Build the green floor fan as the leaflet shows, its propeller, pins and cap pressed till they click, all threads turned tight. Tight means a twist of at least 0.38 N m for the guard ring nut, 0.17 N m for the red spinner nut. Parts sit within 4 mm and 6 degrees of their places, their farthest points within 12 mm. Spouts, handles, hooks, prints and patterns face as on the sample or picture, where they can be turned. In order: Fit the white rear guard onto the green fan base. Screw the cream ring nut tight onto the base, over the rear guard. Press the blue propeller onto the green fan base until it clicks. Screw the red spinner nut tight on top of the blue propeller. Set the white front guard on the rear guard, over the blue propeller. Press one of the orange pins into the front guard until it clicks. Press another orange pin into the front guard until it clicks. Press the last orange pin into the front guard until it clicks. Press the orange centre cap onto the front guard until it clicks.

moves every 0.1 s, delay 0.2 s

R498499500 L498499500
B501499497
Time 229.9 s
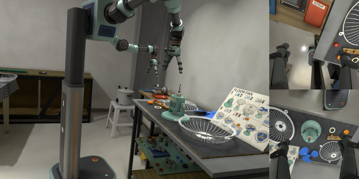C511 R569523564500600500446500584126t500425646i512574647m488574647e533419508 L551549704500600500554500416126t500575645i512426647m488426647e476490675

B503495489
B506489478
B509484468
B511479457
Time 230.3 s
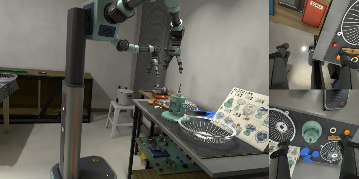C511 R569522559500600500449500586126t500425646i512574647m488574647e532419504 L556549699500600500551500414126t500575645i512426647m488426647e481490672

B513475448
R499499497 B515470439
B517466432
B518464429
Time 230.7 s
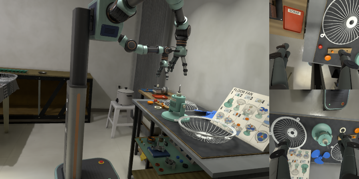C511 R572522532500600500463500593126t500425646i512574647m488574647e527419483 L580549672500600500537500407126t500575645i512426647m488426647e502490657

B519462423
B519462422
B519461419
B519461421
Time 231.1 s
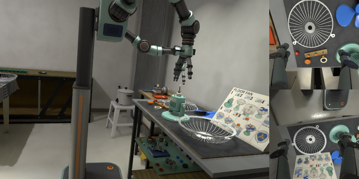C511 R569523491500600500484500599126t500425646i512574647m488574647e513419454 L608549626500600500516500401126t500575645i512426647m488426647e528490629

B519461421
B517464427
B517465429
B516469437
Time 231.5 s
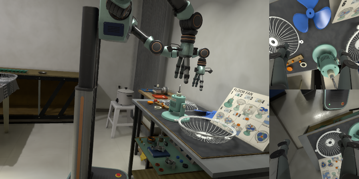C511 R555523451500600501508500600126t500425646i512574647m488574647e492419428 L625549574500600500492500400126t500575645i512426647m488426647e547490596

B514473444
B512477452
B509483463
B507488474
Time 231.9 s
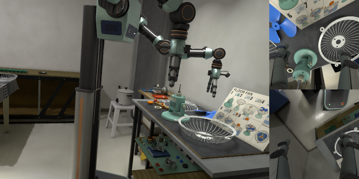C511 R539523425500600501525499597126t500425646i512574647m488574647e474419413 L629549533500600501476500403126t500575645i512426647m488426647e557490568

B504492484
hold
hold
hold
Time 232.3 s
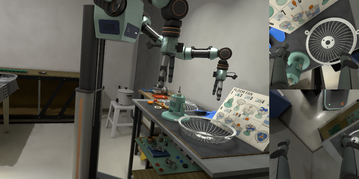C511 R533523417500600500530500596126t500425646i512574647m488574647e468419408 L629549521500600500470500404126t500575645i512426647m488426647e558491559

hold
hold
hold
hold
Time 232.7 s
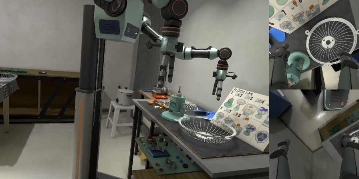C511 R534522418500600500529500596126t500425646i512574647m488574647e468419409 L629549522500600500471500404126t500575645i512426647m488426647e558490560

hold
hold
R507504508499500498500t500501500i500499500m500499500 L498502504499500500500t500498500i500502500m500502500
R517512513499499495500t500510500i500490500m500490500 L496504505498499500500t500490500i500510500m500510500
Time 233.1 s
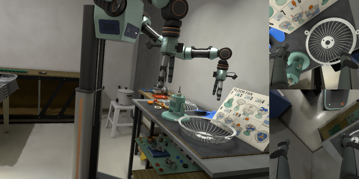C511 R533523417500600500530500596126t500425646i512574647m488574647e468419409 L629549521500600500471500404126t500575645i512426647m488426647e558490560

R527519519499498493500t500512500i500488500m500488500 L496507506497498501500t500488500i500512500m500512500
R534523522499498491500t500511500i500489500m500489500 L496509507497498501500t500489500i500511500m500511500
R537525525498498491500t500508499i500490499m500490499 L495511508496499501500t500492500i500511500m500511500
R533524523499498490500t500507500i500489500m500489500 L494512509496498501500t500493500i500511500m500511500
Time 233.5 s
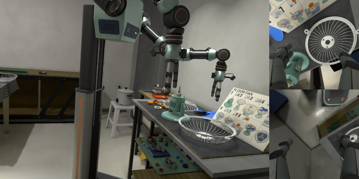C511 R544530424509600499528498596109t500436646i512562647m488562647e492408417 L627552523499600497473497404109t500564646i512438647m488438647e557494561

R518514515500498493500t500506500i500489500m500489500 L493512509495498501500t500494500i500511500m500511500
R504504506t500506500i500488500m500488500 L491512509495498501500t500494500i500511500m500511500
Rt500507500i500489500m500489500 L492506505t500494500i500511500m500511500
Rt500507500i500489500m500489500 L496501502t500493500i500511500m500511500
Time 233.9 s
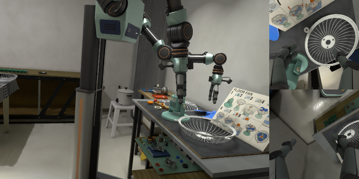C511 R554537431517598499525497597089t500444646i512550647m488550647e508408426 L625558526498599490475490404089t500556646i512450647m488450647e553500565

Rt500508500i500488500m500488500 Lt500492500i500511500m500511500
Rt500509500i500488500m500488500 Lt500491500i500512500m500512500
Rt500509500i500489500m500489500 Lt500491500i500512500m500512500
Rt500509500i500495500m500495500 Lt500491500i500505500m500505500
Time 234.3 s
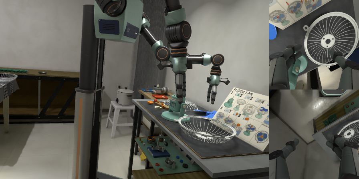C511 R553537431518598499525496597067t500453646i512536647m488536647e508408426 L624559526498599489475489404068t500547646i512463647m488463647e553501566

R497498503t500509500i500496500m500496500 L498498502t500491500i500505500m500505500
R497498504t500512500 L497498503t500489500
Rt500505499i500494499m500494499 L498498503t500496499i500506499m500506499
R498499502t500501500i500499500m500499500 Li500501500m500501500
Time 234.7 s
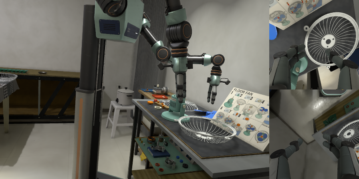C511 R553537431518598499525496597050t500464646i512530647m488530647e508407426 L624559526498599489475489404050t500537646i512470647m488470647e552501566

Rt500504499i500497499m500497499 Lt500496499i500503499m500503499
Rt500515497i500491498m500491498 Lt500485497i500509498m500509498
R499499502t500501500i500501500m500501500 L498500502499499500500t500496500i500499500m500499500
R499500502t500500501 L497504503498499501500
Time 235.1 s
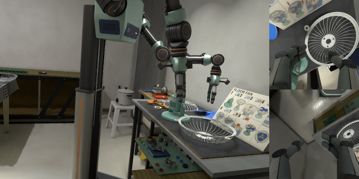C511 R553537431518598499525497597039t500470645i512526646m488526646e508407426 L624559527498599489475489404039t500530645i512474646m488474646e552501566

L496507505498499501500i500494501m500494501
L497505504
hold
hold
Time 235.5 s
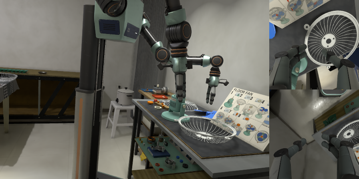C511 R553537431518598499525496597041t500470646i512528646m488528646e508408426 L623561528497599487477487404041t500530645i512472646m488472646e552503568

hold
hold
hold
L499499500
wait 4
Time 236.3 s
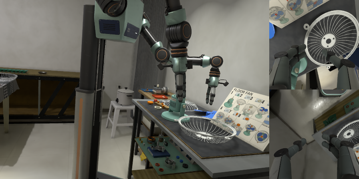C511 R553537431518598499525496597041t500470646i512528646m488528646e508408426 L623561527497599487477487404042t500530645i512471646m488471646e552502567

R498499502501500499500
R498499502501501499500
R498499502501502499500
R498499502502502499500
R498499503503502499500
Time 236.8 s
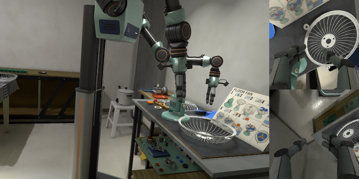C511 R553537431519598500526495596041t500470646i512528646m488529646e507408425 L623561527497599487477487404042t500530645i512471646m488471646e552502567

R498499503503502498500
R498500503503503498500
R497500503504504498500
R497499503505504497500
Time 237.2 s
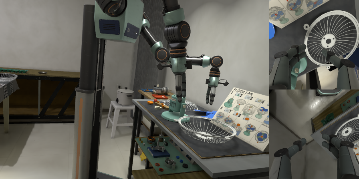C511 R553537432521598504529490595041t500470646i512529646m488529646e504409422 L623561527497599487477487404042t500530645i512471646m488471646e552502567

R498499503505504496500
R498499503505505496500
R498498503506505496500
R499498504507506496500
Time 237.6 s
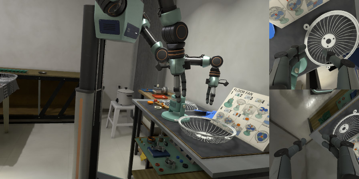C511 R553537432526596510535481592041t500470646i512529646m488529646e498412418 L623561527497599487477487404042t500530645i512471646m488471646e552502567

R499498504507506496500
R499498504507507495500
R499498503507507494500
R499498503508507494500
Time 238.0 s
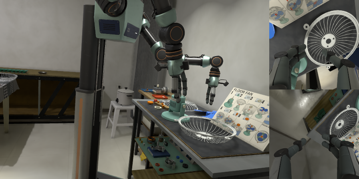C511 R553537433533593518542469585041t500470646i512529646m488529646e491416413 L623561527497599487477487404042t500530645i512471646m488471646e552502567

R500497504508508493500
R500496504508509493500
R500496503509509493500
R501496503509510492500
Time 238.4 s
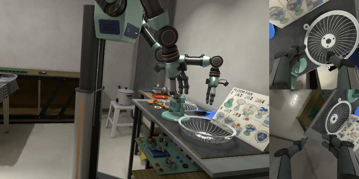C511 R554536434543587524548455575041t500470646i512529646m488529646e481422409 L623561527497599487477487404042t500530645i512471646m488471646e552502567

R501496502509510492500
R501495502509510492500
R501495501509511491500
R501495500509511491500
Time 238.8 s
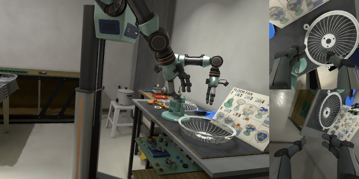C511 R556535434557577528552440560041t500470646i512529646m488529646e470431405 L623561527497599487477487404042t500530645i512471646m488471646e552502567

R501494499509512491500
R501495499510512491500
R501495499510513491500
R501496497510513491500
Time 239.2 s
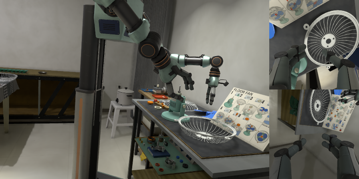C511 R557533433571565528553426541041t500470646i512529646m488529646e457443405 L623561527497599487477487404042t500530645i512471646m488471646e552502567

R501497496510514491500
R501497495510515492500
R501497494510516492500e477534514
R502498492511517492500
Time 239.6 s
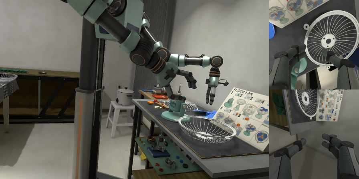C511 R559532431583552521549415518041t500470646i512529646m488529646e446457408 L623561527497599487477487404042t500530645i512471646m488471646e552502567

R502499489512520491500
R502500486513521492500
R502502483515522493500
R502504481517523494500
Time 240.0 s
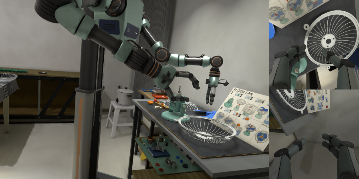C511 R561532426591540505540409489041t500470646i512529646m488529646e436474416 L623561527497599487477487404042t500530645i512471646m488471646e552502567

R501507481518524494500
R501511482520525495500
R501515486522524496500
R501518492523523497500
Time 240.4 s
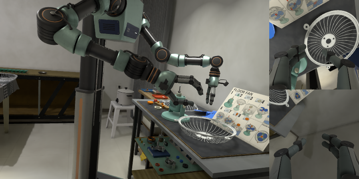C511 R562536417592535482523415452041t500470646i512529646m488529646e433491428 L623561527497599487477487404042t500530645i512471646m488471646e552502567

R503522497524522498500
R506525503522519499500
R510528508519515502500
R514530512513510507500
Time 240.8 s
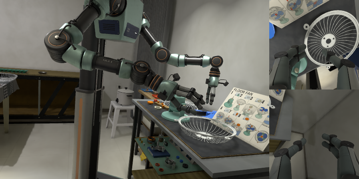C511 R564546414585542467502437422041t500470646i512529646m488529646e437507443 L623561527497599487477487404042t500530645i512471646m488471646e552502567

R517529514505503512500
R517525512497496515500
R516520510493491516500
R514516508490488516500
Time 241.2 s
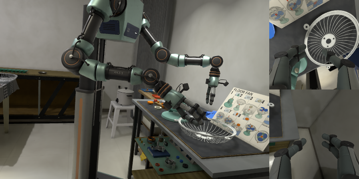C511 R571559419574558466506444417041t500470646i512529646m488529646e450519457 L623561527497599487477487404042t500530645i512471646m488471646e552502567

R513514507488485516500
R512513507487484516500
R512511507488483515500
R512510508488482515500
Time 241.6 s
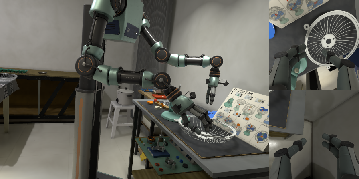C511 R577566423567568470535436432041t500470646i512529646m488529646e461523463 L623561527497599487477487404042t500530645i512471646m488471646e552502567

R512508508488482514500
R512507509489481514500
R512506510489480513500
R511505511490480512500
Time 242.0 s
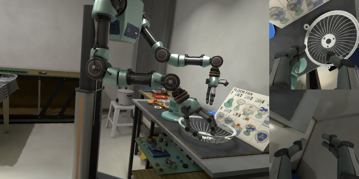C511 R582571426559576474564436457041t500470646i512529646m488529646e471524466 L623561527497599487477487404042t500530645i512471646m488471646e552502567

R511505512491479512500
R512504514492479512500
R512502514492478511500
R512501515493479510500
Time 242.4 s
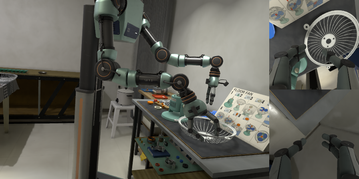C511 R587573432553583480583445489041t500470646i512529646m488529646e480524468 L623561527497599487477487404042t500530645i512471646m488471646e552502567

R512501516493479509500
R512499516494478508500
R511499516494478508500
R510498516495479507500
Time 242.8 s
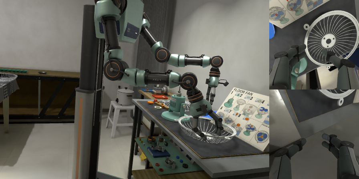C511 R592574438547587486587457522041t500470646i512529646m488529646e489522471 L623561527497599487477487404042t500530645i512471646m488471646e552502567

R510497517495479507500
R510497517496479506500
R509496516496479505500
R508495516496481505500
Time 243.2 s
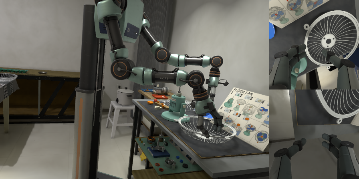C511 R596574445541591493580468551041t500470646i512529646m488529646e496520474 L623561527497599487477487404042t500530645i512471646m488471646e552502567

R508495516497482505500
R508495515497482504500
R507495514498482503500
R506495514498483503500
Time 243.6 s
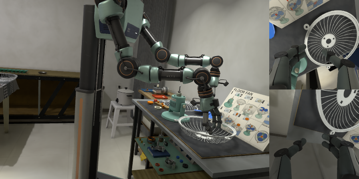C511 R600572452536593499564476573041t500470646i512529646m488529646e502518476 L623561527497599487477487404042t500530645i512471646m488471646e552502567

R506494513498485503500
R505494513498485502500
R504494512498486502500
R503495511498487502500
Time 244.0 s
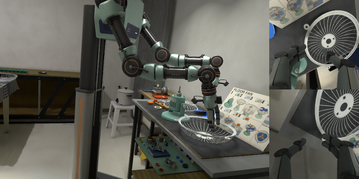C511 R602571458532595505545481587041t500470646i512529646m488529646e507516477 L623561527497599487477487404042t500530645i512471646m488471646e552502567

R504495510499489501500
R503495509499489501500
R502496508499490501500
R502496507499492501500
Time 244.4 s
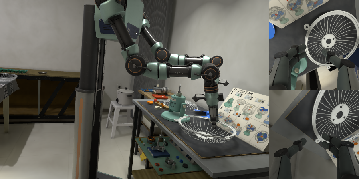C511 R604569462528596508529484594041t500470646i512529646m488529646e510514479 L623561527497599487477487404042t500530645i512471646m488471646e552502567

R502496507500493501500
R501496506500494500500
R500497505500495500500
R500497504499496500500
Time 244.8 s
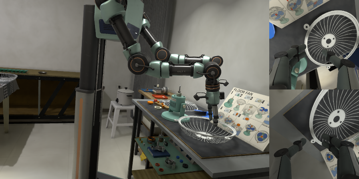C511 R605568465526596510519484597041t500470646i512529646m488529646e512513479 L623561527497599487477487404042t500530645i512471646m488471646e552502567

R500498503499497500500
hold
hold
hold
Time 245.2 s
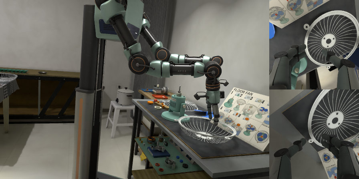C511 R605567466526596511514485598041t500470646i512529646m488529646e513513480 L623561527497599487477487404042t500530645i512471646m488471646e552502567

hold
hold
R499498499
hold
R499499499
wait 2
R499503501 L495506505497498500500
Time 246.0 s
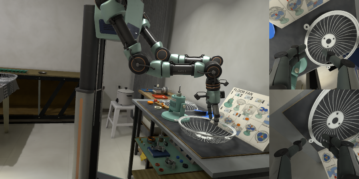C511 R605567466526596511514485598041t500470646i512529646m488529646e513513480 L623561527497599487477487404042t500530645i512471646m488471646e552502567

R499508501 L491515509494497501500
R499512502501500500500 L488522514492496502500
R499514502 L488524515491495502500
R499512501500500500500 L489523513492495502500
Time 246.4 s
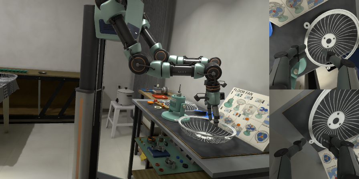C511 R605570466526596511514485598041t500470646i512529646m488529646e513513479 L621565529497598481480481404042t500530645i512471646m488471646e548508572

R499509500 L491518511494496502500
R499505500 L494509506496498501500
hold
hold
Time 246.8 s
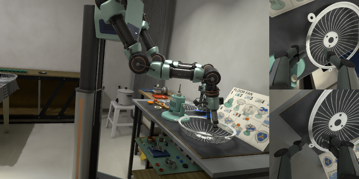C511 R605575466525596511514485598041t500470646i512529646m488529646e513512479 L617574534496596471487471405042t500530645i512471646m488471646e544513578

hold
hold
hold
R499508501 L499509500500501500500
R500518501 L500519500501501500500
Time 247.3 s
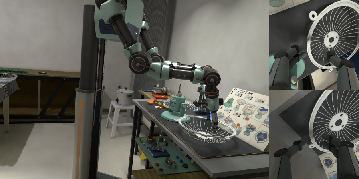C511 R605576466526596511514485598041t500470646i512529646m488529646e513512479 L617575534496595470487470406042t500530645i512471646m488471646e544513578

R500522501 L500522499
R501521501 L500520499
R500520501 L499520499
R500517501 L499517499
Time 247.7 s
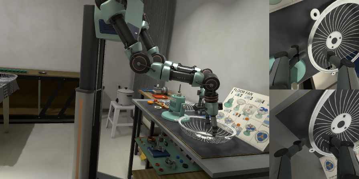C511 R606583466525596511514485598041t500470646i512529646m488529646e515511478 L617583534495596471486471405042t500530645i512471646m488471646e546511578

R499510501 L498510499
L498502500
hold
hold
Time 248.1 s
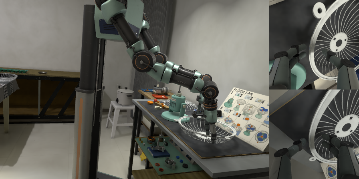C511 R606590467525596511514485598041t500470646i512529646m488529646e517510477 L617589533495596471486471405042t500530645i512471646m488471646e548510577

Rt500505500i500496500m500496500 L499499501t500497500i500504500m500504500
Rt500513500i500488500m500488500 Lt500489500i500512500m500512500
Rt500513500 Lt500489500
Rt500512500i500488500m500488500 Lt500489500i500512500m500512500
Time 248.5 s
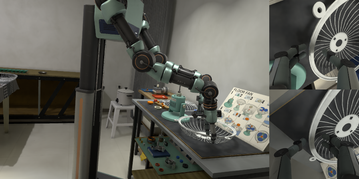C511 R606589467526596511514485598038t500472646i512527646m488527646e517510477 L617589533496596471486471405039t500529645i512473646m488473646e548510577

Ri500495500m500495500 Lt500497499i500503499m500503499
Ri500495500m500495500 Lt500487495i500510496m500510496
Rt500506497i500497498m500497498 Lt500496500i500504500m500504500
Rt500511495i500493497m500493497 Lt500498501i500503501m500502501
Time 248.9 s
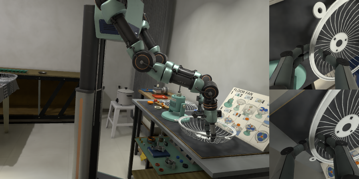C511 R606589466526596511514485598013t500485646i512515647m488515647e517510477 L617589533496596471486471405017t500518645i512484646m488484646e548510577

Rt500501499i500499500m500499500 Li500497502m500497502
Rt500498501 Lt500492496i500507497m500507497
Rt500495502i500502502m500502502 Lt500481490i500515493m500516493
Rt500497502 Lt500480489i500517492m500517492
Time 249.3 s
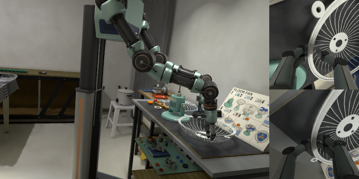C511 R606590466525596511514485598004t500490644i512511645m488511645e517510477 L617589533496596471486471405012t500514645i512486647m488486647e548510577

Lt500487494i500513495m500513495
Lt500497500i500505499m500505499
Rt500501500 Lt500503503i500500501m500500501
Rt500501499 Lt500504503i500499501m500498501
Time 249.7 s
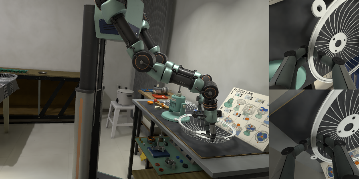C511 R606589467526596511514485598011t500485646i512513647m488513647e517510477 L617589533496596471486471405000t500503640i512495643m488495643e548510577

L499498500t500511505i500492503m500492503
Rt500501499
hold
hold
hold
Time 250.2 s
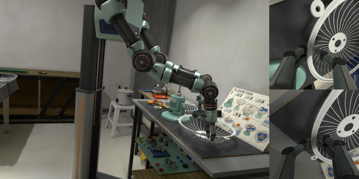C511 R606589467526596511514485598010t500486645i512513647m488513647e517510477 L617589533496596471486471405007t500512645i512488646m488488646e548510577

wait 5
R499496500 L498496501
R499487501 L498487501
R500476502500498500500 L496476503499499500500
R503467506501495500500 L491467508497495501500
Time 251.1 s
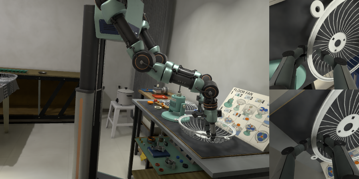C511 R606587466525596511514485598010t500486646i512513647m488513647e516510478 L617587533496596471486471405009t500513645i512487646m488487646e547510578

R506461509503492499500 L486462513495491501500
R508457513503489499500t500501500 L483458518494489501500
R509453516503487500500 L480453520493488500500
R510450519504487500500 L479451521493488500500
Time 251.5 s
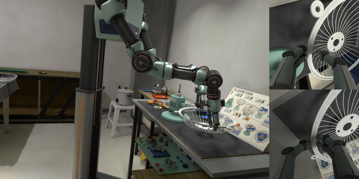C511 R609572470525595517503482598010t500486646i512513647m488513647e517510479 L612572538499594465497465406009t500513645i512487647m488487647e537518583

R510450519504487500500 L479451521493488500500
R510451520504487501500 L479450520493487500500
R510450521504487501500t500502499 L478450519492487500500m500501500
R509451522504487501500m500499499 L478451518492487499500
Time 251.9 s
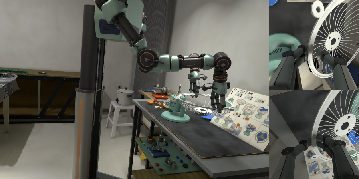C511 R613551479520594526484477596010t500486646i512513647m488513647e524504480 L603551546507590456514455412009t500513645i512487647m488487647e526523594

R509450522503487500500m500498499 L479451518493487499500
R508457520503489501500 L481457515494489499500i500501500
R507465516503491501500 L484465511495491499500
R503478510502494501500 L490478506497495499500
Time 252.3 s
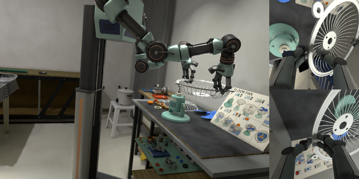C511 R617531488513593534467472590010t500486645i512513647m488513647e533494482 L594531553518584450528446421009t500513645i512487647m488487647e521523609

R501489504501497500500 L495489502498498500500
hold
Rm500497500 L499499500500500500500
hold
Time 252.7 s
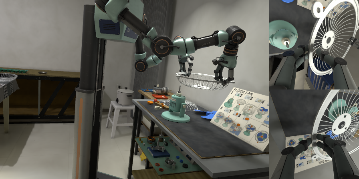C511 R618526491510593536463470588009t500486645i512513647m488513647e535490483 L592525554521583448532443424009t500513645i512487647m488487647e521522615

hold
Rm500497499 B499500501
B491504510
B478510525
B464516540
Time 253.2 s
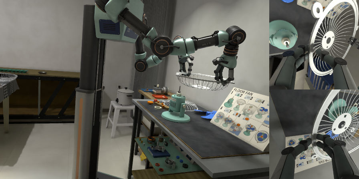C511 R618526492510593536462470588009t500486645i512513647m488513647e535490484 L592525555522583448532444424009t500513645i512487647m488488647e519522617

B455519549
B453520551
Rm500497498 B460517544
R500501496 B474512530
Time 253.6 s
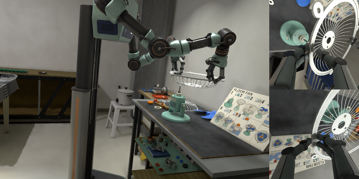C511 R611526521506593537452470582009t500486645i512513647m488512647e528491505 L577525580528583451541444428009t500513645i512487647m488488647e495522635

B489505513
Rm500498499
hold
hold
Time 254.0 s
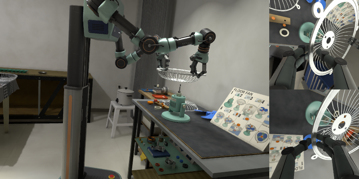C511 R602525539504593537446471579009t500486645i512513647m488512646e524490513 L564525596532582453546443432009t500513645i512488647m488488647e485523639

hold
Rt500502499
Lm500500499
hold
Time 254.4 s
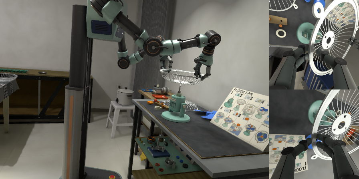C511 R605526537503593538446470579009t500486645i512513647m488512646e524491513 L567525594531583453546444431009t500513645i512487647m488488647e485522641

Rt500502500
hold
R499499499m500498500 L499499499
Lm500501500
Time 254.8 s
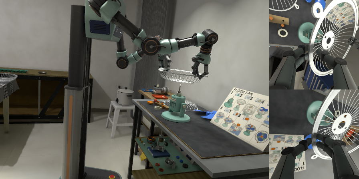C511 R604526538503593537446470579009t500486646i512513647m488512646e525490513 L566525595531583453546444432009t500513645i512487647m488487646e485522640

hold
hold
hold
Lm500501501
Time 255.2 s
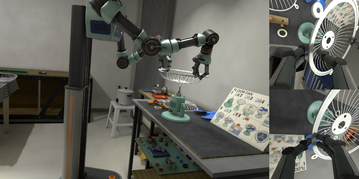C511 R604526538503593537446470579009t500486646i512513647m488513647e524491513 L566525595531583453546444432009t500513645i512487647m488487646e485522641

Rt500503499
hold
Rm500498499
Lm500501499
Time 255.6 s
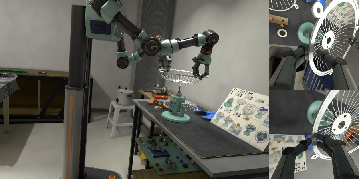C511 R604526538503593537446470579009t500486646i512513647m488513647e524491513 L566525595531583453546444431009t500513645i512487647m488487647e485522641

R498499500t500502498
hold
R499500499 L499501499
R502507496500500499500 L501509496500500499500
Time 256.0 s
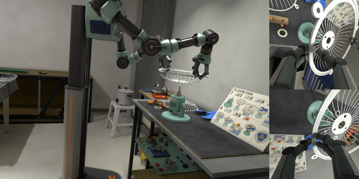C511 R604526538503593537446470579009t500487645i512513647m488513647e524491513 L566525595531583453546444432009t500513645i512487647m488488647e485522641

R504516493499499498500 L502518493500499498500
R502524495 L501525494
R500529497t500502500 L500530497
R498529499 L499530500m500499500
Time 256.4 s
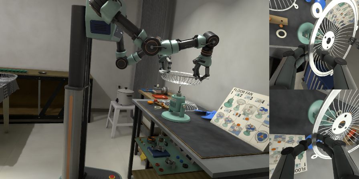C511 R606531536504593537445471578009t500486645i512513647m488513647e524491512 L567531593533582453546443432009t500513645i512487647m488488647e480524635

R498524500 L498525500
R498513500 L498514500
R499503499 L499504500
R499499499 Lm500501500
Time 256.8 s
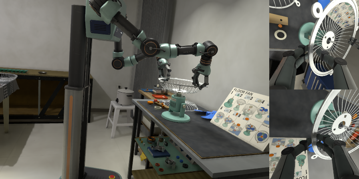C511 R606543536504593537445471578009t500486645i512513647m488512647e523493511 L567543593533582453546443432009t500513645i512487647m488487647e475525634

Rt500503499
hold
hold
R498498500m500497499
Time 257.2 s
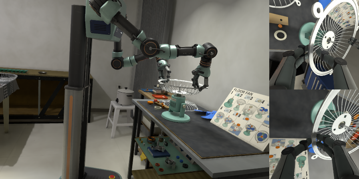C511 R606543536504593537445471578009t500487645i512513647m488513647e523493511 L567543593533582453546443432009t500513645i512487647m488487647e475525634

R498498501 L498498499
hold
R498498500 L499498500
hold
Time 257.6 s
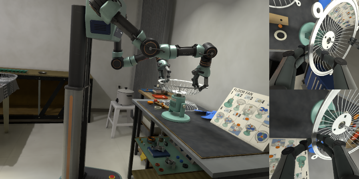C511 R606543536504593537445471579009t500487645i512513647m488513647e523493512 L567543593533582453546443432009t500513645i512487647m488487647e475525633

Li500501499
hold
R498502500 L499502500499500500500
R498505500t500502500 L499506500
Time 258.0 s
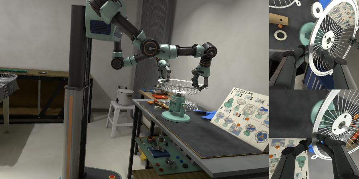C511 R606543536504593537445471578009t500487645i512513647m488513647e523493512 L567543593533582453546443432009t500513645i512487646m488487647e475525634

R498507500 L498508500
R498507499 L498507500
R498507499t500502499 L499507499
R498507499 L499508499i500501500
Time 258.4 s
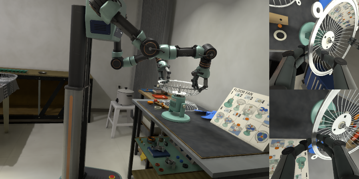C511 R605546536504593537445471578009t500486646i512513647m488512647e523493511 L567546593533582453546442432009t500513645i512487646m488487647e474525634

R499508500 L499508500
R499507500 L499507500
Li500501500
Rt500502499
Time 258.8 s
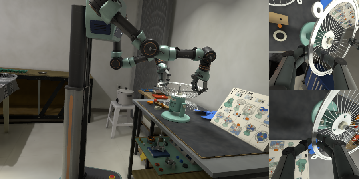C511 R605550536504593537445471579009t500486646i512513647m488512647e523493511 L567550593533582453546442432009t500513645i512487646m488487647e473525634

Li500500501
Rm500498499 Li500499500
hold
Rt500501499i500501500m500499499 Lt500501500i500499500m500499500
Rt500491499i500509500m500508499 Lt500509500i500491500m500491500
Rt500481499i500516500m500518499 Lt500517500i500484500m500484500
Rt500480499m500519500 Li500485500
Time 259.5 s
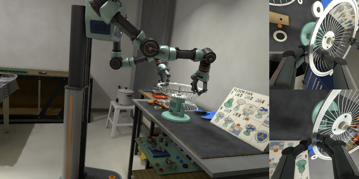C511 R606550536504593537445471578009t500487645i512513647m488513646e523493511 L567550593533582453546442432010t500514645i512487646m488487647e473525634

Rt500489501m500512501
Rt500497501m500504501
Rt500501501 Lt500501500
hold
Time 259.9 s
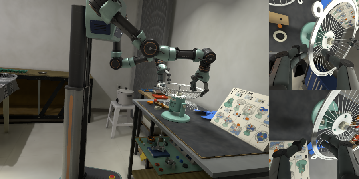C511 R606550536504593537445471579044t500468645i512528647m488530646e523493511 L567550593533582453546442432041t500530645i512472647m488472647e473525633

Rt500501500
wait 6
R498491496 L497495502
R497479491 L494488506
R489475484499503500500 L490483511
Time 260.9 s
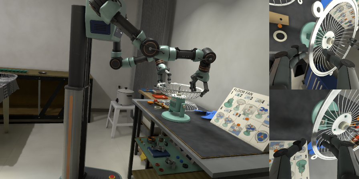C511 R606549536504593537445471579042t500470645i512529647m488529647e523493511 L567550593533582453546442432042t500530645i512471647m488471647e472525634

R478479476498506500500 L487482516501499501500
R468488470497508499500 L483488519502497503500
R462498466497511499500 L478503520504495506500
R459506466497512499500 L476515519505494508500
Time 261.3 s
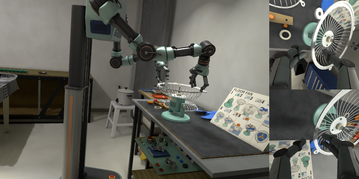C511 R598541526508594534451474583042t500470645i512529647m488529647e515502508 L562544600532583455548444433042t500530645i512471647m488471647e470522646

R458509465496512499500 L477521519506493508500
R457510465496513499500 L479524518507493508500
R457510465496513500500 L482524517507492508500
R457510465496513501500 L487523515507492509500
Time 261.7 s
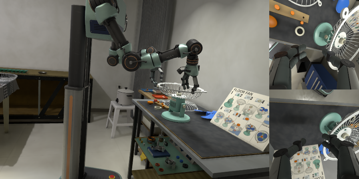C511 R582544511516595527467480592042t500470645i512529647m488529647e498516502 L552552608526590464561456434042t500530645i512471647m488471647e463519652

R458509466496512501500 L496521511507492509500
R459509466496512502500 L506519507507492508500
R460509466496513504500 L515517504508492507500
R459510465496513506500 L523516501508491507500
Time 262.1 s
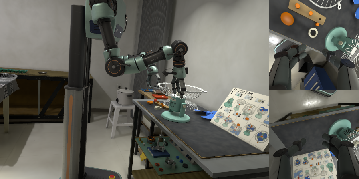C511 R565548495519597517485485598042t500470645i512529647m488529647e480522490 L550562613517595475573471439042t500530645i512471647m488471647e464522646

R458510465497513507500 L530513497508491507500
R459509466497513507500 L534513496508492507500
R460508466497513507500 L533515496508492506500
R459509466496513508500 L529519496508492505500
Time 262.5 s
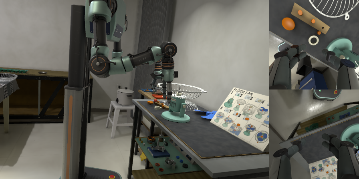C511 R548553479513599509505491599042t500470645i512529647m488529647e465520473 L562569613509599488583486446042t500530645i512471647m488471647e479525631

R459509467496513508500 L521524497507493505500
R462508470497512507500 L512525498505494504500
R469505475498510506500 L505522500504496502500
R479503484499506504500 L501515501503497501500
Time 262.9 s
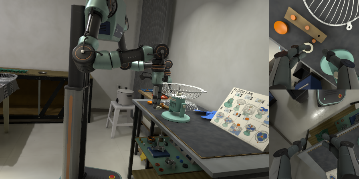C511 R532557464503600501525498597042t500470645i512529647m488529647e451509454 L572578612501600497589498454042t500530645i512471647m488471647e492523622

R490501494499503502500 L500507501
hold
hold
hold
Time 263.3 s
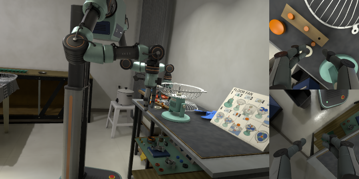C511 R526558459500600500531500595042t500470645i512529647m488529647e448504448 L572583612499600500590501457042t500530645i512471647m488471647e493523620

hold
hold
R499500500 L499500501
L499500502
hold
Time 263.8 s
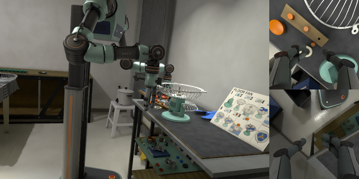C511 R526558459500600500531500595042t500470645i512529647m488529647e448504448 L572583612500600500590500457042t500530645i512471647m488471647e493523620

hold
hold
R499499501 L498507501t500493500i500505500m500506500
L498514501t500490500
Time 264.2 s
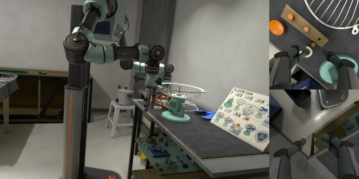C511 R526558459500600500531500595042t500470645i512529647m488529647e448504448 L572583613500600500590500457042t500530645i512471647m488471647e493523621

L499518501t500495500i500505500
L500518501t500495500i500505500m500506500
L499517501500500499500i500505500
L499515501t500496499i500502499m500503499
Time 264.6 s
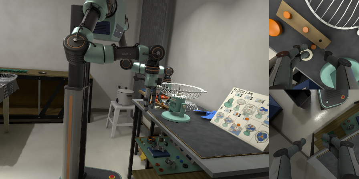C511 R526558459500600500531500595042t500470645i512529647m488529647e448504448 L572590613499600500590501457029t500523645i512476647m488477647e493523621

L499509500t500488496i500509497m500509497
Lt500497499i500503499m500503499
Lt500493498i500507499m500507498
Lt500506503i500498502m500496502
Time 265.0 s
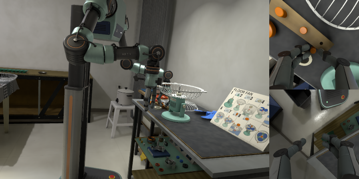C511 R526558459500600500531500595042t500470645i512529647m488529647e448504448 L572595613500600500590500457014t500514643i512483645m488485645e493523620

Lt500501502i500500501m500501501
L499500502t500500502i500502501m500501501
Lt500496501m500504501
Lt500496500i500504500m500504500
Lt500499500i500499500m500499500
Lt500496499i500503500m500503499
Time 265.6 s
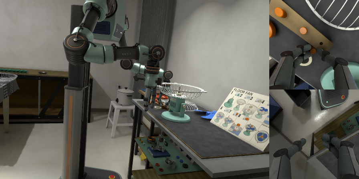C511 R526558459500600500531500595042t500470645i512529647m488529647e448504448 L572595613500600500590500457012t500515646i512485646m488486647e493523620

Lt500494498i500504499m500504499
Lm500505499
hold
hold
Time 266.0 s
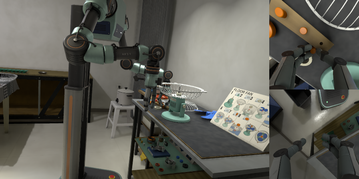C511 R526558459500600500531500595042t500470645i512529647m488529647e448504448 L572595613500600500590500457008t500512645i512487646m488488646e493523620

L499498501i500504499
L501487502
L505477502
L515482504
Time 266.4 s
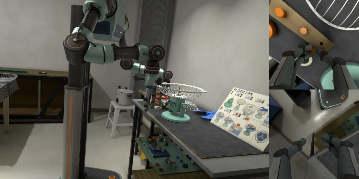C511 R526558459500600500531500595042t500470645i512529647m488529647e448504448 L572594613500600500590500457007t500512645i512488646m488488646e493523621

L521493505
L516499505
hold
L500499501
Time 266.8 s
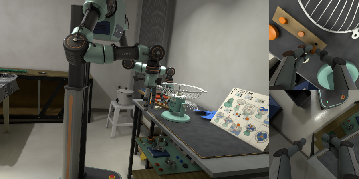C511 R526558459500600500531500595042t500470645i512529647m488529647e448504448 L578588615500600500590500457007t500512645i512488646m488488646e500521622

hold
L499500500
L499505501
L499508501
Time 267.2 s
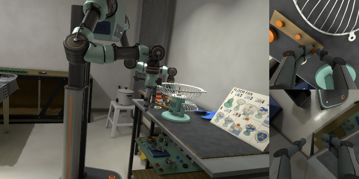C511 R526558459500600500531500595042t500470645i512529647m488529647e448504448 L579588615500600500590500457007t500512645i512488646m488488646e500521622

L500506501
hold
hold
hold
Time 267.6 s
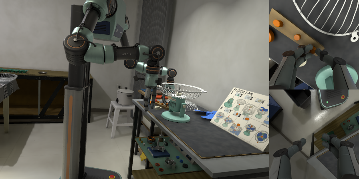C511 R527558459500600500531500595042t500470645i512529647m488529647e448504448 L579591615500600500590500457007t500512645i512488646m488488646e500521622

L498504500
L499509501
L499507501
hold
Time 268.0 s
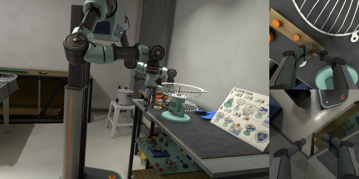C511 R526558459500600500531500595042t500470645i512529647m488529647e448504448 L579593615500600500590500457007t500512645i512488646m488488646e500521621

hold
Lt500497499i500502499
Lt500499500i500501500m500501500
Lt500501500i500499500m500499500
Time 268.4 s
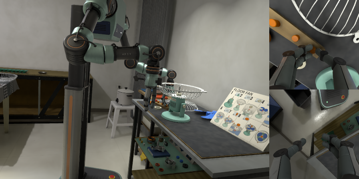C511 R526558459500600500531500595042t500470645i512529647m488529647e448504448 L579594615500600500590500457006t500512645i512488646m488488646e500521621

Lt500502500i500498500m500498500
Lt500504500i500496500m500496500
Lt500505500i500495500m500495500
Lt500512500i500486500m500486500
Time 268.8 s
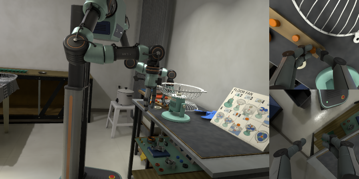C511 R526558459500600500531500595042t500470645i512529647m488529647e448504448 L579594615500600500590500457009t500513645i512487646m488487647e500521621

Lt500519500i500476499m500476499
Lt500525500i500474500m500474500
Lt500521500
hold
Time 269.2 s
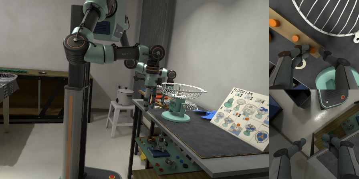C511 R526558459500600500531500595042t500470645i512529647m488529647e448504448 L579594615500600500590500457040t500528646i512471646m488471647e500521621

hold
hold
hold
hold
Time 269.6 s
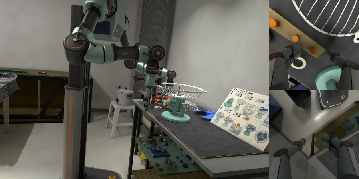C511 R526558459500600500531500595042t500470645i512529647m488529647e448504448 L579594615500600500590500457071t500545645i512457646m488457647e500521621

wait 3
L500497501
L499489501
L496481502
L484479507
L472481512
L462485511
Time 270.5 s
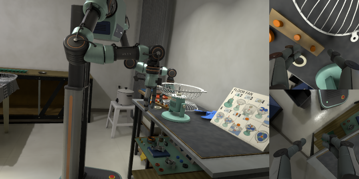C511 R527558459500600500531500595042t500470645i512529647m488529647e448504448 L578588616501600500590500457071t500545645i512457646m488457647e497522623

L461489505
L472493487
L486496471
L494504473
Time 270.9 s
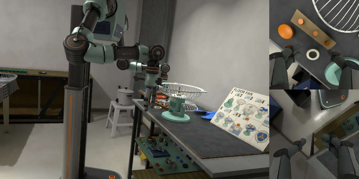C511 R526558460500600500531500595042t500470645i512529647m488529647e448504448 L563583618501600500590500457071t500545645i512456646m488457647e483525624

L497510484
L499509494
L499503500
hold
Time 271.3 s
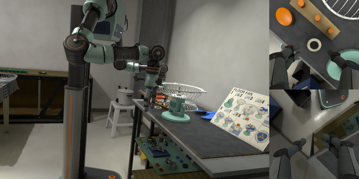C511 R527558459500600500531500595042t500470645i512529647m488529647e448504448 L561585608500600500590500457071t500545645i512456646m488457647e482525616

hold
L499509500
L499519499
L499523499
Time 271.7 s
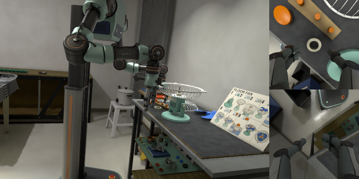C511 R526558460500600500530500595042t500470645i512529647m488529647e448504448 L561586608500600500590500457071t500545645i512456646m488457647e482525617

L499522500499500500500
L499521501
L499518501
L499510500
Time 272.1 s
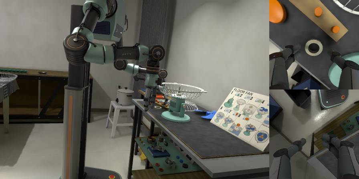C511 R527558459500600500531500595042t500470645i512529647m488529647e448504448 L561596608500600500590500457071t500545645i512456646m488457647e483525617

hold
L499501501
hold
L499500501t500496500i500504500m500504500
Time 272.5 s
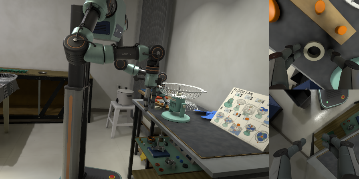C511 R526558459500600500531500595042t500470645i512529647m488529647e448504448 L561599608500600500590500457072t500545645i512456646m488456646e483525617

L499498501t500488500i500512500m500512500
L500495501t500488500i500512500m500512500
Lt500488500i500512500m500512500
Lt500498500i500502500m500502500
Lt500493498i500505499m500505499
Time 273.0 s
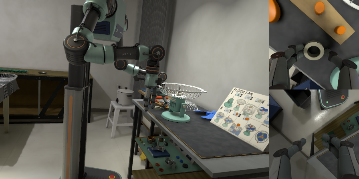C511 R527558459500600500531500595042t500470645i512529647m488529647e448504448 L561598608500600499590500457050t500534646i512467646m488467647e483525617

Lt500486496i500510498m500509498
Lt500483495i500512497m500512497
Li500512498
Lt500484496i500514497m500513497
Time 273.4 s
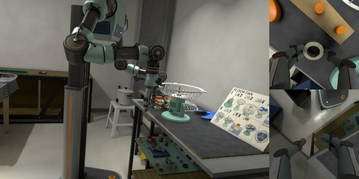C511 R526558459500600500531500595042t500470645i512529647m488529647e448504448 L561598608500600499590500457047t500531645i512467646m488468646e483525617

L499497501
L499490501
L497481503500501500500
L493470511500505500500
L489461519500508500500
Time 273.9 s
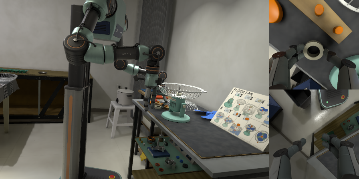C511 R527558459500600500531500595042t500470645i512529647m488529647e448504448 L561594608500600500590500456047t500531645i512468646m488468646e482525617

L486458525500510500500
L485457527500511500500
L485458528500511501500
L485458528500511501500
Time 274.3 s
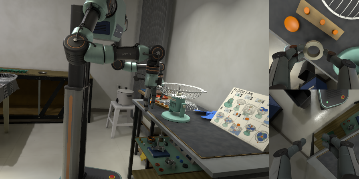C511 R526558459500600500531500595042t500470645i512529647m488529647e448504448 L555577617501600500583499444047t500531645i512468646m488468646e476526626

L486458528500511501500
L486458528500512500500
L486459527500511500500
L485459527500511500500
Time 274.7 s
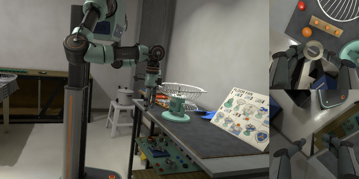C511 R526558459500600500531500595042t500470645i512529647m488529647e448504448 L549559629500600500572500431047t500531645i512468646m488468646e474522647

L487464524500510501500
L489469521500508501500
L490472518500507500500
L491475515499506500500
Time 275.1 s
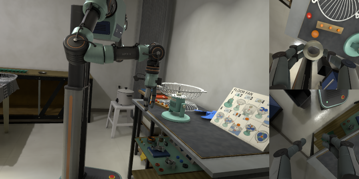C511 R526558460500600500531500595042t500470645i512529647m488529647e448504448 L543544639500600500562500421047t500531645i512468646m488468646e475506674

L492480512499505501500
L495487508
L498494503500502500500
L499498500
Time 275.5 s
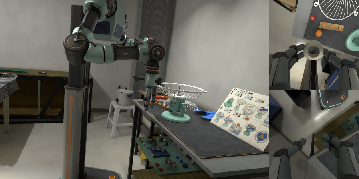C511 R526558460500600500531500595042t500470645i512529647m488529647e448504448 L540535644500600500556500417047t500531645i512468646m488468646e477480693

L499499500500500500500
hold
B500501497
B499504489
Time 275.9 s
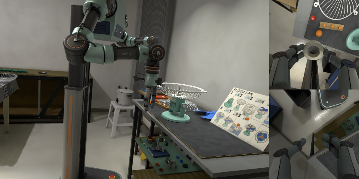C511 R527558460500600500531500595042t500470645i512529647m488529647e448504448 L540535643500600500555500417047t500531645i512468646m488468646e478479693

B499507478
B499510468
B500513460
B500516452
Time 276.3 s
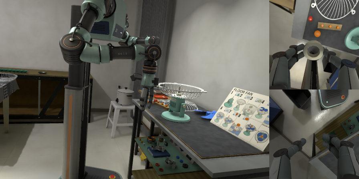C511 R520558458500600500536500593042t500470645i512529647m488529647e441504451 L544535640500600500550500414047t500531645i512468646m488468646e485479694

B499518444
B499519437
B500521430
B500523426
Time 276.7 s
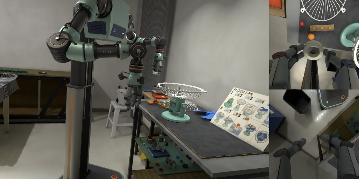C511 R503558455499600500551500586042t500470645i512529647m488529647e424504461 L557535631500600500536500407047t500531645i512468646m488468646e507479693

B499524423
B499525420
B500526418
B500526417
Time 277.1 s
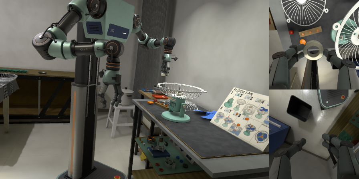C511 R478558455500600500569500572042t500470645i512529647m488529647e402504479 L570535615500600500513500401047t500531645i512468646m488468646e536479686

B500525419
B500524422
B500523425
B500522428
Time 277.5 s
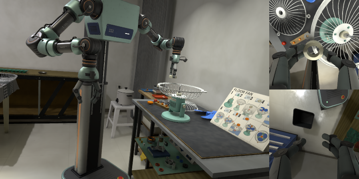C511 R453558462500600500584500554042t500470645i512529647m488529647e385504503 L581535595500600500489500401047t500531645i512468646m488468646e565479672

B499520435
B499519442
B499516450
B500513458
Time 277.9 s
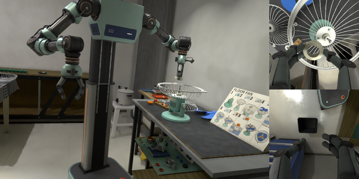C511 R434558471500600500593500536042t500470645i512529647m488529647e376504525 L586535576500600500470500405047t500531645i512468646m488468646e585479656

B500510468
B500507476
B499504487
hold
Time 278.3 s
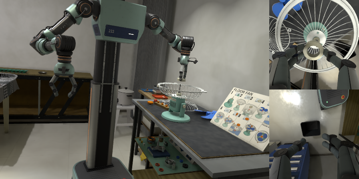C511 R425558478500600500596500526042t500470645i512529647m488529647e373504537 L587535567500600500460500408047t500531645i512468646m488468646e594479645

hold
hold
hold
hold
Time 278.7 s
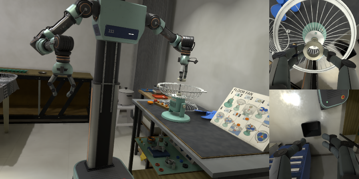C511 R424558478500600500597500525042t500470645i512529647m488529647e372504538 L586535566500600500459500409047t500531645i512468646m488468646e595479645

L499503500
L498505500
L497503501
hold
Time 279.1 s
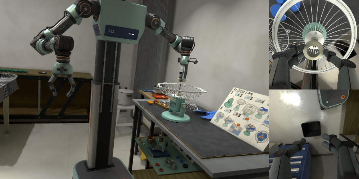C511 R424558478500600500597500525042t500470645i512529647m488529647e372504538 L586536566500600500459500409047t500531645i512468646m488468646e593483645

hold
hold
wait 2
L499500500
hold
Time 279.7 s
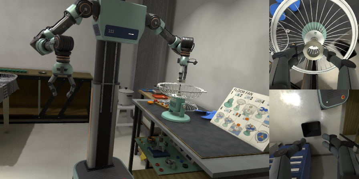C511 R424558478500600500597500525042t500470645i512529647m488529647e372504538 L586537566500600500459500409047t500531645i512468646m488468646e592484645

hold
hold
L500504500
L500511499500499500500
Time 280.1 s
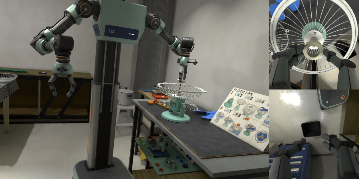C511 R424558478500600500597500525042t500470645i512529647m488529647e372504538 L586537565500600500459500409047t500531645i512468646m488468646e592485644

L500521500
L499527501
L499530502500500499500
L499528501
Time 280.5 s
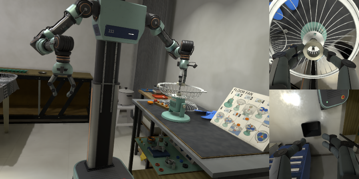C511 R424558478500600500597500525042t500470645i512529647m488529647e372504538 L586545565500600500460500408047t500531645i512468646m488468646e584496644

L499520501
L500513501
L500509501
L500508501
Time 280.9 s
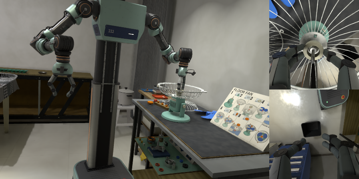C511 R424558478500600500597500525042t500470645i512529647m488529647e372504538 L586555565500600500460500408047t500531645i512468646m488468646e575504643

L500504501
hold
hold
L500499501500522500500
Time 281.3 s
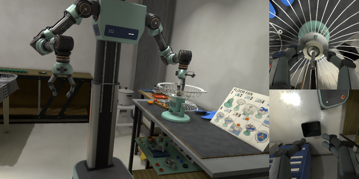C511 R424558478500600500597500525042t500470645i512529647m488529647e372505538 L586557565500600500460501408047t500532645i512468646m488468646e573506643

L500500501500544500500
L500500501500554500500
L500500501500554500500
L500499501500553500500
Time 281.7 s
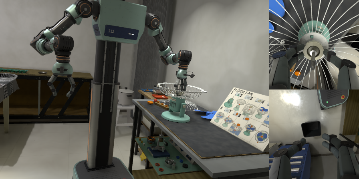C511 R424558478500600500597500525042t500470645i512529647m488529647e372505538 L585557565500600500420501440047t500532645i512468646m488468646e573506643

L501499501500554500500
L501499501500555500500
L501499501500555500500
L501499500500554500500
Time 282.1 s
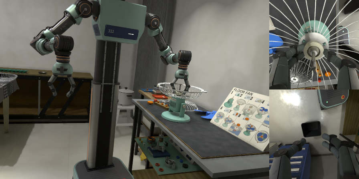C511 R424558478500600500597500525042t500470645i512529647m488529647e372505538 L585557566501600500401500515047t500532645i512468646m488469646e573505644

L501500500500554500500
L501499500500554500500
L501499500500554500500
L501500500500554500500
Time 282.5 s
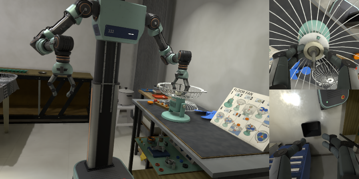C511 R424558478500600500597500525042t500470645i512529647m488529647e372505538 L586558566501600500441500581047t500532645i512469646m488469646e573505644

L501499500500554500500
L501499500500555500500
L501500500500555500500
L501499500500554500500
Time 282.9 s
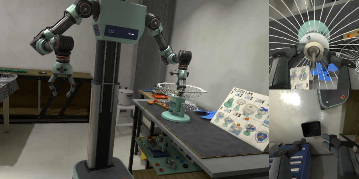C511 R424558478500600500597500525042t500470645i512529647m488529647e372505538 L586558566500600500516500599047t500532645i512469646m488469646e573505644

L501499500500555500500
L501500499500554500500
L501499499500554500500
L501499499500555499500
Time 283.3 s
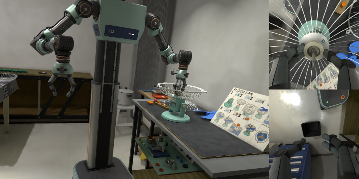C511 R424558478500600500597500525042t500470645i512529647m488529647e372505538 L586558566500600500582500557046t500532645i512469646m488469646e574505644

L501500499500554499500
L500499499500555500500
L500499499500554500500
L500500499500554500500
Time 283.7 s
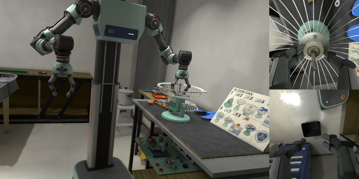C511 R424558478500600500597500525042t500470645i512529647m488529647e372505538 L586558566500600500598500481047t500532645i512468646m488469646e573505644

L500499499500555500500
L500499500500555500500
L500500500500551500500
L500499500500532500500
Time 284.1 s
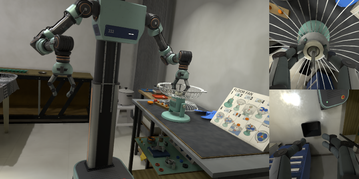C511 R424558478500600500597500525042t500470645i512529647m488529647e372505538 L586558565500600500555500417047t500532645i512468646m488468646e573506643

L500499500500513500500
hold
hold
L500499500499499500500t500488498i500511498m500509499
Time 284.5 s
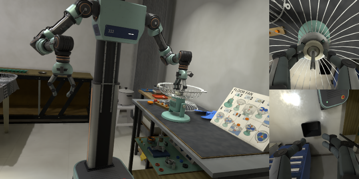C511 R424558478500600500597500525042t500470645i512529647m488529647e372505538 L586558565500600501529501404047t500532645i512468646m488468646e572506643

L500498500499497500500t500496500i500504500m500503500
L500497500500494500500t500501500i500499500m500499500
L500497500500488500500t500502500i500498500m500498500
L500497500500472500500t500503499i500497499m500497499
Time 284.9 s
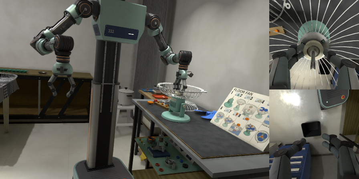C511 R424558478500600500597500525042t500470645i512529647m488529647e372505538 L586558565500600500533500406049t500533646i512467647m488467647e573506643

L500497501500454500500t500504500i500496500m500497500
L500498502500445500500t500505500i500496500m500497500
L500499502500444500500i500496500
L500499502500443500500i500499500m500499500
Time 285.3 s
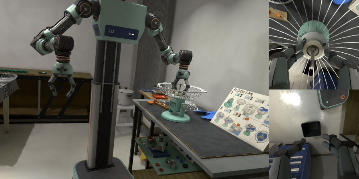C511 R424558478500600500597500525042t500470645i512529647m488529647e372505538 L586557565500600500579500439057t500536645i512463646m488463646e574505643

L500499502500444499500
L499499502500444499500t500501500
L499499502500444500500
L499499501499443500500
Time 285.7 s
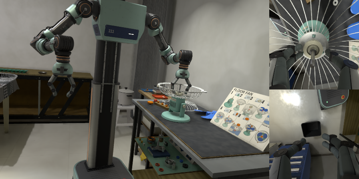C511 R424558478500600500597500525042t500470645i512529647m488529647e372504538 L586557565501600500599499517060t500538645i512461646m488462646e574505643

L500500501499444500500
L500500502500443500500
L499499502500443500500
L499499501500443500500
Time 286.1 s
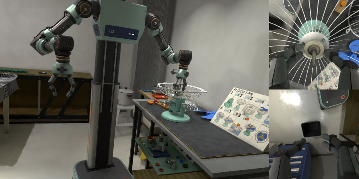C511 R424558478500600500597500525042t500470645i512529647m488529647e372504538 L586557566500600500554500584060t500539645i512461646m488462646e574504644

L499499501500444500500
L499499501500444500500
L499499501499444500500
L499499501499444500500
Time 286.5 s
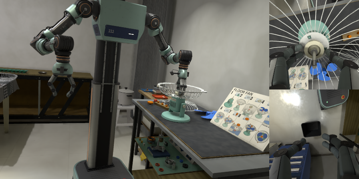C511 R424558478500600500597500525042t500470645i512529647m488529647e372505538 L586557566500600501474499596060t500539645i512461646m488462646e574505644

L499499501500445500500
L499499500500444500500
L499499500500443500500
L499499500500444500500
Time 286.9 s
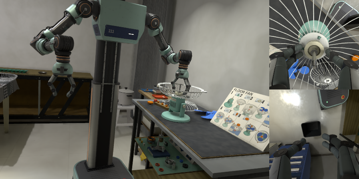C511 R424558478500600500597500525042t500470645i512529647m488529647e372504538 L586557565500600500411500545060t500539645i512461646m488462646e574505644

L500500501500443500500
L500500501500444499500
L500499501500444499500
L500499500499444500500
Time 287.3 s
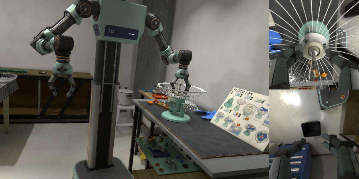C511 R424558478500600500597500525042t500470645i512529647m488529647e372504538 L586557565500600500406500465060t500539645i512461646m488462646e573505643

L500499500499444500500
L500499501500443500500
L500499501500447500500
L500500501500466500500
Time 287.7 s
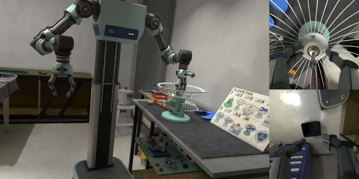C511 R424558478500600500597500525042t500470645i512529647m488529647e372504538 L586557565500600500462500407060t500539645i512461646m488462646e574505643

hold
L500499501500498500500
hold
hold
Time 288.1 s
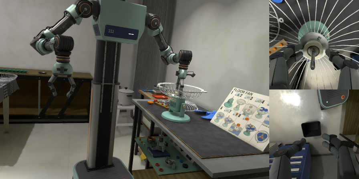C511 R424558478500600500597500525042t500470645i512529647m488529647e372504538 L586557565500600500491500400060t500539645i512461646m488462646e574505643

L499499501500501500500t500496500i500504500m500504500
L499499501500503500500t500495500i500505500m500505500
L499499501500508500500
L500500501500514500500t500495500i500505500m500505500
L500500501500530500500i500505500m500504500
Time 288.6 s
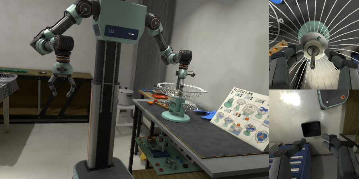C511 R424558478500600500597500525042t500470645i512529647m488529647e372504538 L586557565500600500486500401053t500535645i512465646m488466646e574505643

L499499501500546500500i500502500m500502500
L499499501500555500500t500495499i500504499m500504499
L499500501500556500500t500492498i500506499m500506499
L500500501500557500500
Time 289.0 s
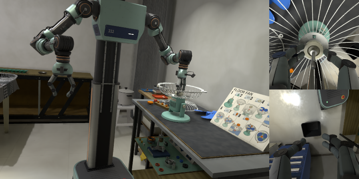C511 R424558478500600500597500525042t500470645i512529647m488529647e372505538 L586557565500600501433501426049t500533645i512467647m488467647e573505643

L500499501500557500500t500490498i500507499m500508499
L500499501500557500500
L500500501500556500500i500507499
L500500501500556500500
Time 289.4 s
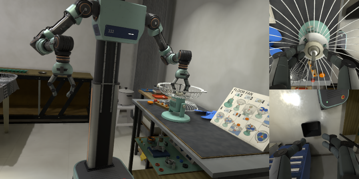C511 R424558478500600500597500525042t500470645i512529647m488529647e372505538 L586557565501600500400501500047t500532645i512468646m488469646e573505643

L500499501500557500500
L501500501500556500500
L501500501500557500500
L501499501500556500500
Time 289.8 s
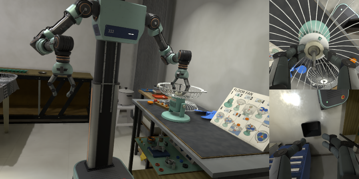C511 R424558478500600500597500525042t500470645i512529647m488529647e372505538 L586557566501600500432500573047t500533645i512469646m488469646e573505644

L501500501500556500500
L502500501500556500500
L502500501500555500500
L502500500500556500500
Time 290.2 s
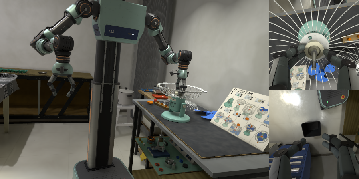C511 R424558478500600500597500525042t500470645i512529647m488529647e372505538 L586557566500600500508500600047t500533645i512469646m488469646e574504644

L502500500500556500500
L502500500500557499500
L502500500500555499500
L501500499500556500500
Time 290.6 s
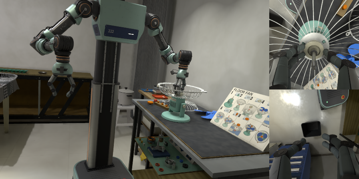C511 R424558478500600500597500525042t500470645i512529647m488529647e372505538 L586557566500600500578500562047t500532645i512468646m488469646e574504644

L501500499500556500500
L501500499500556500500
L501500499500556500500
L500500499500555499500
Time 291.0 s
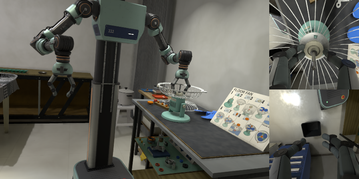C511 R424558478500600500597500525042t500470645i512529647m488529647e372505538 L586557566500600500599500484047t500532645i512468646m488469646e574505644

L500500499500557499500
L500500499500557500500
L500500499500553500500
L500500500500533500500
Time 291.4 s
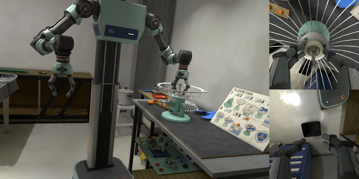C511 R424558478500600500597500525042t500470645i512529647m488529647e372505538 L586557565500600500555500417047t500531645i512468646m488468647e573505643

hold
hold
hold
Lt500496499i500504499m500504499
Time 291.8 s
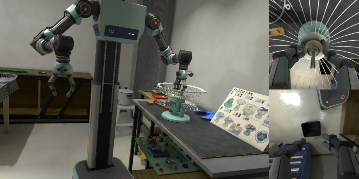C511 R424558478500600500597500525042t500470645i512529647m488529647e372505538 L586558565500600501529500404047t500531645i512467646m488468647e573506643

L500500500499498500500t500501500i500501500m500501500
L500500500499495500500t500502500i500498500m500499500
L500499500500489500500t500503500i500497500m500498500
L500500500500471500500t500504500i500496500m500496500
L500500501500454500500t500505500i500495500m500495500
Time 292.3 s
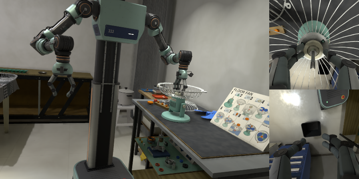C511 R424558478500600500597500525042t500470645i512529647m488529647e372505538 L586557565500600500536500407051t500533645i512465647m488466647e573505643

L499499502500446500500t500505500i500497500m500496500
L499499502500444500500i500499500m500498500
L500499502500444500500
L500499502500444500500m500501500
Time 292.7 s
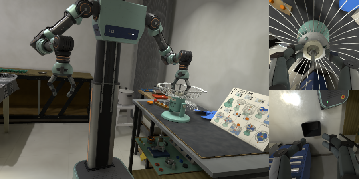C511 R424558478500600500597500525042t500470645i512529647m488529647e372505538 L586558565500600500590500456060t500538645i512462647m488461647e573505643

L500500501500443500500
L500500501500444499500
L500499502500443499500
L499499502499443500500
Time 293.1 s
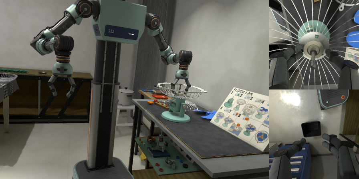C511 R424558478500600500597500525042t500470645i512529647m488529647e372505538 L586558565500600501593500536060t500539645i512462647m488462647e573505643

L499499502499443500500
L499499501500444500500
L499499501500444500500
L499499501500443500500
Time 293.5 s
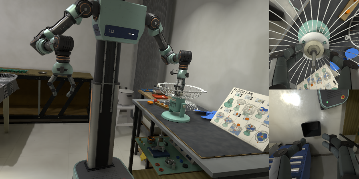C511 R424558478500600500597500525042t500470645i512529647m488529647e372504538 L586558566500600500536500593060t500539645i512462647m488462647e574505644

L499499501500443500500
L499499501499444500500
L499500501499444500500
L499500501500445500500
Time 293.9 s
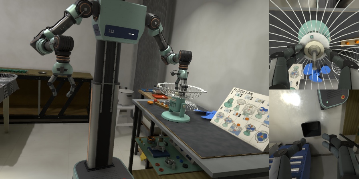C511 R424558478500600500597500525042t500470645i512529647m488529647e372505538 L586558565500600500455500589060t500539645i512462647m488462647e574505644

L500499500500445500500
L500499500500443500500
L499499500500444500500
L499499501500443500500
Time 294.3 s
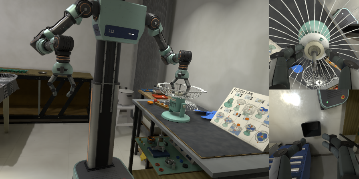C511 R424558478500600500597500525042t500470645i512529647m488529647e372505538 L586558565500600500404500528060t500539645i512462647m488462647e573505644

L500499501500443499500
L500499501500444499500
L499499500499444500500
L500499500499444500500
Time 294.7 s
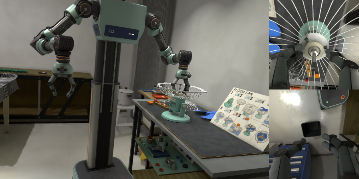C511 R424558478500600500597500525042t500470645i512529647m488529647e372504538 L586558565501600500415501447060t500539645i512462647m488462647e573506643

L500500501500444500500
L500500501500448500500
L500499501500466500500
L500499501
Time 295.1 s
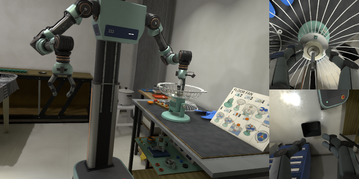C511 R424558478500600500597500525042t500470645i512529647m488529647e372505538 L586558565500600500479500402060t500539645i512462647m488462647e573506643

hold
hold
L500499501500501500500t500495500i500505500m500505500
L500499501500503500500
L500499501500507500500i500505500m500505500
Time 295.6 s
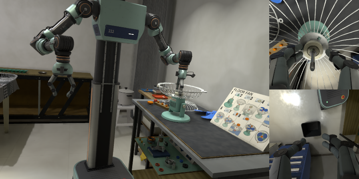C511 R424558478500600500597500525042t500470645i512529647m488529647e372504538 L586558565500600500490500401060t500539645i512462647m488462647e573506643

L499499501500514500500t500495500i500505500m500505500
L499499501500531500500t500498500i500501500m500502500
L499500501500547500500t500496499i500504499m500504499
L500500501500554500500t500493499i500506499m500506499
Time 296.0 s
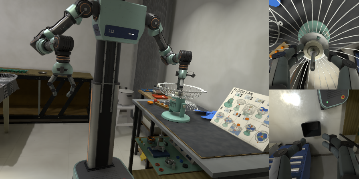C511 R424558478500600500597500525042t500470645i512529647m488529647e372505538 L586558565500600501473501404050t500533645i512466647m488467647e573506643

L500500501500556500500
L500500501500556500500t500491499i500508499m500508499
L500500501500557500500
L500500501500555500500t500491498
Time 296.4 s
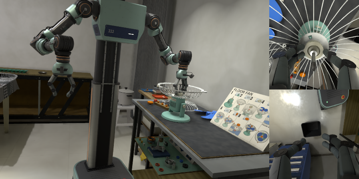C511 R424558478500600500597500525042t500470645i512529647m488529647e372505538 L586558565500600500413501451047t500532645i512468646m488468646e573506643

L500500501500556500500
L500500501500557500500t500490498
L500500501500557500500
L501500501500557500500
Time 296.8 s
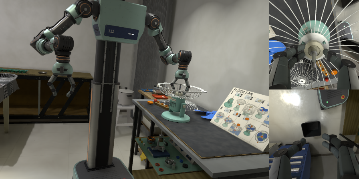C511 R424558478500600500597500525042t500470645i512529647m488529647e372505538 L586558565501600500405500530047t500532645i512469646m488469646e573505644

L501500501500555500500
L501500501500555500500
L501500501500555500500
L501500501500556500500
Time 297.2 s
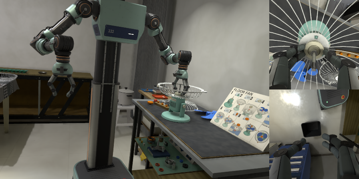C511 R424558478500600500597500525042t500470645i512529647m488529647e372505538 L586558566500600500458500591046t500532645i512469646m488469647e573505644

L501500500500557500500
L502500500500556500500
L502500500500555500500
L502500500500556499500
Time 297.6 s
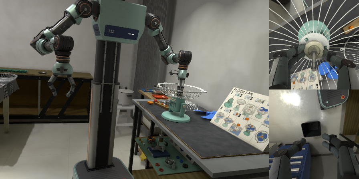C511 R424558478500600500597500525042t500470645i512529647m488529647e372505538 L586558566500600500539500592046t500532645i512469646m488469647e573505644

L501500500500557499500
L501500499500556500500
L501500499500556500500
L501500499500556500500
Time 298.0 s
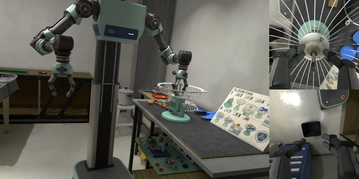C511 R424558478500600500597500525042t500470645i512529647m488529647e372505538 L586558566500600500594500535046t500532645i512468646m488469647e573505644

L501500499500555500500
L500500499500556500500
L500500499500553500500
L500500499500545500500
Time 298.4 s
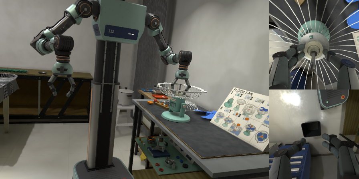C511 R424558478500600500597500525042t500470645i512529647m488529647e372505538 L586558565500600500589500455046t500531645i512468647m488468647e573505643

L500500500500534500500
L500500500500529500500
L500500500500525500500
L500500500499516500500
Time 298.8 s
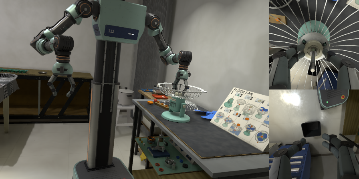C511 R424558478500600500597500525042t500470645i512529647m488529647e372505538 L586558565500600501547500412046t500531645i512468647m488468647e573506643

hold
hold
L500500500500499500500t500494499i500506499m500507499
L500500500500498500500t500498500i500502500m500502500
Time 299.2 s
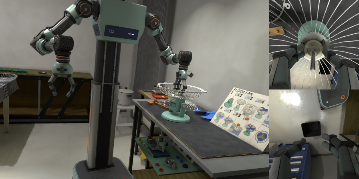C511 R424558478500600500597500525042t500470645i512529647m488529647e372505538 L586558565500600500530500405046t500531645i512468647m488468647e573506643

L500500500500494500500t500501500i500499500m500499500
L500500500500488500500t500502500i500498500m500498500
L500500501500473500500t500503500i500497500m500497500
L500500501500457500500t500505500i500496500m500496500
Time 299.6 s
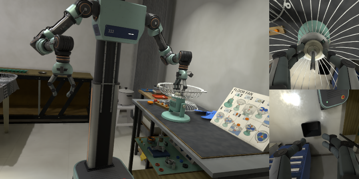C511 R424558478500600500597500525042t500470645i512529647m488529647e372505538 L586558565500600500535500406049t500532645i512466647m488466647e573506643

L500499501500450500500t500506500i500495500m500496500
L500499501499448500500i500498500
L500499502499448499500m500499500
L499499503500448500500
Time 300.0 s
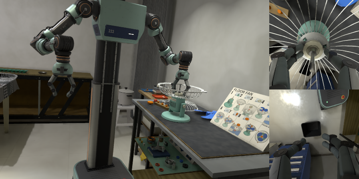C511 R424558478500600500597500525042t500470645i512529647m488529647e372505538 L586558565500600500583500444058t500537645i512462647m488462647e573506643

L499499502500448500500
L500500501500447500500
L500500501500448500500
L499499502500447500500
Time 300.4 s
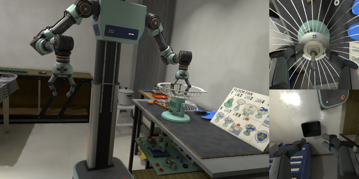C511 R424558478500600500597500525042t500470645i512529647m488529647e372505538 L586558565501600500598499518060t500539645i512462647m488462647e573505644

L499499502500447500500
L499499502500447500500
L499499501500448500500
L499499501499448500500
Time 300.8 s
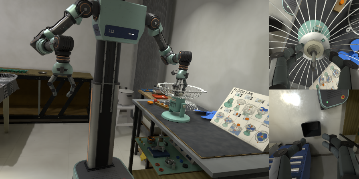C511 R424558478500600500597500525042t500470645i512529647m488529647e372504538 L586558566500600500558499582060t500539645i512462647m488462647e573505644

L499500501499448500500
L499500501500452500500
L500499501500469500500
hold
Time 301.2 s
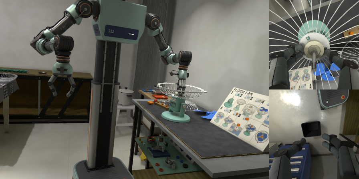C511 R424558478500600500597500525042t500470645i512529647m488529647e372505538 L586558566500600500486500599060t500539645i512462647m488462647e573505644

hold
hold
L499499501500501500500t500495500i500505500m500505500
L499499501500503500500
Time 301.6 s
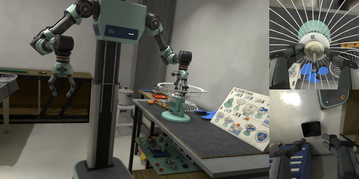C511 R424558478500600500597500525042t500470645i512529647m488529647e372504538 L586558566500600500467500595060t500539645i512462647m488462647e573505644

L500499501500507500500t500495500i500505500m500505500
L500499501500513500500t500495500i500505500m500505500
L500500501500522500500t500497500i500502500m500503500
L500500501500530500500t500494499i500504499m500504499
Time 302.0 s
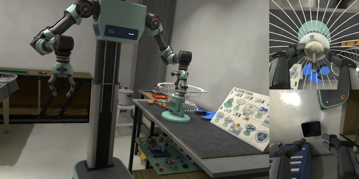C511 R424558478500600500597500525042t500470645i512529647m488529647e372505538 L586558566500600500478500597050t500534645i512467647m488467647e573505644

L500500501500534500500t500491498i500506499m500506499
L501500501500534500500
L501499501500534500500t500490498i500507499m500508499
L500499500500534500500
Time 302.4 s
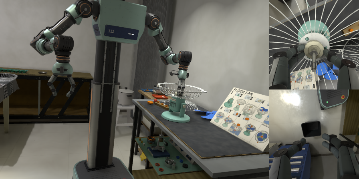C511 R424558478500600500597500525042t500470645i512529647m488529647e372505538 L586558566500600500524500597047t500532645i512468646m488468647e573505644

L500499500500534500500
L501500501499535500500
L501500501499535500500
L501499500500535500500
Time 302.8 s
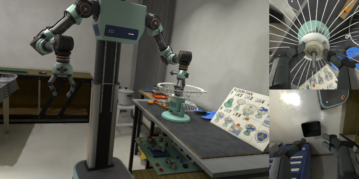C511 R424558478500600500597500525042t500470645i512529647m488529647e372505538 L586558566500600500568500573047t500532645i512468647m488468647e573505644

L501500500500534500500
L501500500500534500500
L500499500500535500500
L500500500500533500500
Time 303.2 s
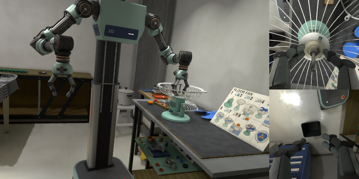C511 R424558478500600500597500525042t500470645i512529647m488529647e372505538 L586558566500600500595500531047t500532645i512468647m488468647e573505644

L501500500500525500500
L500499501500490500500
Li500510498
hold
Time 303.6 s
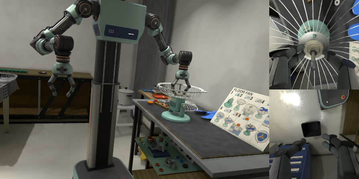C511 R424558478500600500597500525042t500470645i512529647m488529647e372505538 L586558565500600500600500508046t500531645i512467647m488468647e573506643

Lt500497500i500506499m500505499
hold
L500501503500499500500t500498500i500503500m500503500
L500501502500498500500t500499500i500501500m500501500
L500500503500496501500t500501500i500499500m500498500
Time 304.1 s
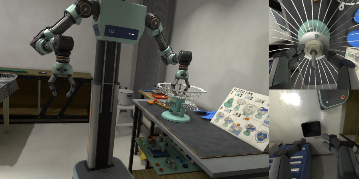C511 R424558478500600500597500525042t500470645i512529647m488529647e372504538 L586558565500600500599500515047t500532645i512468647m488468647e573505643

L500501503500493501500t500502500i500497500m500497500
L500501502500487500500t500503500i500496500m500496500
L500500501500478500500t500506500i500494500m500494500
L499499501500471500500i500496500
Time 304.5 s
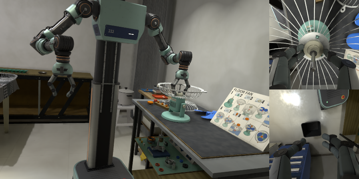C511 R424558478500600500597500525042t500470645i512529647m488529647e372504538 L586559566500600500597500526052t500534645i512465647m488465647e573505644

L499499501500469500500i500498500m500497500
L499499501500475500500
L500499501500486500500m500500499
hold
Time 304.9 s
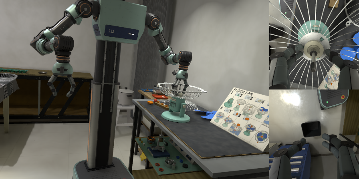C511 R424558478500600500597500525042t500470645i512529647m488529647e372505538 L586558566500600500578500562060t500539645i512462647m488461647e573505644

hold
hold
L499500501500502500500t500492500i500508500m500508500
L499500501500503500500t500497500i500502500m500502500
L499500501t500488498i500509498m500509499
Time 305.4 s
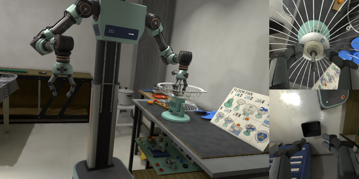C511 R424558478500600500597500525042t500470645i512529647m488529647e372504538 L586558566500600500576500565060t500539645i512462647m488462646e573505644

L500501501t500499500i500505500m500505500
L499501501500501500500i500505500
L499501501t500494499i500504500
L500504501500501500500t500482496i500512498m500511498
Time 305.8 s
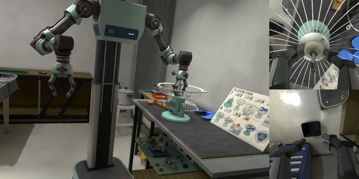C511 R424558478500600500597500525042t500470645i512529647m488529647e372504538 L586559566500600500578500563049t500534645i512467646m488468646e573506643

L500506501500503500500t500471491i500519495m500518496
L500506501500505500500t500470490i500520494m500520495
L500505501500507500500t500470490i500521494m500520495
L500505501500508500500
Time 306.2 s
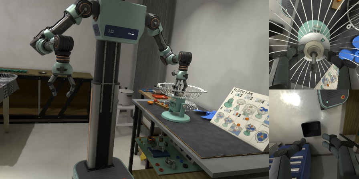C511 R424558478500600500597500525042t500470645i512529647m488529647e372505538 L586559566500600500580500560046t500533645i512469646m488470646e572506643

L500505501500508500500
L500505501500508501500
L500505501500508501500
L500505501500507500500
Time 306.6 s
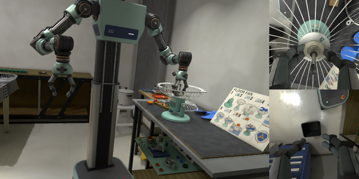C511 R424558478500600500597500525042t500470645i512529647m488529647e372505538 L586560565500600500585500552046t500532645i512469646m488470646e572506643

L500504501500505500500
L500504501500504500500
L501500500500500500500
hold
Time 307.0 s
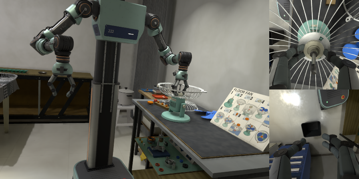C511 R424558478500600500597500525042t500470645i512529647m488529647e372505538 L586560565500600500589500546046t500532645i512469646m488470646e572506643

hold
hold
hold
L500499500t500474492i500520496m500518496
L500498500t500488497i500509498m500508498
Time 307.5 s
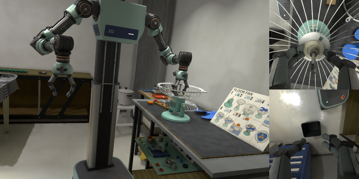C511 R424558478500600500597500525042t500470645i512529647m488529647e372505538 L586559565500600500588500548046t500532645i512469646m488470646e572506643

L500498500t500501500i500499500m500499500
Lt500502500i500499500m500498500
Lt500503500i500498500m500498500
L500496501t500503500i500497500m500497500
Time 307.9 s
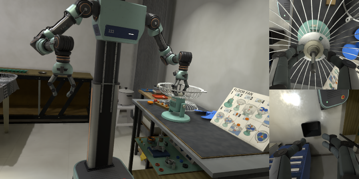C511 R424558478500600500597500525042t500470645i512529647m488529647e372505538 L586559565500600500588500547049t500534645i512467646m488468646e572506643

L500486501500501500500t500505500i500495500m500495500
L502474500500502500500m500495500
L512464497500503500500
L524459493500504500500
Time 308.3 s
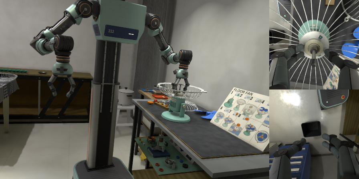C511 R424558478500600500597500525042t500470645i512529647m488529647e372504538 L587553565500600500589500546058t500538645i512463646m488464646e577502644

L538466489500504500500
L547479485500504500500
L552489484500504500500
L552494485500505500500
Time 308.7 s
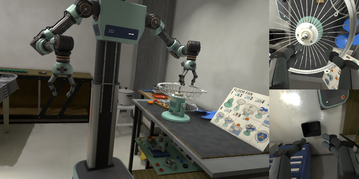C511 R424558478500600500597500525042t500470645i512529647m488529647e372505538 L602540561500600500592500540060t500539645i512462646m488462646e591490639

L553498491500505500500
L554502499499505499500
L552508513499506499500
L547513525500506499500
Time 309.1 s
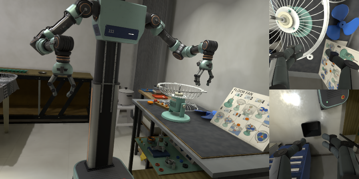C511 R424558478500600500597500525042t500470645i512529647m488529647e372504538 L625539557499600500594501534060t500539645i512462646m488462646e593491630

L540518535500505499500
L533521540500505499500
L530523543500505499500
L527526541500504499500
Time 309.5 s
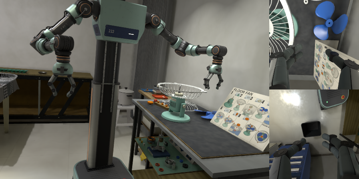C511 R424558478500600500597500525042t500470645i512529647m488529647e372504538 L642547571499600500597501526060t500539645i512462646m488462646e597483636

L524532536500504500500
L520539531500505500500
L515546522500505499500
L509549514500504499500
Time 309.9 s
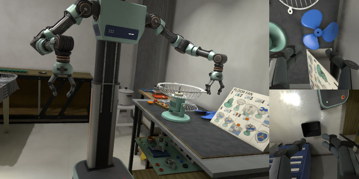C511 R424558478500600500597500525042t500470645i512529647m488529647e372504538 L652561587499600500598501519060t500539645i512462646m488462646e596483639

L503543507500503499500
L499532502500503499500
L498517500
hold
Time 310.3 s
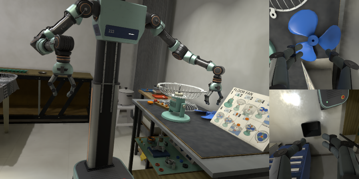C511 R424558478500600500597500525042t500470645i512529647m488529647e372504538 L655579591499600500599501514060t500539645i512462646m488462646e591494631

hold
hold
hold
L499508502t500496500i500504500m500504500
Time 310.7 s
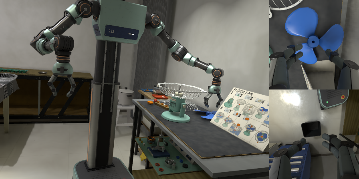C511 R424558478500600500597500525042t500470645i512529647m488529647e372504538 L655581591500600500599500513060t500539645i512462646m488462646e591495630

L498517503500499500500i500505500m500505500
L497522503t500498500i500502500m500502500
L498520502t500489499i500508499m500508499
L499519501t500497500i500503500m500502500
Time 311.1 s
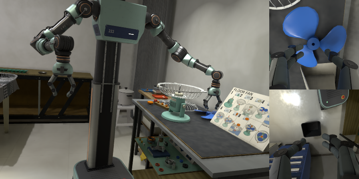C511 R424558478500600500597500525042t500470645i512529647m488529647e372504538 L654587592500600500599500514054t500536645i512465646m488466646e590497626

L499516501t500488498i500510499m500510499
L498510501t500504501i500498501m500498501
Lt500504501
Lt500507502
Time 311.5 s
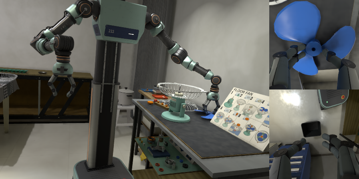C511 R424558478500600500597500525042t500470645i512529647m488529647e372504538 L654594592500600500599500514040t500528644i512470646m488472646e589500620

Lt500505501
hold
hold
L500499500t500491500i500509500m500509500
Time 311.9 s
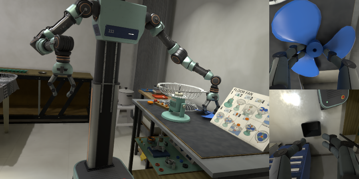C511 R424558478500600500597500525042t500470645i512529647m488529647e372504538 L654594592500600500599500514051t500535646i512467647m488467647e589500620

Lt500497500i500502500m500502500
Lt500493499i500505499m500505499
Lt500489497i500508498m500508498
Lt500485496i500512497m500511497
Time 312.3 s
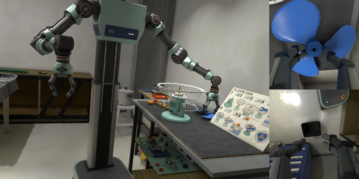C511 R424558478500600500597500525042t500470645i512529647m488529647e372504538 L654594592500600500599500514044t500531646i512471647m488471647e589500620

hold
Lt500488497i500513497m500507499
hold
hold
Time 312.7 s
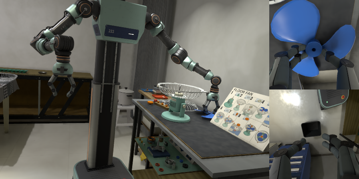C511 R424558478500600500597500525042t500470645i512529647m488529647e372504538 L654594592500600500599500514035t500527645i512472646m488477645e589500620

hold
L499493501
L498482503500501500500
L497469507500503500500
L495457510500505500500
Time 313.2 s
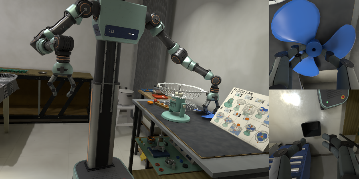C511 R424558478500600500597500525042t500470645i512529647m488529647e372504538 L654592592500600500599500514035t500527645i512472646m488478646e589499624

L493450507500507501500
L492448500500508502500
L493448491500507503500
L493450484500507503500
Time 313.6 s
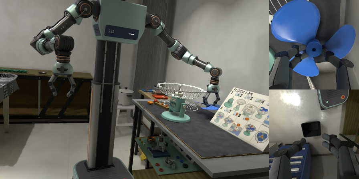C511 R424558479500600500597500525042t500470645i512529647m488529647e372504538 L652574595500600500600500506035t500527645i512472646m488478646e593486640

L493449479500507504500
L492451478501507504500
L486455477500507503500
L475463476500508503500
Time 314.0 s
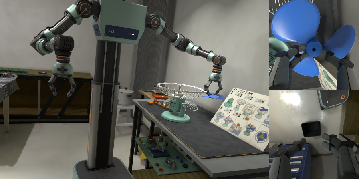C511 R424558478499600500597500525042t500470645i512529647m488529647e372505538 L649553587495600501600505495035t500527645i512472646m488478646e599474641

L465471475500508502500
L459478475499507501500
L456483476499507500500
L454485476499507500500
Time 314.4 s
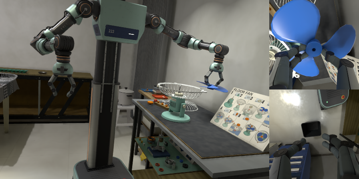C511 R424558478499600500597500525042t500470645i512529647m488529647e372504538 L639539576492600502598508484035t500527645i512472646m488478646e601469641

L453487480499507500500
L450489485499507500500
L449492493499507499500
L447495499499507498500
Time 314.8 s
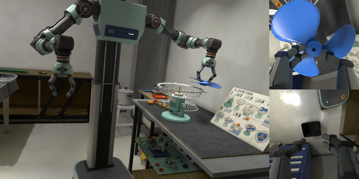C511 R424558478499600500597500525042t500470645i512529647m488529647e372504538 L619533565493600501596507474035t500527645i512472646m488478646e600473641

L447496503499507497500
L448497504499507497500
L456499504499506497500
L469503503
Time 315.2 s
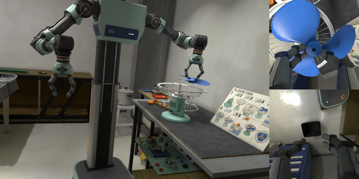C511 R424558478500600500597500525042t500470645i512529647m488529647e372504538 L597531564498600501593502464035t500527645i512472646m488478646e598475643

L483505502500502500500
hold
hold
L500499501
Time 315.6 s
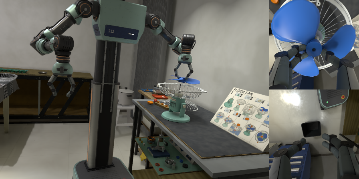C511 R424558478500600500597500525042t500470645i512529647m488529647e372504538 L586533564500600500591500459035t500527645i512472646m488478646e592486642

hold
hold
L498503502499501498500t500482494i500518495m500511496
L498508502498501496500t500476492i500522494m500515495
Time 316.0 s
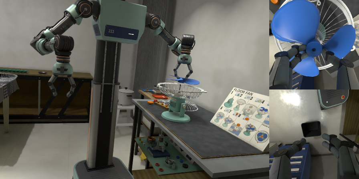C511 R424558478500600500597500525042t500470645i512529647m488529647e372504538 L586533564500600500591500459035t500527645i512472646m488478646e592487642

L498510502498501497500t500476491i500522493
L499511502499501498500t500475491i500523493m500515495
L499516501t500476491m500516495
L499520501
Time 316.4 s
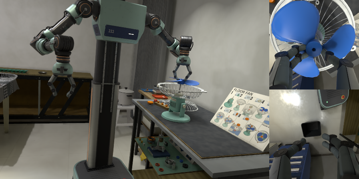C511 R424558478500600500597500525042t500470645i512529647m488529647e372504538 L585537564504600498590496457034t500526645i512473646m488479645e588491644

L500520501
L500518501
L499514501
L499510501
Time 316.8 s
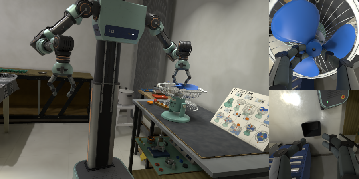C511 R424558478500600500597500525042t500470645i512529647m488529647e372504538 L585545564504600498590496457033t500526645i512473646m488479645e580499644

L500509501
L500512501
L500513501i500522494
hold
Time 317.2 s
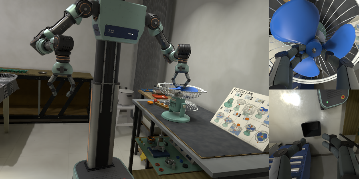C511 R424558479500600500597500525042t500470645i512529647m488529647e373504538 L585548564505600498590494457033t500526645i512473646m488479645e577502643

hold
L500503501
L500496501
L500495501
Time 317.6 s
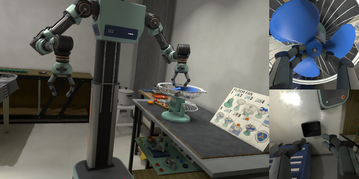C511 R424558479500600500597500525042t500470645i512529647m488529647e372505538 L585548564506600498590494457033t500527644i512473646m488480645e577502643

hold
hold
hold
L499499501
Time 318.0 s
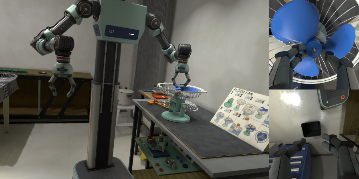C511 R424558478499600500597500525042t500470645i512529647m488529647e372504538 L585547564504600499590496457033t500526645i512473647m488479646e579501644

hold
hold
hold
Lt500479492i500519494m500514495
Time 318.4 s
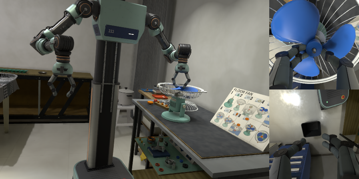C511 R424558478500600500597500525042t500470645i512529647m488529647e372504538 L585548564504600499590496457034t500526645i512473647m488479646e579501644

L499497501t500491497i500508498m500506498
Lt500501500i500499500m500499500
L499497501t500502500i500498500m500498500
Lt500503500i500497500m500497500
Lt500503500i500496500m500496500
Lt500505500i500495500m500492500
Lt500503501i500498500m500492501
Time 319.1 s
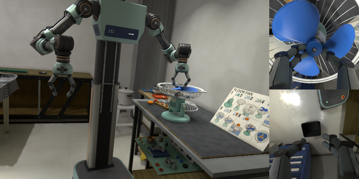C511 R424558478500600500597500525042t500470645i512529647m488529647e372504538 L585547564504600498590495457040t500530645i512470647m488476646e579500644

hold
hold
hold
Lt500501500m500499500
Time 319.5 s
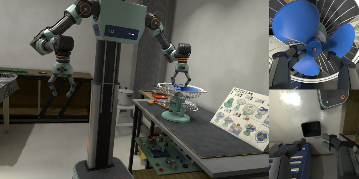C511 R424558478500600500597500525042t500470645i512529647m488529647e372504538 L585547564504600498590495457049t500534646i512467647m488468647e579500644

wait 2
L500498501
L500488501500499500500
L500476501500498500500
L504472499499493500500
L510475495499486501500
L514479493500482501500
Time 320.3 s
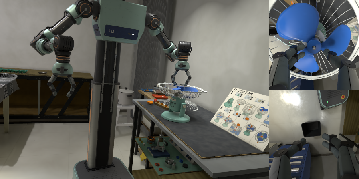C511 R424558478500600500597500525042t500470645i512529647m488529647e372504538 L585540564504600498591495460050t500534646i512467647m488468647e587493643

L515481492500481501500
L513485493499484501500
L510489495499488501500
L506493498500492500500
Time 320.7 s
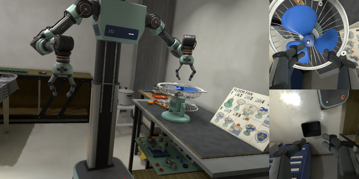C511 R424558478500600500597500525042t500470645i512529647m488529647e372504538 L591532561504600499599496484050t500534646i512467647m488468647e592488640

hold
hold
hold
B495500501
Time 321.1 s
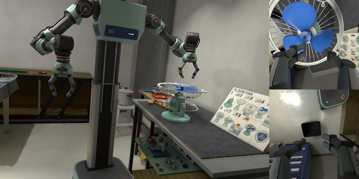C511 R424558478500600500597500525042t500470645i512529647m488529647e372504538 L594530560503600499600497494050t500534646i512467647m488468647e593488638

B485500503
B472499506
B459499509
B449499511
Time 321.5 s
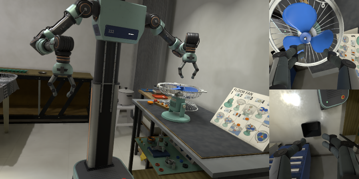C511 R424559480499600501597500526042t500470645i512529647m488529647e370504542 L593530562503600499600497494050t500534646i512467647m488468647e590487645

B441499512
L499498504 B437498513
B435498514
B437498514
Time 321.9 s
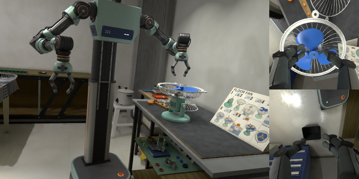C511 R416558500499600500596500529042t500470645i512529647m488529647e360504560 L582530588503600499600497497050t500534646i512467647m488468647e577487671

B439499513
B444499512
B452499510
B463499508
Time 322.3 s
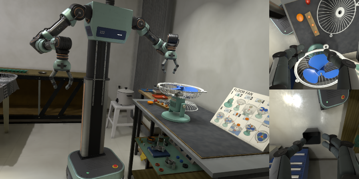C511 R408558521500600500594500533042t500470645i512529647m488529647e350505579 L570530616503600499600497501050t500534646i512467647m488468647e561488697

B475499505
B486500503
hold
hold
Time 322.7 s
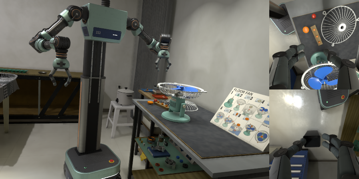C511 R402558534500600500594500535042t500470645i512529647m488529647e345505588 L562529632504600499600496504050t500534646i512467647m488468647e554488710

hold
hold
hold
L498499504500499500500
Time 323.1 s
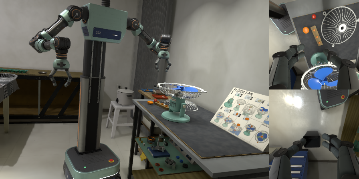C511 R403558533499600500594500535042t500470645i512529647m488529647e345505587 L563530631503600499600497504050t500534646i512467647m488468647e554488709

L499507507500495500500
L500516510500491500500
L500524515500486500500
L500528518499482501500
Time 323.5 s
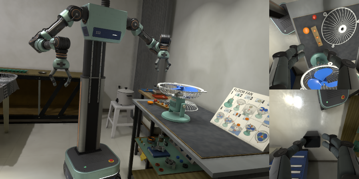C511 R402558533500600500594500535042t500470645i512529647m488529647e345504588 L562532633503600499600497508050t500534646i512467647m488468647e554485712

L500530521499481501500
L500531521499481501500
L500531520500481500500
L500531520500480500500
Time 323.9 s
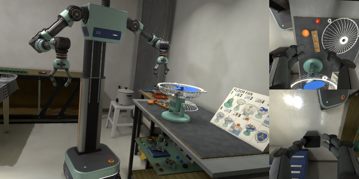C511 R402558533500600500594500535042t500470645i512529647m488529647e345504588 L562544641503600500594498533050t500534646i512467647m488468647e556473720

L499530520499481501500
L500531520499481501500
L500531520500481501500
L499531521500480501500
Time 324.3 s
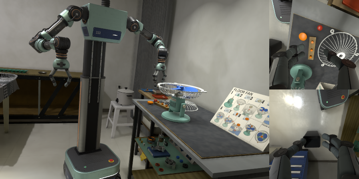C511 R402558533500600500594500535042t500470645i512529647m488529647e345505588 L562558649502600500581499559050t500534646i512467647m488468647e553473724

L499531521500481500500
L500530520500482500500
L500530519500482500500
L500529518500482500500
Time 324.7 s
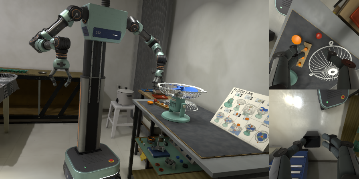C511 R402558533500600500594500535042t500470645i512529647m488529647e345505588 L562572657501600500561500579050t500534646i512467647m488468647e545481728

L500528514499487500500
L500524508499492500500
L499514503500497500500
hold
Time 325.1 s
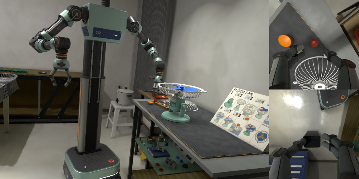C511 R402558533500600500594500535042t500470645i512529647m488529647e345505588 L562584664500600499542500591050t500534646i512467647m488468647e536489729

hold
hold
hold
L500507500t500495500i500505500m500504500
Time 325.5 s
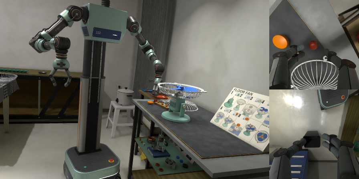C511 R402558533500600500594500535042t500470645i512529647m488529647e345505588 L562587664500600500540500591050t500534646i512467647m488468647e534491729

L500514499t500494500m500505500
L500518499i500505500m500505500
L500518500t500493498i500506499m500506499
L499518500t500499500i500502500m500502500
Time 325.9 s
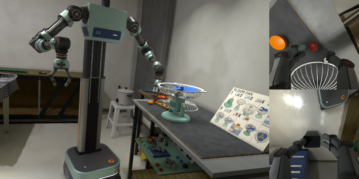C511 R402558533500600500594500535042t500470645i512529647m488529647e345505588 L562592664500600500540500591041t500529646i512471647m488471647e530497727

L499516500
L499509501i500499500
Lt500501500
hold
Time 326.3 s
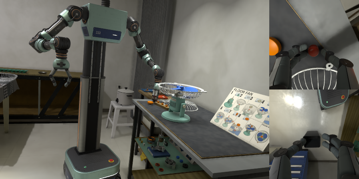C511 R402558533500600500594500535042t500470645i512529647m488529647e345505588 L562599664500600500540500591037t500528646i512474647m488474647e525503724

L500499500
Lt500495500i500504500m500504500
Lt500488500i500512500m500512500
Lt500496499i500503499m500503499
L500499500t500497500i500502500m500502500
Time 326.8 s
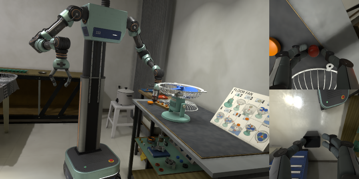C511 R402558533500600500594500535042t500470645i512529647m488529647e345505588 L562598663500600500541500591031t500524646i512477647m488477647e525503724

Lt500499500i500502500m500501500
Lt500493498i500505499m500506499
Lt500488497i500509498m500510498
Lt500486495i500510497m500511497
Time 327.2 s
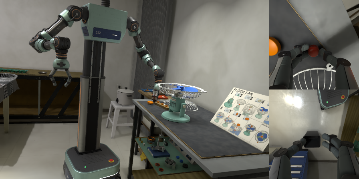C511 R402558533500600500594500535042t500470645i512529647m488529647e345505588 L562598663500600500541500591024t500521646i512480646m488480647e525503723

hold
Li500510497m500511496
hold
hold
hold
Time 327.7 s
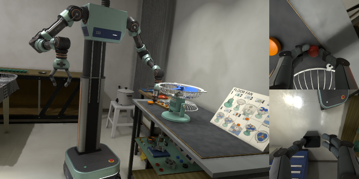C511 R402558533500600500594500535042t500470645i512529647m488529647e345505588 L562598663500600500541500591021t500519645i512481646m488481647e525503723

hold
L500497501
L500487500
L502475498500498500500
L510467488500492500500
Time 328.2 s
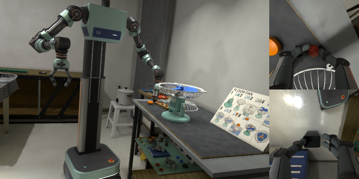C511 R402558533500600500594500535042t500470645i512529647m488529647e345505588 L562597663500600500540500591021t500519645i512481646m488481646e527501725

L518463479500487500500
L524461471500484500500
L526461469500483500500
L526462469500482500500
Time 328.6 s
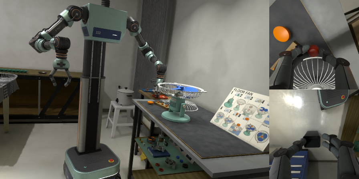C511 R402558533500600500594500535042t500470645i512529647m488529647e345505588 L568583657501600500528500596021t500519645i512481646m488481646e537495723

L525462470500482500500
L525461470500482500500
L524462471500483500500
L525462469500483500500
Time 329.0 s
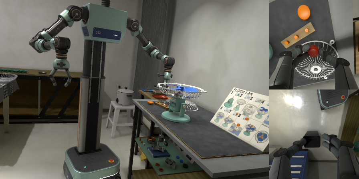C511 R402558533500600500594500535042t500470645i512529647m488529647e345505588 L580567644500600500502500600021t500519645i512481646m488481646e545496713

L524463469500483500500
L522465468500482500500
L520466465500481499500
L513471461500482499500
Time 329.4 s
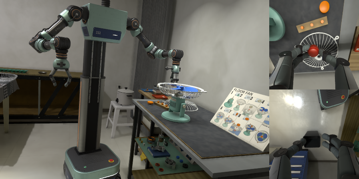C511 R402558533500600500594500535042t500470645i512529647m488529647e345504588 L591551631500600500476500597021t500519645i512481646m488481646e550500696

L506475458500482499500
L499481453500481499500
L493487451500481500500
L487492449500482500500
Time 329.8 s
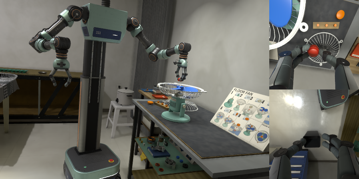C511 R402558533499600500594500535042t500470645i512529647m488529647e345504588 L597540614500600500450500587021t500519645i512481646m488481646e550503671

L484494448500482499500
L483496448500483499500
L483496450499483499500
L483496451499483499500
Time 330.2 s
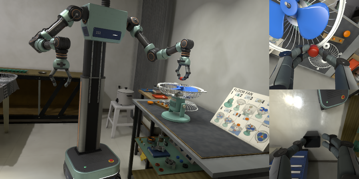C511 R402558533499600500594500535042t500470645i512529647m488529647e344504588 L593537591500600501428499570021t500519645i512481646m488481646e544501647

L485497454500484499500
L488501465500488500500
R500499501 L492504476499492500500
L497504490499496500500
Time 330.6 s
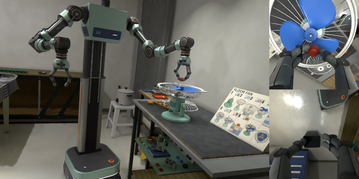C511 R402558533500600500594500535042t500470645i512529647m488529647e344504588 L587536570500600501414500551021t500519645i512481646m488481646e539494630

hold
hold
L500499502
L499500501
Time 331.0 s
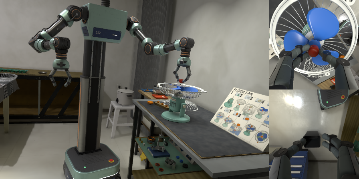C511 R402558533500600500594500535042t500470645i512529647m488529647e344504588 L586537565500600501411500546021t500519645i512481646m488481646e538492628

L499503502
L499507503499500500500
L500508503
L500508502
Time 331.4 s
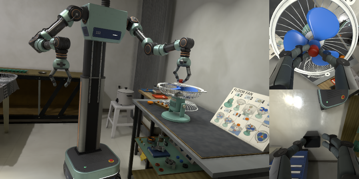C511 R402558533500600500594500535042t500470645i512529647m488529647e344504588 L586539566500600500411500546021t500519645i512481646m488481646e538493628

L500508501
L500507501
L500506501
hold
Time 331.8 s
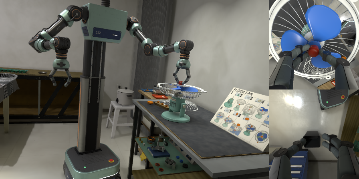C511 R402558533500600500594500535042t500470645i512529647m488529647e345504588 L585542566500600500411500546021t500519645i512481646m488481646e537494629

hold
L501499501
hold
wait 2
L501500502500521500500
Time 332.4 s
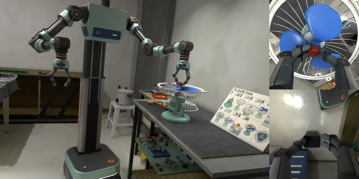C511 R402558533500600500594500535042t500470645i512529647m488529647e345504588 L585543566500600500411500546021t500520645i512482646m488482646e537494629

L501501502500542499500
L501501502500550499500
L502501501500551500500
L502501501500552500500
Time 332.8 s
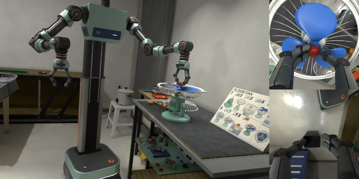C511 R402558533500600500594500535042t500470645i512529647m488529647e345504588 L585543566501600500442501582021t500520645i512482646m488482646e537494629

L502500501500551500500m500509497
L502500501500551500500
L502500501500552500500
L502500501500552499500
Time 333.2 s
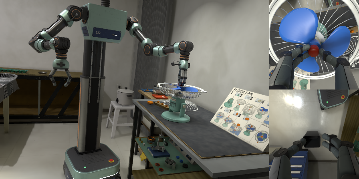C511 R402558533500600500594500535042t500470645i512529647m488529647e345504588 L586543566500600499514501599021t500520645i512482646m488482646e538494629

L502500501500551499500
L501500500500552500500
L501500500500552500500
L501500500500552499500
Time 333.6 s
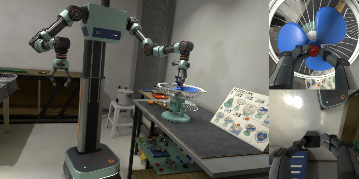C511 R402558533500600500594500535042t500470645i512529647m488529647e345504588 L586543566500600500578500563021t500520645i512482646m488482646e538493629

L501500500500551499500
L501500500500552500500
L501500500500552500500
L501500500500552500500
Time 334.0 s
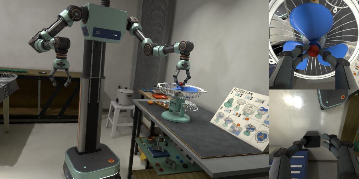C511 R402558533500600500594500535042t500470645i512529647m488529647e345504588 L586543566500600500600500493021t500520645i512482646m488482646e538493629

L500500500500548499500
L500500500500531499500
L500500501500512500500
hold
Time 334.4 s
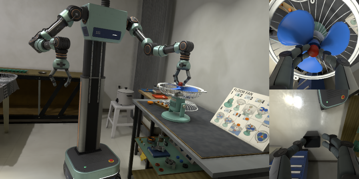C511 R402558533500600500594500535042t500470645i512529647m488529647e345504588 L586543565501600500576500435021t500519645i512482646m488481646e538493628

hold
L500500501500499500500t500490497i500507498m500507498
L500500501500498500500t500497499i500502499m500502499
L500499501500495500500t500501500i500499500m500499500
L500499501499488500500t500502500i500498500m500498500
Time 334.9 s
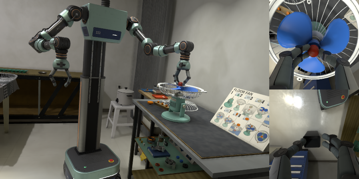C511 R402558533500600500594500535042t500470645i512529647m488529647e345504588 L586543565500600500575500434021t500519645i512481646m488481646e538493628

L500498501499471500500t500503500i500497500m500497500
L500498502500454500500t500504500i500496500m500497500
L500498502500446500500m500497500
L500499502500444500500m500499500
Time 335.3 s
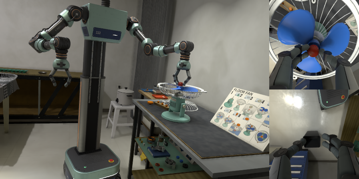C511 R402558533500600500594500535042t500470645i512529647m488529647e345504588 L586543565500600500591500460027t500522645i512479646m488478646e538493628

L500499502500444500500t500502500m500499500
L500499502500443500500i500499500
L500499502499444500500
L499499502499444500500
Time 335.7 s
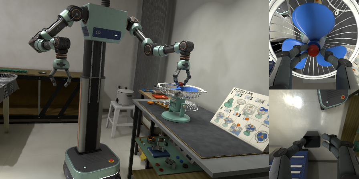C511 R402558533500600500594500535042t500470645i512529647m488529647e344504588 L586542566500600500592500540032t500525645i512476646m488476646e538493628

L499499502500443500500
L499499502500443500500
L499499502499444500500
L499499501499444500500
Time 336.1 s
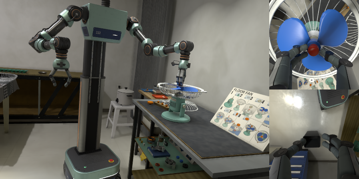C511 R402558533500600500594500535042t500470645i512529647m488529647e344504588 L586542566500600500532500595033t500526645i512475646m488476646e538494629

L499499501500444501500
L499499501500444501500
L499499501500444500500
L499499501500443500500
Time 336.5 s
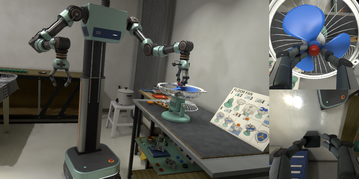C511 R402558533500600500594500535042t500470645i512529647m488529647e344504588 L586542566500600500453500588033t500526645i512475646m488476646e538494629

L499499501499444500500
L500499501499444500500
L500499501500443500500
L500499501500443500500
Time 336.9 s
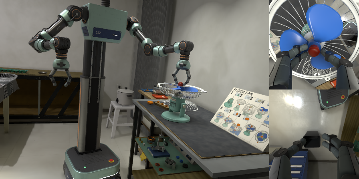C511 R402558533500600500594500535042t500470645i512529647m488529647e344504588 L586542566500600500403500525033t500526645i512475646m488476646e537494629

L500499501500443500500
L500499501500444500500
L500499501499445500500
L500499500499443500500
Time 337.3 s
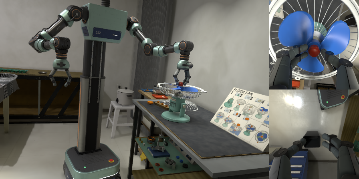C511 R402558533500600500594500535042t500470645i512529647m488529647e344504588 L586542565500600500416500445033t500526645i512475646m488476646e537493628

L500499501500444500500
L500499501500443500500
L501499501500444500500
L501499501500447500500
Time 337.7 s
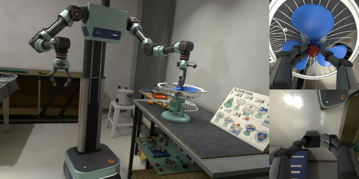C511 R402558533500600500594500535042t500470645i512529647m488529647e344504588 L586542565500600500484500401033t500526645i512475646m488476646e537493628

L500499502500467500500
hold
hold
hold
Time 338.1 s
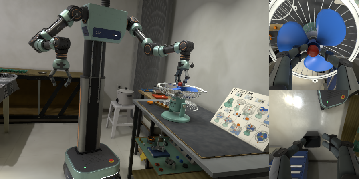C511 R402558533500600500594500535042t500470645i512529647m488529647e344504588 L586543565500600500543500410033t500526645i512475646m488476646e538493628

Lt500495500i500504500m500504500
L500499501500503500500
L500499501500507500500t500495500i500504500m500504500
L500499501499514500500t500495500i500504500m500504500
L499499502499531500500i500504500m500499500
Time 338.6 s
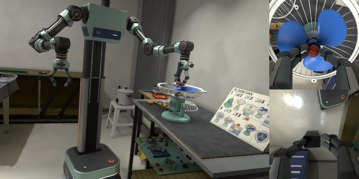C511 R402558533500600500594500535042t500470645i512529647m488529647e344504588 L586543565500600500541500409027t500522645i512478646m488478646e538493628

L500499502500547500500t500497499i500502499m500502499
L500499502501553500500t500494498i500504499m500504499
L499499501500556500500t500491496i500505498m500507498
L499499502500557500500
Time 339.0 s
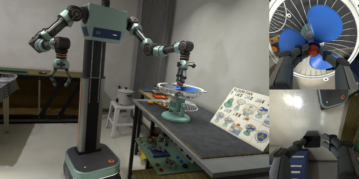C511 R402558533500600500594500535042t500470645i512529647m488529647e344504588 L586542565500600500491500400024t500520646i512480646m488479646e538493628

L500499502500557500500t500491497i500506498m500507498
L500499503500557500500
L500499503500555500500t500490496i500507498m500508498
L500499503500555500500t500488496m500509498
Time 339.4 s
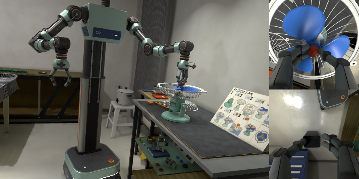C511 R402558533500600500594500535042t500470645i512529647m488529647e344504588 L586543565500600500420500440022t500519645i512481646m488480646e537493628

L501499502500556500500t500487495i500508497
L501499502499557500500i500508498m500509497
L501499503499556500500
L501499502500556500500
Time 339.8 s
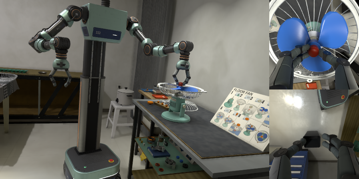C511 R402558533500600500594500535042t500470645i512529647m488529647e344504588 L585543565500600500401500517021t500520645i512481646m488481646e537494629

L502499502500556500500
L502499502500556500500
L502499502500555499500
L502499501500555499500
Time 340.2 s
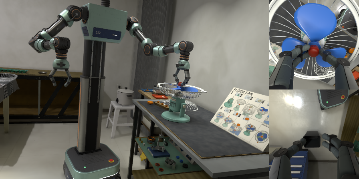C511 R402558533500600500594500535042t500470645i512529647m488529647e345504588 L585543566500600500446500584021t500520645i512482646m488481646e537494629

L502499501500556500500
L502499501500556500500
L502499501500556500500
L502499500500556500500
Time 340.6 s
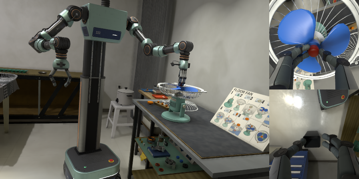C511 R402558533500600500594500535042t500470645i512529647m488529647e345504588 L586543566500600500524500597021t500519645i512481646m488481646e537494629

L502499500500555500500
L501499500499556500500
L501499500499555500500
L501499500500557500500
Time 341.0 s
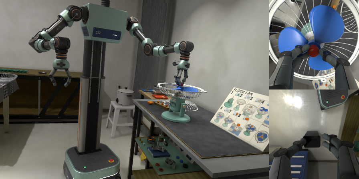C511 R402558533500600500594500535042t500470645i512529647m488529647e345504588 L586543566500600500587500548021t500519645i512481646m488481646e538493629

L500499500500556499500
L500499500500557499500
L500499500500552500500
L500499500500532500500t500489496
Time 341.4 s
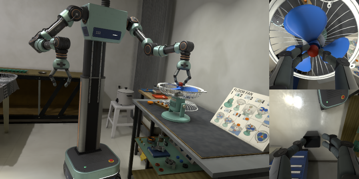C511 R402558533500600500594500535042t500470645i512529647m488529647e345504588 L586543566500600500595500468021t500519645i512481646m488480646e538493628

L500499501500512500500t500492497i500506498m500507498
Lt500491497
Lt500492497
Lt500494498i500504499m500505499
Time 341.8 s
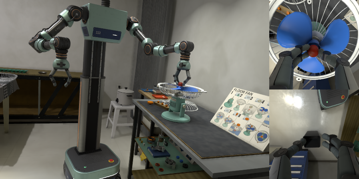C511 R402558533500600500594500535042t500470645i512529647m488529647e345504588 L586543565500600500575500434022t500519645i512481646m488480646e538493628

Lt500498500i500502500m500502500
L500499501499498500500t500501500i500499500m500499500
L500499501499495500500t500502500i500498500m500498500
L500499501500489500500t500503500i500497500m500497500
L500499501500472500500t500504500i500497500m500497500
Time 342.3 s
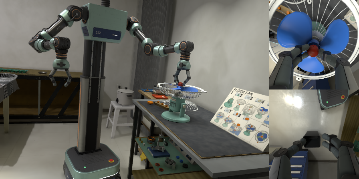C511 R402558533500600500594500535042t500470645i512529647m488529647e345504588 L586543565500600500578500437025t500521645i512479647m488478647e538493628

L499499502500454500500t500503500i500497500
L499500503500445500500m500499500
L500499503500444500500t500501500
L500499502500443500500t500501500
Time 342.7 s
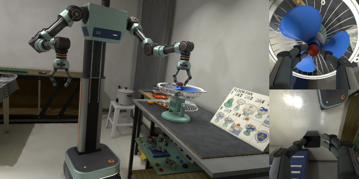C511 R402558533500600500594500535042t500470645i512529647m488529647e345504588 L586543565500600500599500489031t500524645i512476647m488475647e538493628

L500499502499444500500t500502500
L499499502499444500500
L499499502500443500500
L499499502500445501500
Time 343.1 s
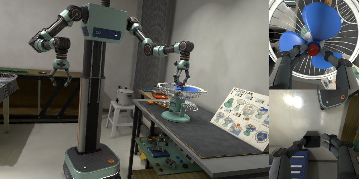C511 R402558533500600500594500535042t500470645i512529647m488529647e344504588 L586543566501600499574500567033t500526645i512476647m488475647e538494629

L499499502500444500500
L499499502500444500500
L499499501499443500500
L499499501499444500500
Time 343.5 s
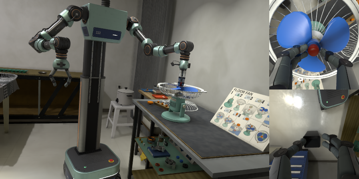C511 R402558533500600500594500535042t500470645i512529647m488529647e344504588 L586543566500600500502500600034t500526645i512476647m488475647e537494629

L499499501500444500500
L499499501500445501500
L500499501499442500500
L500499501500444500500
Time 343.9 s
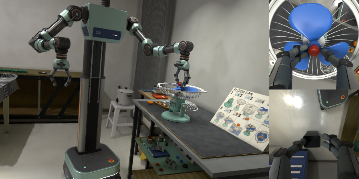C511 R402558533500600500594500535042t500470645i512529647m488529647e344504588 L586543566500600500428500569034t500526645i512476647m488475647e537494629

L499500501500444500500
L499499501500443500500
L500499501499443500500
L500499501499444500500
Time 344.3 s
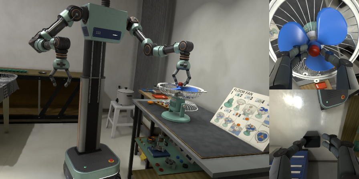C511 R402558533500600500594500535042t500470645i512529647m488529647e344504588 L586543566500600500400500493034t500526645i512476647m488475647e537494629

L500499501500445500500
L500499501500444500500
L500499500500444500500
L500499501500444500500
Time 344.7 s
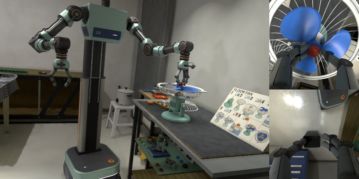C511 R402558533500600500594500535042t500470645i512529647m488529647e344504588 L586543565500600500438500422034t500526645i512475647m488475647e537493628

L501498501499445500500
L501499502499444500500
L501499502500448500500
L500499502500467500500
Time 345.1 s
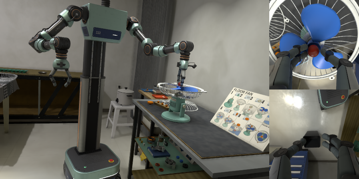C511 R402558533500600500594500535042t500470645i512529647m488529647e344504588 L586543565500600500515499401034t500526645i512476647m488475647e537493628

L500499501500487500500
hold
hold
L499499501500502500500t500496500i500504500m500505500
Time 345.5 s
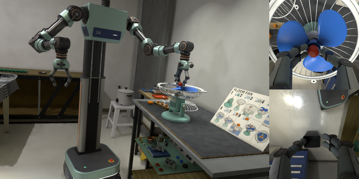C511 R402558533500600500594500535042t500470645i512529647m488529647e344504588 L586543565500600500544500410034t500526645i512476647m488475647e538493628

L499499501500503500500t500495500i500505500
L500499502500507500500i500505500m500505500
L500499502500514500500t500495500i500505500m500502500
L500499501500531500500t500499499i500501499m500502499
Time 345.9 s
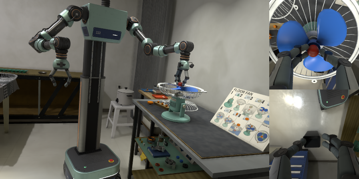C511 R402558533500600500594500535042t500470645i512529647m488529647e344504588 L586543565500600500539500408026t500522645i512479647m488479647e538493628

L500499501500546500500t500496498i500504498m500504498
L499499501500555500500t500493497i500506498m500507498
L499499502500556500500t500492498m500507498
L500498502500556500500m500507498
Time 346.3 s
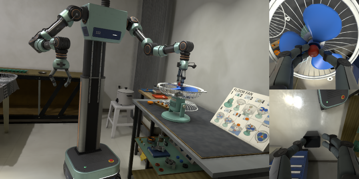C511 R402558533500600500594500535042t500470645i512529647m488529647e344504588 L586543565500600500481500402023t500520645i512481646m488480646e537493628

L500498502500557500500t500492498i500506498m500507498
L500499502500556500500t500491497
L500499502500555500500t500490497i500507498m500508498
L500499502500557500500t500490496
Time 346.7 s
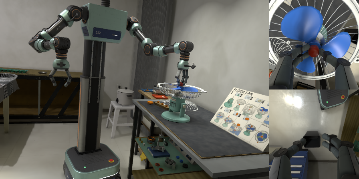C511 R402558533500600500594500535042t500470645i512529647m488529647e344504588 L586543565500600500415500447022t500520645i512481646m488481646e537493628

L500499502500557500500t500488496i500508498m500509498
L500499502500555500500m500509497
L501499502500556500500
L501499502500556500500
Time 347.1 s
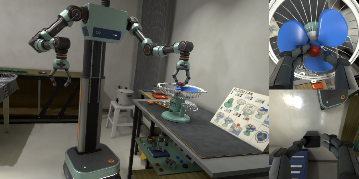C511 R402558533500600500594500535042t500470645i512529647m488529647e344504588 L585543565500600500404500527021t500520645i512482646m488482647e537494629

L501499502500557500500
L501499502500556500500
L501499502500555500500
L502499502500556500500
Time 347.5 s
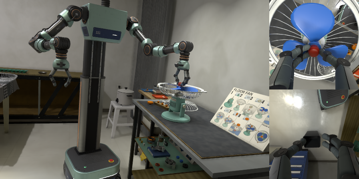C511 R402558533500600500594500535042t500470645i512529647m488529647e345504588 L586543566500600500455500589021t500520645i512482646m488482646e537494629

L502499502500556500500
L502499501500556500500
L502499501500556500500
L502499501500555500500
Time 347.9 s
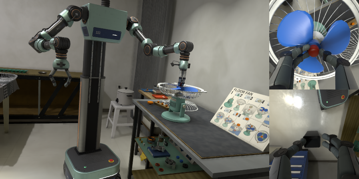C511 R402558533500600500594500535042t500470645i512529647m488529647e345504588 L586543566500600500535500594021t500520645i512482646m488482646e538494629

L502499501500557500500
L501499500500556500500
L501499500500555500500
L501499500499556500500
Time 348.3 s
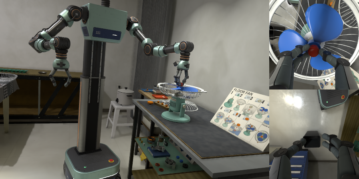C511 R402558533500600500594500535042t500470645i512529647m488529647e345504588 L586543566500600500592500538021t500519645i512481646m488481646e538493629

L500499500499555500500
L500499500500556499500
L500499500500551499500
L500499501500534500500
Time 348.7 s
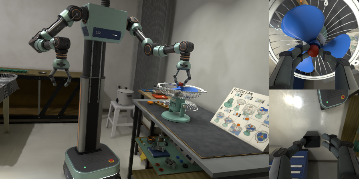C511 R402558533500600500594500535042t500470645i512529647m488529647e345504588 L586543565500600500591500459021t500519645i512481647m488481647e538493628

L500499501
L500499501500502500500
hold
Lt500492497i500507498m500507498
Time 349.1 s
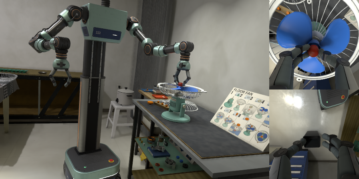C511 R402558533500600500594500535042t500470645i512529647m488529647e345504588 L586543565500600500575500434021t500519645i512481647m488481647e538493628

L500499501499499500500t500497499i500502499m500503499
L500499501499498500500t500501500i500499500m500499500
L500499501500495500500t500502500i500498500m500498500
L500499501500489500500t500503500i500497500m500497500
L500499501500472500500t500504500i500496500m500496500
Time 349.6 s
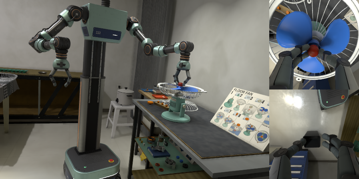C511 R402558533500600500594500535042t500470645i512529647m488529647e345504588 L586543565500600500577500437025t500521645i512480647m488479647e538493628

L500499502500455500500
L500499502500447500500
L500499503500445500500
L500499503500444500500t500501500i500499500
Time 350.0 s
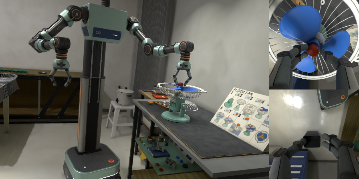C511 R402558533500600500594500535042t500470645i512529647m488529647e345504588 L586543565500600500599500487032t500524645i512476647m488475647e538493628

L499499502499444500500
L499499502499445500500t500501500
L499499502500446500500
L499499502500445501500
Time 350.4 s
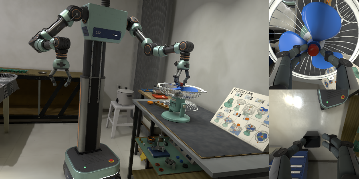C511 R402558533500600500594500535042t500470645i512529647m488529647e344504588 L586543566501600500577500564033t500525645i512475647m488475647e538494629

L499499501500445501500
L500499502500445500500
L500499502500445500500
L499500502499446500500
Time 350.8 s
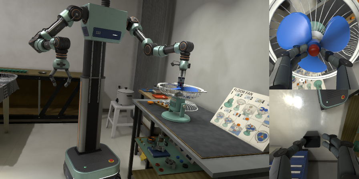C511 R402558533500600500594500535042t500470645i512529647m488529647e344504588 L586543566500600500506500600034t500526645i512475647m488475647e538493629

L499499501499445500500
L499499501500445500500
L499499501500445500500
L499499501500445500500
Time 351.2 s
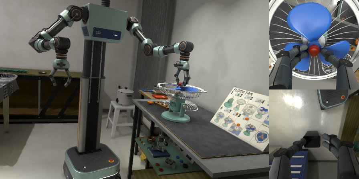C511 R402558533500600500594500535042t500470645i512529647m488529647e344504588 L586543566500600500432500574034t500526645i512475647m488475647e537494629

L499499501500445500500
L500499501500445500500
L500499501499448500500
L500499501499467500500
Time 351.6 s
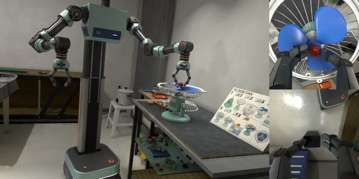C511 R402558533500600500594500535042t500470645i512529647m488529647e344504588 L586543566500600500400500503034t500526645i512475647m488475647e537494629

L500499501500487500500
hold
hold
L499499502500502500500t500496500i500505500m500505500
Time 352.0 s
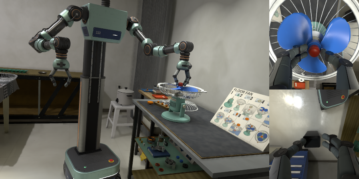C511 R402558533500600500594500535042t500470645i512529647m488529647e344504588 L586543565500600500404500473034t500526645i512475647m488475647e537493628

L499499502500503500500t500489500i500511500m500511500
L500499501500507500500t500493498i500506498m500506498
L500499501500514500500t500484494i500512496m500513496
L500499502499527500500t500475488i500518492m500518492
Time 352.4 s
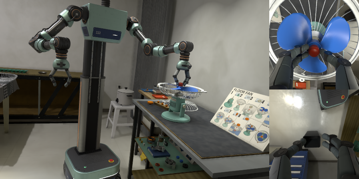C511 R402558533500600500594500535042t500470645i512529647m488529647e344504588 L586543565500600500402500478023t500521646i512481647m488481647e537493628

L501499502499539500500t500473487i500520492m500520492
L501498502500545500500t500473486i500521491m500522491
L501498502500545499500i500520492
L501498502500546500500
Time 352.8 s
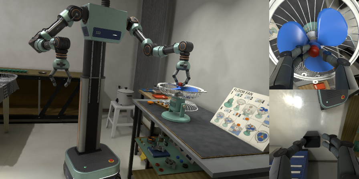C511 R402558533500600500594500535042t500470645i512529647m488529647e344504588 L585543565500600500404500528020t500519645i512482646m488482646e537494629

L502498502500546500500t500473487
L502498502500542500500
L502498502500537499500
L502498502500535500500
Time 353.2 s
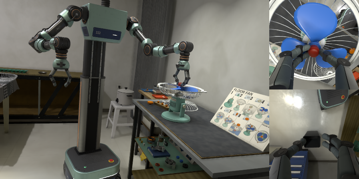C511 R402558533500600500594500535042t500470645i512529647m488529647e344504588 L585543566500600500440500580020t500519644i512482646m488482646e537494629

L502498502500533500500
L502498501500534500500
L502498501500534500500
L502498501500534500500
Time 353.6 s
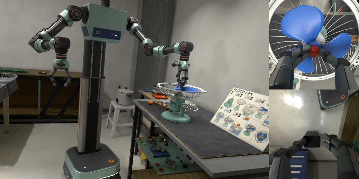C511 R402558533500600500594500535042t500470645i512529647m488529647e344504588 L586543566500600500487500599020t500519644i512482646m488482646e537494629

L502498501499533499500
L502498501499533499500
L502498501500534500500
L502498501500534500500
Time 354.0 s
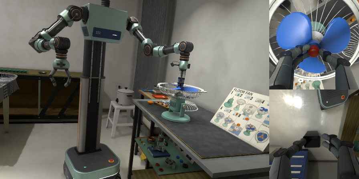C511 R402558533500600500594500535042t500470645i512529647m488529647e345504588 L586543566500600499535500593020t500519644i512482646m488482646e537494629

L502498501500534499500
L502498501500535499500
L501499501500535500500
L501499500500534500500
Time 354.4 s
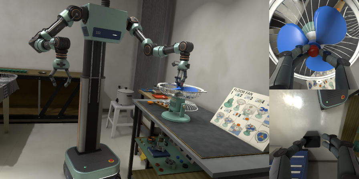C511 R402558533500600500594500535042t500470645i512529647m488529647e345504588 L586544566500600500576500564020t500519644i512482646m488482646e538494629

L501498500500534500500
L501498500500534499500
L501499500500533499500
L501499500500533500500
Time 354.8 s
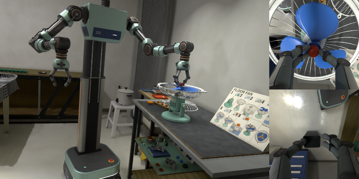C511 R402558533500600500594500535042t500470645i512529647m488529647e345504588 L586544566500600500598500520020t500519644i512482646m488482646e538493629

L501499501499534500500
L501499501499534500500
L500499501500534499500
L500499500500533499500
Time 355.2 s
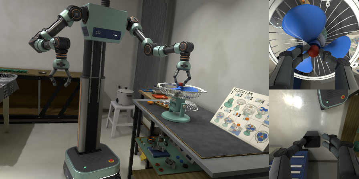C511 R402558533500600500594500535042t500470645i512529647m488529647e345504588 L586544566500600500595500470020t500519644i512482646m488482646e538493629

L500499501500532500500
L500499501500520500500
hold
hold
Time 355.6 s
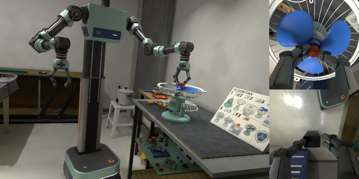C511 R402558533500600500594500535042t500470645i512529647m488529647e345504588 L586544565500600500575500434020t500519644i512482646m488482646e538493628

hold
Lt500486494i500511496m500511496
Lt500499500i500501500m500501500
L500499501499499500500t500502500i500499500m500499500
L500499501499498500500t500503500i500498500m500498500
L501499501500495500500t500503500i500497500m500497500
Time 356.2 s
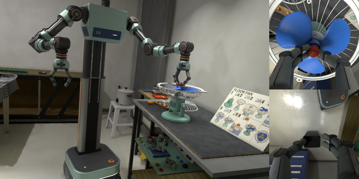C511 R402558533500600500594500535042t500470645i512529647m488529647e345504588 L586543565500600500575500434023t500521645i512480646m488480646e538493628

L501499501500489500500
L500499502500472500500t500501500i500498500m500498500
L500499502500456500500
L500499502500447500500i500499500
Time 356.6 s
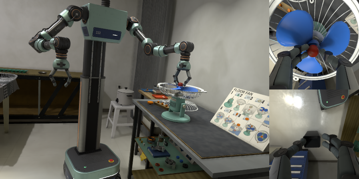C511 R402558533500600500594500535042t500470645i512529647m488529647e345504588 L586543565500600500587500451029t500523645i512478646m488477647e538493628

L499499502500446500500t500501500i500499500m500499500
L499499502500446500500
L499499502500445500500
L500499502499446500500t500501500i500499500
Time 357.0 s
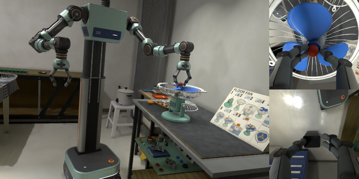C511 R402558533500600500594500535042t500470645i512529647m488529647e344504588 L586543566500600500596500528030t500524645i512477646m488476647e538493628

L500500502499446500500t500502501
L499499503500446500500i500499500m500499500
L499499502500446501500
L499499501500445500500
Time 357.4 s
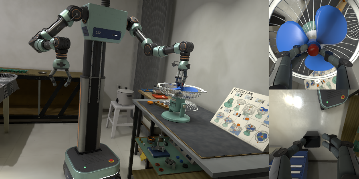C511 R402558533500600500594500535042t500470645i512529647m488529647e344504588 L586543566501600500548500588033t500525645i512476646m488476647e538494629

L499499501500446500500
L499499502499446500500
L499499502499445500500
L499499502500445500500
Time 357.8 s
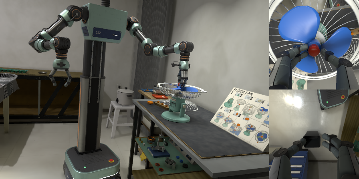C511 R402558533500600500594500535042t500470645i512529647m488529647e344504588 L586543566500600500470500595034t500526646i512476646m488475647e537494629

L499499501500446500500
L500499500499447500500
L500499500499446500500
L500499501500445501500
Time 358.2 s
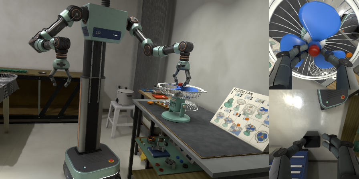C511 R402558533500600500594500535042t500470645i512529647m488529647e344504588 L586543566501600500410501544034t500526646i512476646m488475647e537494629

L499499501500445501500
L500499501500446500500
L500499501500449500500
L500499501500468500500
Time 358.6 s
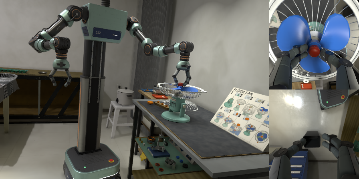C511 R402558533500600500594500535042t500470645i512529647m488529647e344504588 L586544565500600500406500466034t500526646i512476646m488475647e537493628

hold
hold
hold
L499499502499501500500t500491500i500508500m500508500
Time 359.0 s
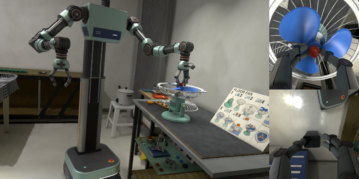C511 R402558533500600500594500535042t500470645i512529647m488529647e344504588 L586544565500600500419500441034t500526646i512476646m488475647e538493628

L499499502499503500500t500496499i500502500m500502500
L500499502500507500500t500487496i500509498m500510498
L501499502500513499500t500500499i500505500m500505500
L500499502500522499500
L500499502500530500500t500493498i500503499m500504499
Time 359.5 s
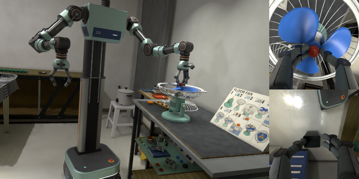C511 R402558533500600500594500535042t500470645i512529647m488529647e344504588 L586544565500600500415500447023t500521645i512481646m488480646e537494629

L500499502500534500500t500480492i500511495m500512495
L500499502500535500500t500470486i500518491m500519491
L500499502500535500500i500519492m500519492
L500499502500535500500t500471486i500519492m500520492
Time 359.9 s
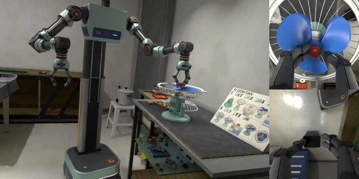C511 R402558533500600500594500535042t500470645i512529647m488529647e344504588 L586544566500600499401500488021t500521645i512483646m488483646e537494629

L501498502500535500500t500472486
L501498502500535500500
L501499502500534500500
L501499502500535500500
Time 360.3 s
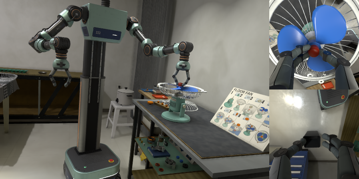C511 R402558533500600500594500535042t500470645i512529647m488529647e344504588 L586544566500600500408500539020t500520645i512483645m488483646e537494629

L501499502500534500500
L501499502500535500500
L501499502500535500500
L501499502500534500500
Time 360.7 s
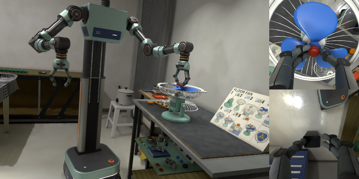C511 R402558533500600500594500535042t500470645i512529647m488529647e344504588 L586544566500600500439500579020t500519645i512483645m488483646e537494629

L502499502500534500500
L502499502500535500500
L502499502500535500500
L502499502500535499500
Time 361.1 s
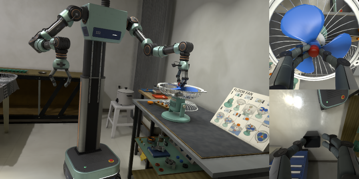C511 R402558533500600500594500535042t500470645i512529647m488529647e344504588 L586544566500600500486500599020t500519644i512483645m488483646e537494629

L502499502500535499500
L502499502500535500500
L502499502500535500500
L502499502500535500500
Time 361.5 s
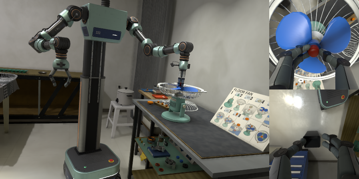C511 R402558533500600500594500535042t500470645i512529647m488529647e345504588 L586544566500600500537500593020t500519644i512483646m488482646e538494629

L502499501500534500500
L502499501500534500500
L501499501500535499500
L501499501500534499500
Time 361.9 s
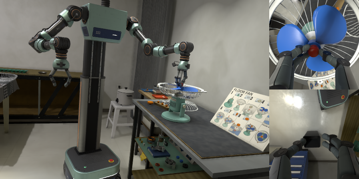C511 R402558533500600500594500535042t500470645i512529647m488529647e345504588 L586544566500600500577500563020t500519644i512482646m488482646e538494629

L500499502500488500500
L500499502t500474487i500522491m500521491
hold
L500499502500500500500
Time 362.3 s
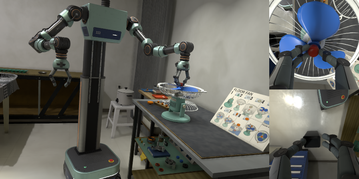C511 R402558533500600500594500535042t500470645i512529647m488529647e345504588 L586544566500600500584500555020t500519644i512482646m488482646e538494629

hold
L500499501500503500500
L500499501500509500500
L500499501500514500500
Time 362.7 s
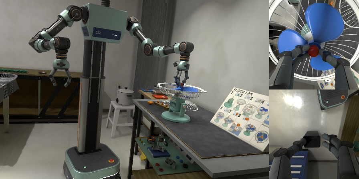C511 R402558533500600500594500535042t500470645i512529647m488529647e344504588 L586544566500600500583501556020t500519644i512482646m488482646e538494629

L500499501500517500500t500475488i500520492m500520491
L500499501500514500500
L500499502500508500500t500474487i500522491m500521491
hold
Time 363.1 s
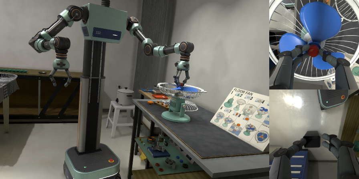C511 R402558533500600500594500535042t500470645i512529647m488529647e344504588 L586544566499600500593501538020t500519644i512482646m488482646e538493629

hold
hold
hold
hold
L500499503
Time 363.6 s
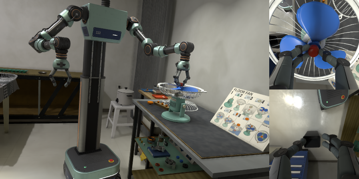C511 R402558533500600500594500535042t500470645i512529647m488529647e344504588 L586544566499600500594501535020t500519644i512481646m488483646e538493629

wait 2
Lt500485494i500513496m500512496
Lt500499500i500501500m500501500
Lt500501500i500499500m500499500
Lt500502500i500498500m500498500
Lt500503500i500497500m500497500
Lt500507500i500493500m500492500
Lt500517501i500484500m500481500
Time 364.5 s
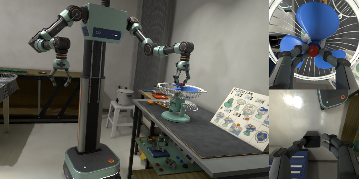C511 R402558533500600500594500535042t500470645i512529647m488529647e344504588 L586544566499600500594501534026t500522645i512478646m488480646e538493629

L500499502t500516500i500484500m500477499
Lt500512500m500486500
Lm500495500
Li500498500
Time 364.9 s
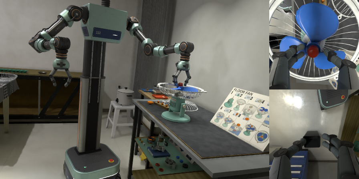C511 R402558533500600500594500535042t500470645i512529647m488529647e344504588 L586544566499600500594501534059t500538645i512463647m488460646e538493629

Lm500502500
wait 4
L500493502
L501481504
L505476514
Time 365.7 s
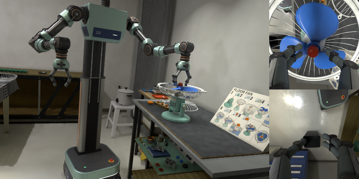C511 R402558533500600500594500535042t500470645i512529647m488529647e344504588 L586544566499600500594501534061t500539645i512462647m488461646e538493629

L512483532500502500500
L518491547500503500500
L522496553500503500500
L521499554500503500500
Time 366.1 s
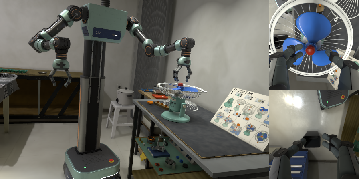C511 R402558533500600500594500535042t500470645i512529647m488529647e344504588 L589536575500600500595500532061t500539645i512462647m488461646e542498638

L521502553500503500500
L520504552500503500500
L520508551500503500500
L520513550500504500500
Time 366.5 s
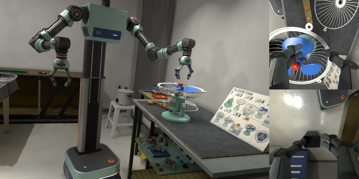C511 R402558533500600500594500535042t500470645i512529647m488529647e345504588 L598536598500600499596500528061t500539645i512462647m488461646e549501659

L519517549500504500500
L519521550500503500500
L518524548500503500500
L518526547500503500500
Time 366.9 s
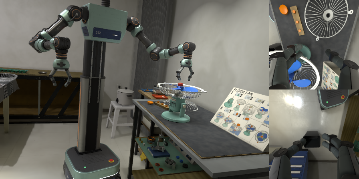C511 R402558533500600500594500535042t500470645i512529647m488529647e345504588 L605543619500600500597500523061t500539645i512462647m488461646e554499681

L518526546500503500500
L517529543500503500500
L514534537500503500500
L510537527500503499500
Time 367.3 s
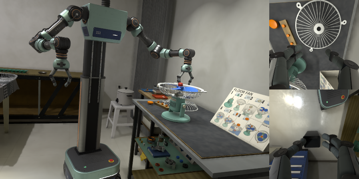C511 R402558533500600500594500535042t500470645i512529647m488529647e345504588 L613554639500600500598500518061t500539645i512462647m488461646e555494696

L505535515
L501525505500501499500
L499510501
hold
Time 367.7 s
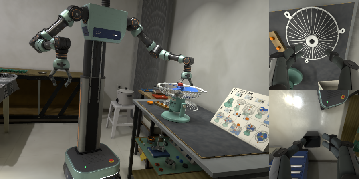C511 R403558533500600500594500535042t500470645i512529647m488529647e345505588 L616570649500600499599500515061t500539645i512462647m488461646e553497696

L499499501
hold
hold
hold
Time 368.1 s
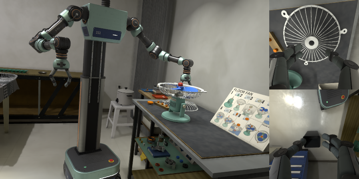C511 R402558533500600500594500535042t500470645i512529647m488529647e345504588 L616571649501600500599499515061t500539645i512462647m488461646e553497695

hold
L499498499
hold
hold
hold
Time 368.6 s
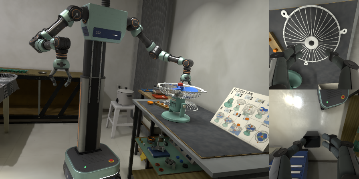C511 R402558533500600500594500535042t500470645i512529647m488529647e345504588 L616571649501600500599499515061t500539645i512462647m488461646e553498695

L496512501
L493525501501500501500
L493530500
L496527500
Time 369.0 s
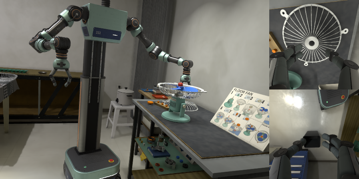C511 R402558533500600500594500535042t500470645i512529647m488529647e345504588 L615577649500600500599500515061t500539645i512462647m488461646e551500693

L497526501
L497522501
L499512500
hold
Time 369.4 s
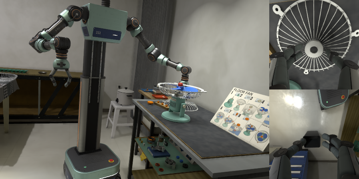C511 R403558533500600500594500535042t500470645i512529647m488529647e345504588 L614588649499600500599501515061t500539645i512462647m488461646e549503687

L499502501
hold
Lt500496500i500504500m500504500
L501501501t500489500i500511500m500511500
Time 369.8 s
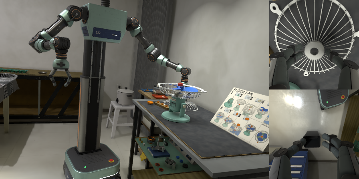C511 R402558533500600500594500535042t500470645i512529647m488529647e345505588 L614588648499600500599501515061t500539645i512462646m488461646e549503686

Lt500492500i500506500m500506500
L501501501t500485498i500512499m500511499
Lt500481495i500515497m500515497
hold
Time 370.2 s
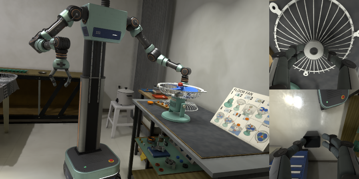C511 R402558533500600500594500535042t500470645i512529647m488529647e345505588 L614588648499600500599500515048t500532645i512467646m488467646e549503686

Lt500480495i500517497m500516497
Lm500516497
L499499501
L499489501
L499478501
L499471502
L497473502
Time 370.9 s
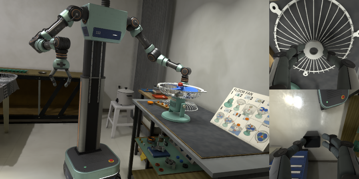C511 R403558533499600500594500535042t500470645i512529647m488529647e345505588 L614585648500600501599500515046t500531645i512469646m488469646e550502689

L498481501
hold
hold
hold
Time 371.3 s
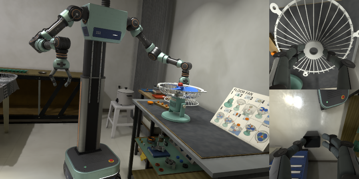C511 R402558533500600500594500535042t500470645i512529647m488529647e345504588 L614577649500600501599500515046t500531645i512469647m488469646e551500693

hold
hold
R499497501 L498496501
R499490501e501492500 L499489501e500491500
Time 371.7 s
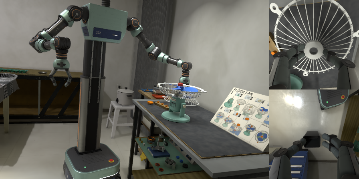C511 R403558533499600500594500535042t500470645i512529647m488529647e345504588 L614577648500600501599500515046t500531645i512469647m488469646e551500693

R499482501e501483500 L499481501e500482499
R499479501e501479501 L500477500e500478498
R499480501e502481501 L499479501e500480498
R498487501e502487501 L499486501e500486498
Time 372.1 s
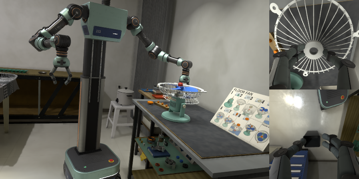C511 R403553533499600500594500535042t500470645i512529647m488529647e345498587 L614572649500600501599500515046t500531645i512469647m488469646e551494694

hold
R499499500 L499498500
hold
hold
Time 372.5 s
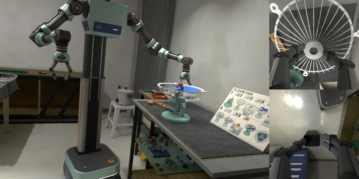C511 R402549533499600500594500535042t500470645i512529647m488529647e345495588 L614567649500600500599500515046t500531645i512469647m488469646e551490693

hold
L498485501499497499500
L499471501498493498500
L500457502496490496500
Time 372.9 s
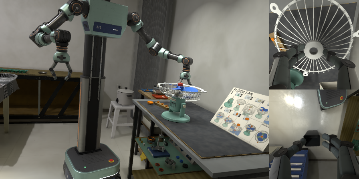C511 R403548533499600500594500535042t500470645i512529647m488529647e345495588 L614567648500600500599500515046t500531645i512469647m488469646e551490695

L499450502496488496500
L498447501496488496500
L497447498495487496500
L494448491496486497500
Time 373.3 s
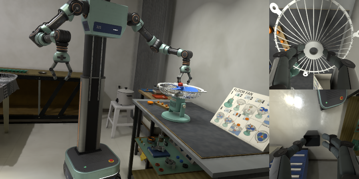C511 R403548533500600500594500535042t500470645i512529647m488529647e345495588 L614549649506600496595496530046t500531645i512469647m488469646e556476709

L490452482496484498500
L487461470497483499500
L484473461499484501500
L482485454500485502500
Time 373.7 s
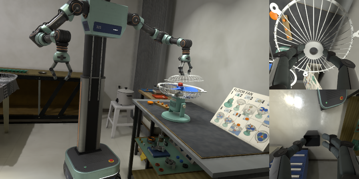C511 R403548533499600500594500535042t500470645i512529647m488529647e345495588 L612528643512599493586493551046t500531645i512469647m488469646e561463712

L481492451500486502500
L480496449500487502500
L479497450501487503500
L479497452501487503500
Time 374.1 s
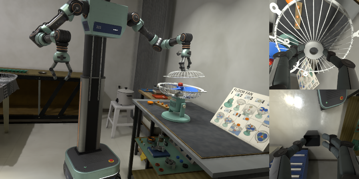C511 R403548533499600500594500535042t500470645i512529647m488529647e345495588 L605523623511599494573496568046t500531645i512469647m488469646e555487686

L480497452501488503500
R499499502 L480497451501488503500
L480497452501488502500
L480498451500487502500
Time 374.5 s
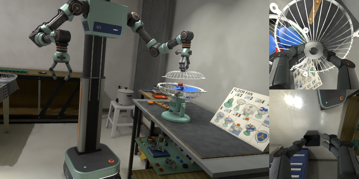C511 R402548533499600500594500535042t500470645i512529647m488529647e345495588 L598522601506600498559498580046t500531645i512469647m488469646e548493658

L481498452500487502500
L482497454500488502500
L483497456500489503500
L487501467500491502500
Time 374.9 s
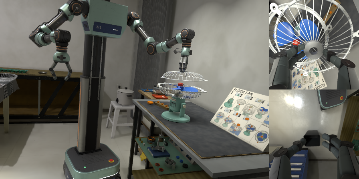C511 R402548533499600500594500535042t500470645i512529647m488529647e345495588 L590522579503600500543499590046t500531645i512469647m488469646e541487637

L491505479500494501500
L496504493
L499500500
hold
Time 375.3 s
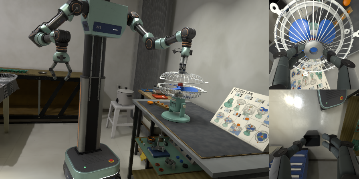C511 R402549533500600500594500535042t500470645i512529647m488529647e344494588 L586523566500600501532499595046t500531645i512469647m488469646e538482628

hold
hold
hold
hold
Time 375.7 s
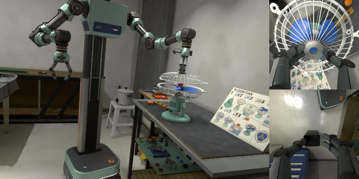C511 R402548533500600500594500535042t500470645i512529647m488529647e344494588 L586523566500600500532500595046t500531645i512469647m488469646e539482628

L500499502
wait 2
L500498502
hold
L500504502
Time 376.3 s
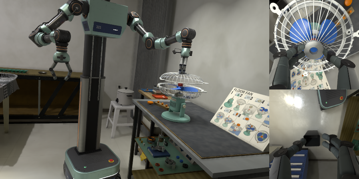C511 R402548533500600500594500535042t500470645i512529647m488529647e344495588 L586523566500600500532500595046t500531645i512469647m488469646e539482628

L500514501500500501500
L500521502
L500520502
L499516502
L499512501
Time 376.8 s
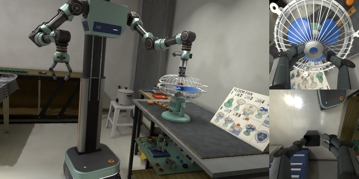C511 R402548533500600500594500535042t500470645i512529647m488529647e344495588 L586530566499600500532500595046t500531645i512469647m488469646e538483629

L499508501
hold
hold
hold
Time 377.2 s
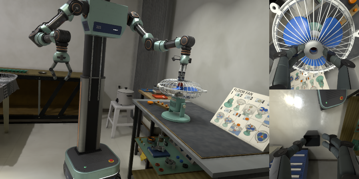C511 R402548533500600500594500535042t500470645i512529647m488529647e344494588 L586535566499600500532500595046t500531645i512469647m488469646e538484629

Lt500485496i500512497m500511498
Lt500495499i500504499m500504499
Lt500501500i500499500m500499500
L500496502t500502500i500498500m500498500
L500487503t500503500i500497500m500497500
L500478507499499500500t500504500i500496500m500496500
L498480522498496500500t500505500i500495500m500496500
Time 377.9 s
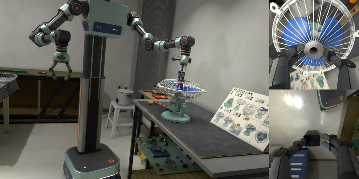C511 R402548533500600500594500535042t500470645i512529647m488529647e345495588 L586534566499600500532500595050t500534646i512467647m488467646e538484629

L496488539497493499500
L494495550497491498500m500498500
L494498555497490498500
L494500556496490498500t500501500
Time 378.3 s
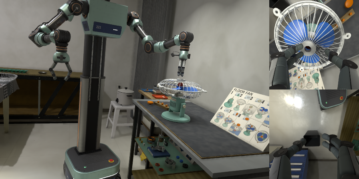C511 R402549533500600500594500535042t500470645i512529647m488529647e344494588 L585527577501600497525503597058t500538645i512462647m488463646e538494643

L493500557496490498500
L493499555496490498500
L494499555496490498500
L494500551497491499500
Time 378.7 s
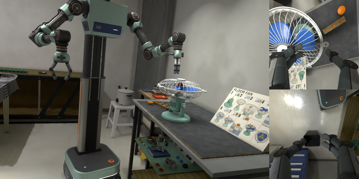C511 R402548533500600500594500535042t500470645i512529647m488529647e345495588 L581527600506599492511508599060t500539645i512462647m488462646e541501672

L495501544498492499500
L496501538498492499500
L495511537498491500500
L494524537498489501500
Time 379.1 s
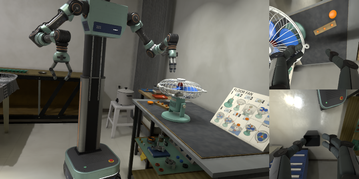C511 R402548533500600500594500535042t500470645i512529647m488529647e345495588 L578528620511599489498512599060t500539645i512462647m488462646e550487703

L495536528499488502500
L498544515500489503500
L500548501501490503500
L501547492502490503500
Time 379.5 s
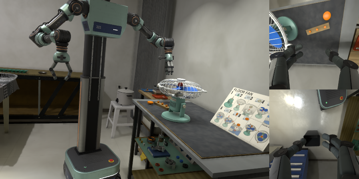C511 R402548533500600500594500535042t500470645i512529647m488529647e345495588 L575540633511599488482513598060t500539645i512462647m488462646e549479716

L501547485503490504500
L501547479504490504500
L502546473504490504500
L503542471504490504500
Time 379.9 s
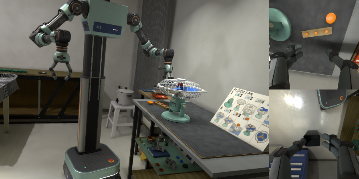C511 R402548533500600500594500535042t500470645i512529647m488529647e345495588 L576561629506600493467509594060t500539645i512462647m488462646e533502700

L502539473504491504500
L501532482503495503500
L500522492501498501500
L500510499
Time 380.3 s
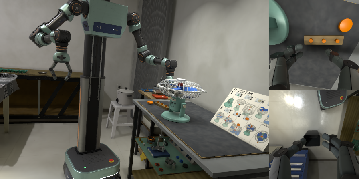C511 R402548533500600500594500535042t500470645i512529647m488529647e345495588 L578579617500600499455500589060t500539645i512462647m488462646e529509678

hold
hold
hold
hold
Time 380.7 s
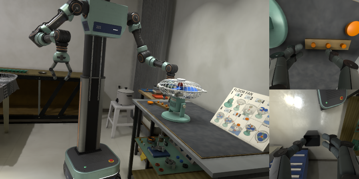C511 R402548533500600500594500535042t500470645i512529647m488529647e345495588 L578583616499600500454500589060t500539645i512462647m488462646e528509677

hold
L501499500
hold
hold
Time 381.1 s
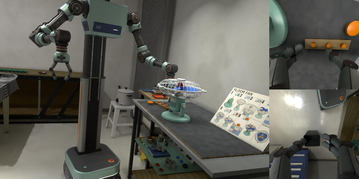C511 R402548533500600500594500535042t500470645i512529647m488529647e345495588 L578583616499600500454500589060t500539645i512462647m488462646e528509676

hold
L499506501500499500500t500493500i500507500m500506500
L498513501t500488500i500512500m500512500
L498517501500500499500t500488500i500512500
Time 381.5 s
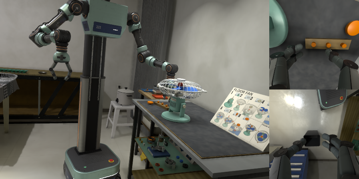C511 R402548533500600500594500535042t500470645i512529647m488529647e345495588 L578584616499600500453500589059t500538646i512463647m488463646e528509676

L498517501500500499500t500488500i500512500m500512500
L498517500t500498500i500501500m500501500
L499515501t500492498i500506499m500506499
L500508501t500495500i500505500m500504500
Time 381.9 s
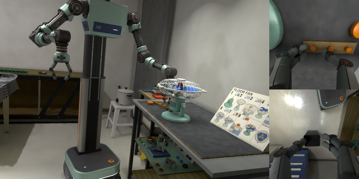C511 R402548533500600500594500535042t500470645i512529647m488529647e345495588 L577592616500600500453500588032t500525646i512476647m488475646e527509673

Lt500495500i500505500
Li500504501m500504501
Lt500494498i500505499m500504499
Lt500500501i500501500m500502500
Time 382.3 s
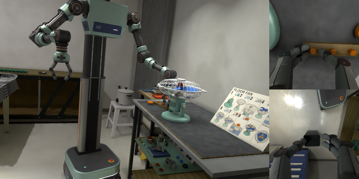C511 R402548533500600500594500535042t500470645i512529647m488529647e345495588 L577594616500600500453500588024t500520645i512480647m488479646e527509672

Lt500501500
Lt500503501
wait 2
Lt500496500i500504500m500504500
Lt500495500i500505500
Lm500505500
Lt500495500i500505500m500505500
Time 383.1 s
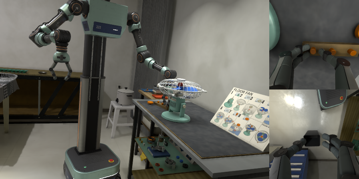C511 R402548533500600500594500535042t500470645i512529647m488529647e345495588 L577594616500600500453500588020t500519645i512482647m488482646e527509672

Lt500495500i500505500m500505500
Lt500495500i500505500m500505500
Lt500501500i500505500m500499500
Lt500497499i500502499m500502499
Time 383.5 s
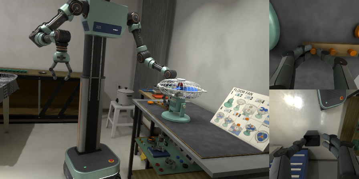C511 R402548533500600500594500535042t500470645i512529647m488529647e345495588 L577594616500600500453500588009t500513646i512488647m488487647e527509672

L499500502t500491496i500506497m500507497
Lt500488495i500507497m500509497
Li500507497m500509497
L500499501
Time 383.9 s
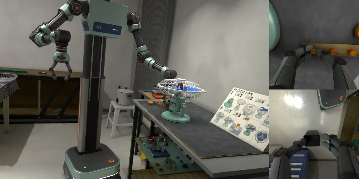C511 R402548533500600500594500535042t500470645i512529647m488529647e345495588 L577594616500600500453500588007t500512645i512489646m488487646e527509672

hold
hold
hold
hold
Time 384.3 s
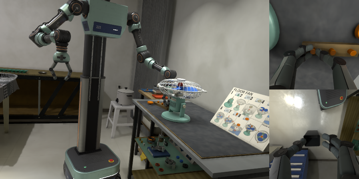C511 R402548533500600500594500535042t500470645i512529647m488529647e345495588 L577594616500600500453500588006t500511645i512490646m488488646e527509672

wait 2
L499497501
L494490500
L487482500
L476474500
L467468499
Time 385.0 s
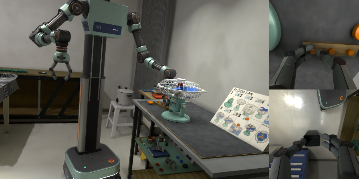C511 R403548533500600500594500535042t500470645i512529647m488529647e345495588 L575590616500600500453500588006t500511645i512490646m488488647e525510675

L462465498t500490496i500507497m500510496
L462464497t500489495i500508497m500511496
L465463492500499500500t500487494i500510496m500512495
L468462487499499499500t500486494
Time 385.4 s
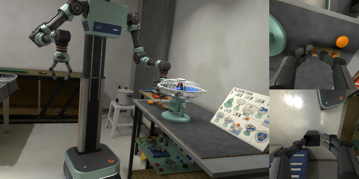C511 R402548533500600500594500535042t500470645i512529647m488529647e345495588 L560576614500600500453501588005t500511645i512490646m488488646e516513681

L471461483498500498500
L475460480498500498500m500512495
L477459477498500498500
L480462474499500498500
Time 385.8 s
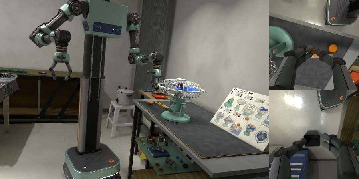C511 R402548533500600500594500535042t500470645i512529647m488529647e345495588 L548559606503600497453504588005t500511645i512490646m488488646e505516675

L486464467499500498500t500491496i500506497m500509496
L495468462
L502473458
L507476455i500506498
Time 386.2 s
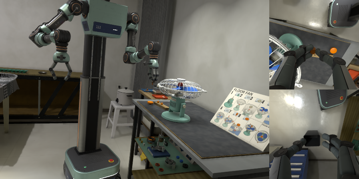C511 R402548533500600500594500535042t500470645i512529647m488529647e345495588 L542544592506600496453507588005t500511645i512490646m488488646e498514657

L508478456499499500500
L508477455
L508478456
L508478455500500500500
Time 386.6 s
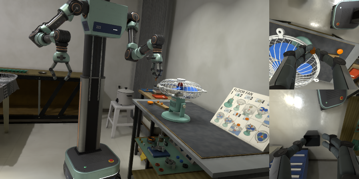C511 R402548533500600500594500535042t500470645i512529647m488529647e345495588 L546535573506600496452507587005t500511645i512490646m488488646e503506638

L507486456501500502500
L506495458502500503500t500490496i500508497m500510496
L505504468502500504500t500488495i500509497m500512496
L503509480502500504500t500487494i500510496m500513495
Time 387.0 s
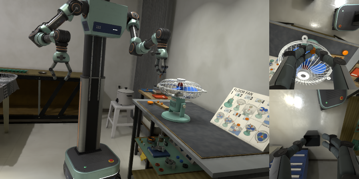C511 R402548533500600500594500535042t500470645i512529647m488529647e345495588 L550529553504600498452503587005t500511645i512490646m488488646e512492622

L501508492
Lt500488494i500508496m500511495
L500499502t500491496i500506497m500509496
L500499502
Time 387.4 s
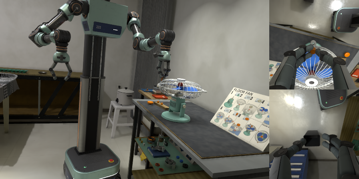C511 R402548533500600500594500535042t500470645i512529647m488529647e344494588 L551532547500600500451500587005t500511645i512490646m488488646e515486617

hold
L501508502
L501517502
L500520502
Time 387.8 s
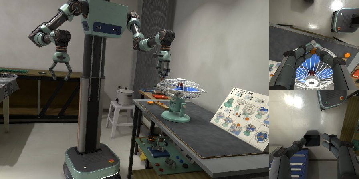C511 R402548533500600500594500535042t500470645i512529647m488529647e345495588 L551533547500600500452500587005t500511645i512490646m488488646e515487618

L500517502
L500514502
L500512502
L500511502
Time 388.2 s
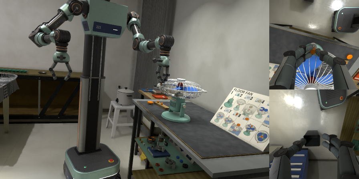C511 R402548533500600500594500535042t500470645i512529647m488529647e345495588 L551541547500600500451500587005t500511645i512490646m488488646e515488619

L500512503t500489495i500508497m500511496
L500512503t500487494m500512495
L499514503t500486494i500510497m500513495
L499513503i500510496
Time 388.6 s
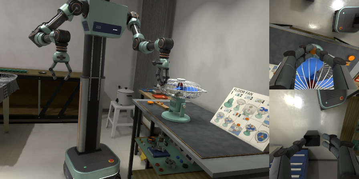C511 R402548533500600500594500535042t500470645i512529647m488529647e345495588 L551543547501600499451501587004t500511644i512490646m488488646e515488619

Lt500486494m500512496
Li500510496
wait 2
L500504503
L500498502
L501497501
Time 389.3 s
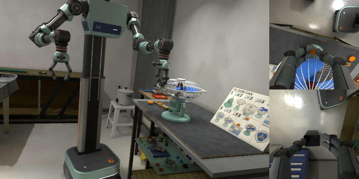C511 R402548533500600500594500535042t500470645i512529647m488529647e345495588 L551545547501600499451501587004t500511644i512491645m488488646e516488619

L500497501
Lt500487494i500509496m500510496
Li500508496
Lt500491496i500505497m500507497
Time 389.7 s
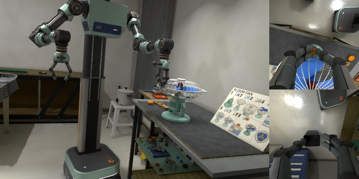C511 R402548533500600500594500535042t500470645i512529647m488529647e345495588 L551544547500600500451500587004t500511645i512491646m488488646e515488619

Lt500496499i500502499m500503499
Lt500501500i500499500m500499500
Lt500502500i500499500m500499500
Lt500503500i500497500m500497500
Lt500504500i500496500m500496500
Lt500506500i500492500m500494500
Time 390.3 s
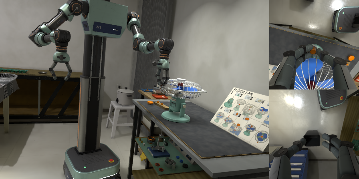C511 R402548533500600500594500535042t500470645i512529647m488529647e344494588 L551544547500600500452500587009t500514645i512489646m488486647e515488619

hold
Lt500504500m500497500
Lm500499500
hold
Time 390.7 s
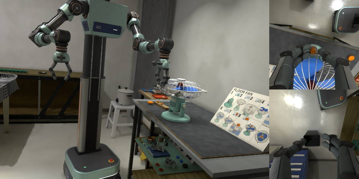C511 R402548533500600500594500535042t500470645i512529647m488529647e345495588 L551544547500600500452500587021t500519645i512482646m488481647e515488619

hold
L501498502
L501488502499500499500
L500476503498501499500
L498469513498504498500
L496466525497505497500
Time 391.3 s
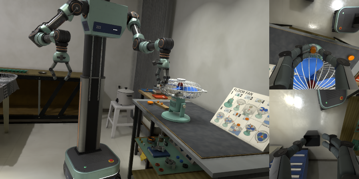C511 R402548533500600500594500535042t500470645i512529647m488529647e345495588 L551540547501600499452501588022t500520645i512481646m488481647e515489619

L494477537497506497500
L493495548497507497500
L493509554498507498500
L493514554498506498500
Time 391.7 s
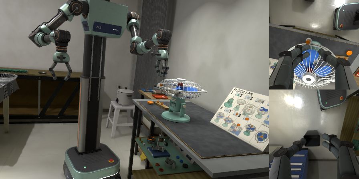C511 R402548533500600500594500535042t500470645i512529647m488529647e344495588 L548530558505600494459507591023t500520645i512481646m488481647e507500629

L493516554498506498500
L493516554498506497500
L493515552499506497500
L494516552499506498500
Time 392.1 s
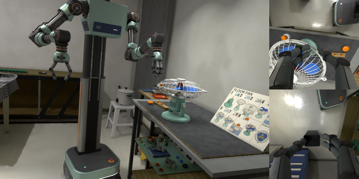C511 R402548533500600500594500535042t500470645i512529647m488529647e345495588 L544536580508599490468512594023t500520645i512481646m488481647e498512650

L499518551499507499500
L506522550500507499500
L515525545501507500500
L524528540502507501500
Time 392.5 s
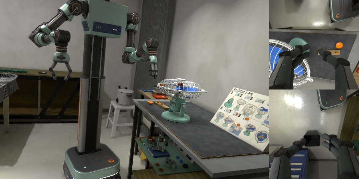C511 R402548533500600500594500535042t500470645i512529647m488529647e345495588 L542543602510599487478515596023t500520645i512481646m488481647e498516675

L532530533503507502500
L537531526504507502500
L538530522504506502500
L539530520504506502500
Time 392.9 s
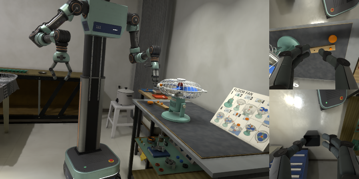C511 R402548533500600500594500535042t500470645i512529647m488529647e345495588 L552556618507599490488511599023t500520645i512481646m488481647e516511696

L536533518505506502500
L530538515505506502500
L520538510504505502500
L509533505503503502500
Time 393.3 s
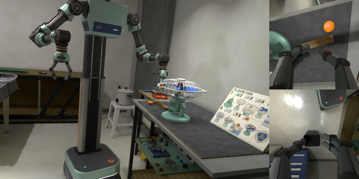C511 R402548533500600500594500535042t500470645i512529647m488529647e345495588 L568570627503600496497504600023t500520645i512481646m488481647e526507697

L502521502502502501500
hold
L499501501
hold
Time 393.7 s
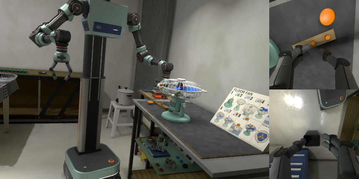C511 R402548533500600500594500535042t500470645i512529647m488529647e345495588 L572582629500600500501500600023t500520645i512481646m488481647e525508692

hold
L499503501
L496510500
L496516499
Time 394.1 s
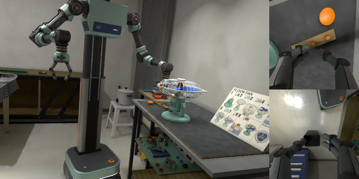C511 R402548533500600500594500535042t500470645i512529647m488529647e345495588 L571583629500600500501500600023t500520645i512481646m488481647e525509692

L497518499
L499517501
L499517501
L500512501
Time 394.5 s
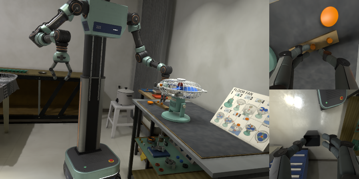C511 R402548533500600500594500535042t500470645i512529647m488529647e345495588 L570590628500600500501500600023t500520645i512481646m488481647e523510688

hold
hold
Lt500499500m500501500
Lt500495500i500504500m500505500
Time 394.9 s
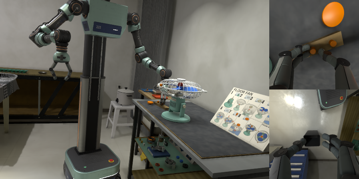C511 R402548533500600500594500535042t500470645i512529647m488529647e345495588 L570594628500600500501500600023t500520645i512481646m488481647e522510687

hold
Lt500495500m500505500
Lt500495500i500504500m500506500
Lt500495500i500504500m500505500
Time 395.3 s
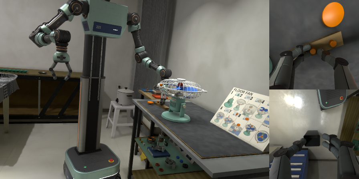C511 R402548533500600500594500535042t500470645i512529647m488529647e345495588 L570594629500600500501500600014t500516645i512484646m488485647e522510687

Lt500495500i500504500m500506500
Lt500501500i500504500m500501499
Li500505500m500500499
Lt500494498i500502499m500505498
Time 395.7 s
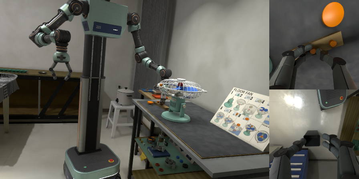C511 R402548533500600500594500535042t500470645i512529647m488529647e345495588 L570594629500600500501500600008t500513646i512487647m488488648e522510687

Lt500487495i500505498m500509497
Lt500486494i500505497m500510497
Lt500489495i500507497
hold
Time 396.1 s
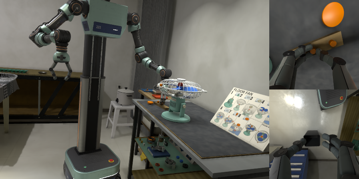C511 R402548533500600500594500535042t500470645i512529647m488529647e345495588 L570594629500600500501500600006t500511645i512488646m488488647e522510687

Lm500510496
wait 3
Lt500489496i500508497m500511496
hold
Lt500489495i500509496
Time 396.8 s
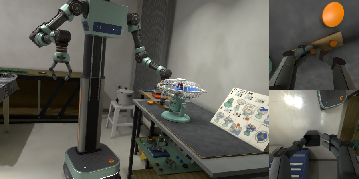C511 R402548533500600500594500535042t500470645i512529647m488529647e345495588 L570594629500600500501500600005t500511645i512488646m488489647e522510687

L500492501t500488494
L500481501
L507470502500501499500m500512495
L516463505500503500500
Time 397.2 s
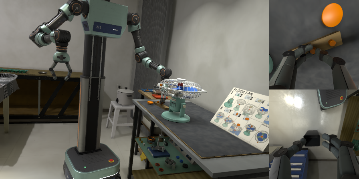C511 R402548533500600500594500535042t500470645i512529647m488529647e345495588 L570590628500600500501500600005t500511645i512489646m488489647e523510689

L526461506499504500500
L533462507499505500500
L535464507500506500500
L536463506500506500500
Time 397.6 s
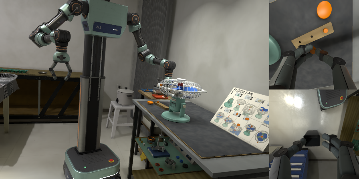C511 R402548533500600500594500535042t500470645i512529647m488529647e345495588 L580575631501600499507501600005t500511645i512489646m488489647e533504694

L536463503500506500500
L534463499500506500500
L534462494500507500500
L533462490501507500500
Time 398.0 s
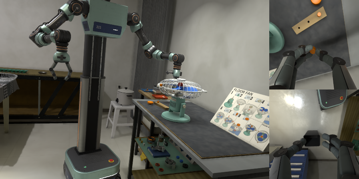C511 R403548533500600500594500535042t500470645i512529647m488529647e345495588 L595559633501600499516501599005t500511645i512489646m488489647e545496695

L531463485501506500500
L529463481500506500500
L527464479500506499500
L526466479500505499500
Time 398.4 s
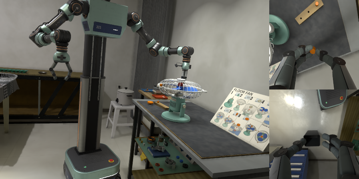C511 R403548533500600500594500535042t500470645i512529647m488529647e345495588 L610543627500600500525500597005t500511645i512489646m488489647e553490683

L523469481500505499500
L518475485500504500500t500487495i500510496
L510484491500503500500
L504492497
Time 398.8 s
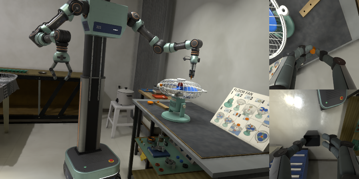C511 R403548533500600500594500535042t500470645i512529647m488529647e345495588 L620531619500600500532500595005t500511645i512489646m488489647e558484669

hold
hold
L499499501
B504499497
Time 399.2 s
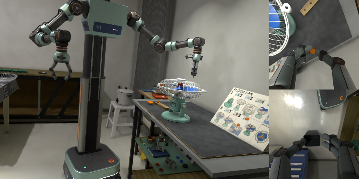C511 R402548533500600500594500535042t500470645i512529647m488529647e345495588 L621529618500600500534500594005t500511645i512489646m488489647e559482667

B515497488
B529494477
B542492467
B548490462
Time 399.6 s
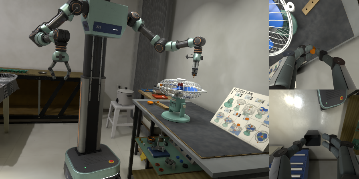C511 R400547531500600499595500532042t500470645i512529647m488529647e345495585 L621528608501600499537501593005t500511645i512489646m488489647e561482656

B552489459
B550489460
B542491466
B530493475
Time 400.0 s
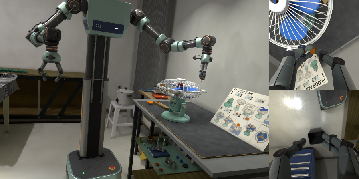C511 R393549512499600501598500520042t500470645i512529647m488529647e344495575 L622530562500600500547500588005t500511645i512489646m488489647e567482621

B517496486
hold
hold
hold
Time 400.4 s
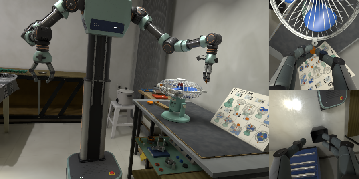C511 R388549506500600501599500516042t500470645i512529647m488529647e341494572 L619529545501600500552500586005t500511645i512489646m488489647e568483607

hold
hold
hold
hold
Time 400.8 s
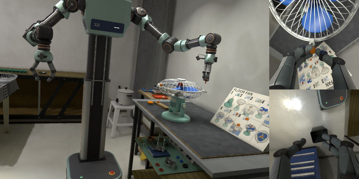C511 R388548508500600500599500516042t500470645i512529647m488529647e343495572 L620529547500600500551500586005t500511645i512489646m488489647e568482607

hold
hold
hold
L501503501
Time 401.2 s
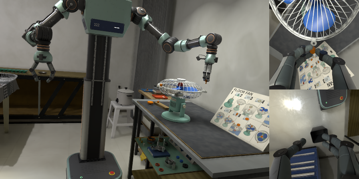C511 R388548507500600500599500516042t500470645i512529647m488529647e342495572 L620529547500600500551500586005t500511645i512489646m488489647e568482607

L502507500
L501506500
hold
hold
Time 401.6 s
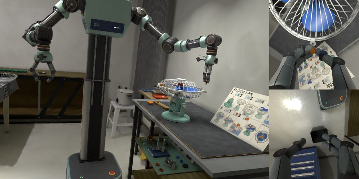C511 R388548507500600500599500516042t500470645i512529647m488529647e343495572 L620531547500600500551500586005t500511645i512489646m488489647e568483606

hold
hold
hold
L500509499500499501500t500487494
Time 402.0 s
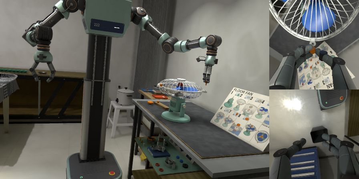C511 R388548507500600500599500516042t500470645i512529647m488529647e342495572 L620531547500600500551500586005t500511645i512489646m488489647e568483607

L500519498m500513495
L500520499t500486493i500511495
L500516501
L499513501
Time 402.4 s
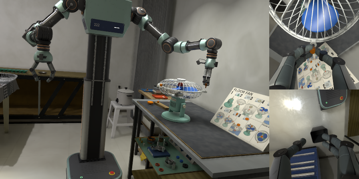C511 R388548507500600500599500516042t500470645i512529647m488529647e343495572 L621538546499600500551501586005t500511645i512489646m488489647e567483605

L499512501
L499510501
L499510502t500486493m500514494
L498511502
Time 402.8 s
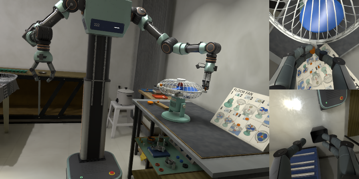C511 R388548507500600500599500516042t500470645i512529647m488529647e342495572 L621543546500600499551501586004t500510645i512489646m488489647e566484604

L498513502i500511495
L499512502m500513495
hold
hold
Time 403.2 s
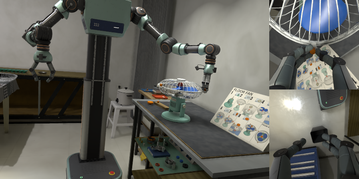C511 R388548507500600500599500516042t500470645i512529647m488529647e343495572 L620544546500600499551501586004t500511645i512489645m488490646e565484603

L499502501
L499496501
L500496501
hold
L499496501
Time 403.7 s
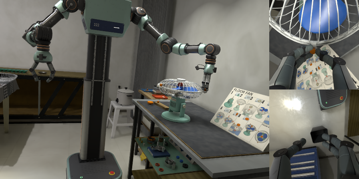C511 R389548507500600500599500516042t500470645i512529647m488529647e343495572 L620544546499600500551501586004t500511645i512489645m488490646e566484604

hold
Lt500488495i500508497m500509496
Lt500496499i500503499m500503499
Lt500501500i500499500m500499500
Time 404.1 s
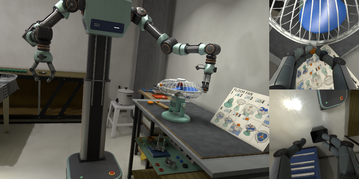C511 R389548507500600500599500516042t500470645i512529647m488529647e342495572 L620544546499600500551500586005t500511645i512489645m488490647e566484604

Lt500502500i500498500m500498500
Lt500503500i500497500m500497500
Lt500504499i500496499m500496499
Lt500506499i500492500m500493499
Lt500505500i500494501m500494500
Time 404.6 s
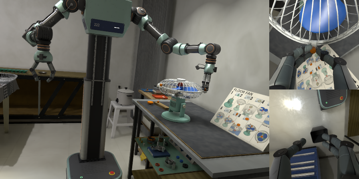C511 R388548507500600500599500516042t500470645i512529647m488529647e342495572 L620543546500600500551501586011t500514646i512486646m488487647e566484604

Li500497501
hold
hold
hold
L499498501
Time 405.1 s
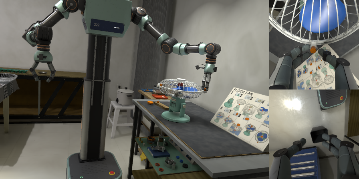C511 R388548507500600500599500516042t500470645i512529647m488529647e342495572 L620543546499600500551500586022t500520645i512481646m488481647e566484604

L499490502
L499480503500501500500
L497474512500504500500
L493472522500508500500
L491474530500512500500
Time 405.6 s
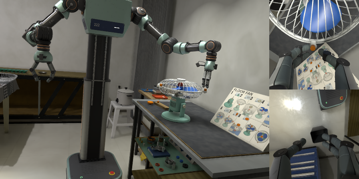C511 R388548507500600500599500516042t500470645i512529647m488529647e342495572 L620537547500600500553500585022t500520645i512481646m488481647e567484607

L490479533500514500500
L491484529500512500500
L493488521500509501500
L496493510
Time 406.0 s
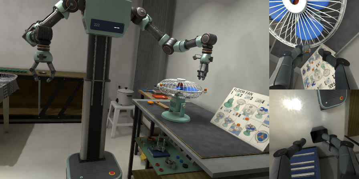C511 R388548507500600500599500516042t500470645i512529647m488529647e342495572 L616528560501600500567500574022t500520645i512481646m488481647e572483625

hold
hold
L499500501500500500500
hold
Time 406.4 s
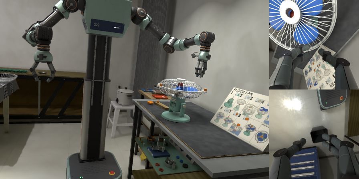C511 R388548507500600500599500516042t500470645i512529647m488529647e343495572 L615526562500600500570500571022t500520645i512481646m488481647e573481628

hold
B493496500
B480490500
L498497502 B466483501
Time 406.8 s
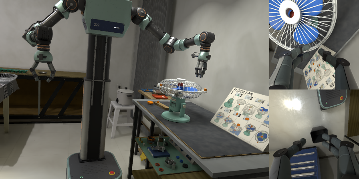C511 R388548507499600500599501516042t500470645i512529647m488529647e342495572 L614527562499600500570500571022t500520645i512481646m488481647e572481629

B456478501
B449474501
B446473501
B449474501
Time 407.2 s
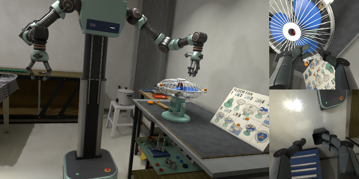C511 R374548521499600500599501516042t500470645i512529647m488529647e327494585 L600526576500600500570500571022t500520645i512481646m488481647e558481643

B457479500
B468484500
B482491500
hold
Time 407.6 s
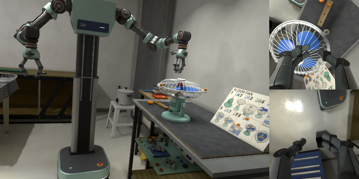C511 R357548536500600500599500516042t500470645i512529647m488529647e312495599 L583525591500600500570500572022t500520645i512481646m488481647e542482656

hold
hold
hold
hold
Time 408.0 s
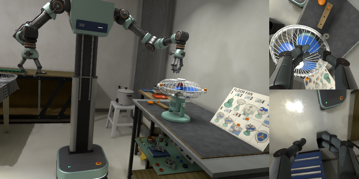C511 R357548535499600500599500516042t500470645i512529647m488529647e311495600 L584527591500600500570500572022t500520645i512481646m488481647e541481657

hold
hold
hold
hold
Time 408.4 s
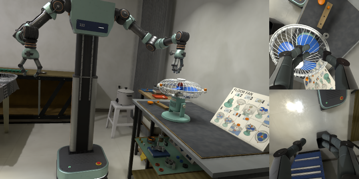C511 R357548536500600500599500516042t500470645i512529647m488529647e311495600 L583526592500600500570500572022t500520645i512481646m488481647e541481658

hold
L496503513500504500500
L492506527500508500500
L489512537500511500500
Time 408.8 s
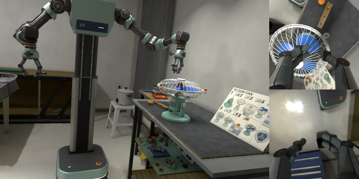C511 R357548535500600500599500516042t500470645i512529647m488529647e311495600 L583527593500600500571500570022t500520645i512481646m488481647e541481660

L488518541499513500500
L487526539499514500500
L488532535500515500500
L489538532500515501500
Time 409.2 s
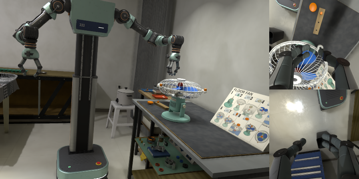C511 R357548536500600500599500516042t500470645i512529647m488529647e311495600 L577535609501600500583500556022t500520645i512481646m488481647e545467681

L489541531500515501500
L490541530500514500500
L490541531500514500500
L490542532500515500500
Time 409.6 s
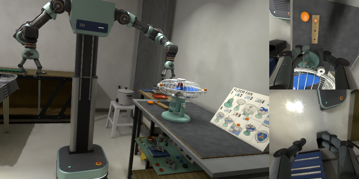C511 R357548536500600500599500516042t500470645i512529647m488529647e311495600 L572553621500600500593500536022t500520645i512481646m488481647e545461689

L490541531500515500500
L491540529500514500500
L491540528500513500500
L493534520500510499500
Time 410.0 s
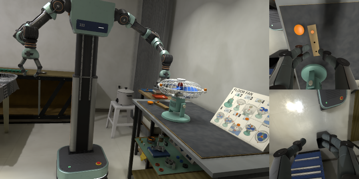C511 R357548536500600500599500516042t500470645i512529647m488529647e311495600 L568571634499600500599501515022t500520645i512481646m488481647e538470695

L496526511500505499500
L498516505500502500500
hold
hold
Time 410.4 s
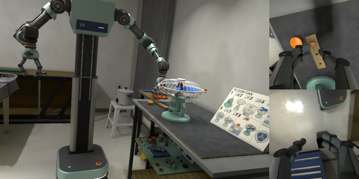C511 R357548536500600500599500516042t500470645i512529647m488529647e311495600 L566583640500600500600500505022t500520645i512481646m488481647e531480696

hold
L498505501
L497513502500500499500
L497517501
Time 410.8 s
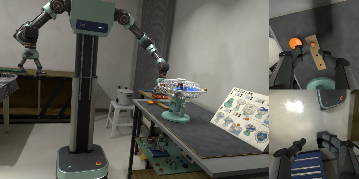C511 R357548536500600500599500516042t500470645i512529647m488529647e311495600 L566584640500600500600500505022t500520645i512481646m488481647e530481696

L498517501
L499516501
L499514501
L500508501
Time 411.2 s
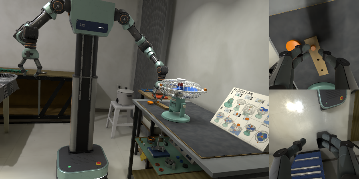C511 R357548536500600500599500516042t500470645i512529647m488529647e311495600 L565592640500600500600500505022t500520645i512481646m488481647e525488693

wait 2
L499499501
Lt500496500i500503500m500504500
Lt500495500i500504500m500505500
Lt500495500i500504500m500505500
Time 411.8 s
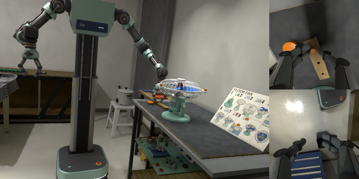C511 R357548536500600500599500516042t500470645i512529647m488529647e311495600 L565594640500600500600500505022t500520645i512481646m488481647e524490691

L500499502t500495500i500504500m500505500
Lt500495500i500504500m500505500
Lt500495500i500504500m500505500
Lt500499500i500504500m500501500
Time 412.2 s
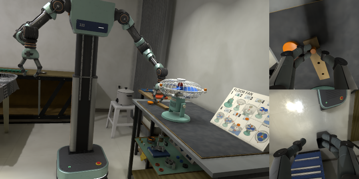C511 R357548536500600500599500516042t500470645i512529647m488529647e311495600 L565594641500600500600500505011t500514646i512486646m488486647e524490692

Li500502500
Lt500494497i500503498m500506497
Lt500488495i500506497m500510496
Lt500488495i500507497
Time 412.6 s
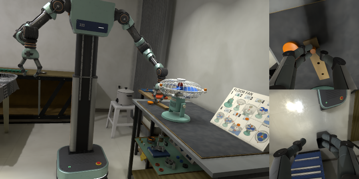C511 R357548536500600500599500516042t500470645i512529647m488529647e311495600 L565594641500600500600500505009t500513646i512488647m488487647e524490692

hold
hold
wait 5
L499497500
L500486500
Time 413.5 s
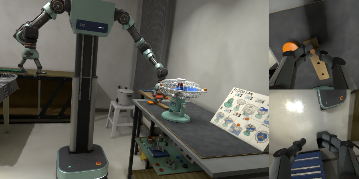C511 R357548536500600500599500516042t500470645i512529647m488529647e311495600 L565594641500600500600500505005t500511645i512488646m488488646e524490692

L500472498
L499461490
L499454483500501500500
L498451476i500508497
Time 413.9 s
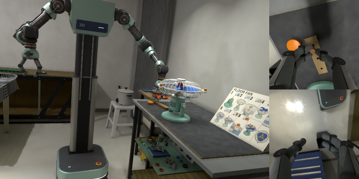C511 R357548536500600500599500516042t500470645i512529647m488529647e311495600 L565584639501600500600499505005t500511645i512488646m488488646e529482695

L498452473500501501500t500488495i500509497m500510496
L499451471500502501500t500487493i500510496m500512495
L499452472t500486493
L503452472500502500500t500488495i500508497m500510496
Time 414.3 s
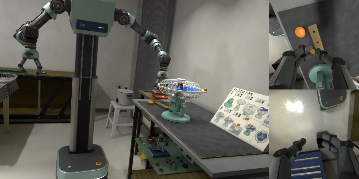C511 R357548536500600500599500516042t500470645i512529647m488529647e311495600 L565563627500600500600500503005t500510645i512489646m488489646e541467693

L509453472t500491496i500507497m500509497
L518457473
L527461474499501501500
L534467476499502500500t500489495i500508497m500510496
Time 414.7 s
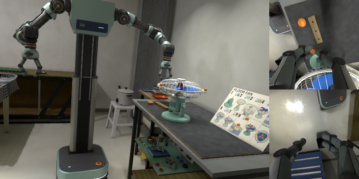C511 R357548536500600500599500516042t500470645i512529647m488529647e311495600 L570543615501600501600499501005t500510645i512488646m488488647e546459687

L536472479500502500500t500488494i500509496m500511495
L529482484t500486494i500510496m500512495
L519492489
L509498495
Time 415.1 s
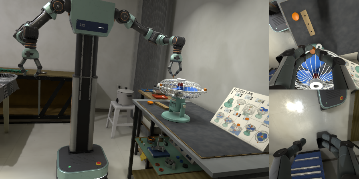C511 R357548536500600500599500516042t500470645i512529647m488529647e311495600 L585532606499600500600501499005t500510645i512489646m488489646e545471675

Lt500491496i500507497m500509497
hold
hold
hold
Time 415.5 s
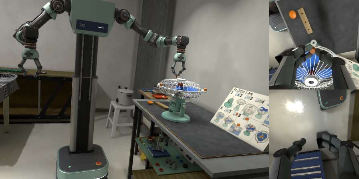C511 R357548536500600500599500516042t500470645i512529647m488529647e311495600 L587532605500600500600500499005t500510645i512488646m488488647e544474672

hold
L500509501500501500500
L500518502
L500519502
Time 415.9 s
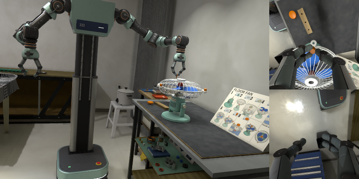C511 R357548536500600500599500516042t500470645i512529647m488529647e311495600 L587533605500600500600500499005t500510645i512488646m488489647e544475672

L500517502
L499513501
L499512501
L499510501
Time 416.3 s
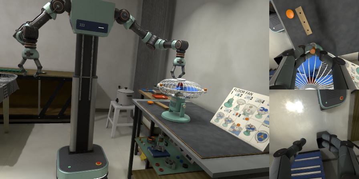C511 R357548536500600500599500516042t500470645i512529647m488529647e311495600 L588541605500600500600500498005t500510645i512488646m488489647e542479670

L499511502t500488495i500509497m500511496
L499512502t500487494i500510496m500512495
L499513502500500500500t500486493i500511496m500513495
L500511502
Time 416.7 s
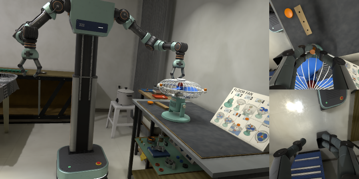C511 R356548536500600500599500516042t500470645i512529647m488529647e311495600 L587544605500600500600500498004t500510645i512489645m488489646e540481669

L499509502t500485493
L499509502
hold
L499508502
L500502502
L500496501
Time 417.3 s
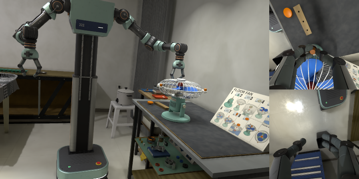C511 R356548536500600500599500516042t500470645i512529647m488529647e311495600 L587544605501600500600499498004t500510644i512489645m488490646e540481669

L500496501
Lt500487495i500509497m500511496
Lt500486494i500510496m500512495
L499497501t500485493i500511495m500513494
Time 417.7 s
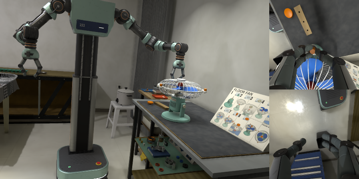C511 R357548536499600500599500516042t500470645i512529647m488529647e311495600 L588544605500600500600500498004t500510645i512488646m488489647e541481670

Lt500489495i500508497m500510496
Lt500496498i500503499m500503499
Lt500501500i500499500m500499500
Lt500502500i500498500m500498500
Lt500503500i500497500m500497500
Lt500504500i500496500m500496500
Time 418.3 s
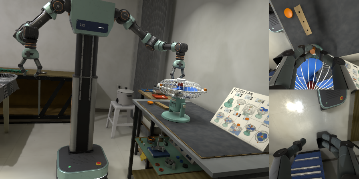C511 R357548536500600500599500516042t500470645i512529647m488529647e311495600 L588544605500600500600500498008t500512646i512487646m488487647e541480670

Lt500513500i500487500m500487499
Lt500520500i500477500m500478499
Lt500521500m500480499
Li500487500m500487500
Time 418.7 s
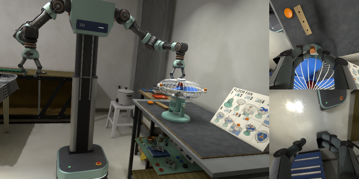C511 R357548536500600500599500516042t500470645i512529647m488529647e311495600 L588543605500600500600500498030t500523646i512476647m488477647e541480670

hold
Li500499500
hold
hold
L499497501
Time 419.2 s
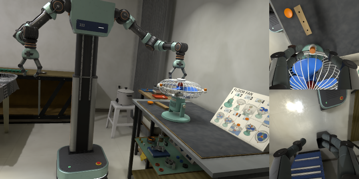C511 R357548536500600500599500516042t500470645i512529647m488529647e311495600 L588543605500600500600500498056t500537646i512464647m488464647e541480670

L498488502
L496481504
L487494513
L477514523
L472527528
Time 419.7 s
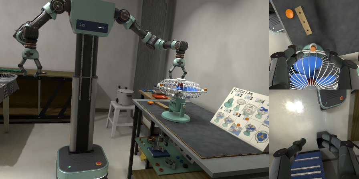C511 R357548536500600500599500516042t500470645i512529647m488529647e311495600 L586539606500600500600500498057t500537646i512464647m488464647e543476675

L471531528500501500500
L471533528
L471533527
L472532526
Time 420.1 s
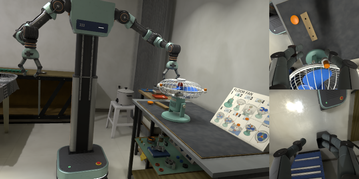C511 R357548536500600500599500516042t500470645i512529647m488529647e311495600 L574551617501600500600499497057t500537646i512464647m488464647e542469687

L472532526499501501500
L471533527
L472532527500501500500
L472532527
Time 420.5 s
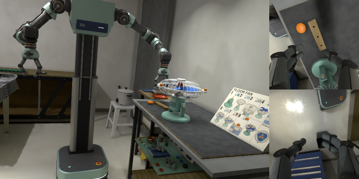C511 R357548536500600500599500516042t500470645i512529647m488529647e311495600 L562565627500600500600500497057t500537646i512464647m488464647e538470695

L475530524
L483528517
L491522509
L496512503
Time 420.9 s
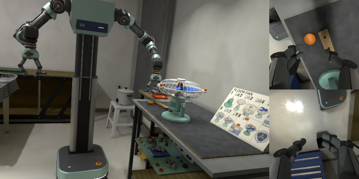C511 R357548536500600500599500516042t500470645i512529647m488529647e311495600 L551579638500600500600500496057t500537646i512464647m488464647e528478701

hold
hold
hold
L500508501
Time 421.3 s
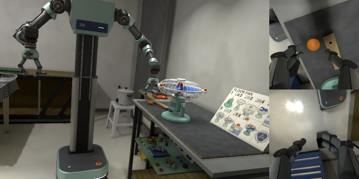C511 R357548536500600500599500516042t500470645i512529647m488529647e311495600 L549584639500600500600500496057t500537646i512464647m488464647e525482701

L499517500500501500500
L498521500
L499519500
L499519501
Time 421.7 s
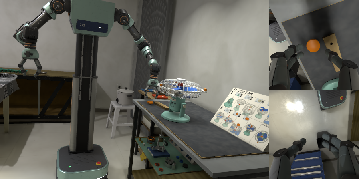C511 R357548536500600500599500516042t500470645i512529647m488529647e311495600 L549589639500600500600500495057t500537646i512464647m488464647e521488699

L499517500
L499510501
hold
hold
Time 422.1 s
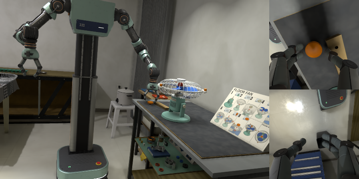C511 R357548536500600500599500516042t500470645i512529647m488529647e311495600 L549597638500600500600500495056t500537645i512464647m488464647e516494696

hold
Lt500492500i500508500m500508500
L500499500t500498500i500501500m500501500
Lt500493499i500505499m500505499
Lt500487497i500510498m500510498
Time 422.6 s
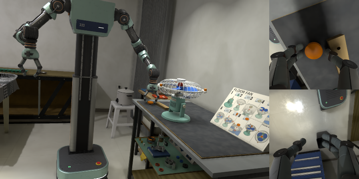C511 R357548536500600500599500516042t500470645i512529647m488529647e311495600 L549597639500600500600500495051t500534646i512466647m488467647e516494696

Lt500495500i500505500m500505500
L500499501t500500501i500504501m500500501
Lt500496500i500502500m500503500
Lt500489497i500507498m500508498
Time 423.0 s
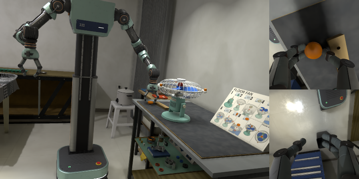C511 R357548536500600500599500516042t500470645i512529647m488529647e311495600 L549597638500600500600500495042t500529645i512471646m488470646e516494696

Lt500483495i500510497m500512497
Li500511497
Lt500483495i500512497m500513497
Lt500484495
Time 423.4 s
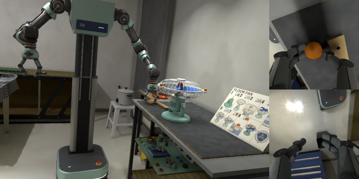C511 R357548536500600500599500516042t500470645i512529647m488529647e311495600 L549597638500600500600500495039t500527645i512471646m488471646e516494696

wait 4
L500493500
L500481499
L500469494
L501460484
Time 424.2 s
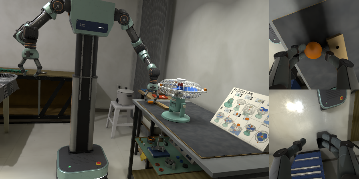C511 R357548536500600500599500516042t500470645i512529647m488529647e311495600 L549593638500600500600500495039t500527645i512471646m488471646e518491697

L503456475
L504455470
L504455469
L504455470
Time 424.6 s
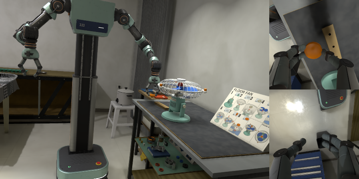C511 R357548536500600500599500516042t500470645i512529647m488529647e311495600 L551575629500600500600500495039t500527645i512471646m488471646e528482697

L504454470
L503455471
L503454470
L504455470500501500500
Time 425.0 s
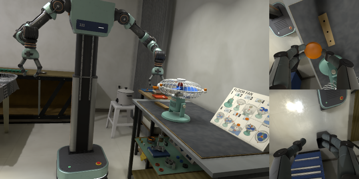C511 R357548536500600500599500516042t500470645i512529647m488529647e311495600 L553556615500600500600500495039t500527645i512471646m488471646e537476690

L506457469
L508459468
L513461465
L519466464
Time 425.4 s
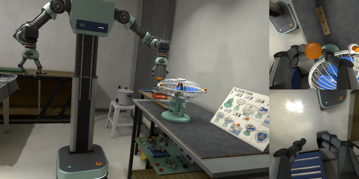C511 R357548536500600500599500516042t500470645i512529647m488529647e311495600 L556538602500600500600500494039t500527645i512471646m488471646e539479679

L524472463
L528476461
L531480460
L534483461
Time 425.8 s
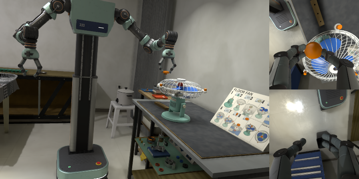C511 R357548536500600500599500516042t500470645i512529647m488529647e311495600 L567525586500600500600500494039t500527645i512471646m488471646e536487656

L534488463
L533495464
L526505472
L516516484
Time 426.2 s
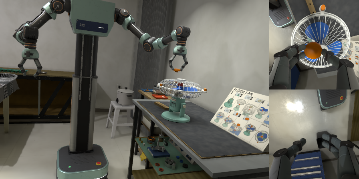C511 R357548536500600500599500516042t500470645i512529647m488529647e311495600 L582520570499600500600501494039t500527645i512471646m488471646e535481631

L507520496
L502512501
hold
hold
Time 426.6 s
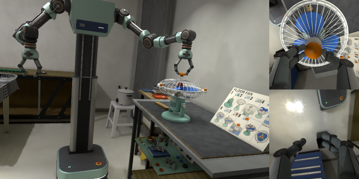C511 R357548536500600500599500516042t500470645i512529647m488529647e311494600 L586527565500600500600500494039t500527645i512471646m488471646e534479624

hold
L500505501500501500500t500481494i500514497m500515497
L500510502t500478492i500517496m500518495
L500512503t500477492i500518496m500519495
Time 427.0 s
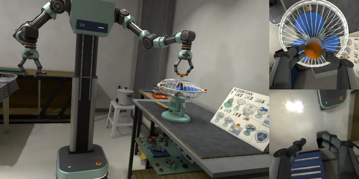C511 R357548536500600500599500516042t500470645i512529647m488529647e311495600 L586527565500600500600500494039t500527645i512471646m488471646e534479624

L500510502t500477491i500518495
L500509501
L500508501
L499509502
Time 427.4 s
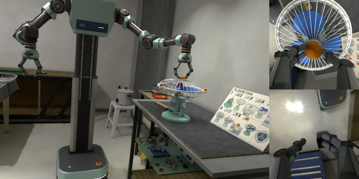C511 R357548536500600500599500516042t500470645i512529647m488529647e311495600 L587532566500600500600500493038t500527645i512472646m488471646e533480624

L499512502
hold
hold
hold
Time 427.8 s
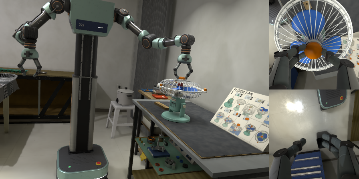C511 R356548536500600500599500516042t500470645i512529647m488529647e311495600 L586533566501600499600499493038t500527645i512472646m488472646e533479624

L500514502t500469487i500523493m500524493
L500516502t500467486i500525492m500526492
L500516502
hold
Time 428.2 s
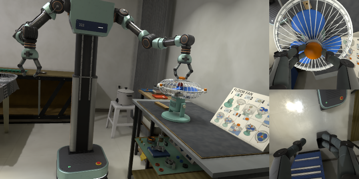C511 R356548536500600500599500516042t500470645i512529647m488529647e311495600 L586533566501600499600499493038t500527644i512472645m488472646e533479624

hold
L500519502
L500521502
L500521502
hold
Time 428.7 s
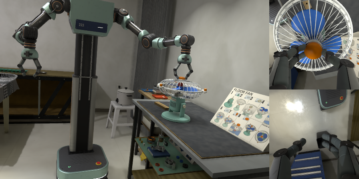C511 R356548536500600500599500516042t500470645i512529647m488529647e311495600 L586533566501600499600499493038t500527644i512472645m488472646e533479623

hold
L500514502
L500508501
L500501501
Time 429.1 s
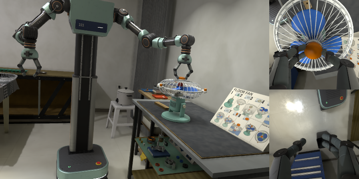C511 R356548536500600500599500516042t500470645i512529647m488529647e311495600 L586533566500600499600500493038t500527644i512472645m488472646e533479623

L500496501
L499496501
L499496502
hold
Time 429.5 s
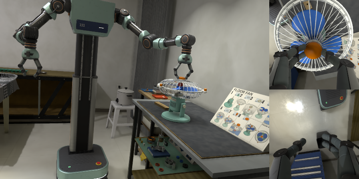C511 R357548535499600500599500516042t500470645i512529647m488529647e311495600 L587533565499600500600501493038t500526644i512472646m488471646e533480624

hold
L498498502
hold
hold
hold
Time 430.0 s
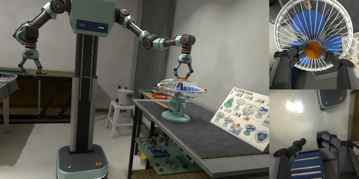C511 R357548536500600500599500516042t500470645i512529647m488529647e311494600 L587533565500600500600500493038t500527645i512472646m488472646e533480625

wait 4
Lt500469486m500525492
Lt500484495i500512497m500513497
L500497501t500501500i500500501m500500501
L500496501t500502500i500498500m500498500
Lt500503500i500497500m500497500
Lt500503499i500497499m500496499
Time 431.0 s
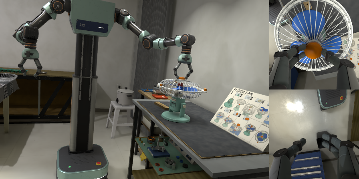C511 R357548536500600500599500516042t500470645i512529647m488529647e311495600 L587532566500600500600500493042t500529645i512470646m488470647e533480624

Lt500509500i500491500m500492500
Lt500517500i500484500m500484500
Lt500517501i500485501
hold
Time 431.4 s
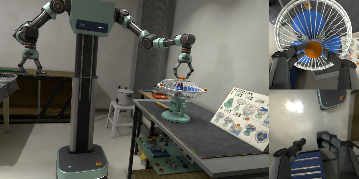C511 R357548536500600500599500516042t500470645i512529647m488529647e311495600 L587532566500600500600500493058t500537645i512463646m488462647e533479624

hold
Lm500498500
hold
hold
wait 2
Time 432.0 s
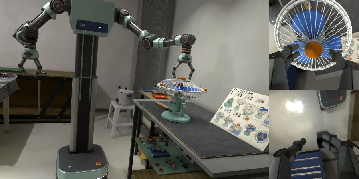C511 R357548536500600500599500516042t500470645i512529647m488529647e311495600 L587532566500600500600500493079t500549645i512453647m488452647e533479624

hold
L499491503
L498479504
L494471514
L487471529
L483474542
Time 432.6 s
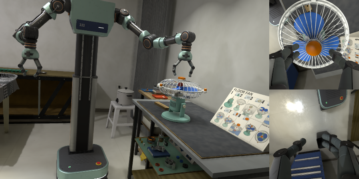C511 R357548536500600500599500516042t500470645i512529647m488529647e311495600 L585525568500600500600500493079t500549645i512453647m488452647e534480628

L481475547
L481479544
L484483536
L489488524500500501500
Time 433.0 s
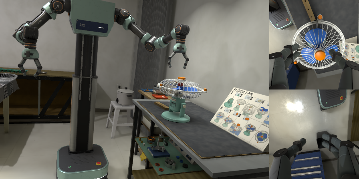C511 R357548536500600500599500516042t500470645i512529647m488529647e311495600 L577515585501600500600499493079t500549645i512453647m488452646e540482651

L494494510
hold
hold
hold
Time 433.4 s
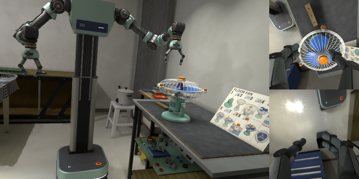C511 R357548536500600500599500516042t500470645i512529647m488529647e311495600 L574512591500600500600499493079t500549645i512453647m488452646e543478660

hold
hold
hold
hold
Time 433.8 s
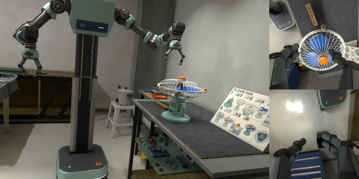C511 R357548536500600500599500516042t500470645i512529647m488529647e311495600 L574512590500600500600500493079t500549645i512453647m488452646e543478660

hold
hold
hold
hold
hold
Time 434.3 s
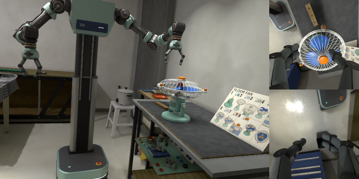C511 R357548536500600500599500516042t500470645i512529647m488529647e311495600 L574512590500600500600500493079t500549645i512453647m488452646e543478660

hold
hold
hold
hold
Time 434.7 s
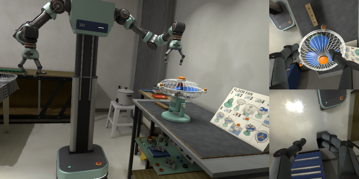C511 R357548536500600500599500516042t500470645i512529647m488529647e311495600 L574512590500600500600500493079t500549645i512453647m488452646e543478660

done
